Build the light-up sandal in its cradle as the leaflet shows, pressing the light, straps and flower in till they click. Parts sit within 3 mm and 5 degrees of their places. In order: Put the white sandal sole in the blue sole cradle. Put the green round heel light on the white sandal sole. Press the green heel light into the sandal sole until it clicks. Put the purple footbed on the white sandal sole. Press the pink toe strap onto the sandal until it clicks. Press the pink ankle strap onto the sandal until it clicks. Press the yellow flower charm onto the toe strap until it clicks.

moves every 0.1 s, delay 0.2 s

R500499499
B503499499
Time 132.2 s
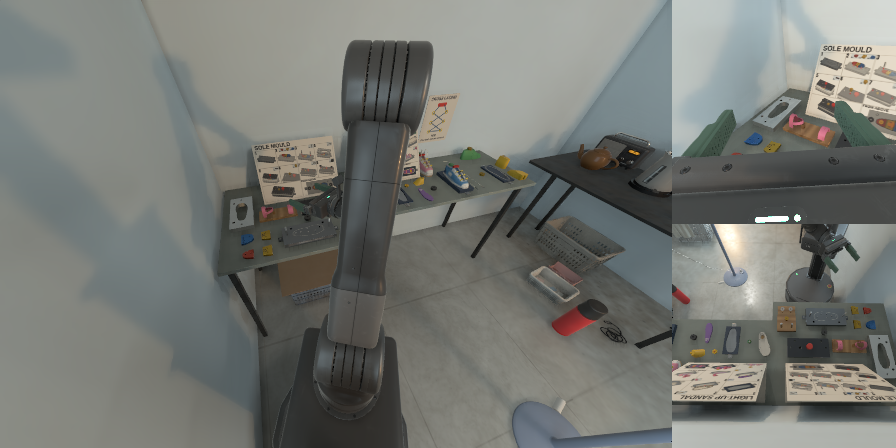C544 R470618398423512563563500578110e513525322

B510497496
B521493492
B531489488
B540486484
B547483481
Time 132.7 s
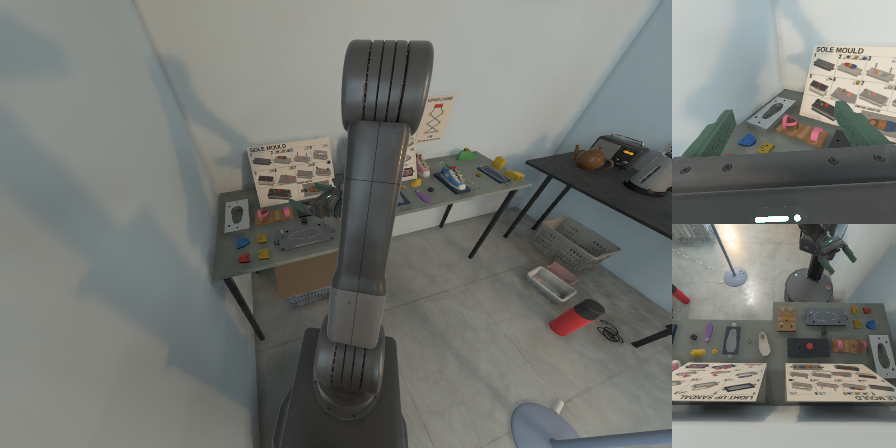C544 R470617398423512563563500578110e512525321

B554481478
B558480476
B561479475
B562478475
B561478476
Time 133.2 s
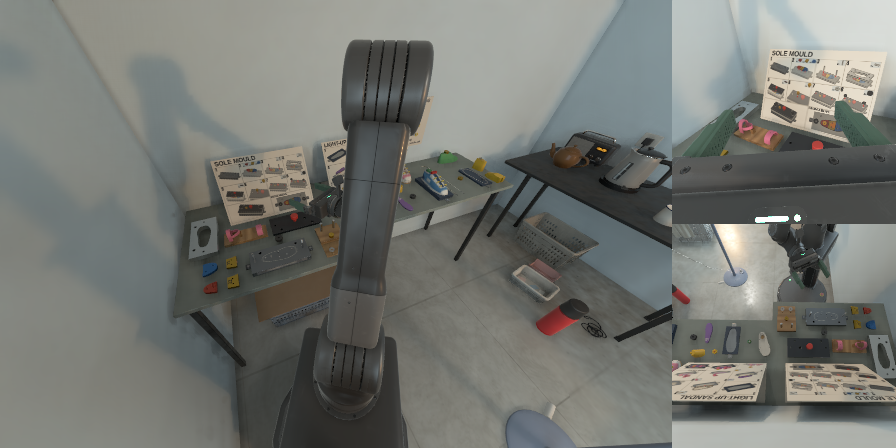C544 R470618398423512563563500578110e513525322

B559479477
B555480478
B549482480
B541485483
B533489487
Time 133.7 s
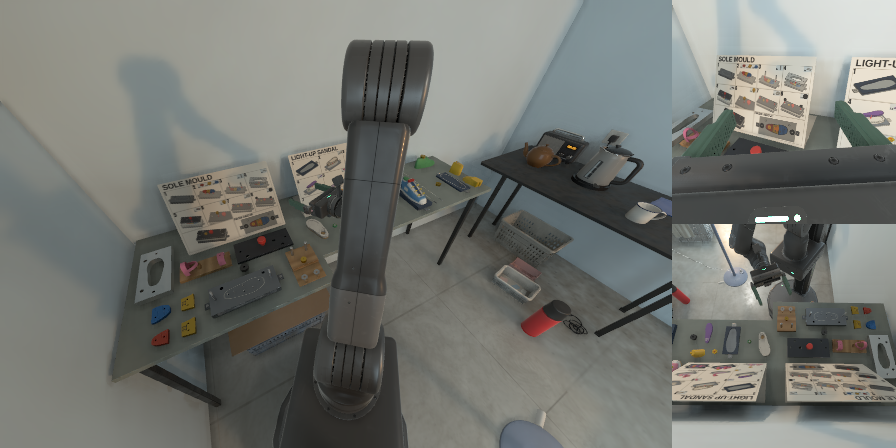C544 R470618398423512562563500578110e512525321

B524492490
B514496494
hold
hold
R499500499
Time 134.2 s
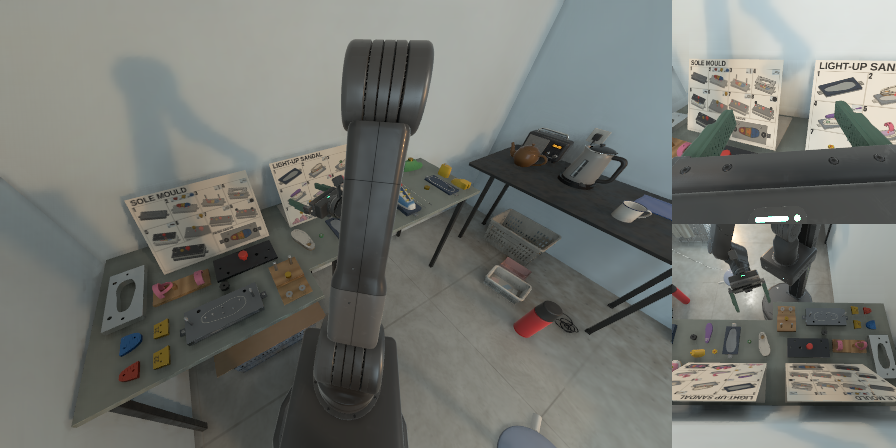C544 R470618398423512562563500578110e512525321

hold
hold
hold
R498506500497499498463
R497513502493497497500
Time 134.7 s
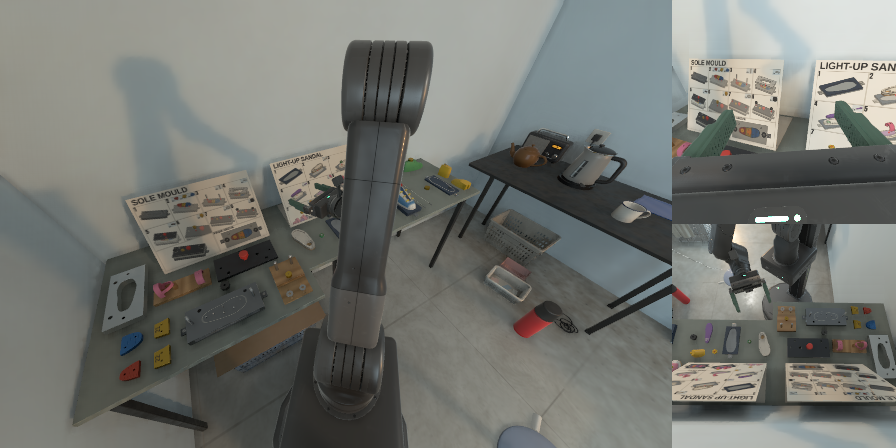C544 R470618398423512563563500578110e513525322

R495519504490497495500
R494524505488497493500
R493528506487497491500
R493531507486497490500
R493532507486498489500
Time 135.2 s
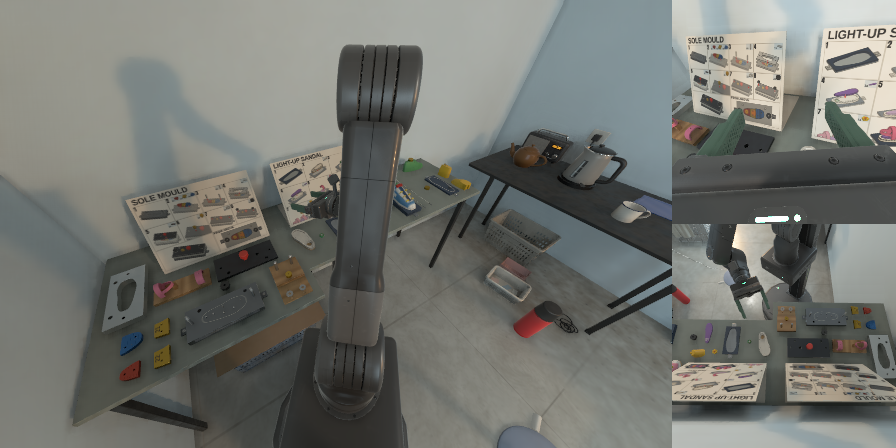C544 R467629401422532554559509580073e510527326

R494533507487499488500
R494534507487500487500
R494535508488501486500
R494536508490502485500
R494538509491503484500
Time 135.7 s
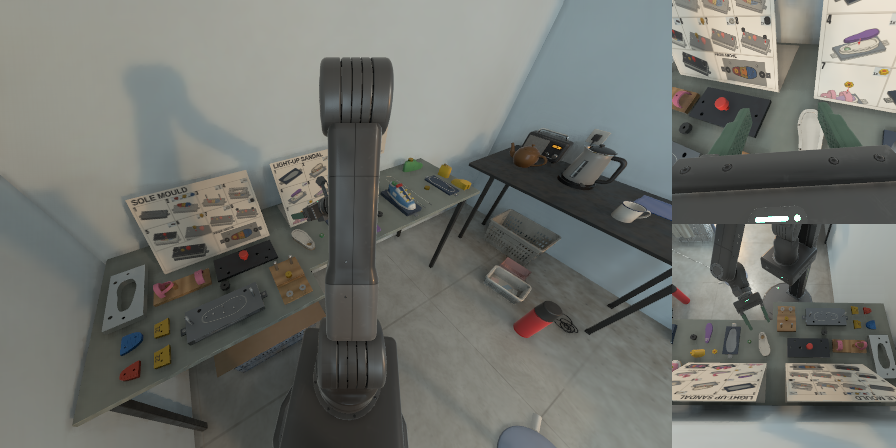C544 R464649405431560541560516578073e502531334

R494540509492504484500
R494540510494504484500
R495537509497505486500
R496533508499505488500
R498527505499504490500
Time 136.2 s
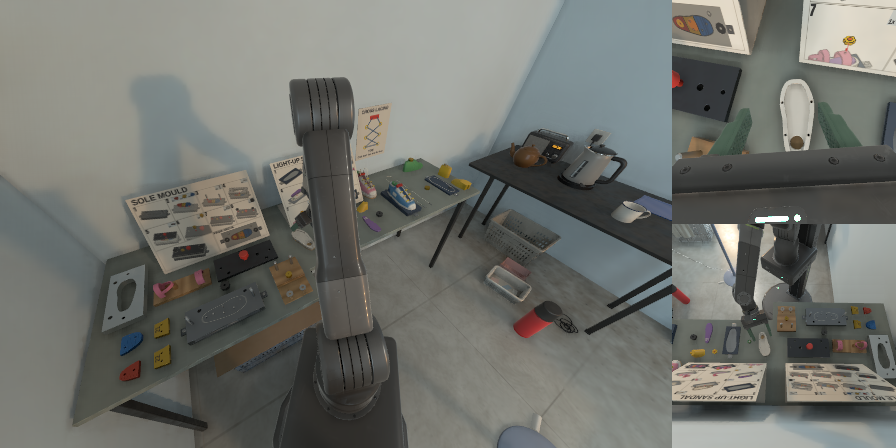C544 R461670411454582535569507572073e489540345

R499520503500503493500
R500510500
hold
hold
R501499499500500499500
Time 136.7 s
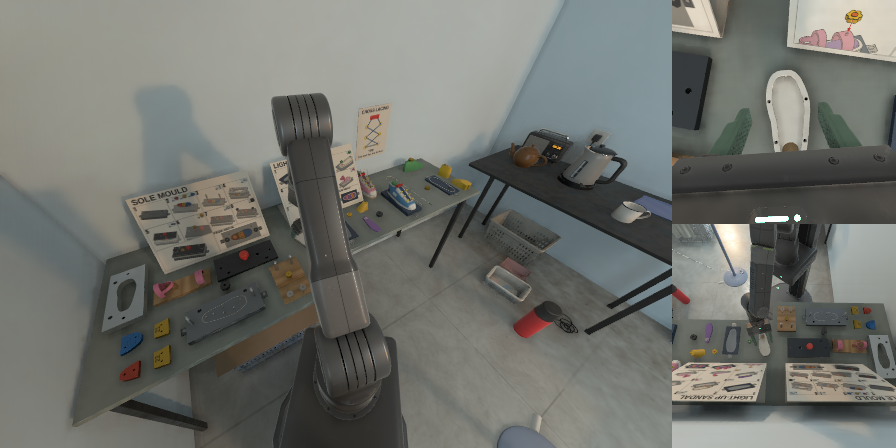C544 R460680413465586536572500569073e482545349

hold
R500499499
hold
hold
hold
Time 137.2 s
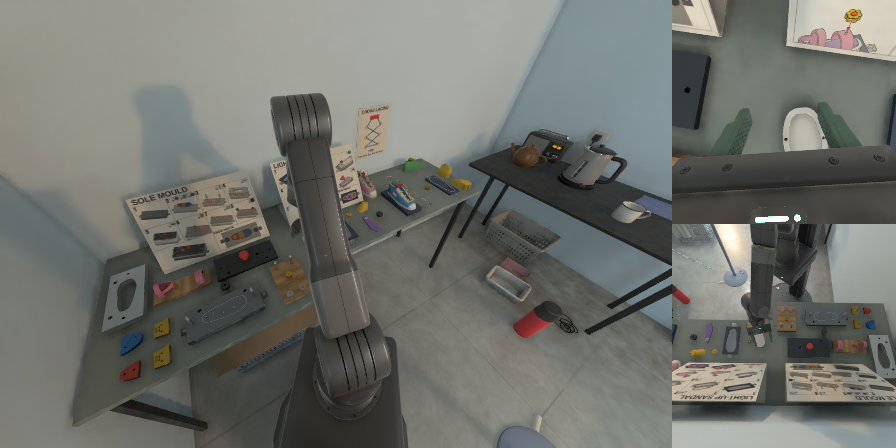C544 R460680413466587536572500569073e482545349

R511499494500500500496
R521499489
R528499487500501501500
R530500486
R526499488500501500500
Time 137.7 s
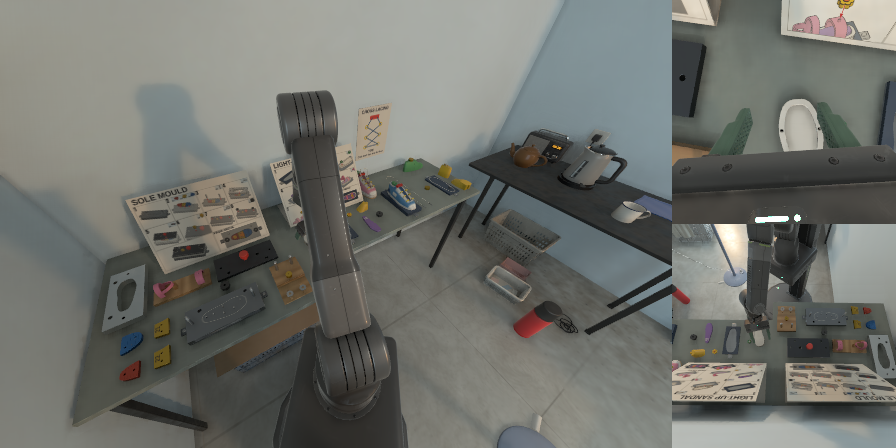C544 R467679410466587536573500569069e487543349

R518499490
R510500494
hold
hold
hold
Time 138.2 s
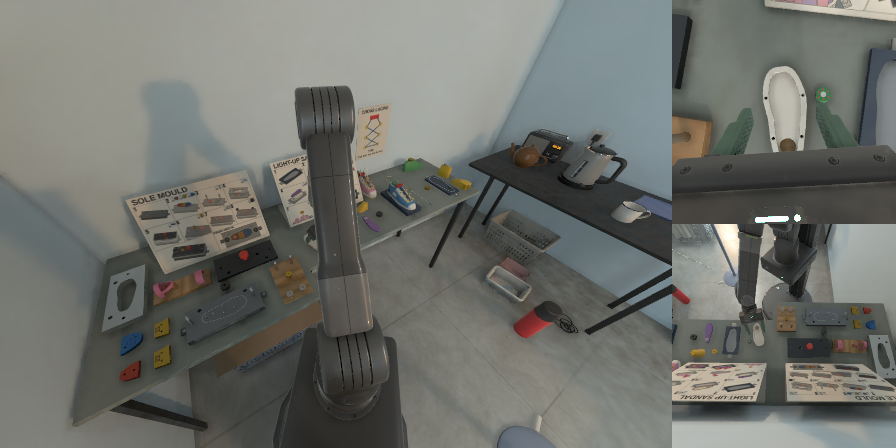C544 R476680406466586537573500568069e492542348

hold
R500499499
R500499498
hold
R501499499
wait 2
R497506502
R495514506
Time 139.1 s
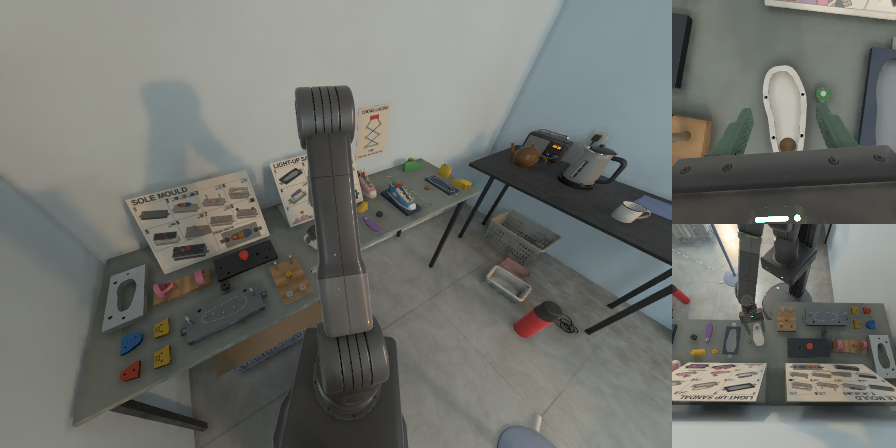C544 R476679405466587537573500568069e492541348

R494519508
R493518507
R494515505
R497510503
R499505502
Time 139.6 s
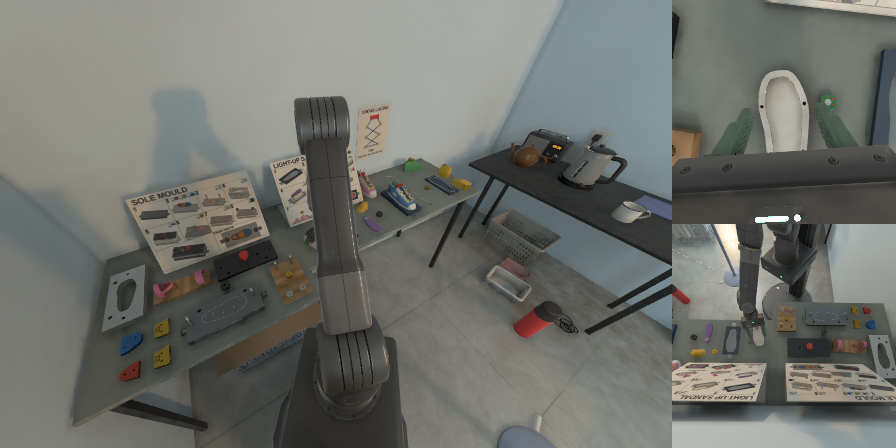C544 R473688409466587536573500568069e490549355

hold
R500499499
hold
R500499499500501500460
R500499499500501500460
R500499499500500500460
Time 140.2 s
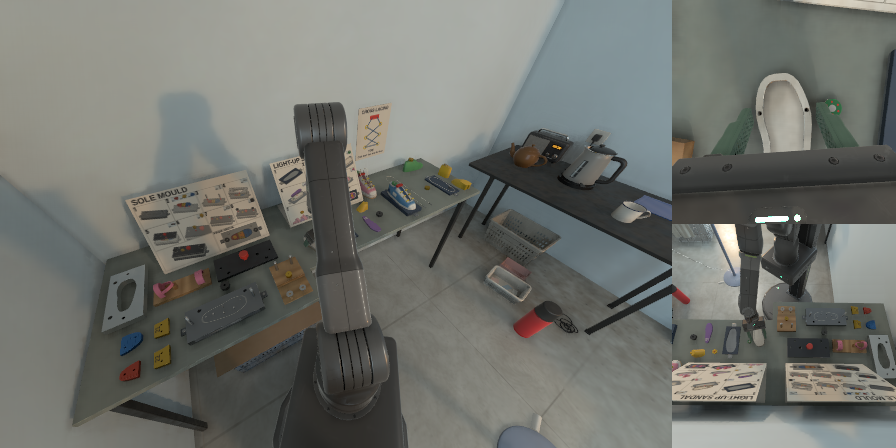C544 R472690410466587537573500568069e490550356

hold
R501499499501500500460
R501499499501500500490
R501500499500500500490
R500500499500500500490
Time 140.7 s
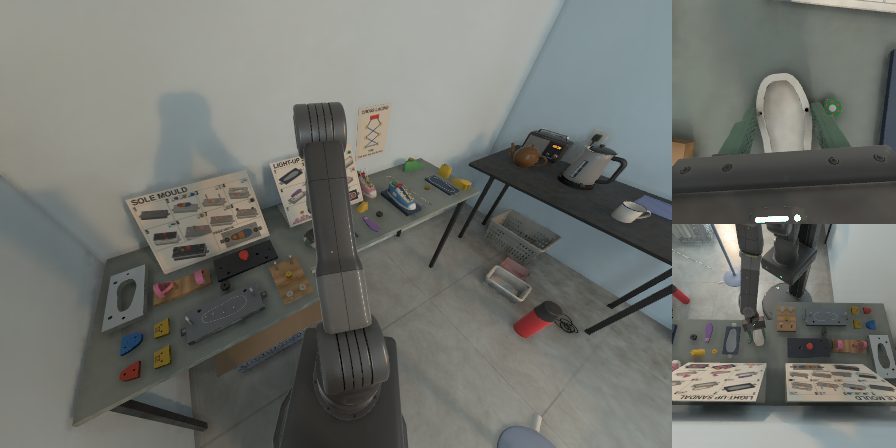C544 R472690410466586537574500567059e490550356

hold
hold
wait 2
R501488500
R503476501501500501500
R510469506503502501500
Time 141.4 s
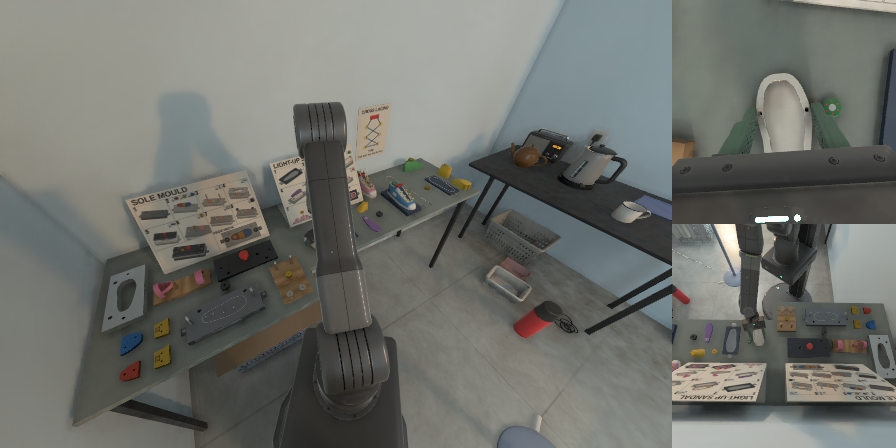C544 R472690410466587537574500567059e490549355

R519468512504504501500
R530475519503506501500
R539484525502508501500
R543493527501509500500
R542500525500508499500
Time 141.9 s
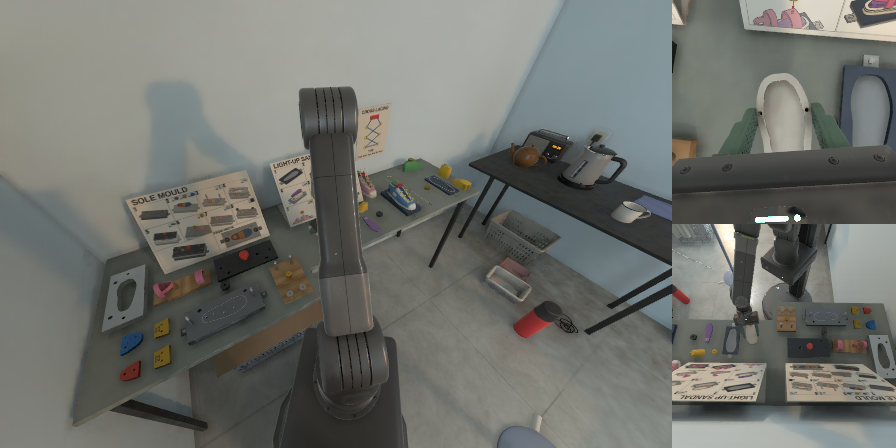C544 R482675417468584543578498562059e497542349

R536507522499507499500
R530511518498506500500
R520513511498504500500
R510513504498502499500
R503509500
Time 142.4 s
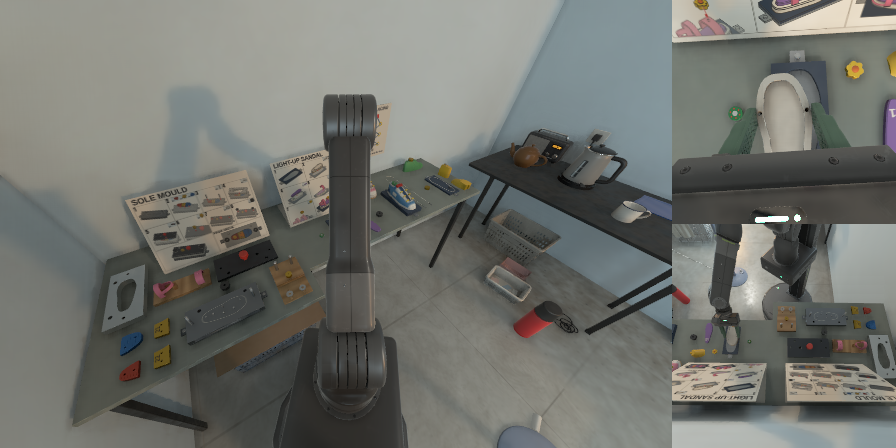C544 R502678429473585545586500551059e505548356

hold
hold
hold
R499501505
R497504510500501500500
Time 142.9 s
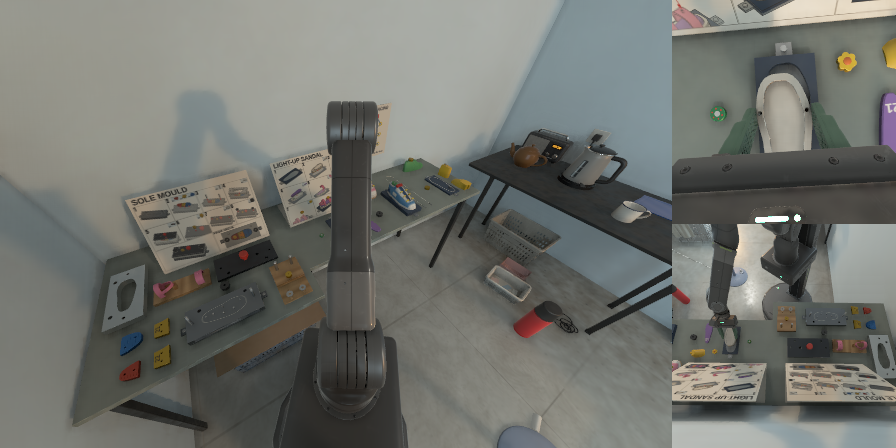C544 R503681430475586544586500550059e505550357

R495507511
R495508510
R497508507501501501500
R499506504
R500503501500500500500
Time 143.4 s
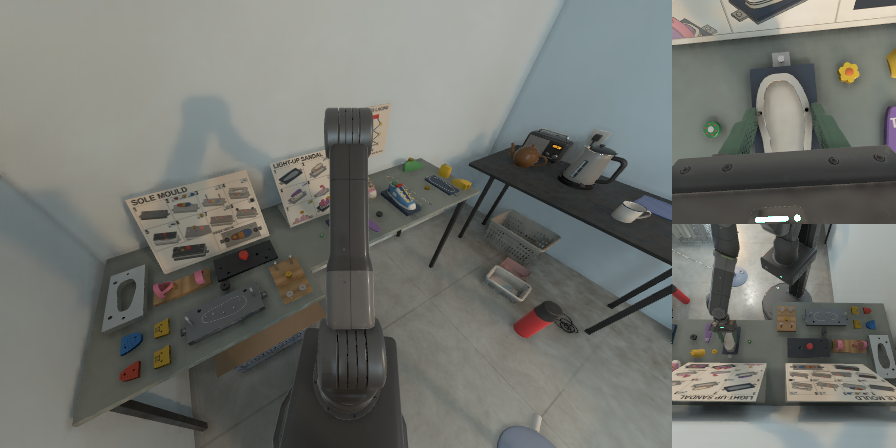C544 R501685435475586545587500549059e504554361

hold
hold
hold
R499499499
hold
hold
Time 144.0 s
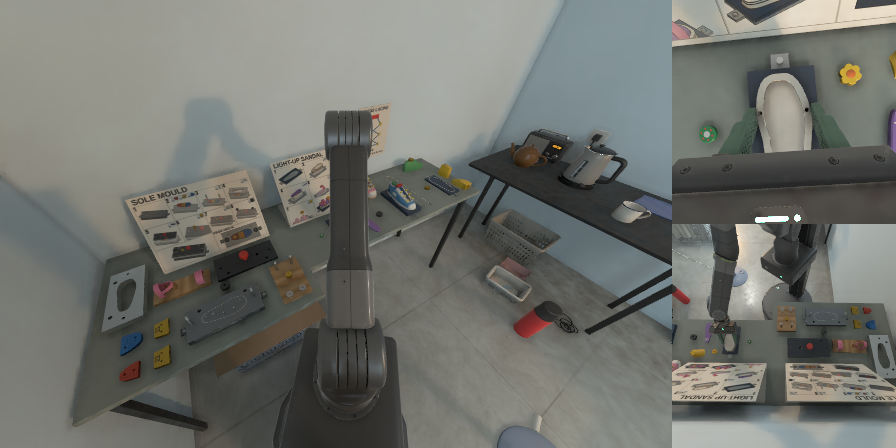C544 R501686436475586545587500549059e504555362

hold
R501500500
R501502500
R500503499
R500503499
R500503499
R500503499
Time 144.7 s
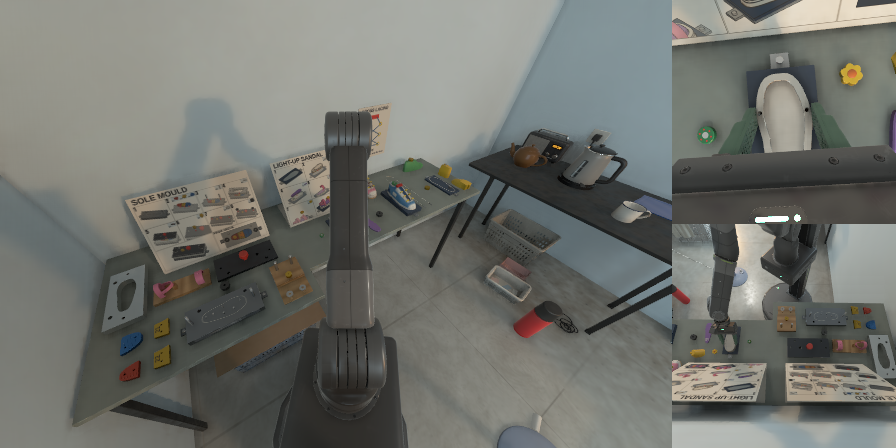C544 R501687436475586545587500549059e504556363

R500503499
hold
hold
hold
R500499499500500500511
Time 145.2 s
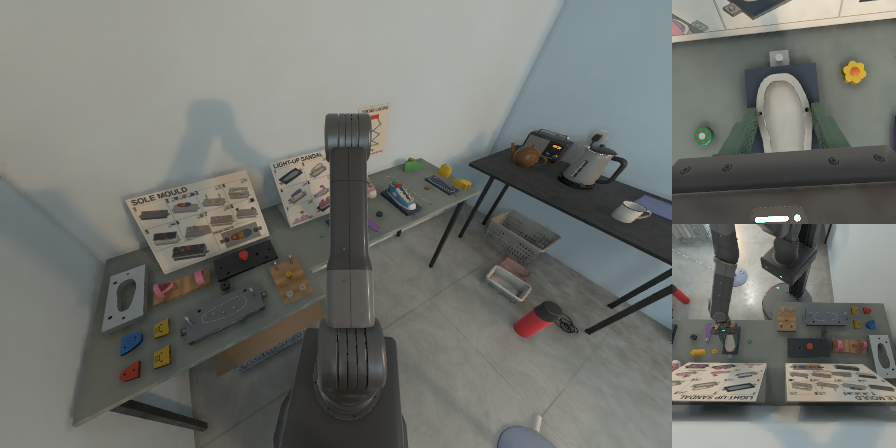C544 R501689436475586545587500549059e504557364

hold
hold
hold
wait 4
R500491499
R500481499
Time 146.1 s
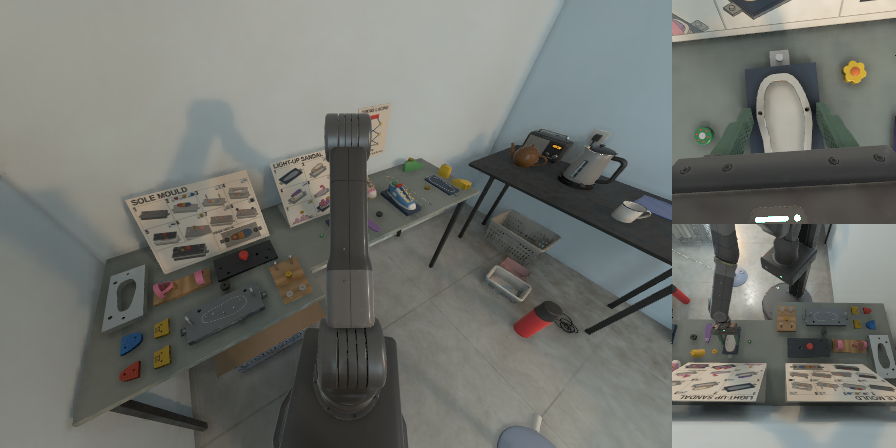C544 R501689436475586545587500549070e504557363

R500474499
R500471499
R500471499
R500474500
R500479500
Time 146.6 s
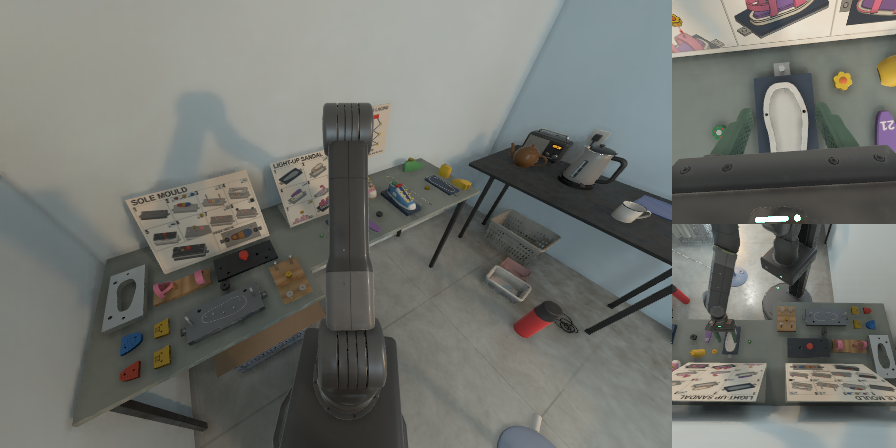C544 R501676436475586545587500549070e503549356

R501484499
R501491499
hold
hold
hold
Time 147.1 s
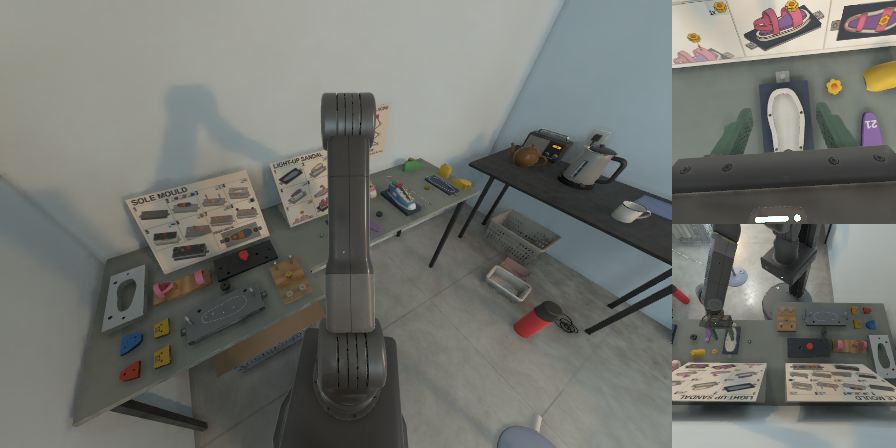C544 R501669436475586544587500549070e503545352

hold
B500499507
B501497518
B502494531
B503492543
B504491553
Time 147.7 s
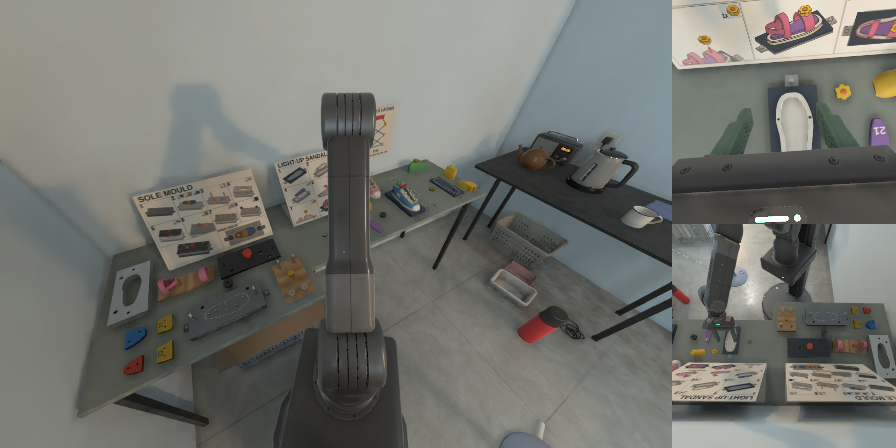C544 R501669436475586545587500549070e504545353

B504489562
B505488568
B505488573
B505487575
B505487575
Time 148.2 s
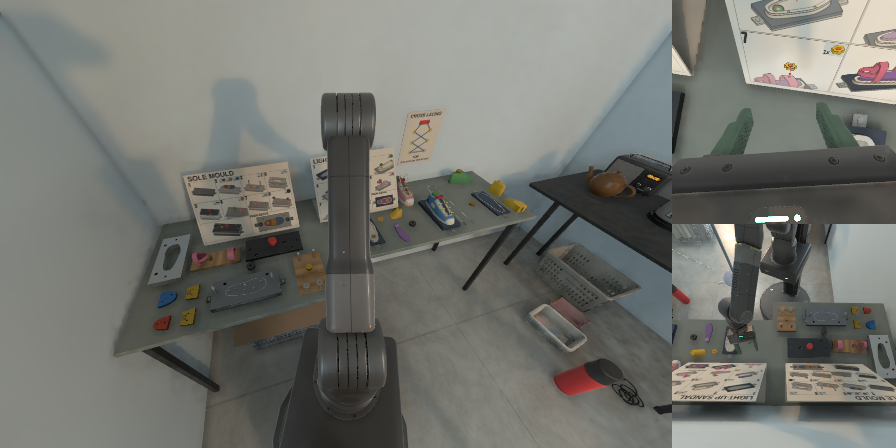C544 R501669436475586545587500549070e503545353

B505487572
B505488567
B504490560
B504492551
B503493540
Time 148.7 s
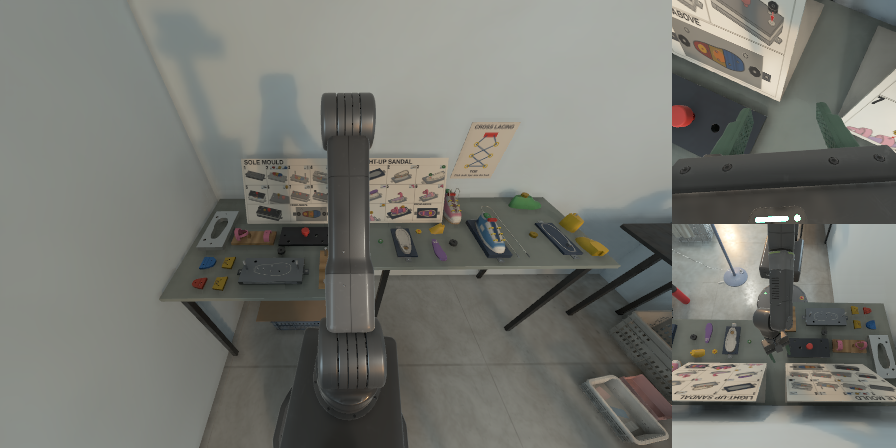C544 R501669436475586544587500549070e503545352

B502495529
B501497516
hold
hold
hold
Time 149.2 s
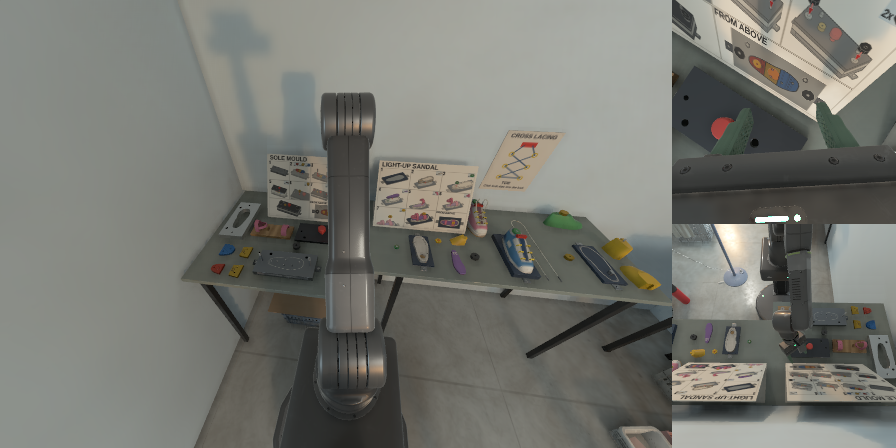C544 R501669436475586545587500549070e503545352

hold
R511501493499499499463
R522502487
R532502481499499499500
R539504478498498499500
R544505475498498499500
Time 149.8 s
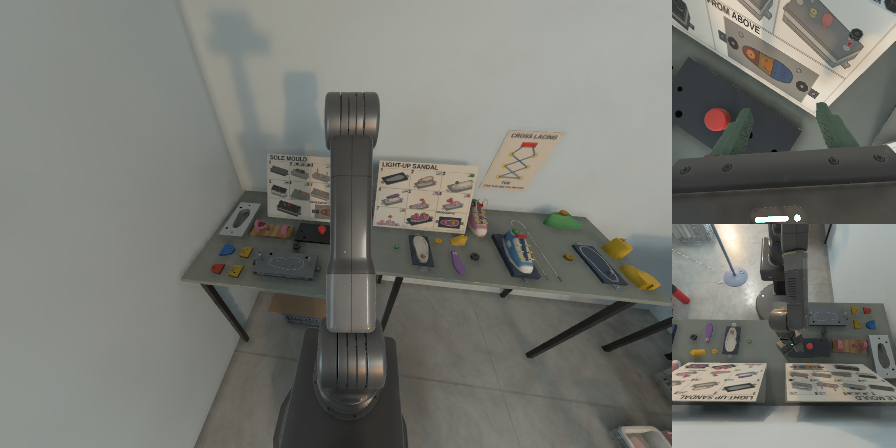C544 R507670432475587543587500550070e508544351

R547505474498498499500
R547504473498499499500
R547505473499499499500
R547505473
R547505474
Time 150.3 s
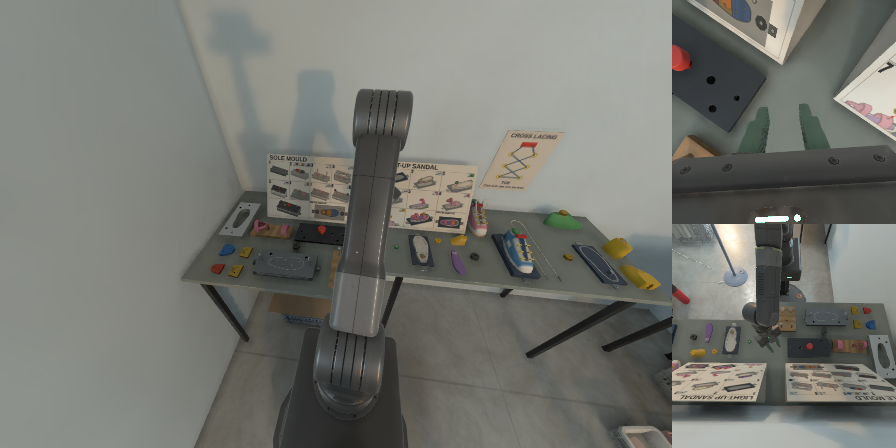C544 R532673418476588540585500553033e523543348

R546506474500499500500
R544507475
R539510478501500500500
R532512482501500500500
R523513487500499500500
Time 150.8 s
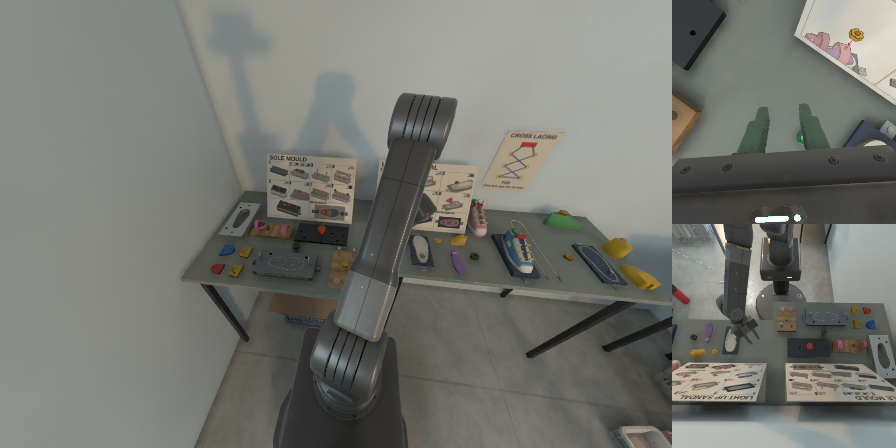C544 R557676405475588540584500554033e540545344

R513513492
R505508496500499500500
hold
hold
hold
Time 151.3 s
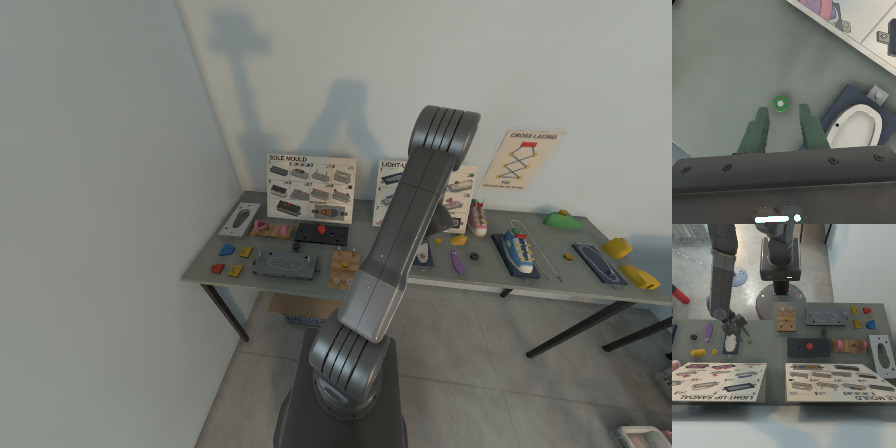C544 R566682400474588540583500555033e547549344

R499499499
hold
R498499499
hold
R498499500
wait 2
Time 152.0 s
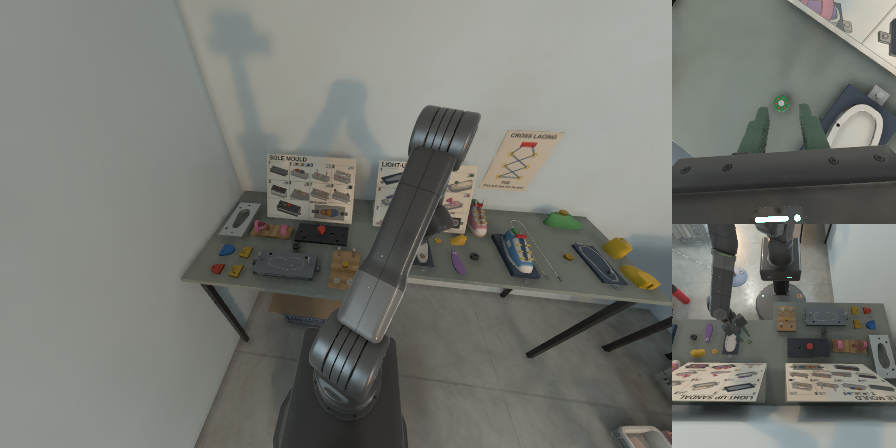C544 R566682400474588540584500555033e546549344

R496505502
R493511505
R492514507
R492514507
R494511505
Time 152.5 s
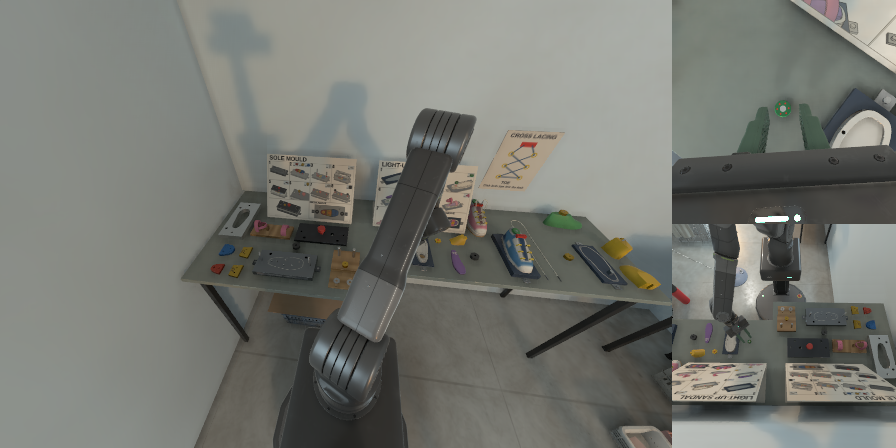C544 R564686402474588540583500555033e546552347

R496507503
R497504501
hold
hold
hold
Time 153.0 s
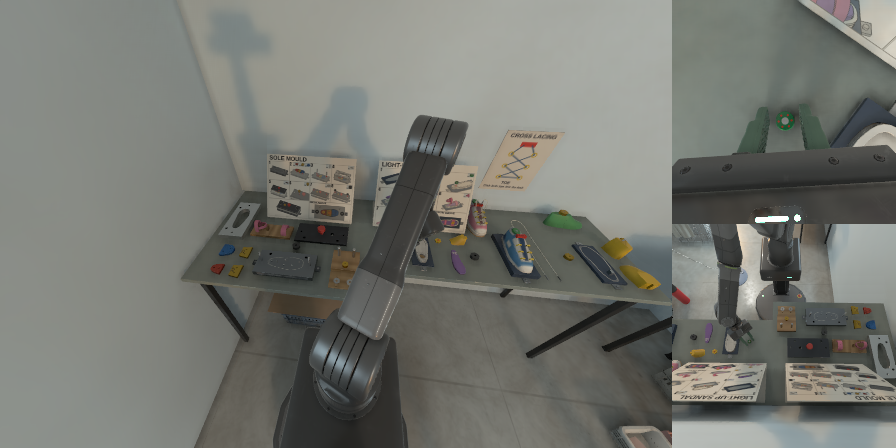C544 R562690404474588540584500555033e546555350

R499499499500500500485
hold
hold
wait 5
R500489500501503500500
R502477499502506499500
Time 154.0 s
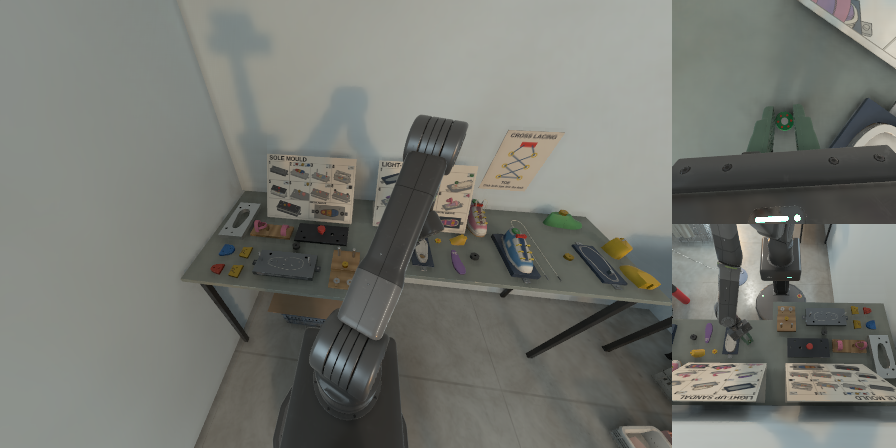C544 R562690404474588540584500555020e546555350

R506471495502510498500
R511471490502514498500
R516476485502517499500
R520483480501518500500
R523491478500518500500
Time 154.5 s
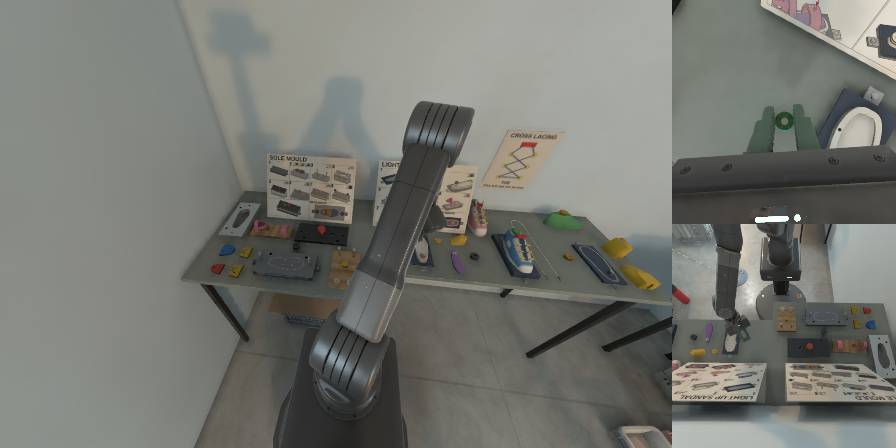C544 R566678401484587547592496539020e543544340

R523496477500518501500
R523500476500519501500
R523502476499518501500
R519505479499516501500
R515509483499514501500
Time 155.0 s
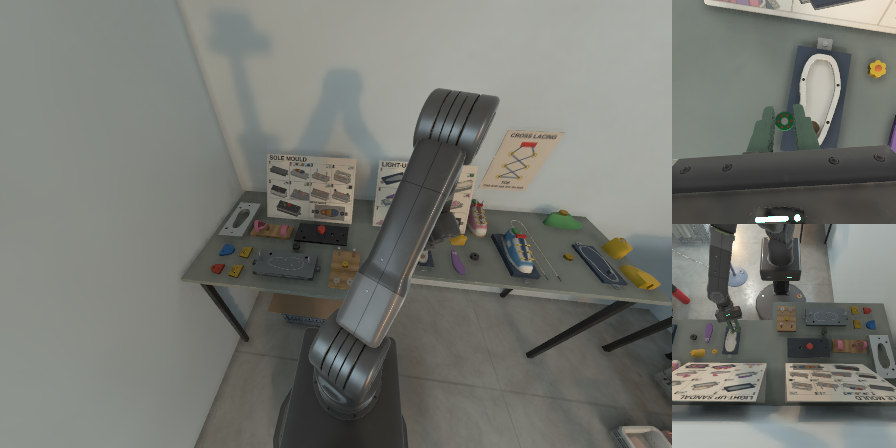C544 R578675389499587550600498504020e546540333

R510511489499510501500
R506511493499507501500
R502507496499504500500
hold
hold
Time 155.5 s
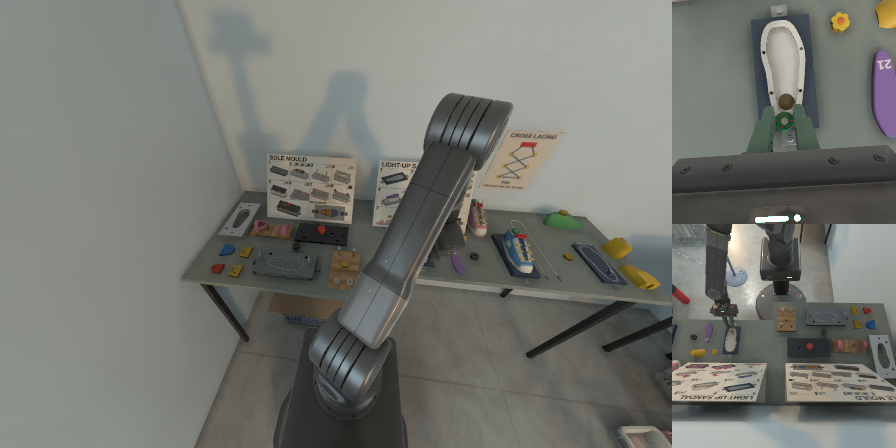C544 R585681382507588548599500484020e550543334

hold
R500501505
R501504511
R501506513500499500500
R502507512
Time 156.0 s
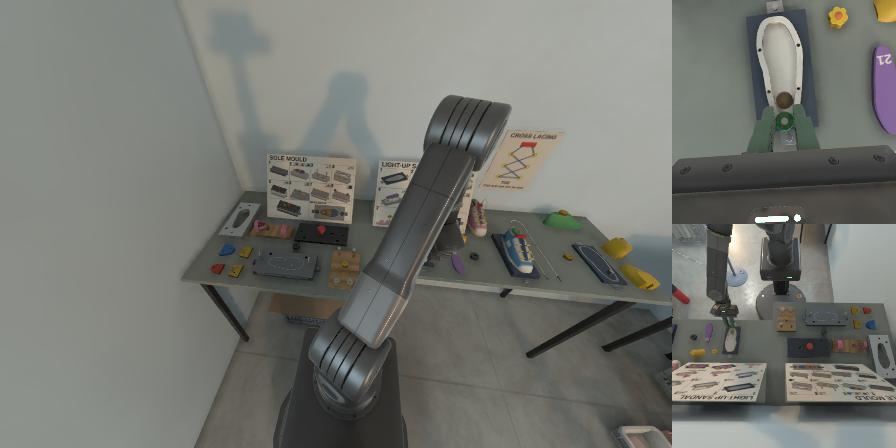C544 R585681383508588547599500484020e550543335

R501506508
R500505504
R499503501
hold
hold
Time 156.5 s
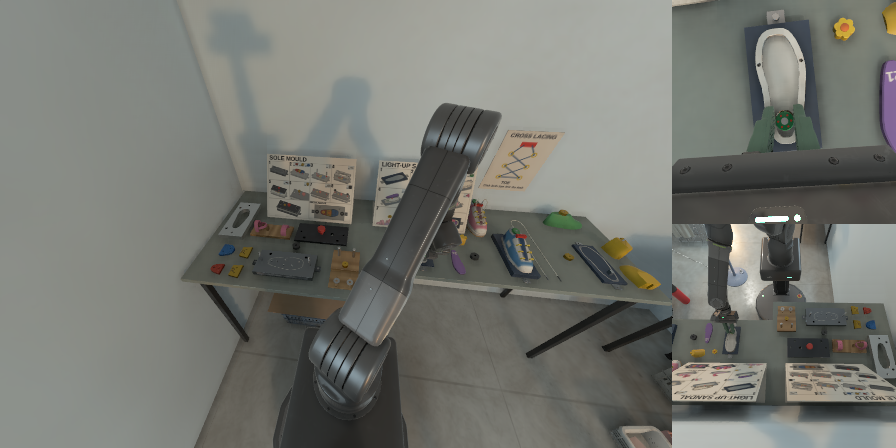C544 R586685389507588547599500485020e551547339

hold
R499501499
R499503500
hold
R499500499
hold
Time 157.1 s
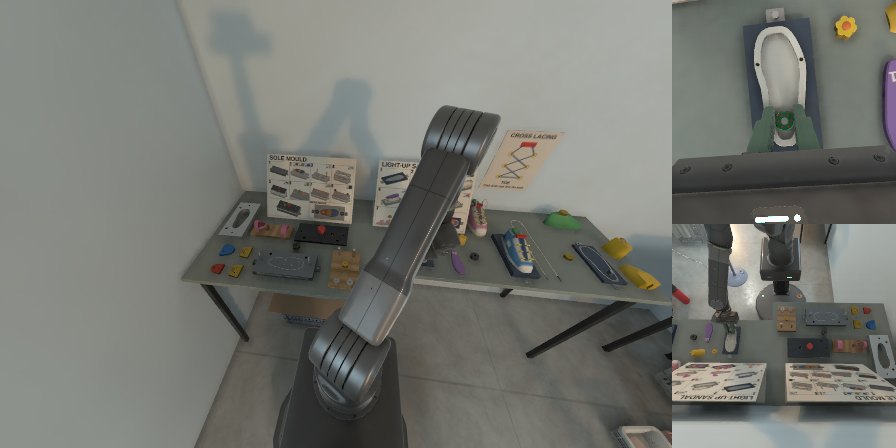C544 R586686389507588547599500485020e551548340

hold
R499500499500500500507
hold
hold
hold
hold
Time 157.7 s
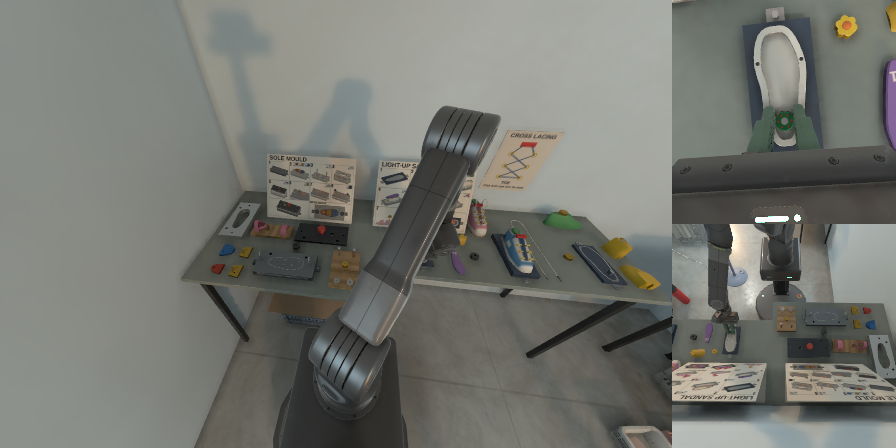C544 R586686389507588547599500485027e552548340

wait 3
R499495499499499502500
R498490499497498504500
R498490499493498505500
R497494498490498506473
R497498498487498505500
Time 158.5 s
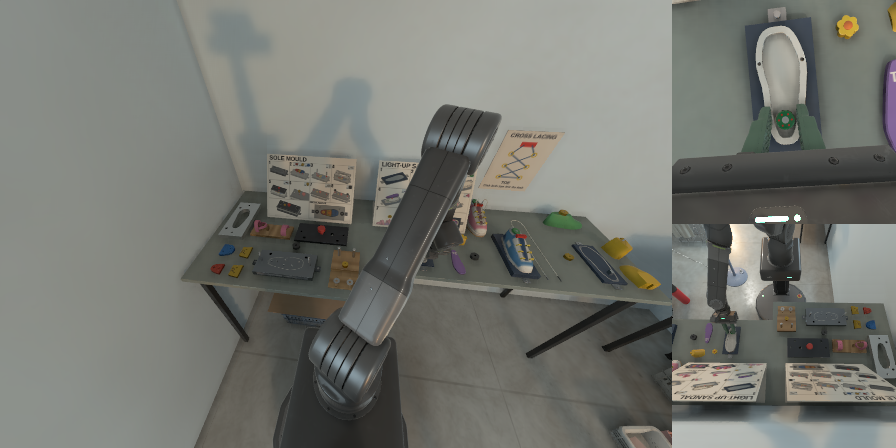C544 R586684389503590544599504486027e550547339

R499500498484498503500
R499502498483498501500
R500503498484500499500
R500503498486501498500
R500503497488500497500
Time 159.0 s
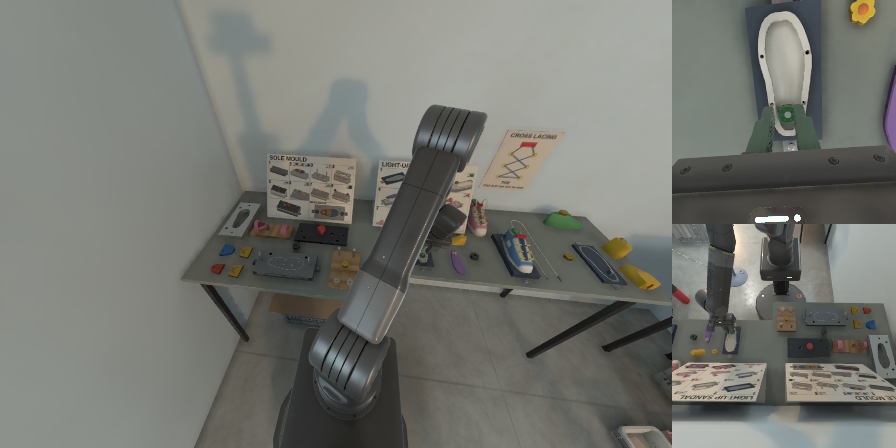C544 R586684388495598518599507488000e547550345

R500502498491500497500
R500501498494500497500
R500500499497500498500
hold
hold
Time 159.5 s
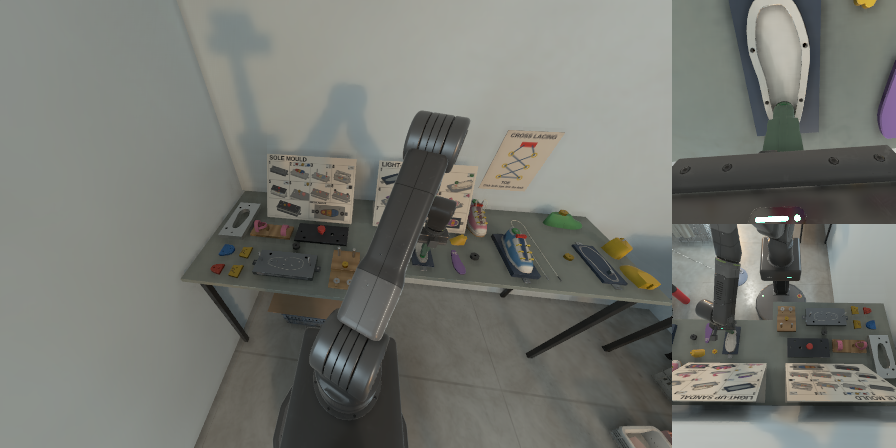C544 R586685387500600500599500487000e545553349

hold
R499500499
R499502499
R499504499
R499504500
R499504499
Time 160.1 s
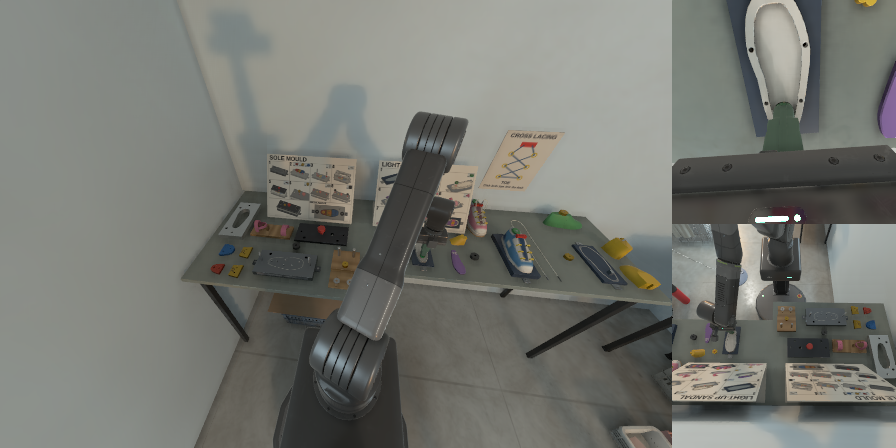C544 R586686387500600500599500487000e545553349

R499505499
R499507499
R499508499
R499509499
R499509499
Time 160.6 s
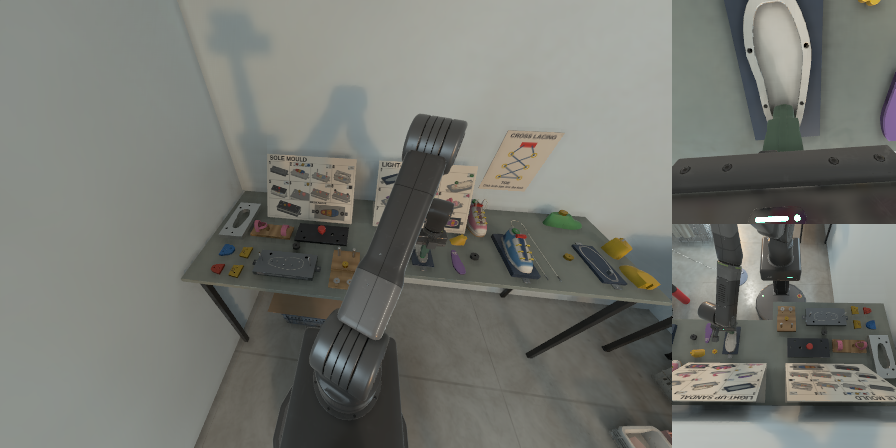C544 R586688388500600500599500487000e546555351

R499511499
R499513499
R500500500500500500500
R499500500
hold
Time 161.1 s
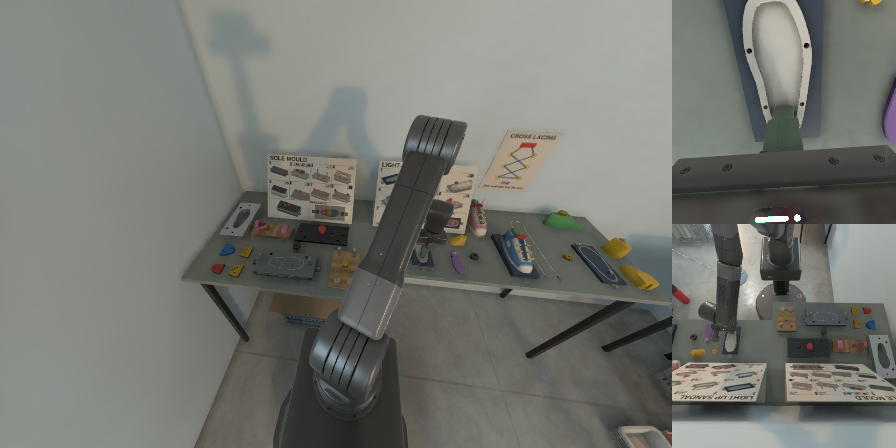C544 R586688388500600501599500487000e546555351

hold
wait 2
R499490498500499500500
R502480498
R513476495501499500500
R525478492501499499540
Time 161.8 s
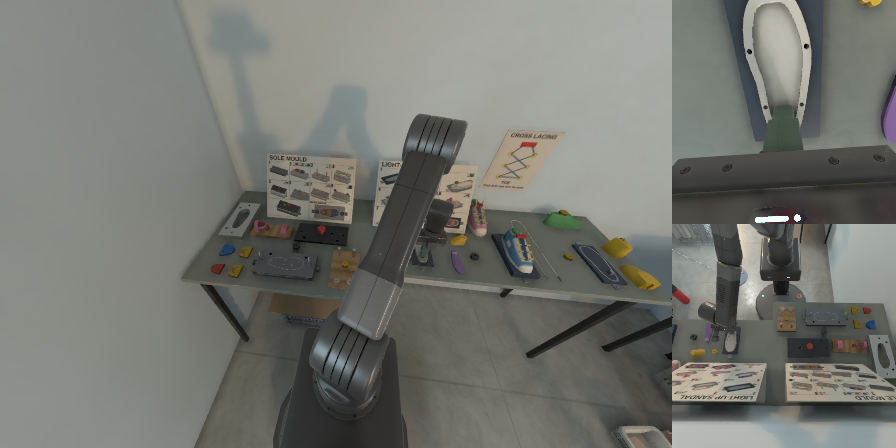C544 R586686387500600501599500488000e545552348

R535485488501499499540
R541492486500500500540
R543497485499500500540
R541501486499500499540
R535504488500500500540
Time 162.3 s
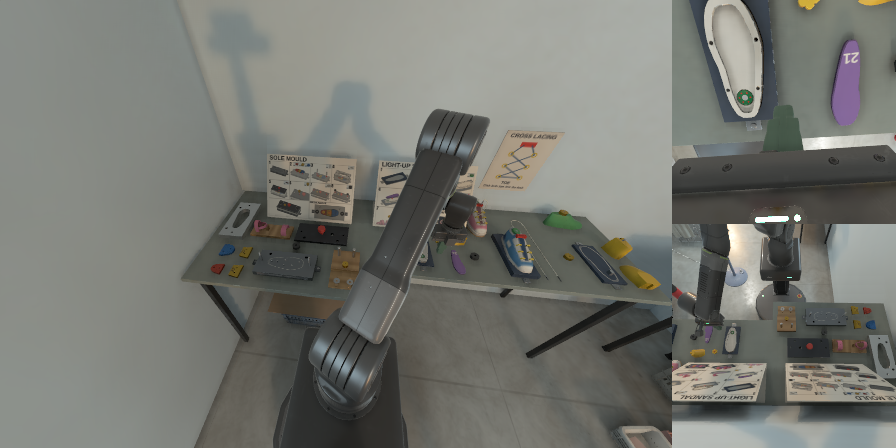C544 R604678382501600502599500488001e554552342

R529507490499500500520
R519510492499499500500
R510511495499499501500
R504506498499499501500
hold
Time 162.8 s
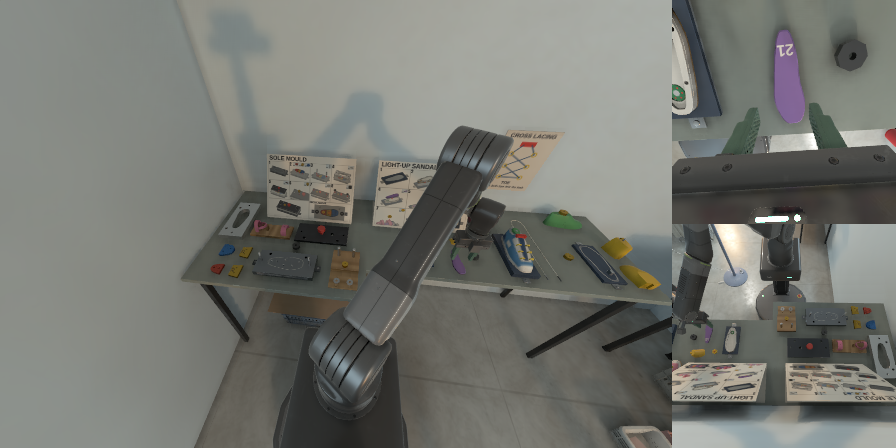C544 R619682376500600500599500489054e564559341

hold
R499505498
R499512498500500499500
R499515498501499499500
R499514499
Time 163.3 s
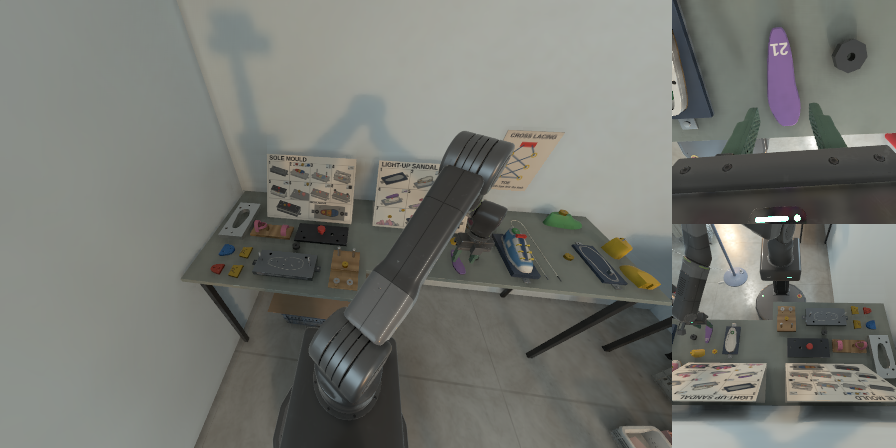C544 R620685376499600499600501490054e565561342

R499512498
R499509499
hold
R499500499
hold
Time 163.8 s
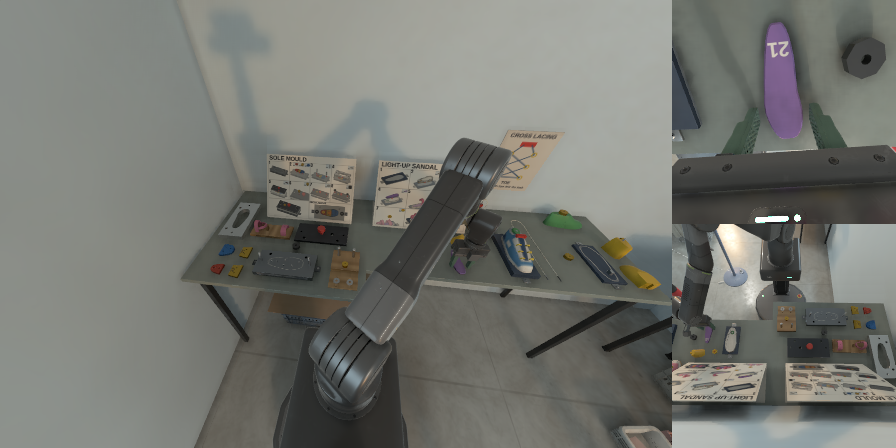C544 R620692376500600500600500491054e566565344

hold
R499499500500500499460
R499499500500500499460
R499499499500500500460
R499499499500500500460
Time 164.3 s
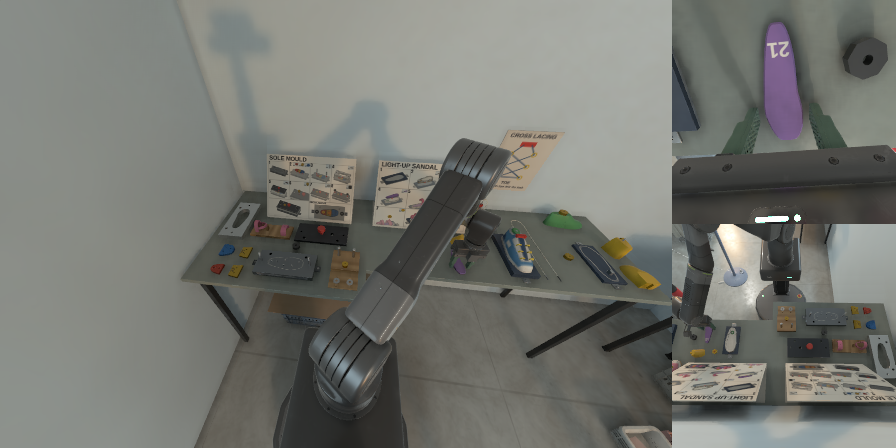C544 R620692376501600500600499491041e566564344

hold
hold
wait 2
R499493499500497500500
R499488499500494500500
R499487500501490500500
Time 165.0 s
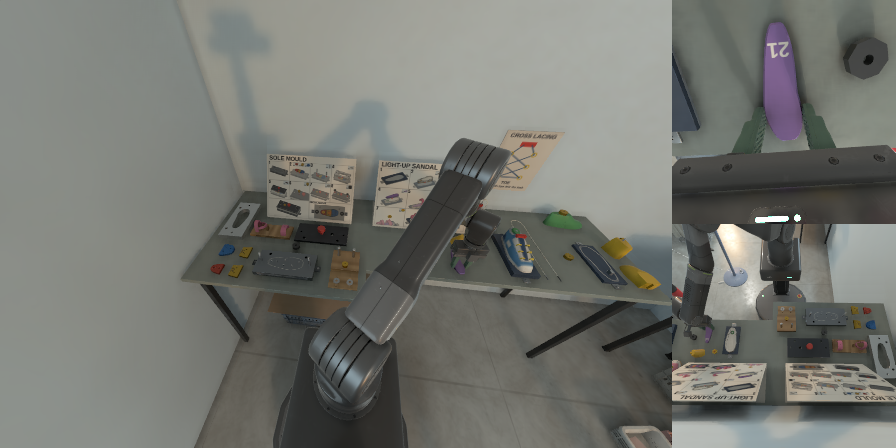C544 R620692376500600500600500492040e566564344

R499488501501486499500
R498489502500484499500
R496488502500482499500
R496488503500482499500
R495489504501482500500
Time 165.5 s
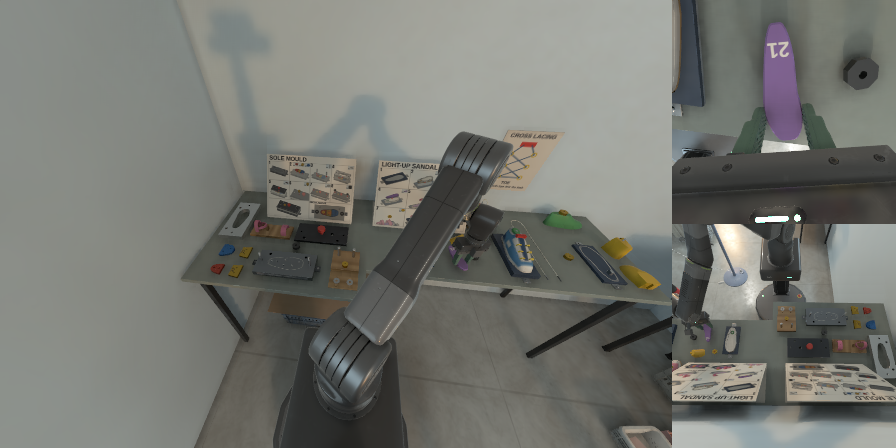C544 R619685377502600501598498520040e563559342

R494491505500482500500
R494492505500482499500
R493492506500482499500
R493493506500482499500
R493494506500482500500
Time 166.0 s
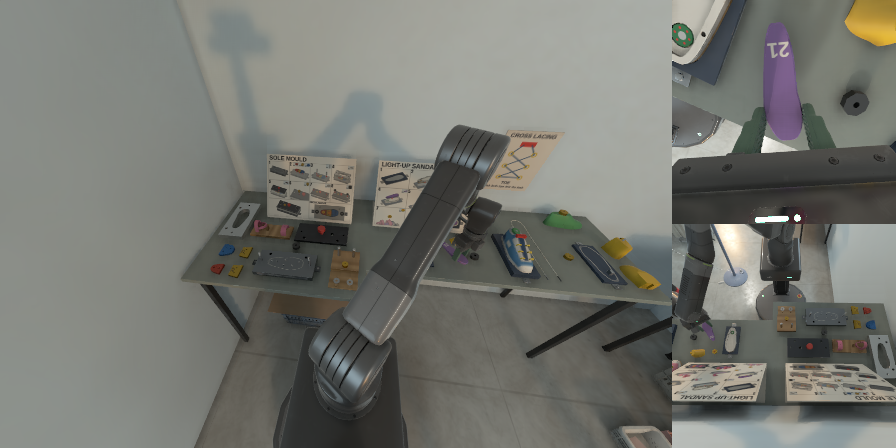C544 R617680380502600502585497552040e560556342

R492495507500482500500
R492495507500482499500
R492496507500482499500
R492496507500482500500
R492496507500482500500
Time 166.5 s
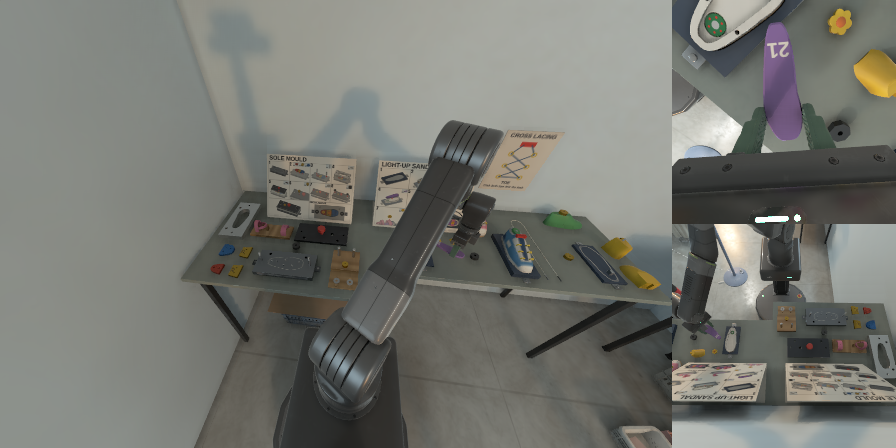C544 R613678384503600502562497578040e557555343

R492497507500483500500
R492497507500483500500
R492498507500482499500
R491498507500482499500
R491498507499482500500
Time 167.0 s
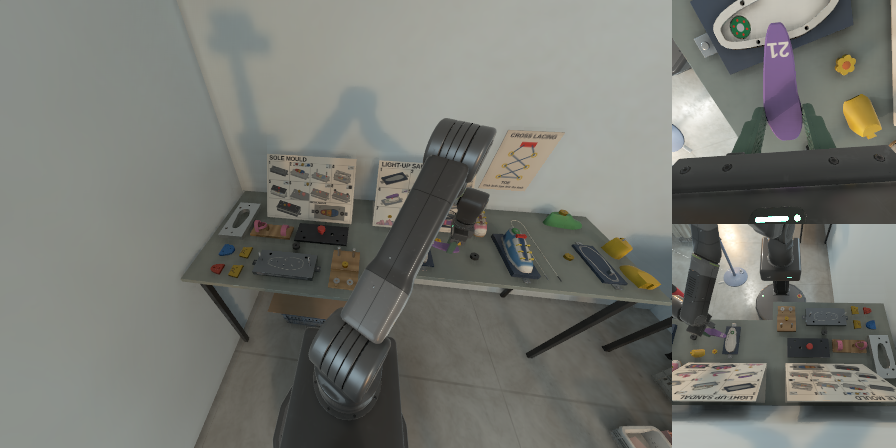C544 R609677388502600503532497595040e555555344

R492498507499482500500
R492499507500482500500
R492499507500482500500
R492499507500482499500
R492499507500482499500
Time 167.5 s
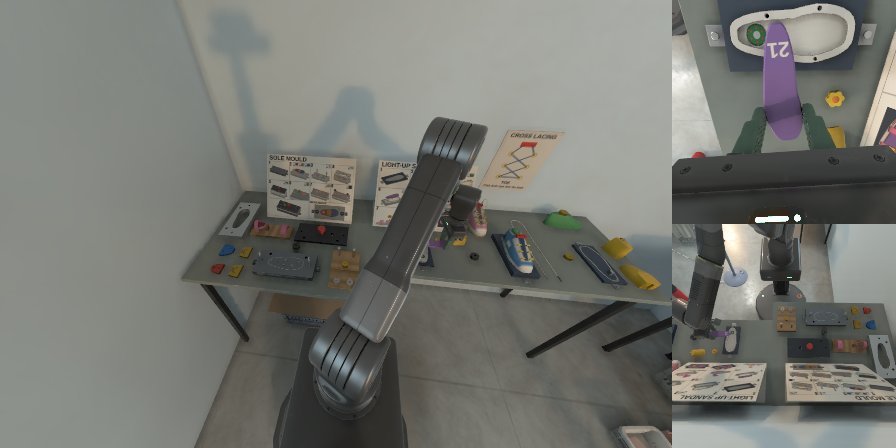C544 R605676392502600502502498600040e553555346

R491499507500482500500
R491499507499482500500
R492499508499482500500
R492499508500482500500
R492500507500483499500
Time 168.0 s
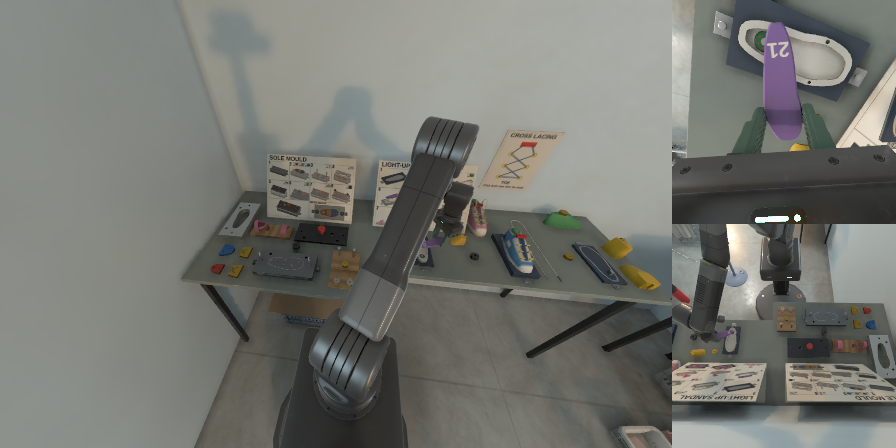C544 R601676397501600502464499593040e550555349

R491500506500483499500
R491500507500482500500
R492500507500482500500
R492500507500482500500
R492500507499482500500
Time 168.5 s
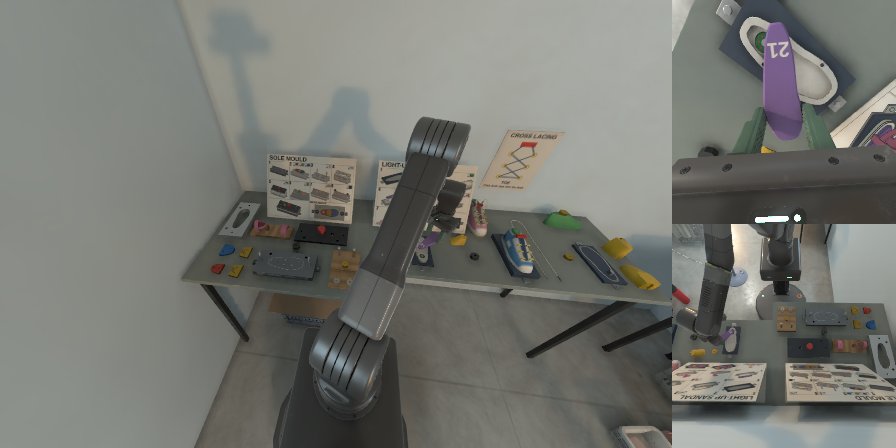C544 R597677401501600502435499576040e547556351

R492500507499482500500
R491501507500482499500
R492501507500482499500
R492501507500482500500
R492502507500482500500
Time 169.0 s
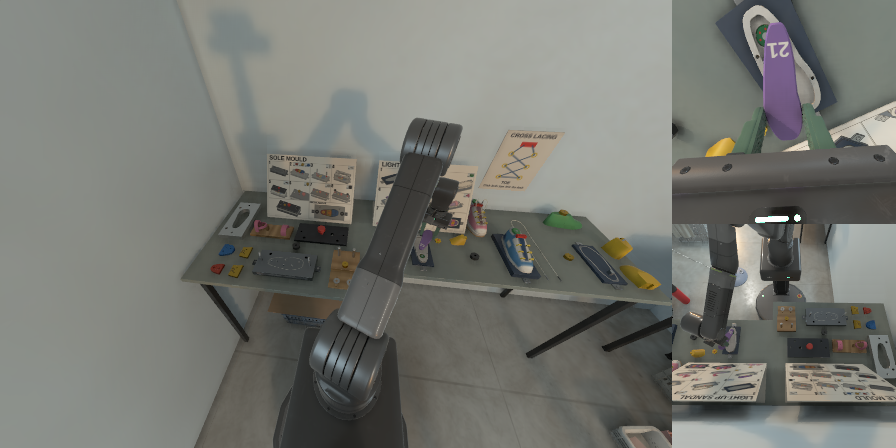C544 R593678405501600501413501549040e545557353

R492503506500483500500
R494503505499485500500
R495504504499487500500
R496504502500490500500
R498503501500493500500
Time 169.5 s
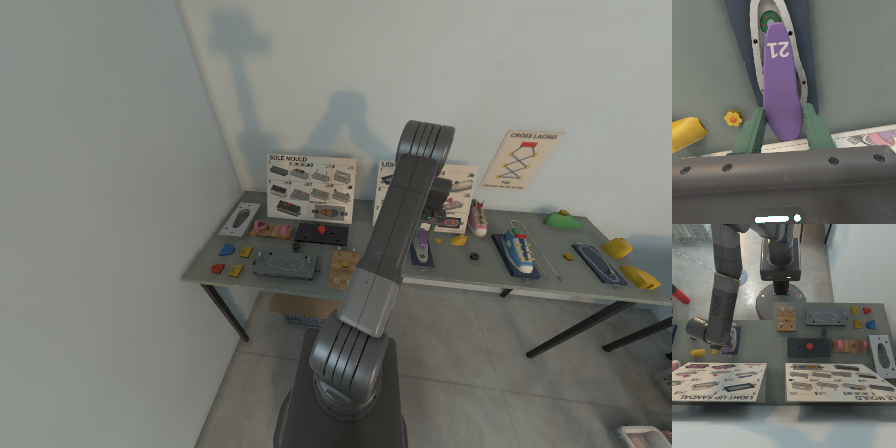C544 R589680409501600501402501520040e544560356

R499501500500496500500
hold
hold
R498501494
R498504488
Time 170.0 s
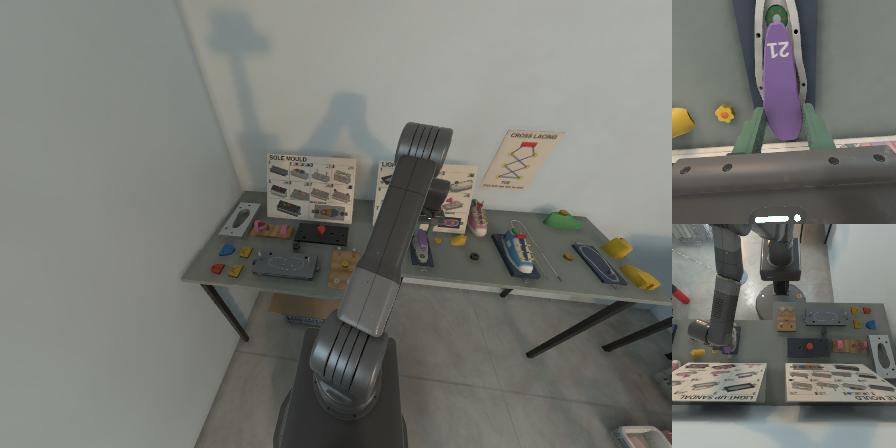C544 R589681409500600501401500513040e544560356

R498505486
R498507487
R498507491
R498506495
R499503497
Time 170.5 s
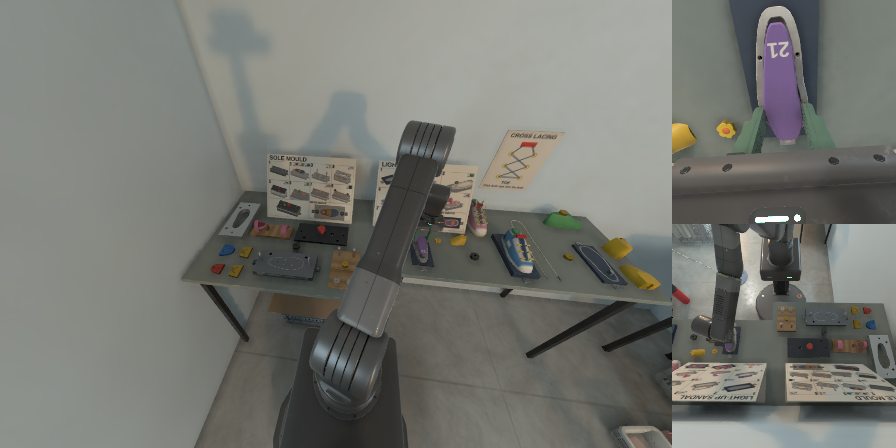C544 R588685404501600501401500513040e544559355

hold
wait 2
R499500499
R499502499
R499503500
R499503500
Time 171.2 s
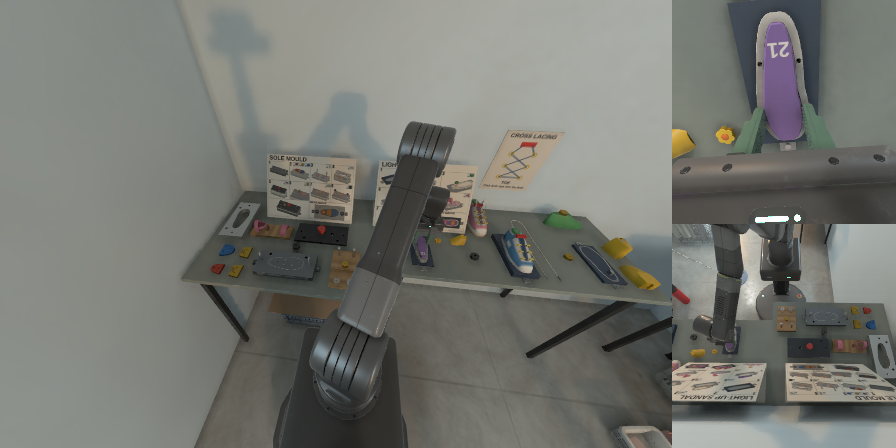C544 R588686403500600501401500513040e545560356

R499502499
hold
hold
R500500500500500500510
R500500500500500500509
hold
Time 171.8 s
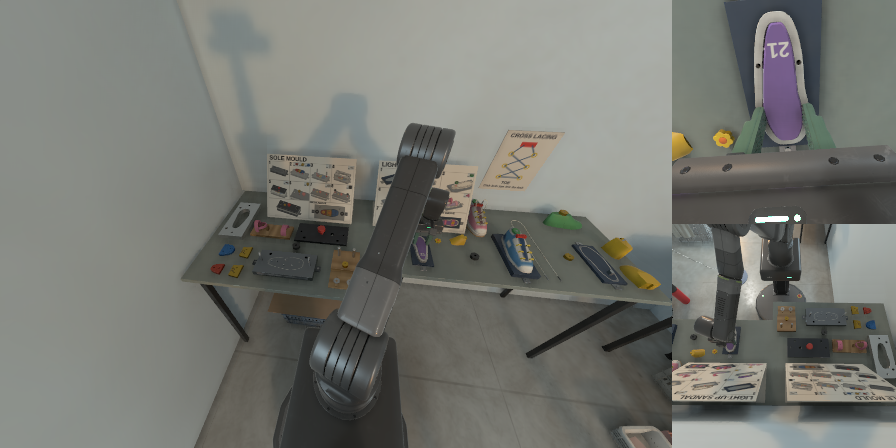C544 R588687403500600500401500513040e545561356

hold
hold
R499499499
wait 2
R498490500501502500500
R496480500503505500500
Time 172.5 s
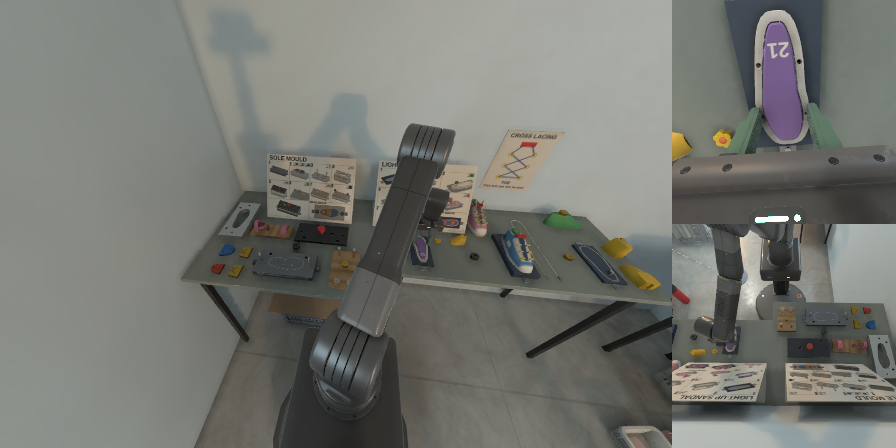C544 R588687403500600500401500513049e545561356

R488472501504510501500
R478470503504513502519
R464475505503515504500
R453481506503516506500
R447488506501516507500
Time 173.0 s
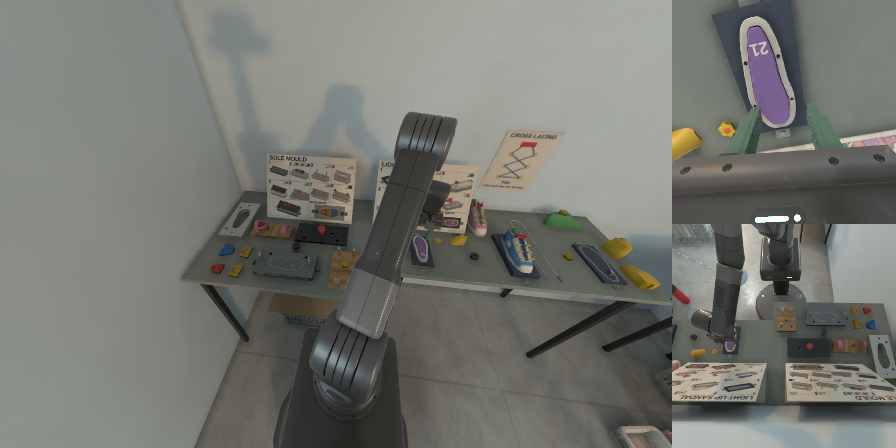C544 R581676404499600506404497529049e538550350

R445494506500515507500
R445498507499514507500
R445499506499514507500
R445499505498515508500
R445498506498515508500
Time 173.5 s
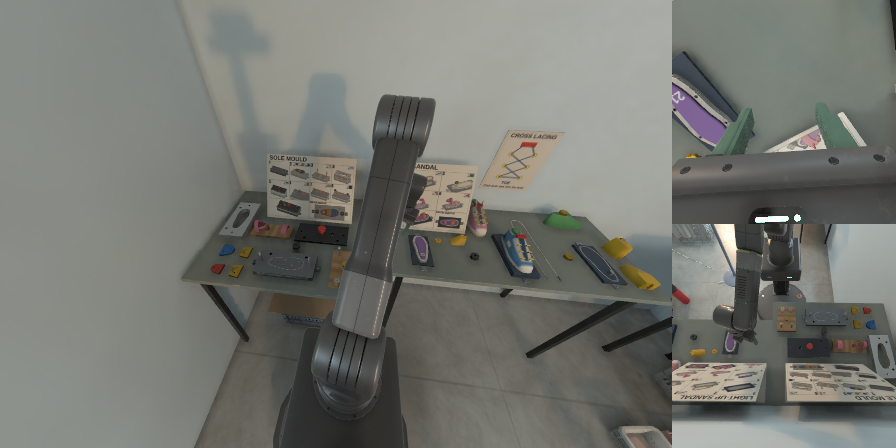C544 R552672408489599509418486556068e524545349

R445499506498514507500
R445499506497514507500
R446499506497514508500
R446499506497513508500
R446499506497513507500
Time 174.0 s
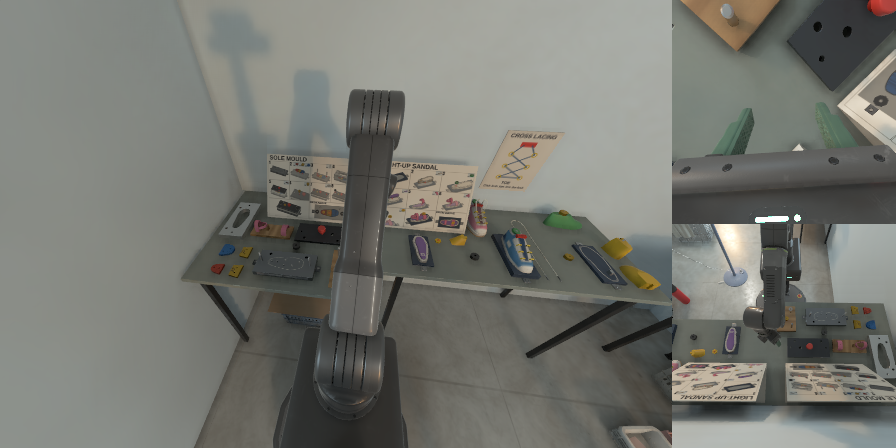C544 R522671412478597509439479577068e512543350

R445499506496514507500
R445499506496514507500
R446499506496513508500
R446499506495513508500
R446499506495514508500
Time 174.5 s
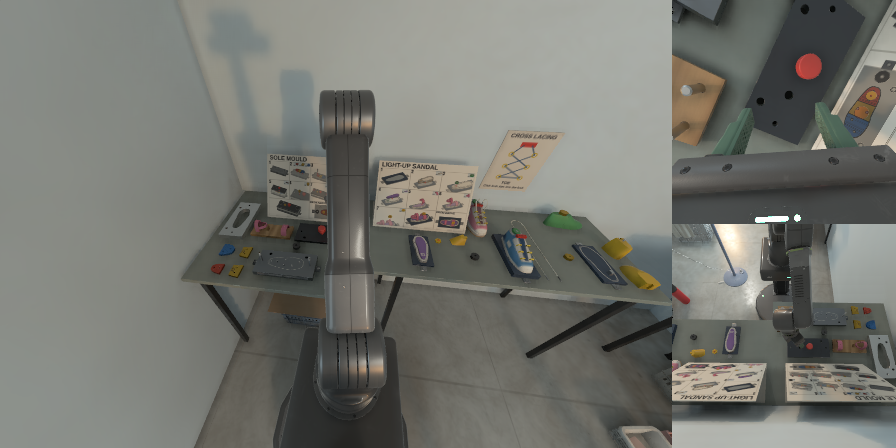C544 R492671416468594509464479591068e499544352

R446498506495514508500
R447498505494514508500
R447500506494513508500
R448503505493513507500
R454505505493512507500
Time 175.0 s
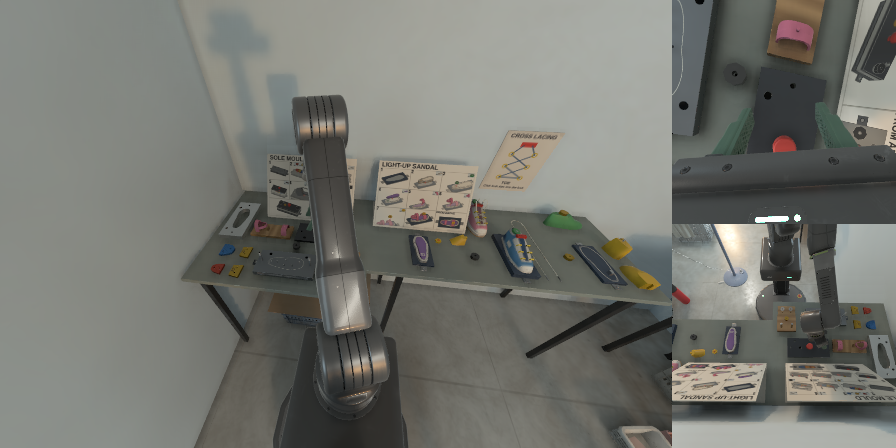C544 R462671419457590509493487599068e486548353

R463507504494510506500
R476509502495508504500
R488510500496506502500
R496505500
R500501499
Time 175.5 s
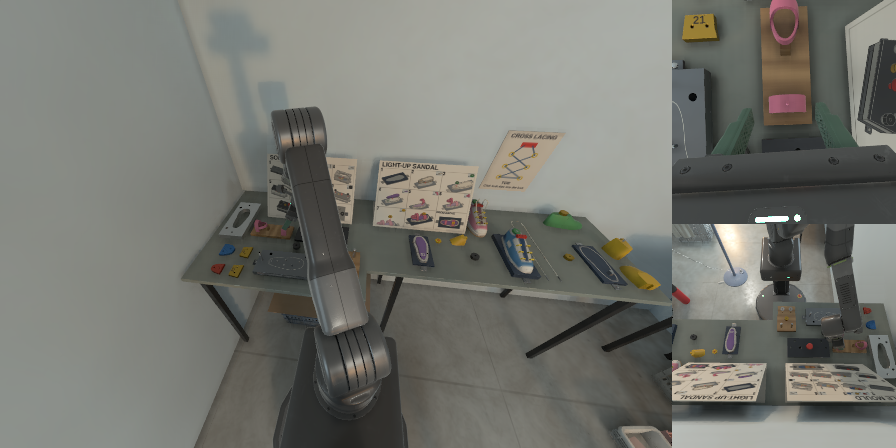C544 R442675422451587507513499599068e478554356

R501499499500500501500
hold
hold
hold
hold
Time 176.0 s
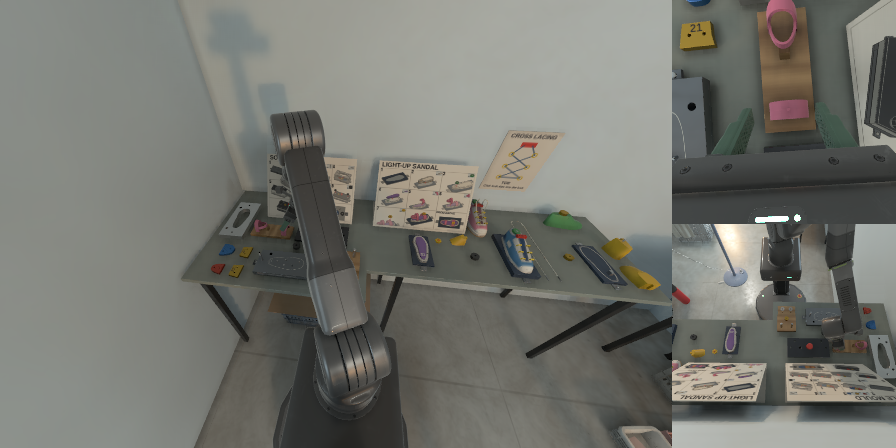C544 R441676422450586507514500599068e478554357

R502499499
R503499498
hold
R501499499
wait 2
R499507501
R498515503
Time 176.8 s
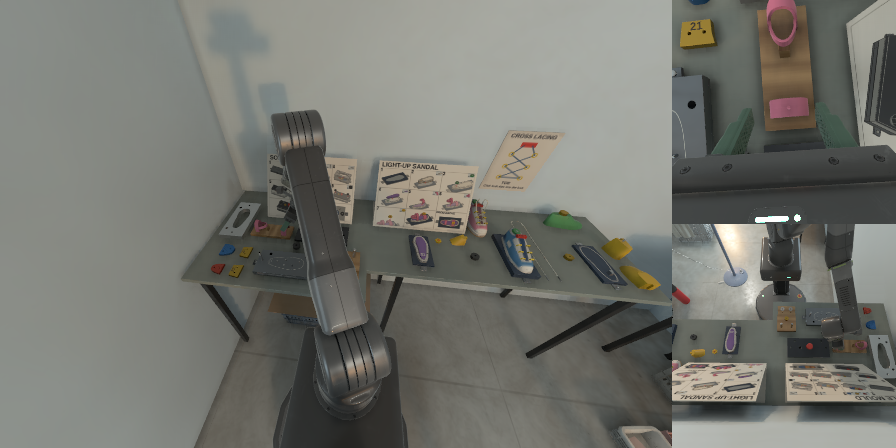C544 R442676422450586507514500599068e478554357

R496520503
R495520503
R494515502
R496510500
R498505499
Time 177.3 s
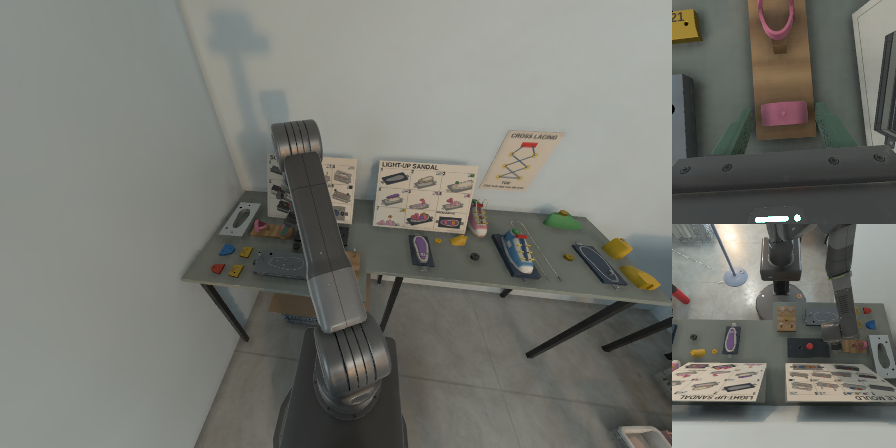C544 R439686424450586507514500599068e476561362

hold
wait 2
R501498499500501500460
R501499499500501500460
R501499499500500500460
hold
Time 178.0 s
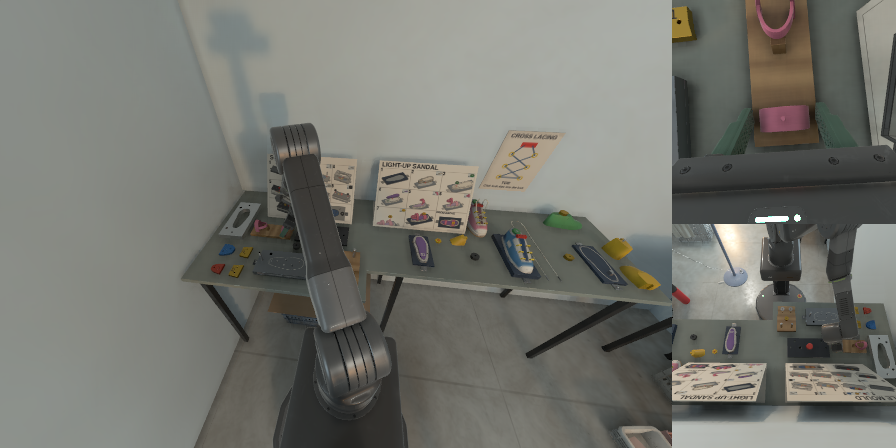C544 R439688424450586507515500599068e475562362

R501499500501500500460
R501499500501500500490
R500499499500500500490
R500499499500500500490
R501499499
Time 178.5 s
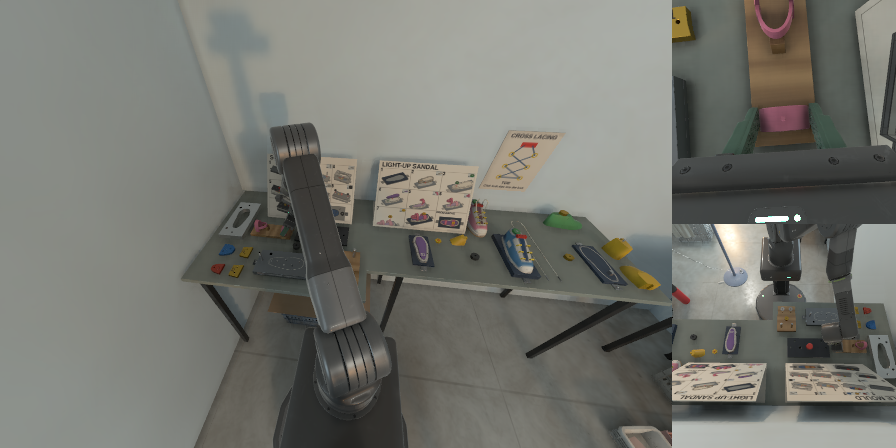C544 R439688424450586508515500599053e475562362

hold
hold
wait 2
R500490499
R501480499
R507472498501502501500
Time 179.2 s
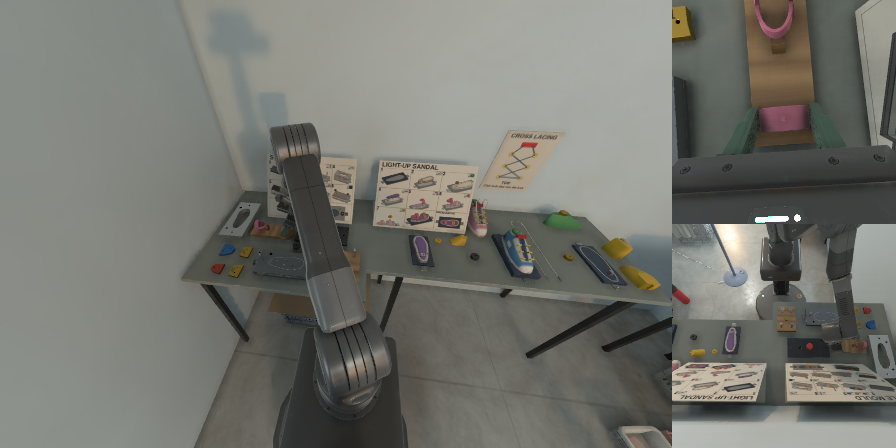C544 R439686424450586508515500599053e475561361

R515469497502505501500
R529472496501509500500
R542479493500512500500
R549487492498513500500
R551493491497514499500
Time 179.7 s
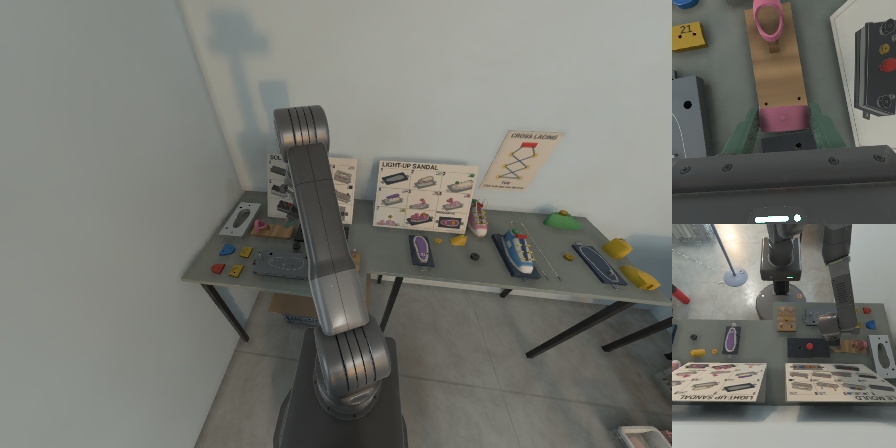C544 R451672422451586515527498596053e483549354

R551497491497514499500
R552498490498515499500
R553499491498515499500
R552500490498515499500
R552500491498515499500
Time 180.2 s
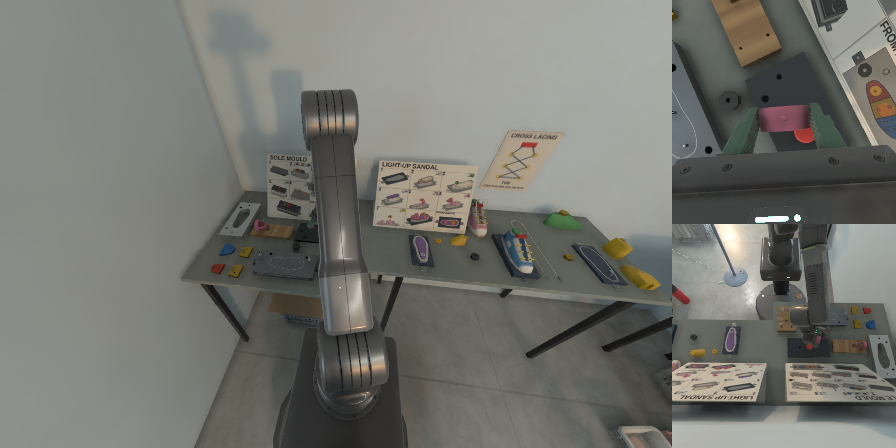C544 R479671418457587524553502585053e497542350

R552500491498516499500
R552499491499516499500
R552499490499516499500
R552500491500516499500
R552500491500516499500
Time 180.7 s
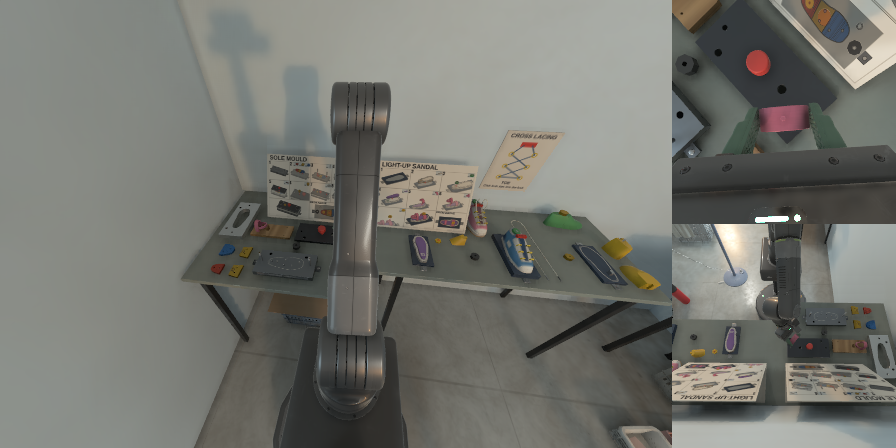C544 R508671413467588533576504565053e510539346

R552499491500516499500
R552499491501516500500
R552500491501516499500
R552500490501516499500
R552499491501516499500
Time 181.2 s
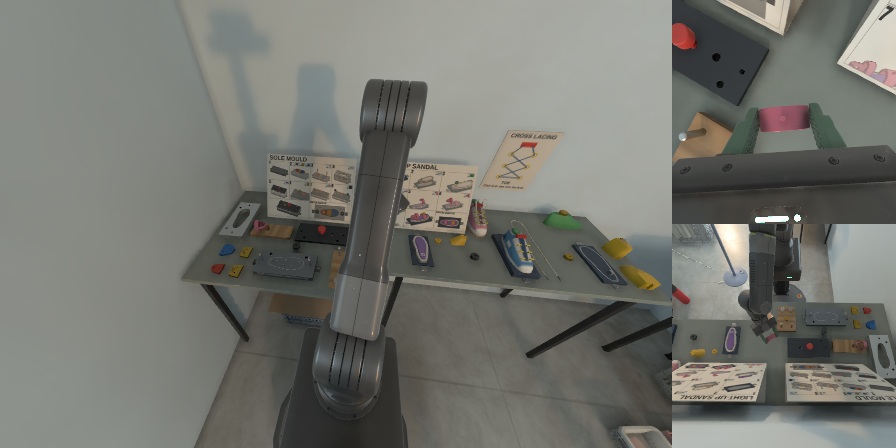C544 R536671408479588543592503539053e524538342

R553499491502516499500
R553499491502516498500
R552500490502516498500
R551502490502515498500
R550505491502514499500
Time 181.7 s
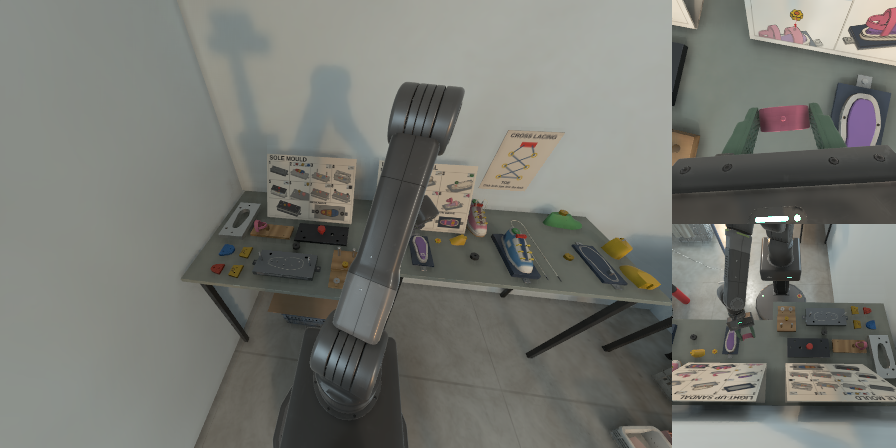C544 R566671403494587549600501510053e536539338

R543508492501512499500
R534511492501510499500
R522513494500507499500
R512513497499505500500
R504508499
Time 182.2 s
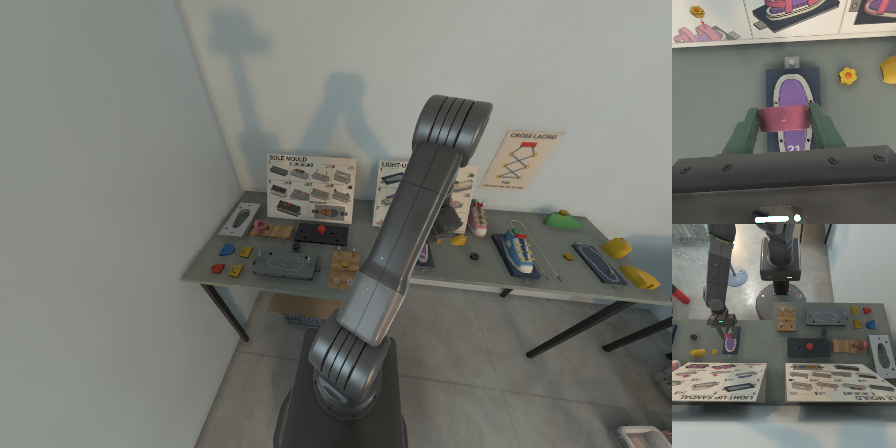C544 R587676399506586551599500489053e547545339

R500502499
hold
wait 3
R498499500
R497499500
hold
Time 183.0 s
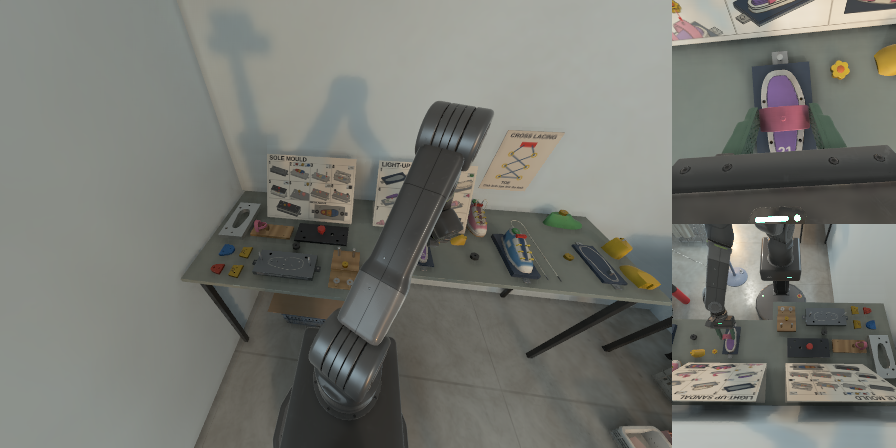C544 R588679399507586550599500487053e548546340

hold
hold
R500501505
R500504510
R500506512
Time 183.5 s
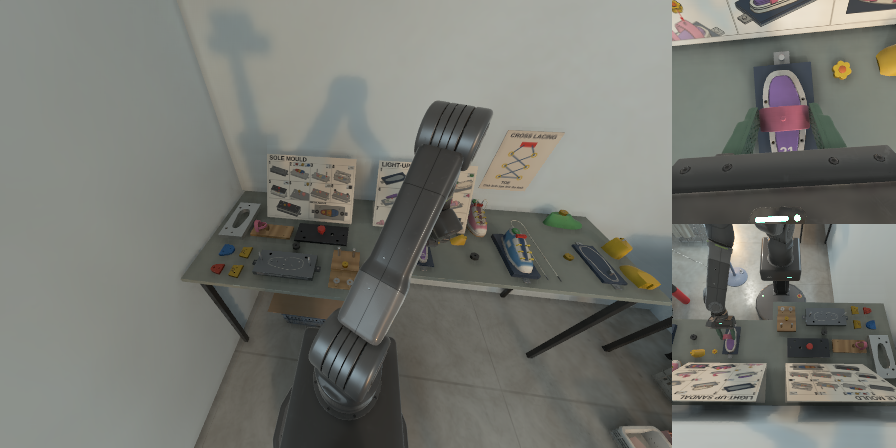C544 R588679400507586550599500487053e548547341

R501506511
R500506507
R500505504
R500502501
hold
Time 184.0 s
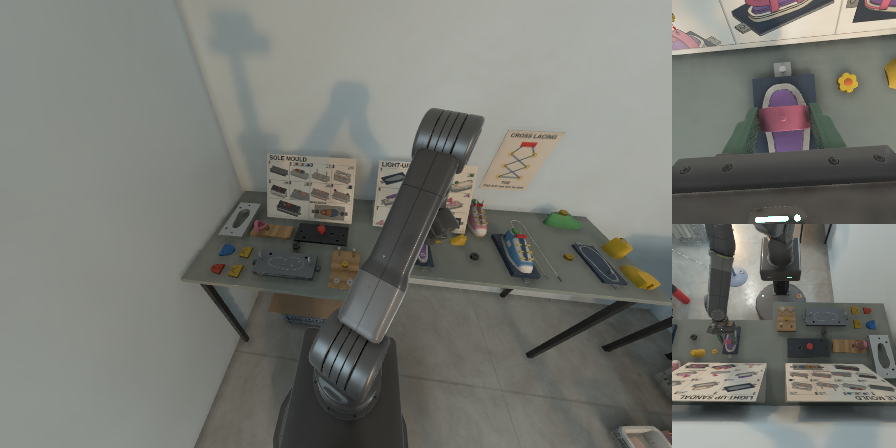C544 R589683405507586550599500487053e549551345

R499499499
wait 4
R499500500
hold
hold
hold
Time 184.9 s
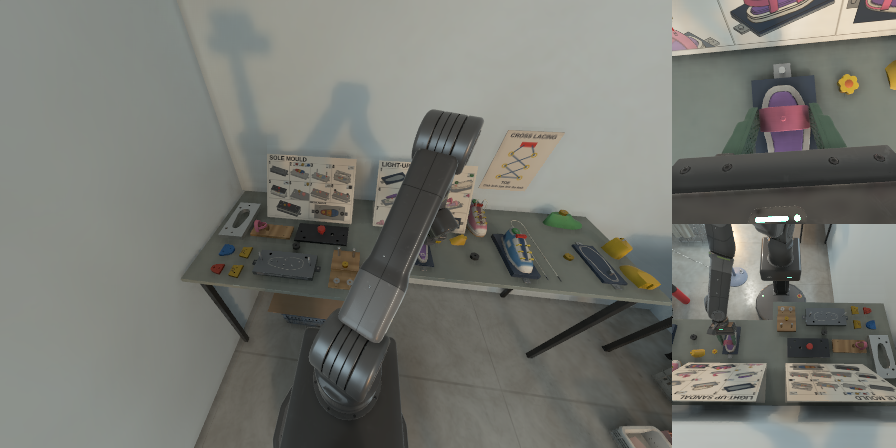C544 R589683406507586550599500487053e549551345

hold
R499499498
hold
R499499499
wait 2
R499500500
R499502500
R499503499
R499503499
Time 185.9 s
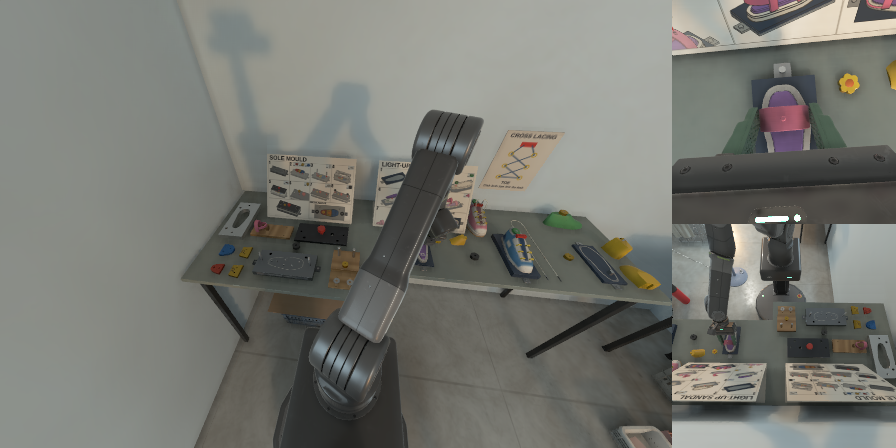C544 R589684405507586550599500487053e549551345

R499504499
R499504499
R499503499
R499504499
R499506499
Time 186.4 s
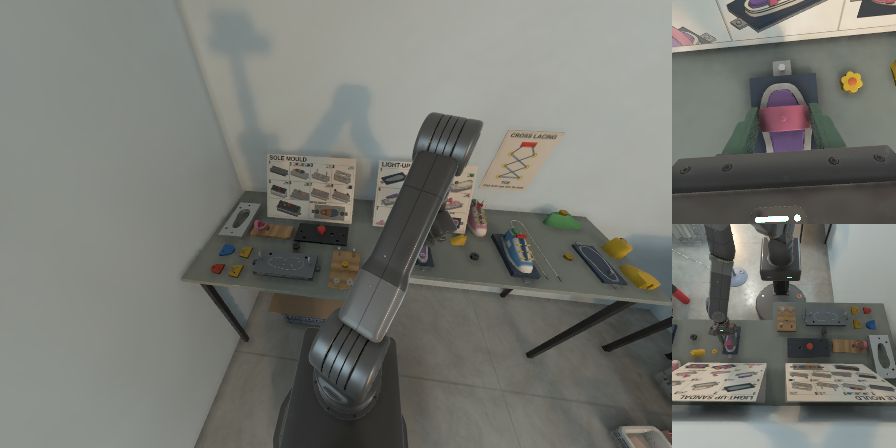C544 R589686406507586551599500487053e550553346

R499508499
R499509499
R499511499
R499500500
R499500500499500500500
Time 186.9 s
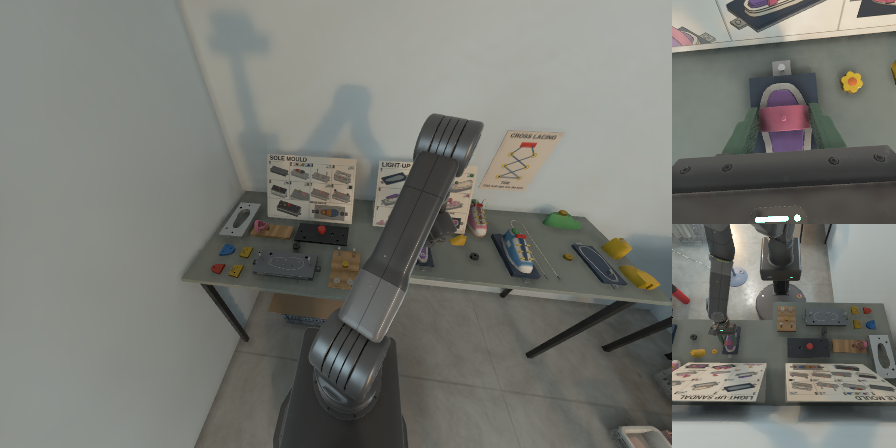C544 R589686406507586551599500487054e551553347

R499500499
hold
hold
hold
R498500498500500500512
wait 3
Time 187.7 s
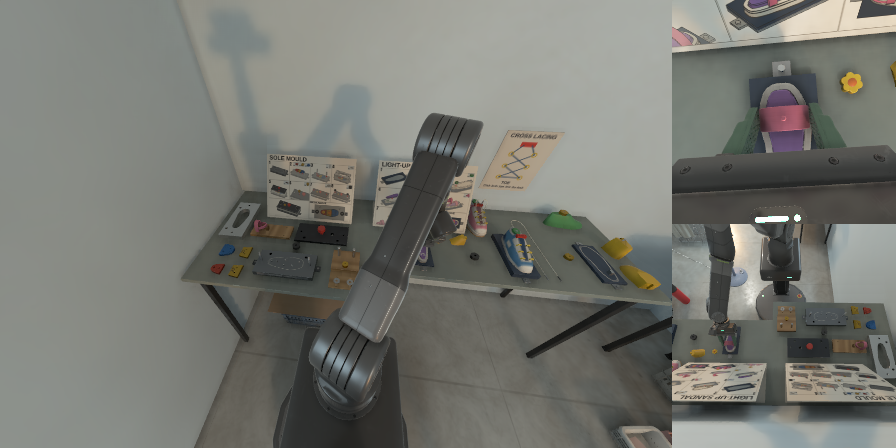C544 R589686406507586551599500487053e550553346

R499499499
hold
hold
hold
R499487499
R497475500
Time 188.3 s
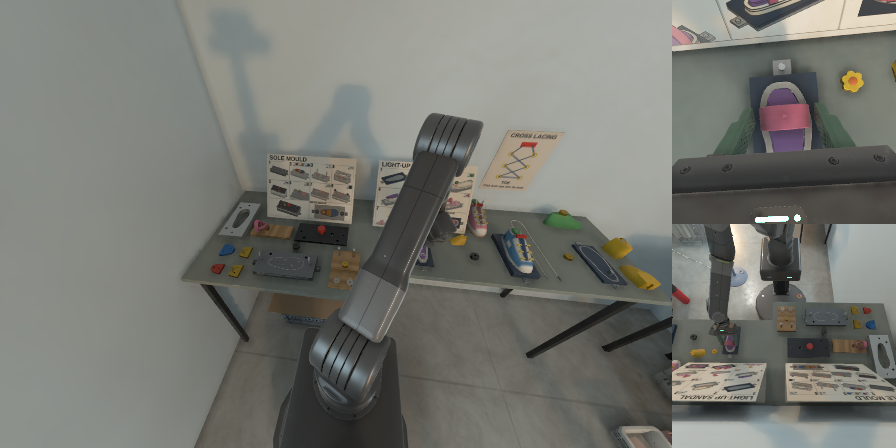C544 R588686405507586551599500487065e550553346

R488470501500498500500
R476473503499494501500
R461482505498490501500
R449491507498488501490
R444496507497487502500
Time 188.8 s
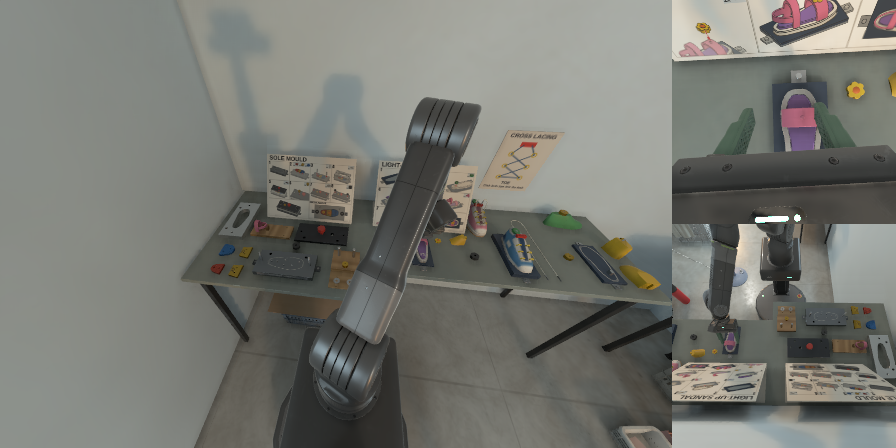C544 R578673407502587550600501495065e541544341

R444498506497486502500
R445499506497485502500
R445500506497485502500
R445500506498486502500
R445499506498486502500
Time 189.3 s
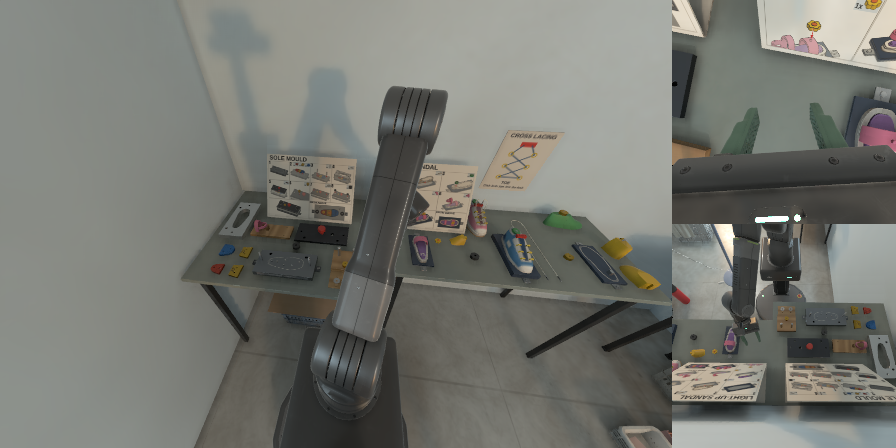C544 R548673411486589543597504522055e527541344

R445499506498485502500
R445500506499485501500
R445500506499485501500
R445499506499485501500
R446499506499485501500
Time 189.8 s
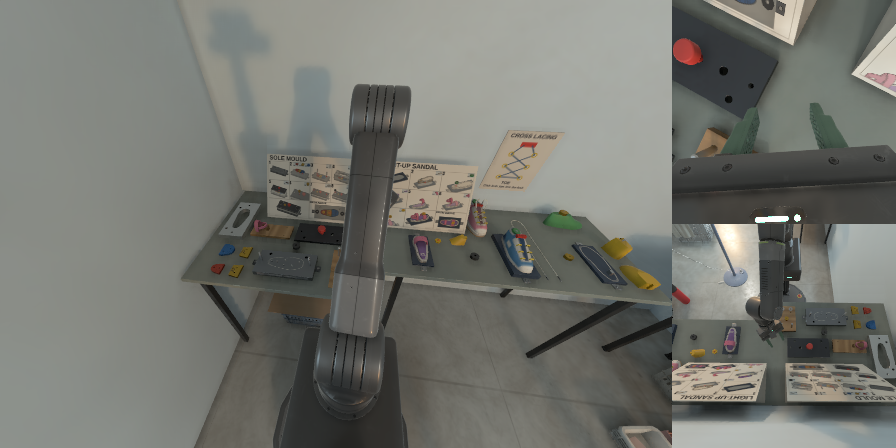C544 R518673415474590534588507548055e514541348

R447499505500485501500
R447500505500485502500
R446499506500485502500
R446499506501485501500
R446499506501486501500
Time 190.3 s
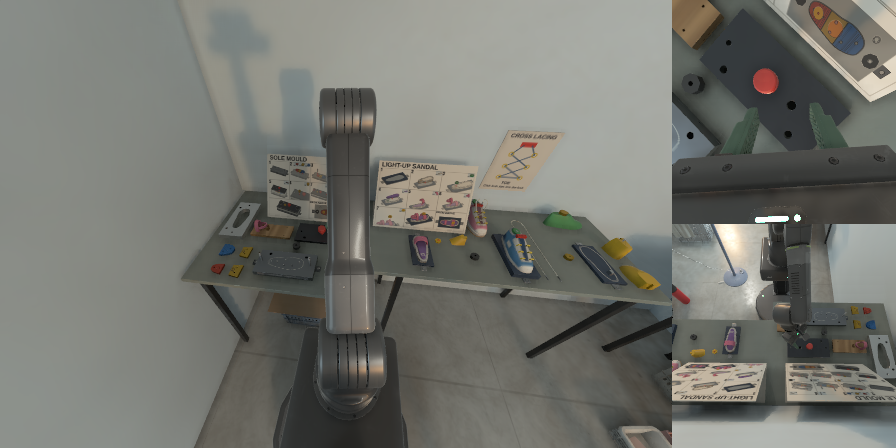C544 R488673418464590524570509571055e500543351

R447499506501486501500
R447499506502486501500
R447499506502486502500
R447500506502487502500
R448499506503487502500
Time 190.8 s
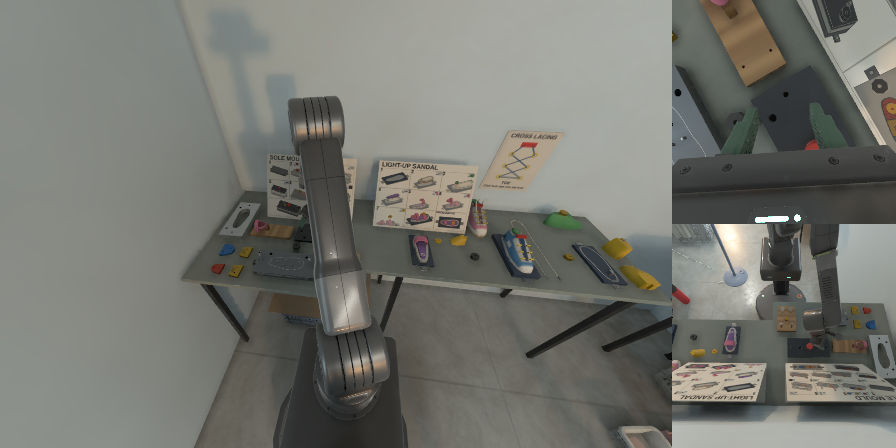C544 R459673422457589516549508587055e485548353

R448499506503487502500
R448498506503488502500
R449499506504489502500
R454499505504490502500
R462499504503491502500
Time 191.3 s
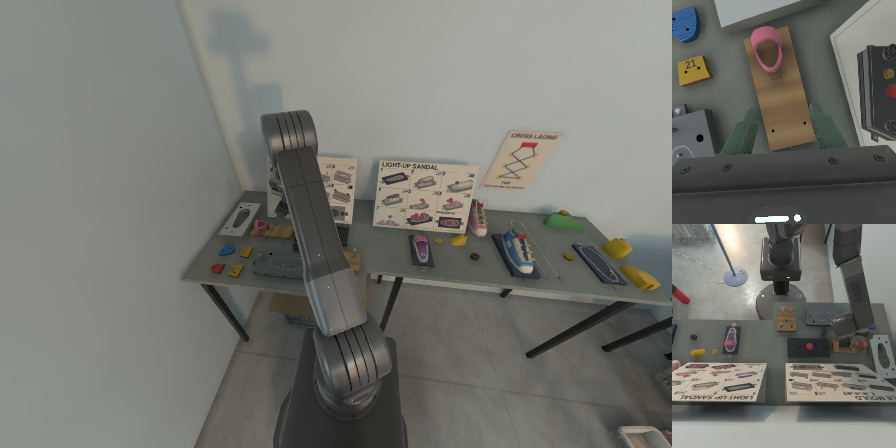C544 R429673426452587510526504596055e471555355

R471498503502493501500
R479498502502495501500
R489499501
hold
R501498499
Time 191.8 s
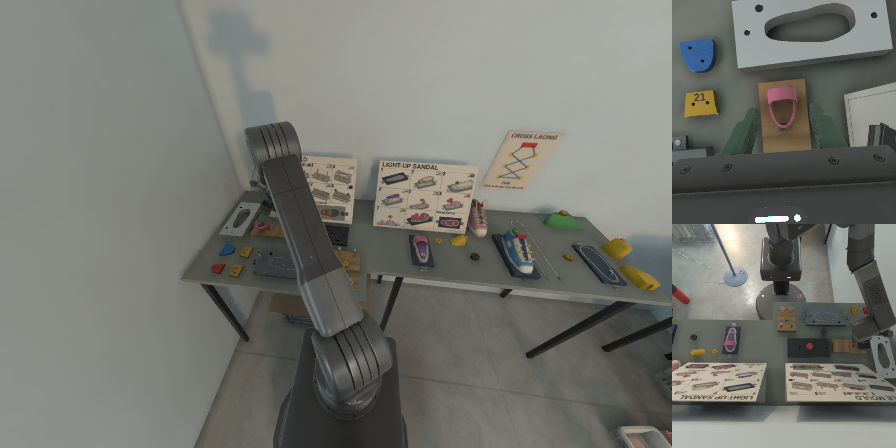C544 R415673428449586507515501599055e464560356

hold
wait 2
R502499499
hold
R502499499
hold
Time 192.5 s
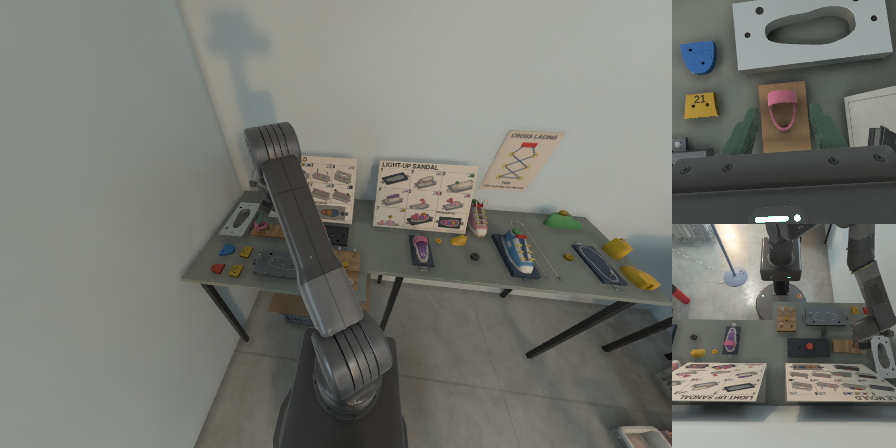C544 R415673428449586507515501599055e465560356

hold
hold
R497506499
R494513499500500499500
R491518499500499499500
R490520499500499499500
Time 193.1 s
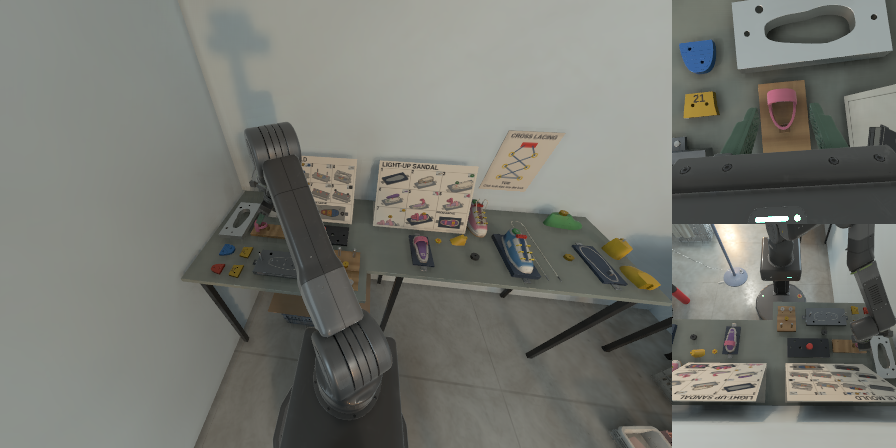C544 R414675428449586507515501599055e463562357

R491520499
R492518499
R493513500501500500500
R495509500
hold
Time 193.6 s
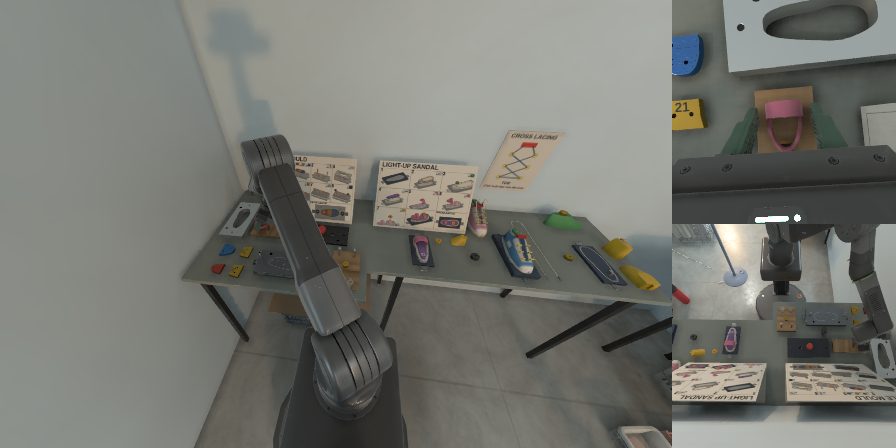C544 R410685428451587506514501599055e459569360

hold
R501499499
hold
R501499499500500500460
R501499499500500500460
R501499499500500500460
hold
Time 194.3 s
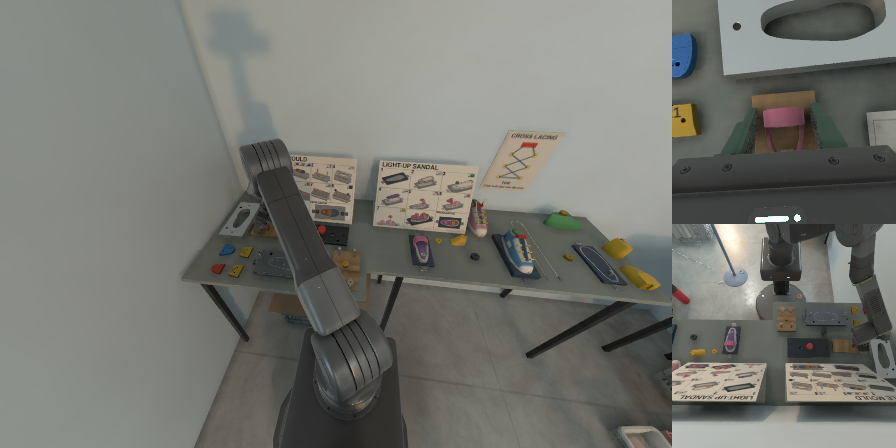C544 R408688428451587507514500599055e458571360

R501499499500500500460
R500499499500500500490
R500499499500500500490
R501499499500500500490
hold
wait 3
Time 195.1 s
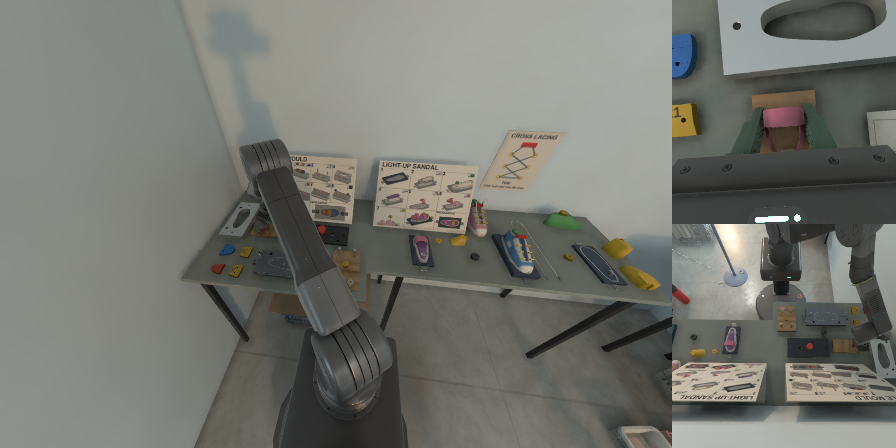C544 R408688428451587507514500599042e458571360

R500490499
R501480499
R505470498502501501500
R512466497503503502500
R525467494502505502500
R537472491500507501500
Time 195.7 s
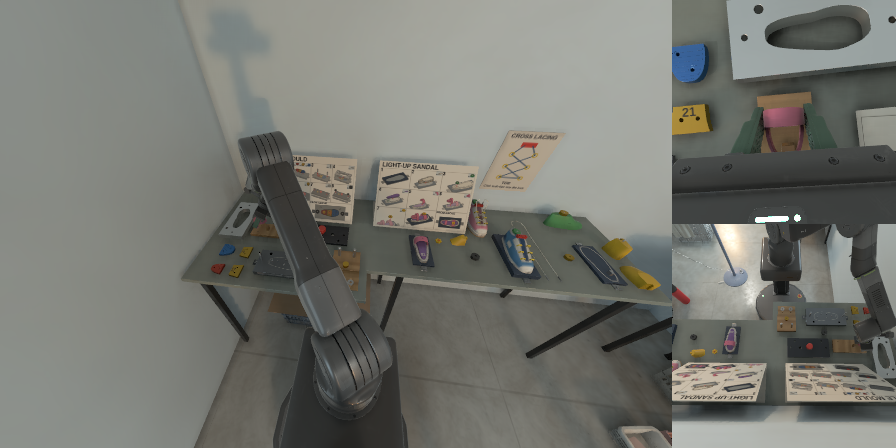C544 R410677428450586510516498599042e461562356

R545481488498508501500
R549489487497509500500
R551495487497510499500
R552498486497510499500
R552500486497510500500
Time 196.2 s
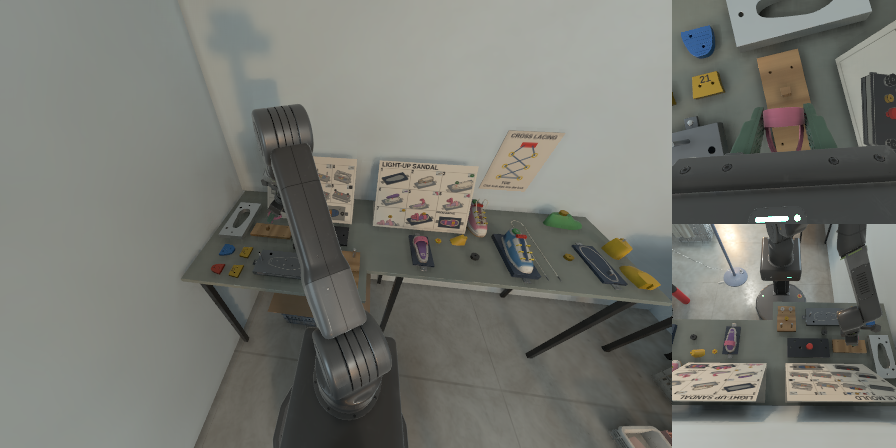C544 R434668422451586516532501595042e475548350

R551499487497511500500
R551499486498511499500
R552500486498511499500
R552500487498512500500
R551500487498512500500
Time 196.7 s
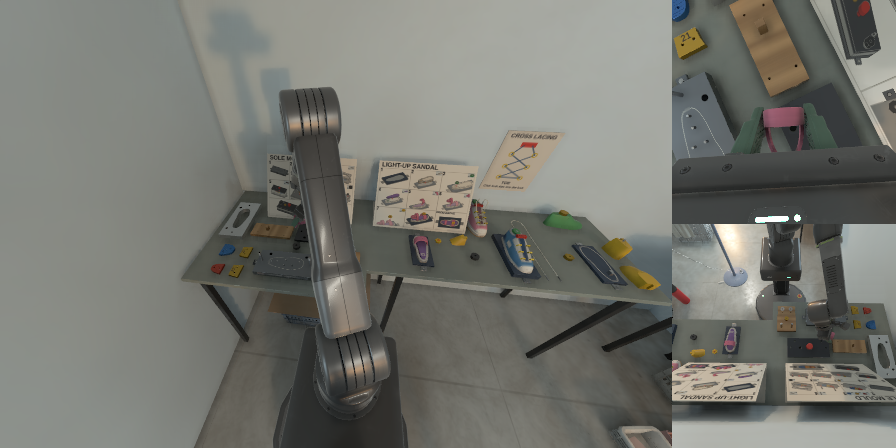C544 R463668415455587521551505586042e489541346

R551499487499513499500
R551499487499513499500
R552499487499513500500
R552500487499514500500
R552500487500514499500
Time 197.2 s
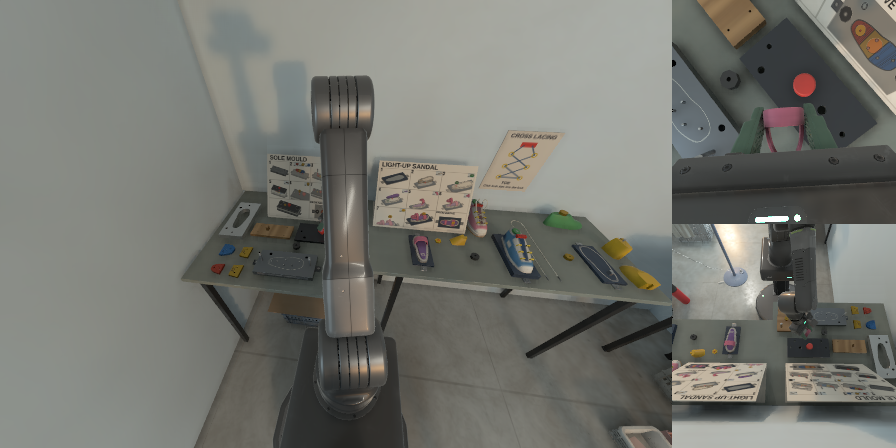C544 R488668409461587529569507573042e500537343

R551500487500514499500
R551499487501515499500
R552499487501515499500
R552499487501515499500
R552500488501515499500
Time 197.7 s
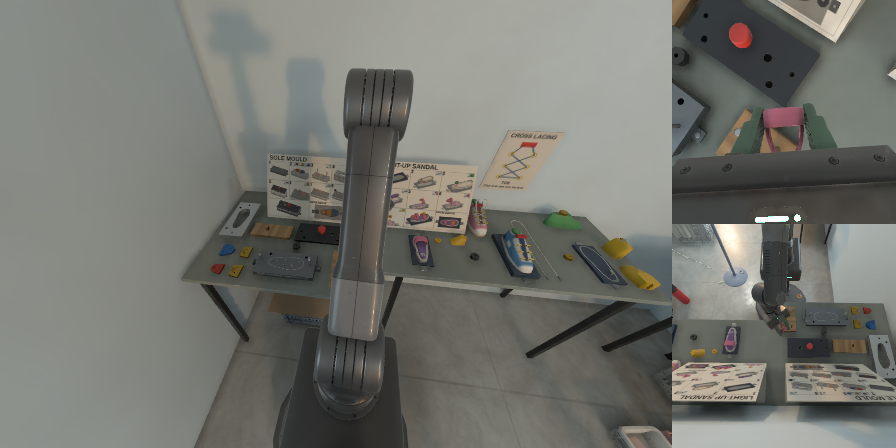C544 R519668401472587540587506549042e516534337

R552500487501515499500
R552499486502515498500
R552499486502515498500
R552499487502515498500
R552500487502514497500
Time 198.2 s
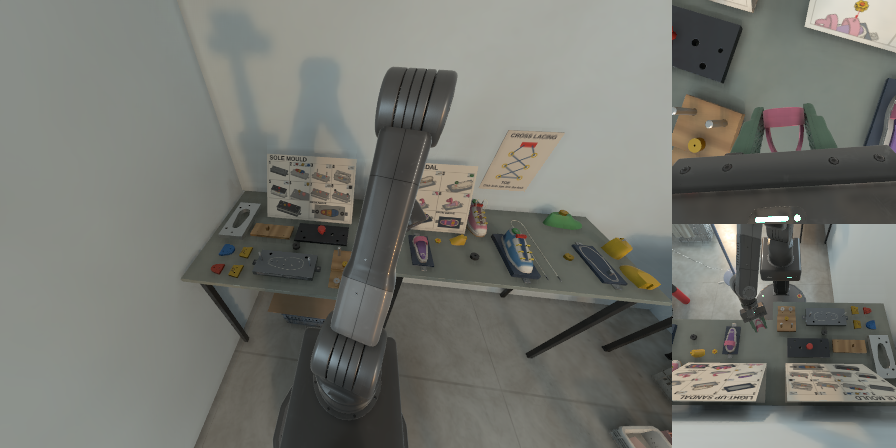C544 R548668394486586549597504522042e529533332

R551501487502514497500
R550504487502514498500
R549508487501513498500
R541513489500511499500
R531518491499509499500
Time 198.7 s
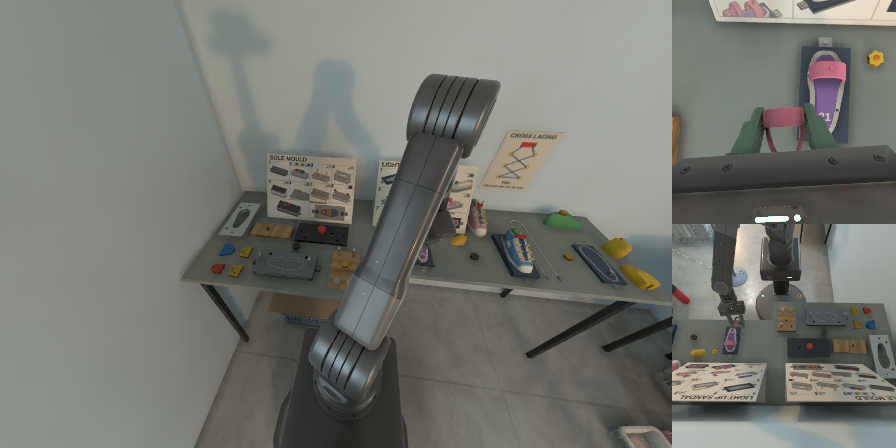C544 R574669388501585553600500498042e539535329

R519519494499505499500
R507517496499503500500
R502509498
R500502499
hold
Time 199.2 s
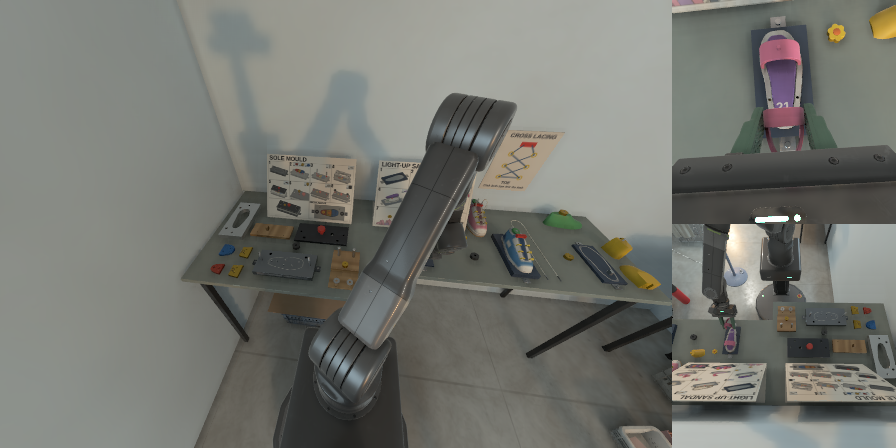C544 R586679385507586551599500486042e550542332

hold
hold
hold
R498499500
R497499500
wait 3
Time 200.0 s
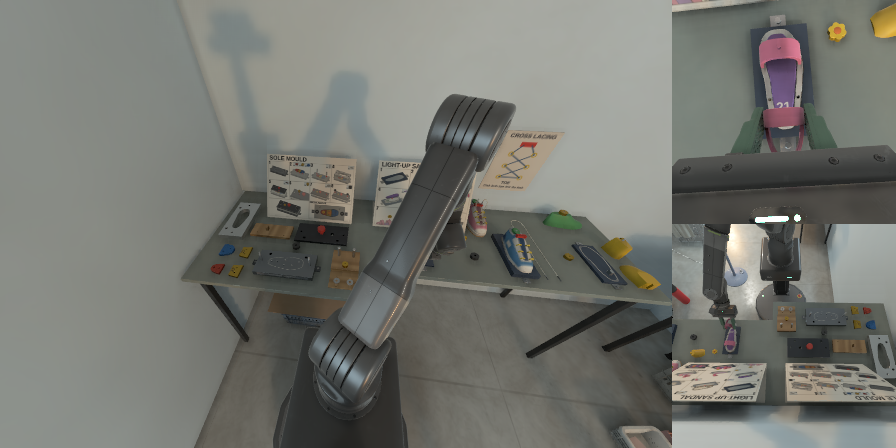C544 R586679385507586551599500486042e550542333

R500501505
R501503511
R501505513
R500506512500499500500
R500506508
R500505504
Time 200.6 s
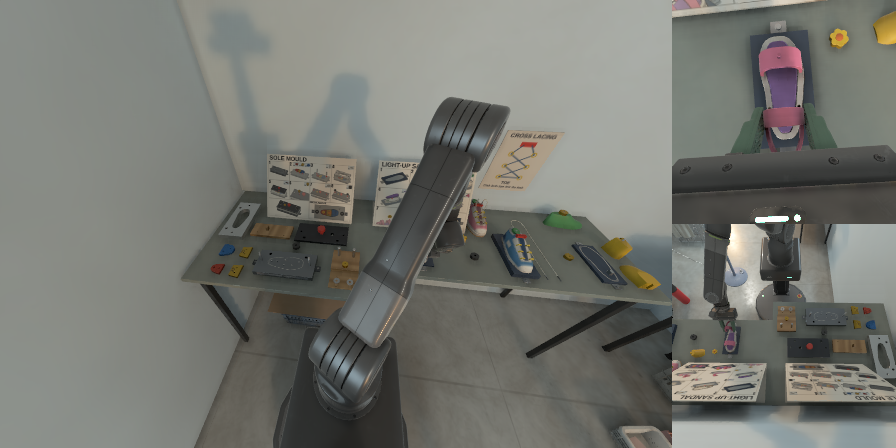C544 R586681389507586551599500487042e550545336

R500502502
R499501500
hold
R499499499
hold
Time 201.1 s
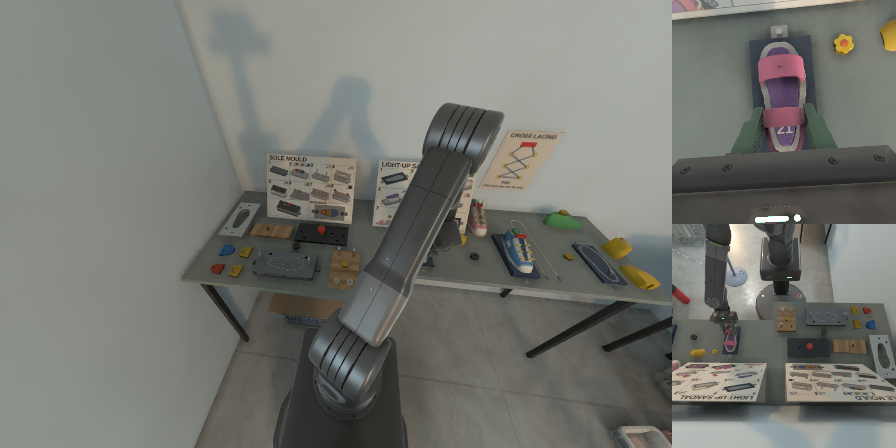C544 R587683391507586551599500487042e551547338

R499501499
R499503499
R499503499
R499503499
R499504499
R499504499
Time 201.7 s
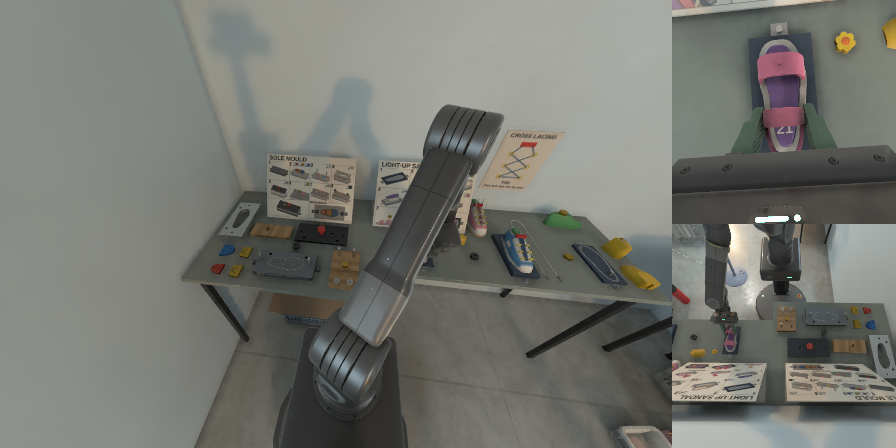C544 R587684391507586551599500487042e552548339

R499503499
R499505499
R499506499
R499508499
R499510499
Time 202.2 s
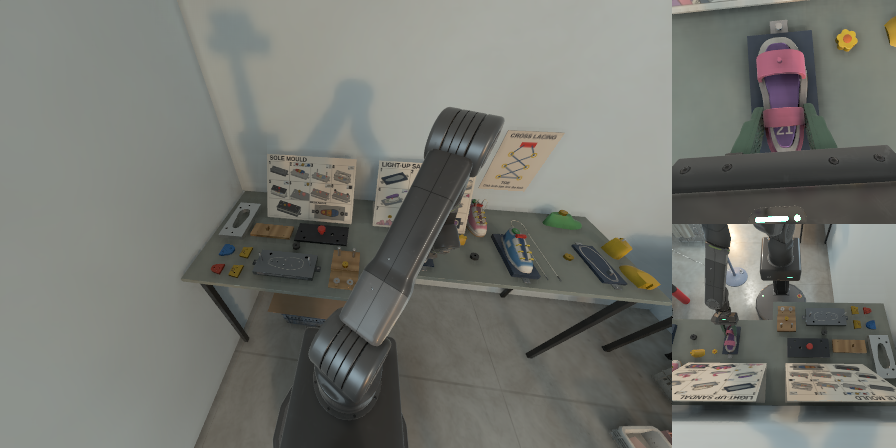C544 R587686392507585552599500487042e553549339

R500500500500500500500
R499500500499500500500
hold
hold
R499500499
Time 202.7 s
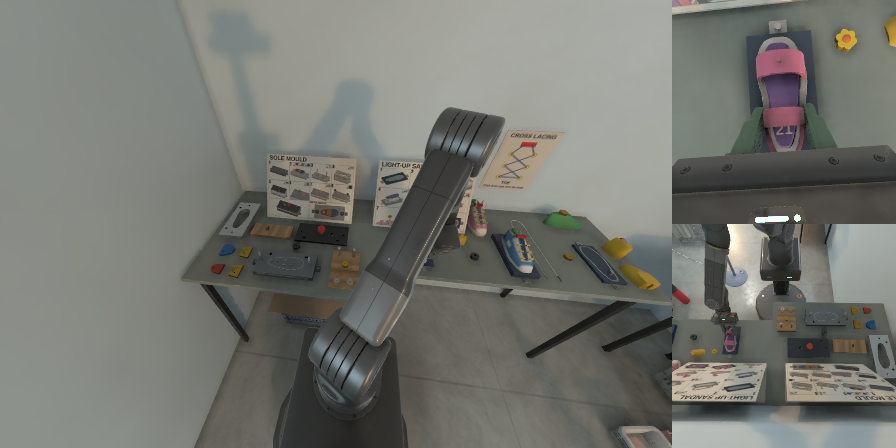C544 R587686392507586551599500487042e553549339

hold
R499500499500500500512
R499500499499500500500
hold
hold
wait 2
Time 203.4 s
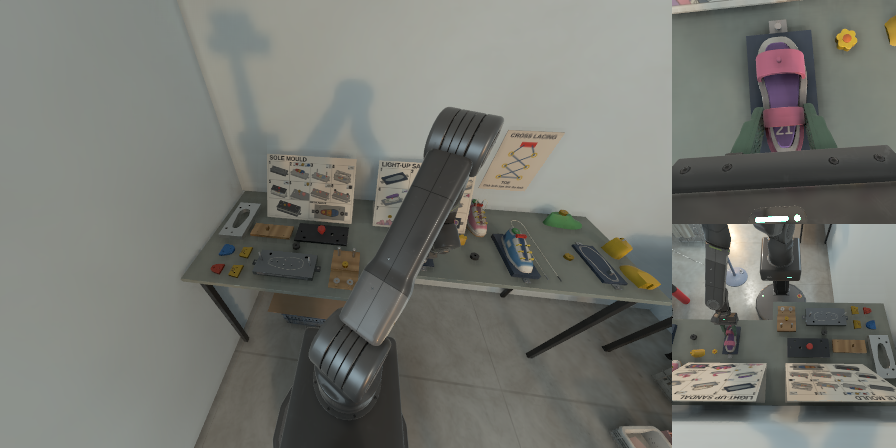C544 R587686392507586551599500487053e553549339

hold
hold
R498487499
R499475499
R501466501500501500500
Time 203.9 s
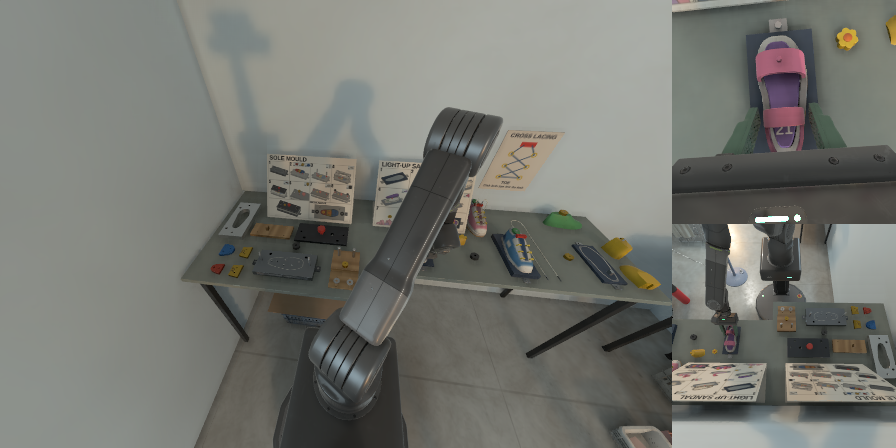C544 R587684391507586551599500487054e551547338

R506464505501504499500
R519476515501508498500
R532493524500512499481
R537505528501514499500
R535511526501515499500
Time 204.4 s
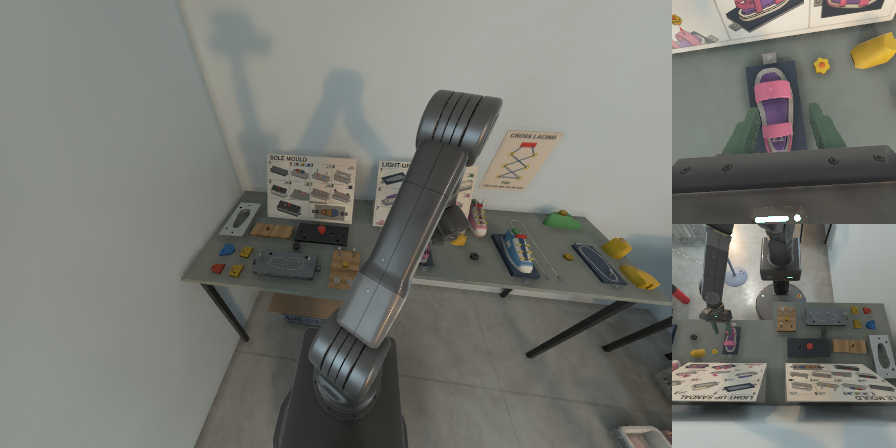C544 R595671398513586550597499476054e547543336

R528517520501513500500
R520521515500511500500
R511520507500509501500
R504516503499506501500
R501509499
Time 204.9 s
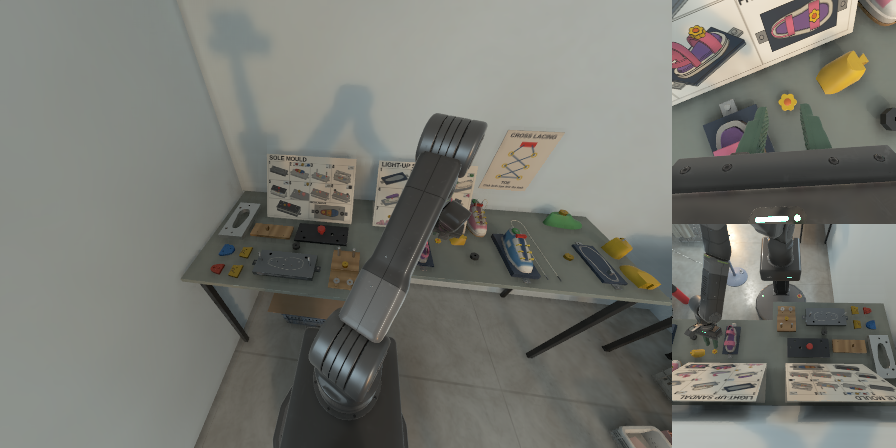C544 R609680408523586546589500455035e552555346

hold
R499500499
hold
hold
R499499499
R500502500
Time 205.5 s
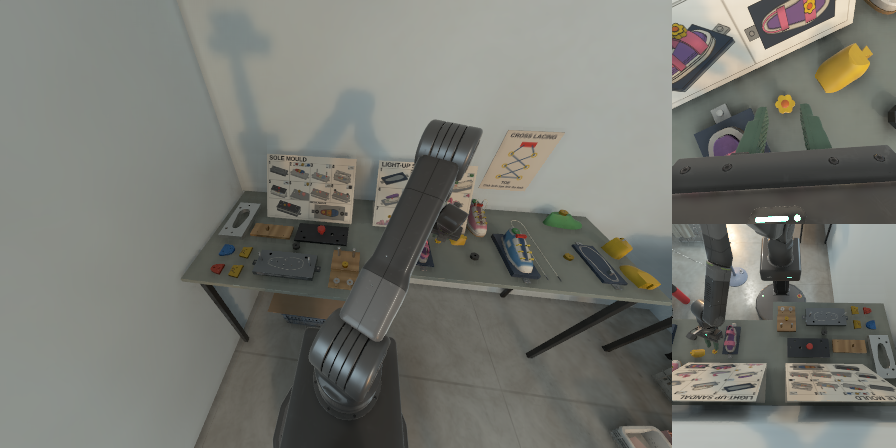C544 R609683408524586545588500453035e552557348

R502508503
R504512506501500500500
R504513507
R503512506
R501510504
R501506502
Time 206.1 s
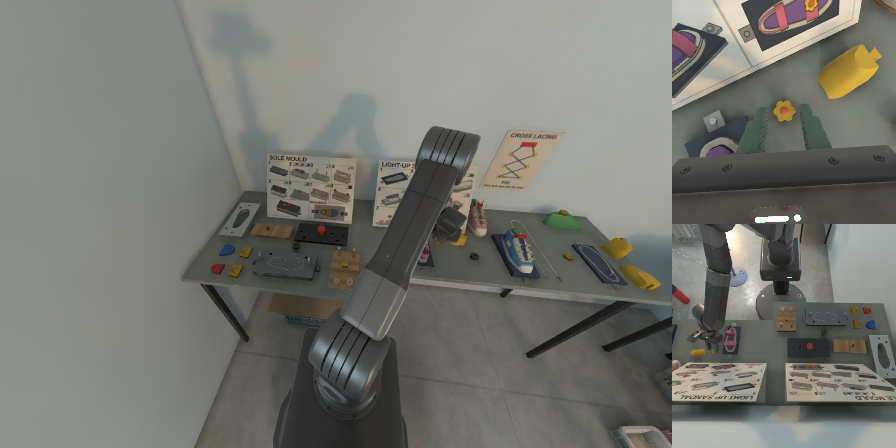C544 R611688410524586545588500453035e554561351

R500501501
hold
hold
hold
R499499499500500499465
hold
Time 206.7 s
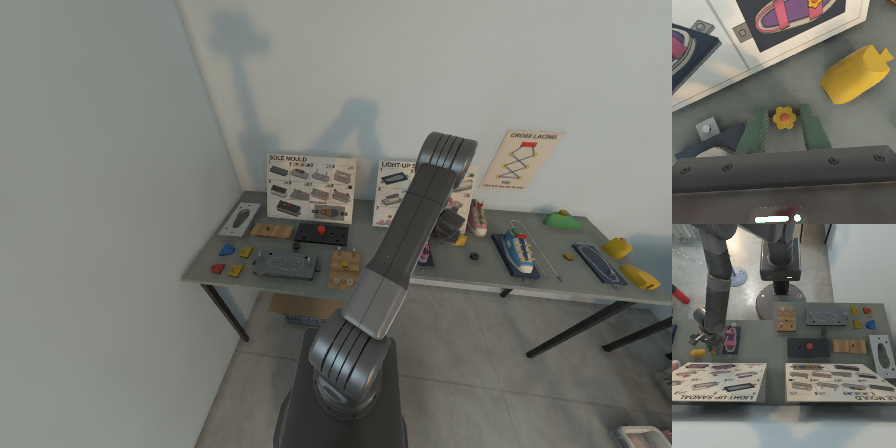C544 R612691412524586545588500453035e555564352

hold
hold
hold
hold
hold
hold
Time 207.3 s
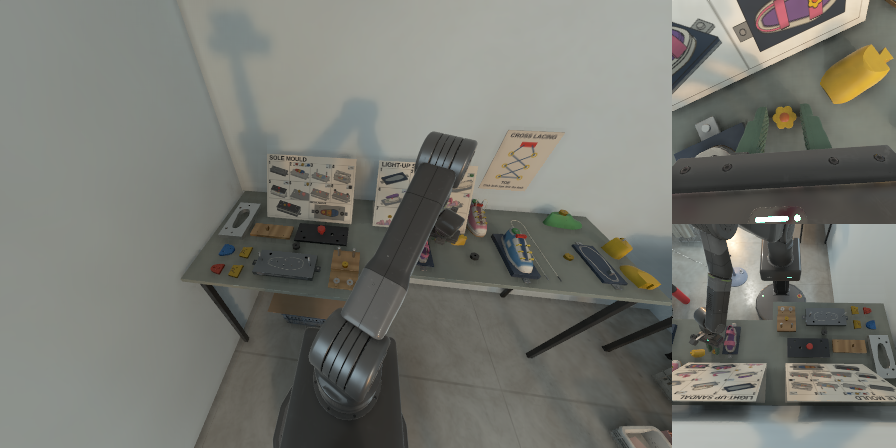C544 R612691412525586545588499453026e555564353

hold
hold
R499489499501499500500
R499478499501497499500
R497469498502495498500
R492466497502493498500
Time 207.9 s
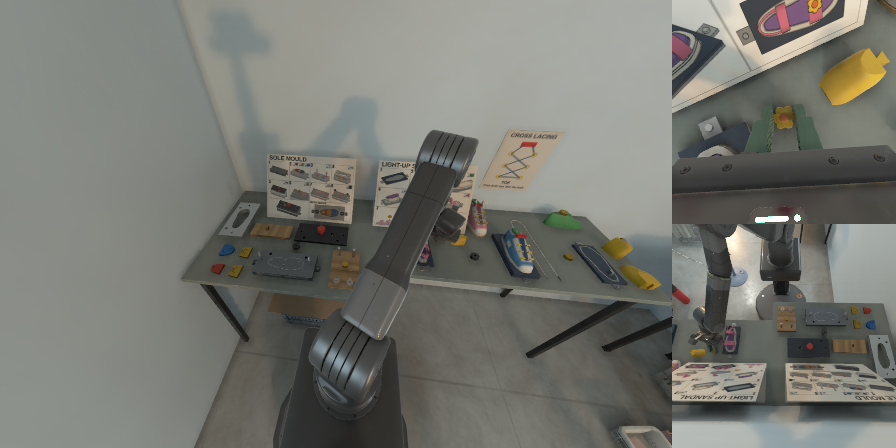C544 R612687412524585546589499455023e554561350

R484464492502491498500
R476467487501489498500
R468478482499488499500
R464490480498488501500
R466499481498490502500
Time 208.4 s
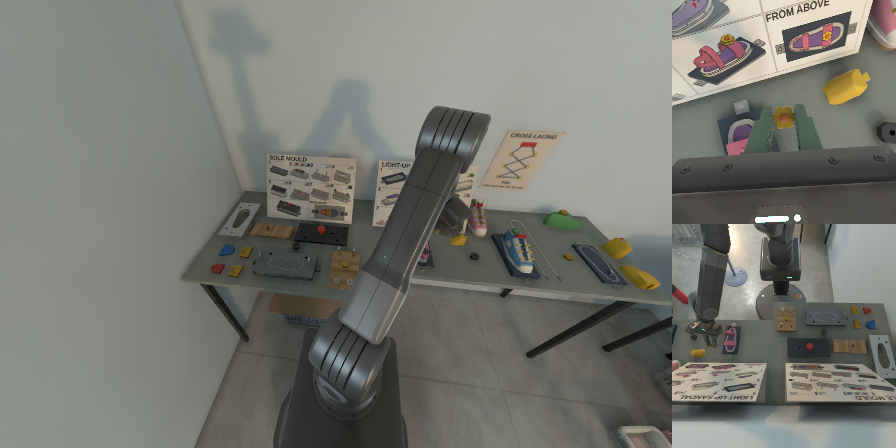C544 R602670407519583552596496471023e548546340

R471502483498491502500
R478505487498493502500
R486507491498495502500
R493505495
R497501498
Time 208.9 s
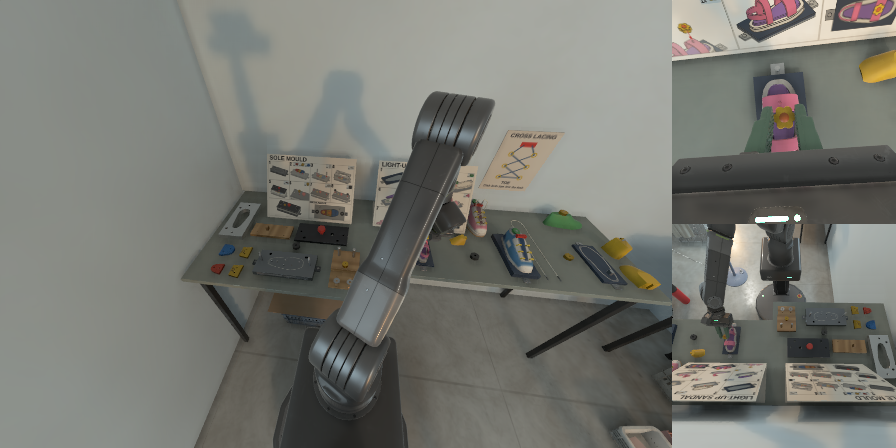C544 R588672399508586551599499486023e545542337

hold
hold
R500501505
R501503510
R501505513
R501505512
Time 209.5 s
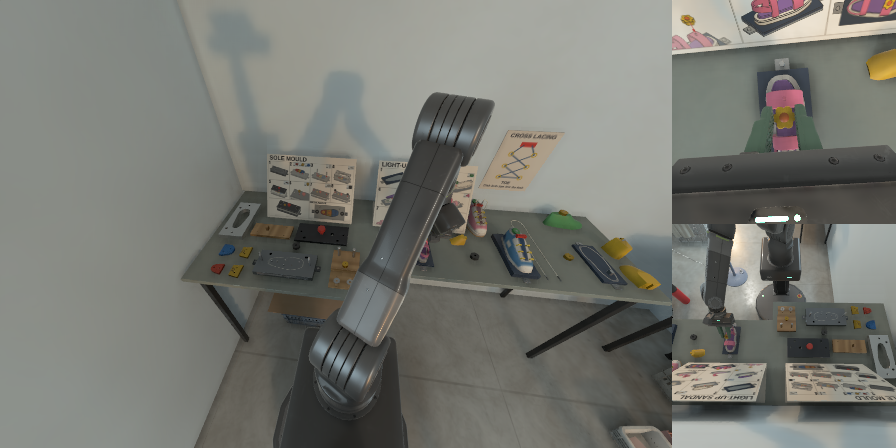C544 R588673400507586551599499487023e545544338

R500506508
R500505504
R499503501
hold
hold
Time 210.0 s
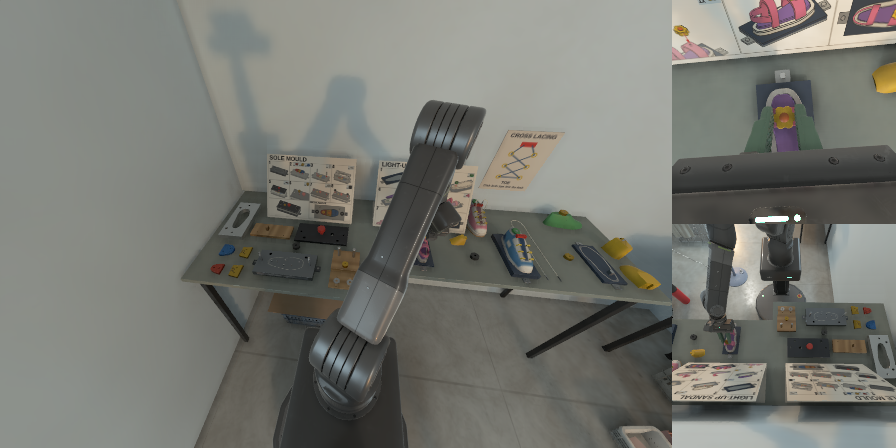C544 R589676405508586551599499487023e546547342

hold
R499501499
R499502500
R500503500
R500503499
R499504499
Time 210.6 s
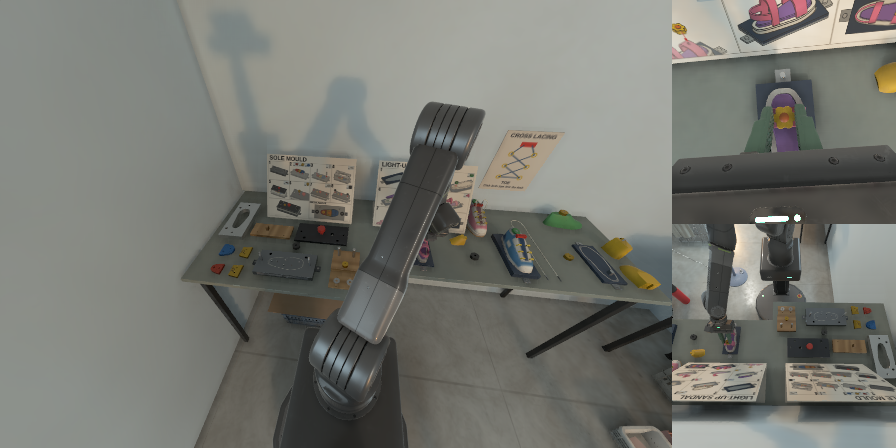C544 R589677405508586551599499486023e546547342

R499503500
R499504499
R499506499
R499507499
R499509499
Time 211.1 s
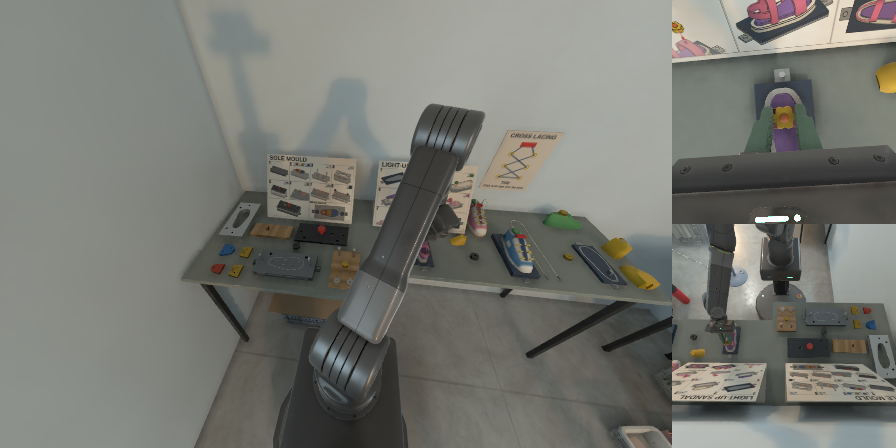C544 R589678406508585551599499486023e547548343

R499510500
R498511500
R499500500500500500500
R499500500499500501500
hold
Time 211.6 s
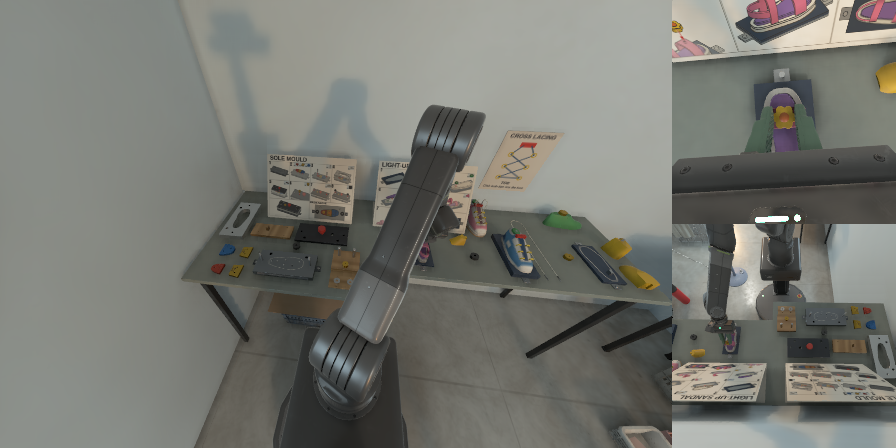C544 R589679406508585552599499486022e548549344

hold
hold
hold
R498500499500498500500
R498500499500495500500
R498500499500493501500
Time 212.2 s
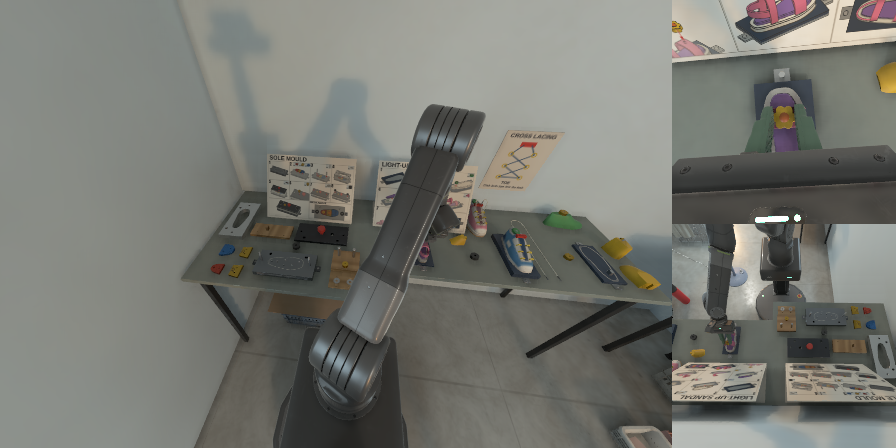C544 R589679405508585551599499487022e547548343

R498500499500492501500
R499500499499493500500
R499500499499495500500
hold
hold
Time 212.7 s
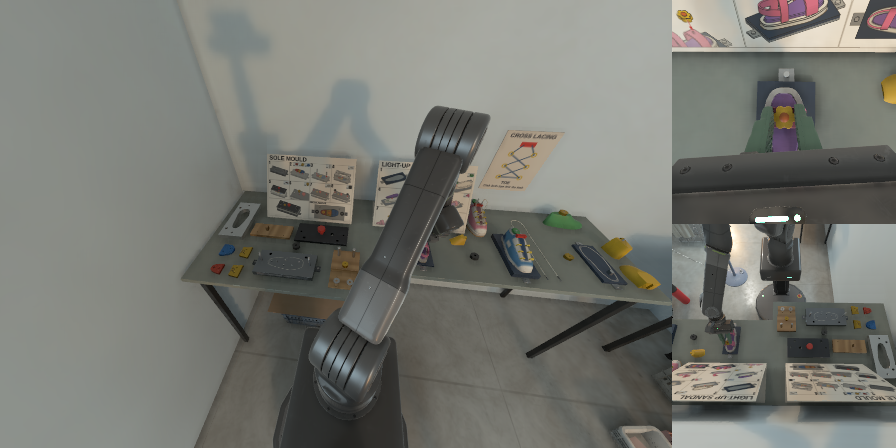C544 R589679405501586551600499499022e549549342

R499500499500500500511
hold
hold
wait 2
R499498500
hold
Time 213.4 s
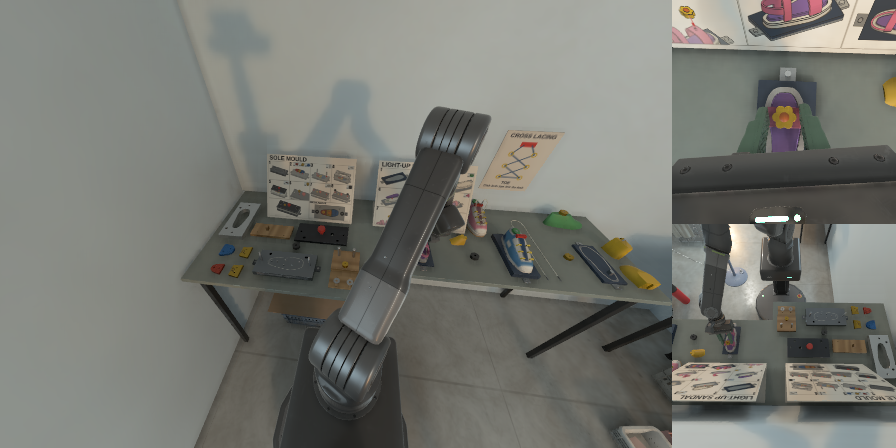C544 R588679405501586551600500500033e550549342

hold
R499499499
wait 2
R499490499
R499479497
R499471492501499500500
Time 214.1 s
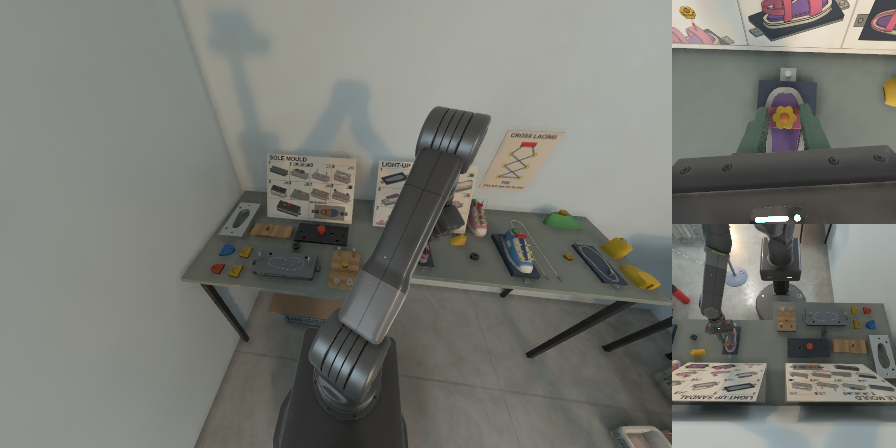C544 R588677405501586551600500500033e549548341

R499468486500499500540
R499465481500500500540
R499464479500500500540
R499468480500500500540
R499474482500500500540
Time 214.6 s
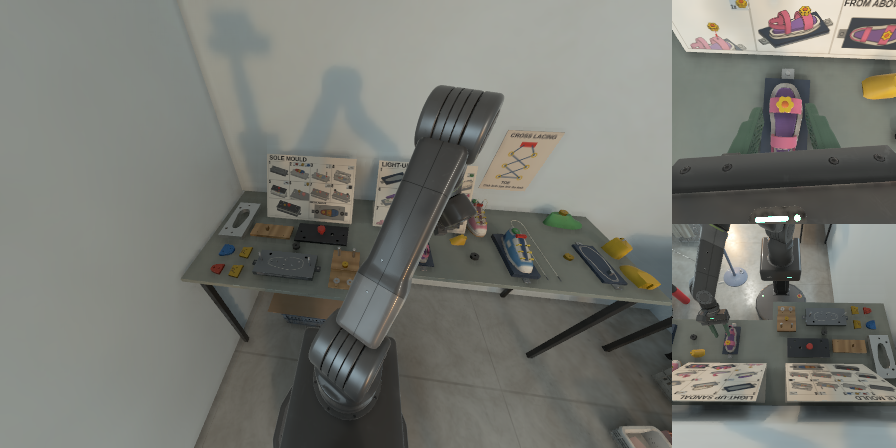C544 R588660398500585552600500500067e543536329

R499480486500500500537
R499485490
R499492494
hold
hold
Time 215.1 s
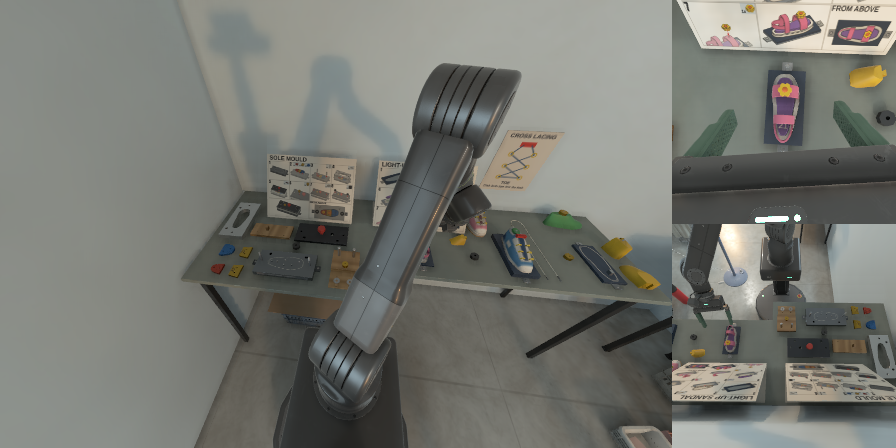C544 R588650391500585552600500500110e539530321

R499499500
hold
hold
hold
hold
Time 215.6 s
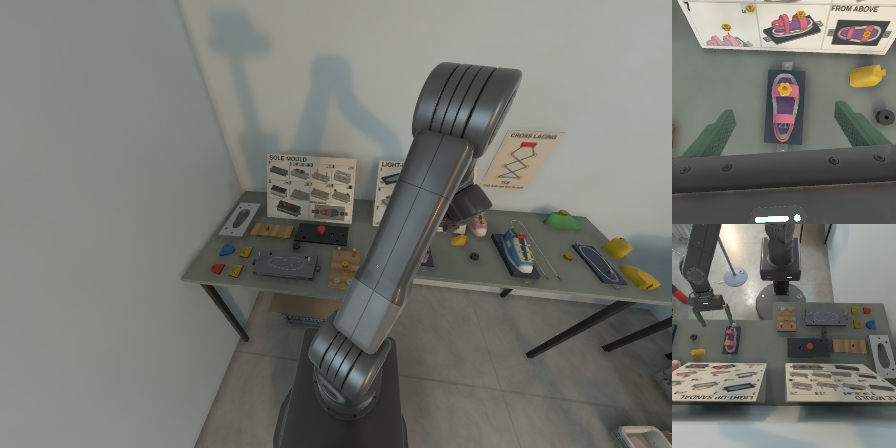C544 R588650391500586552600500500110e539530321

hold
hold
hold
hold
hold
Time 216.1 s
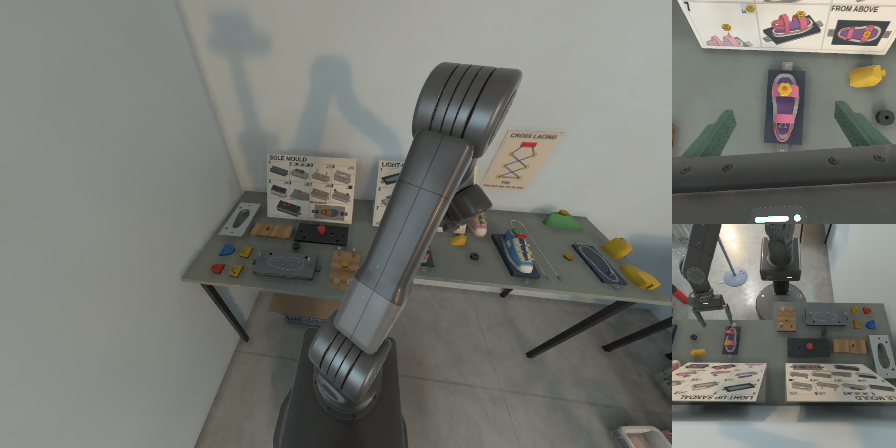C544 R588650391500586552600500500110e539530321

done
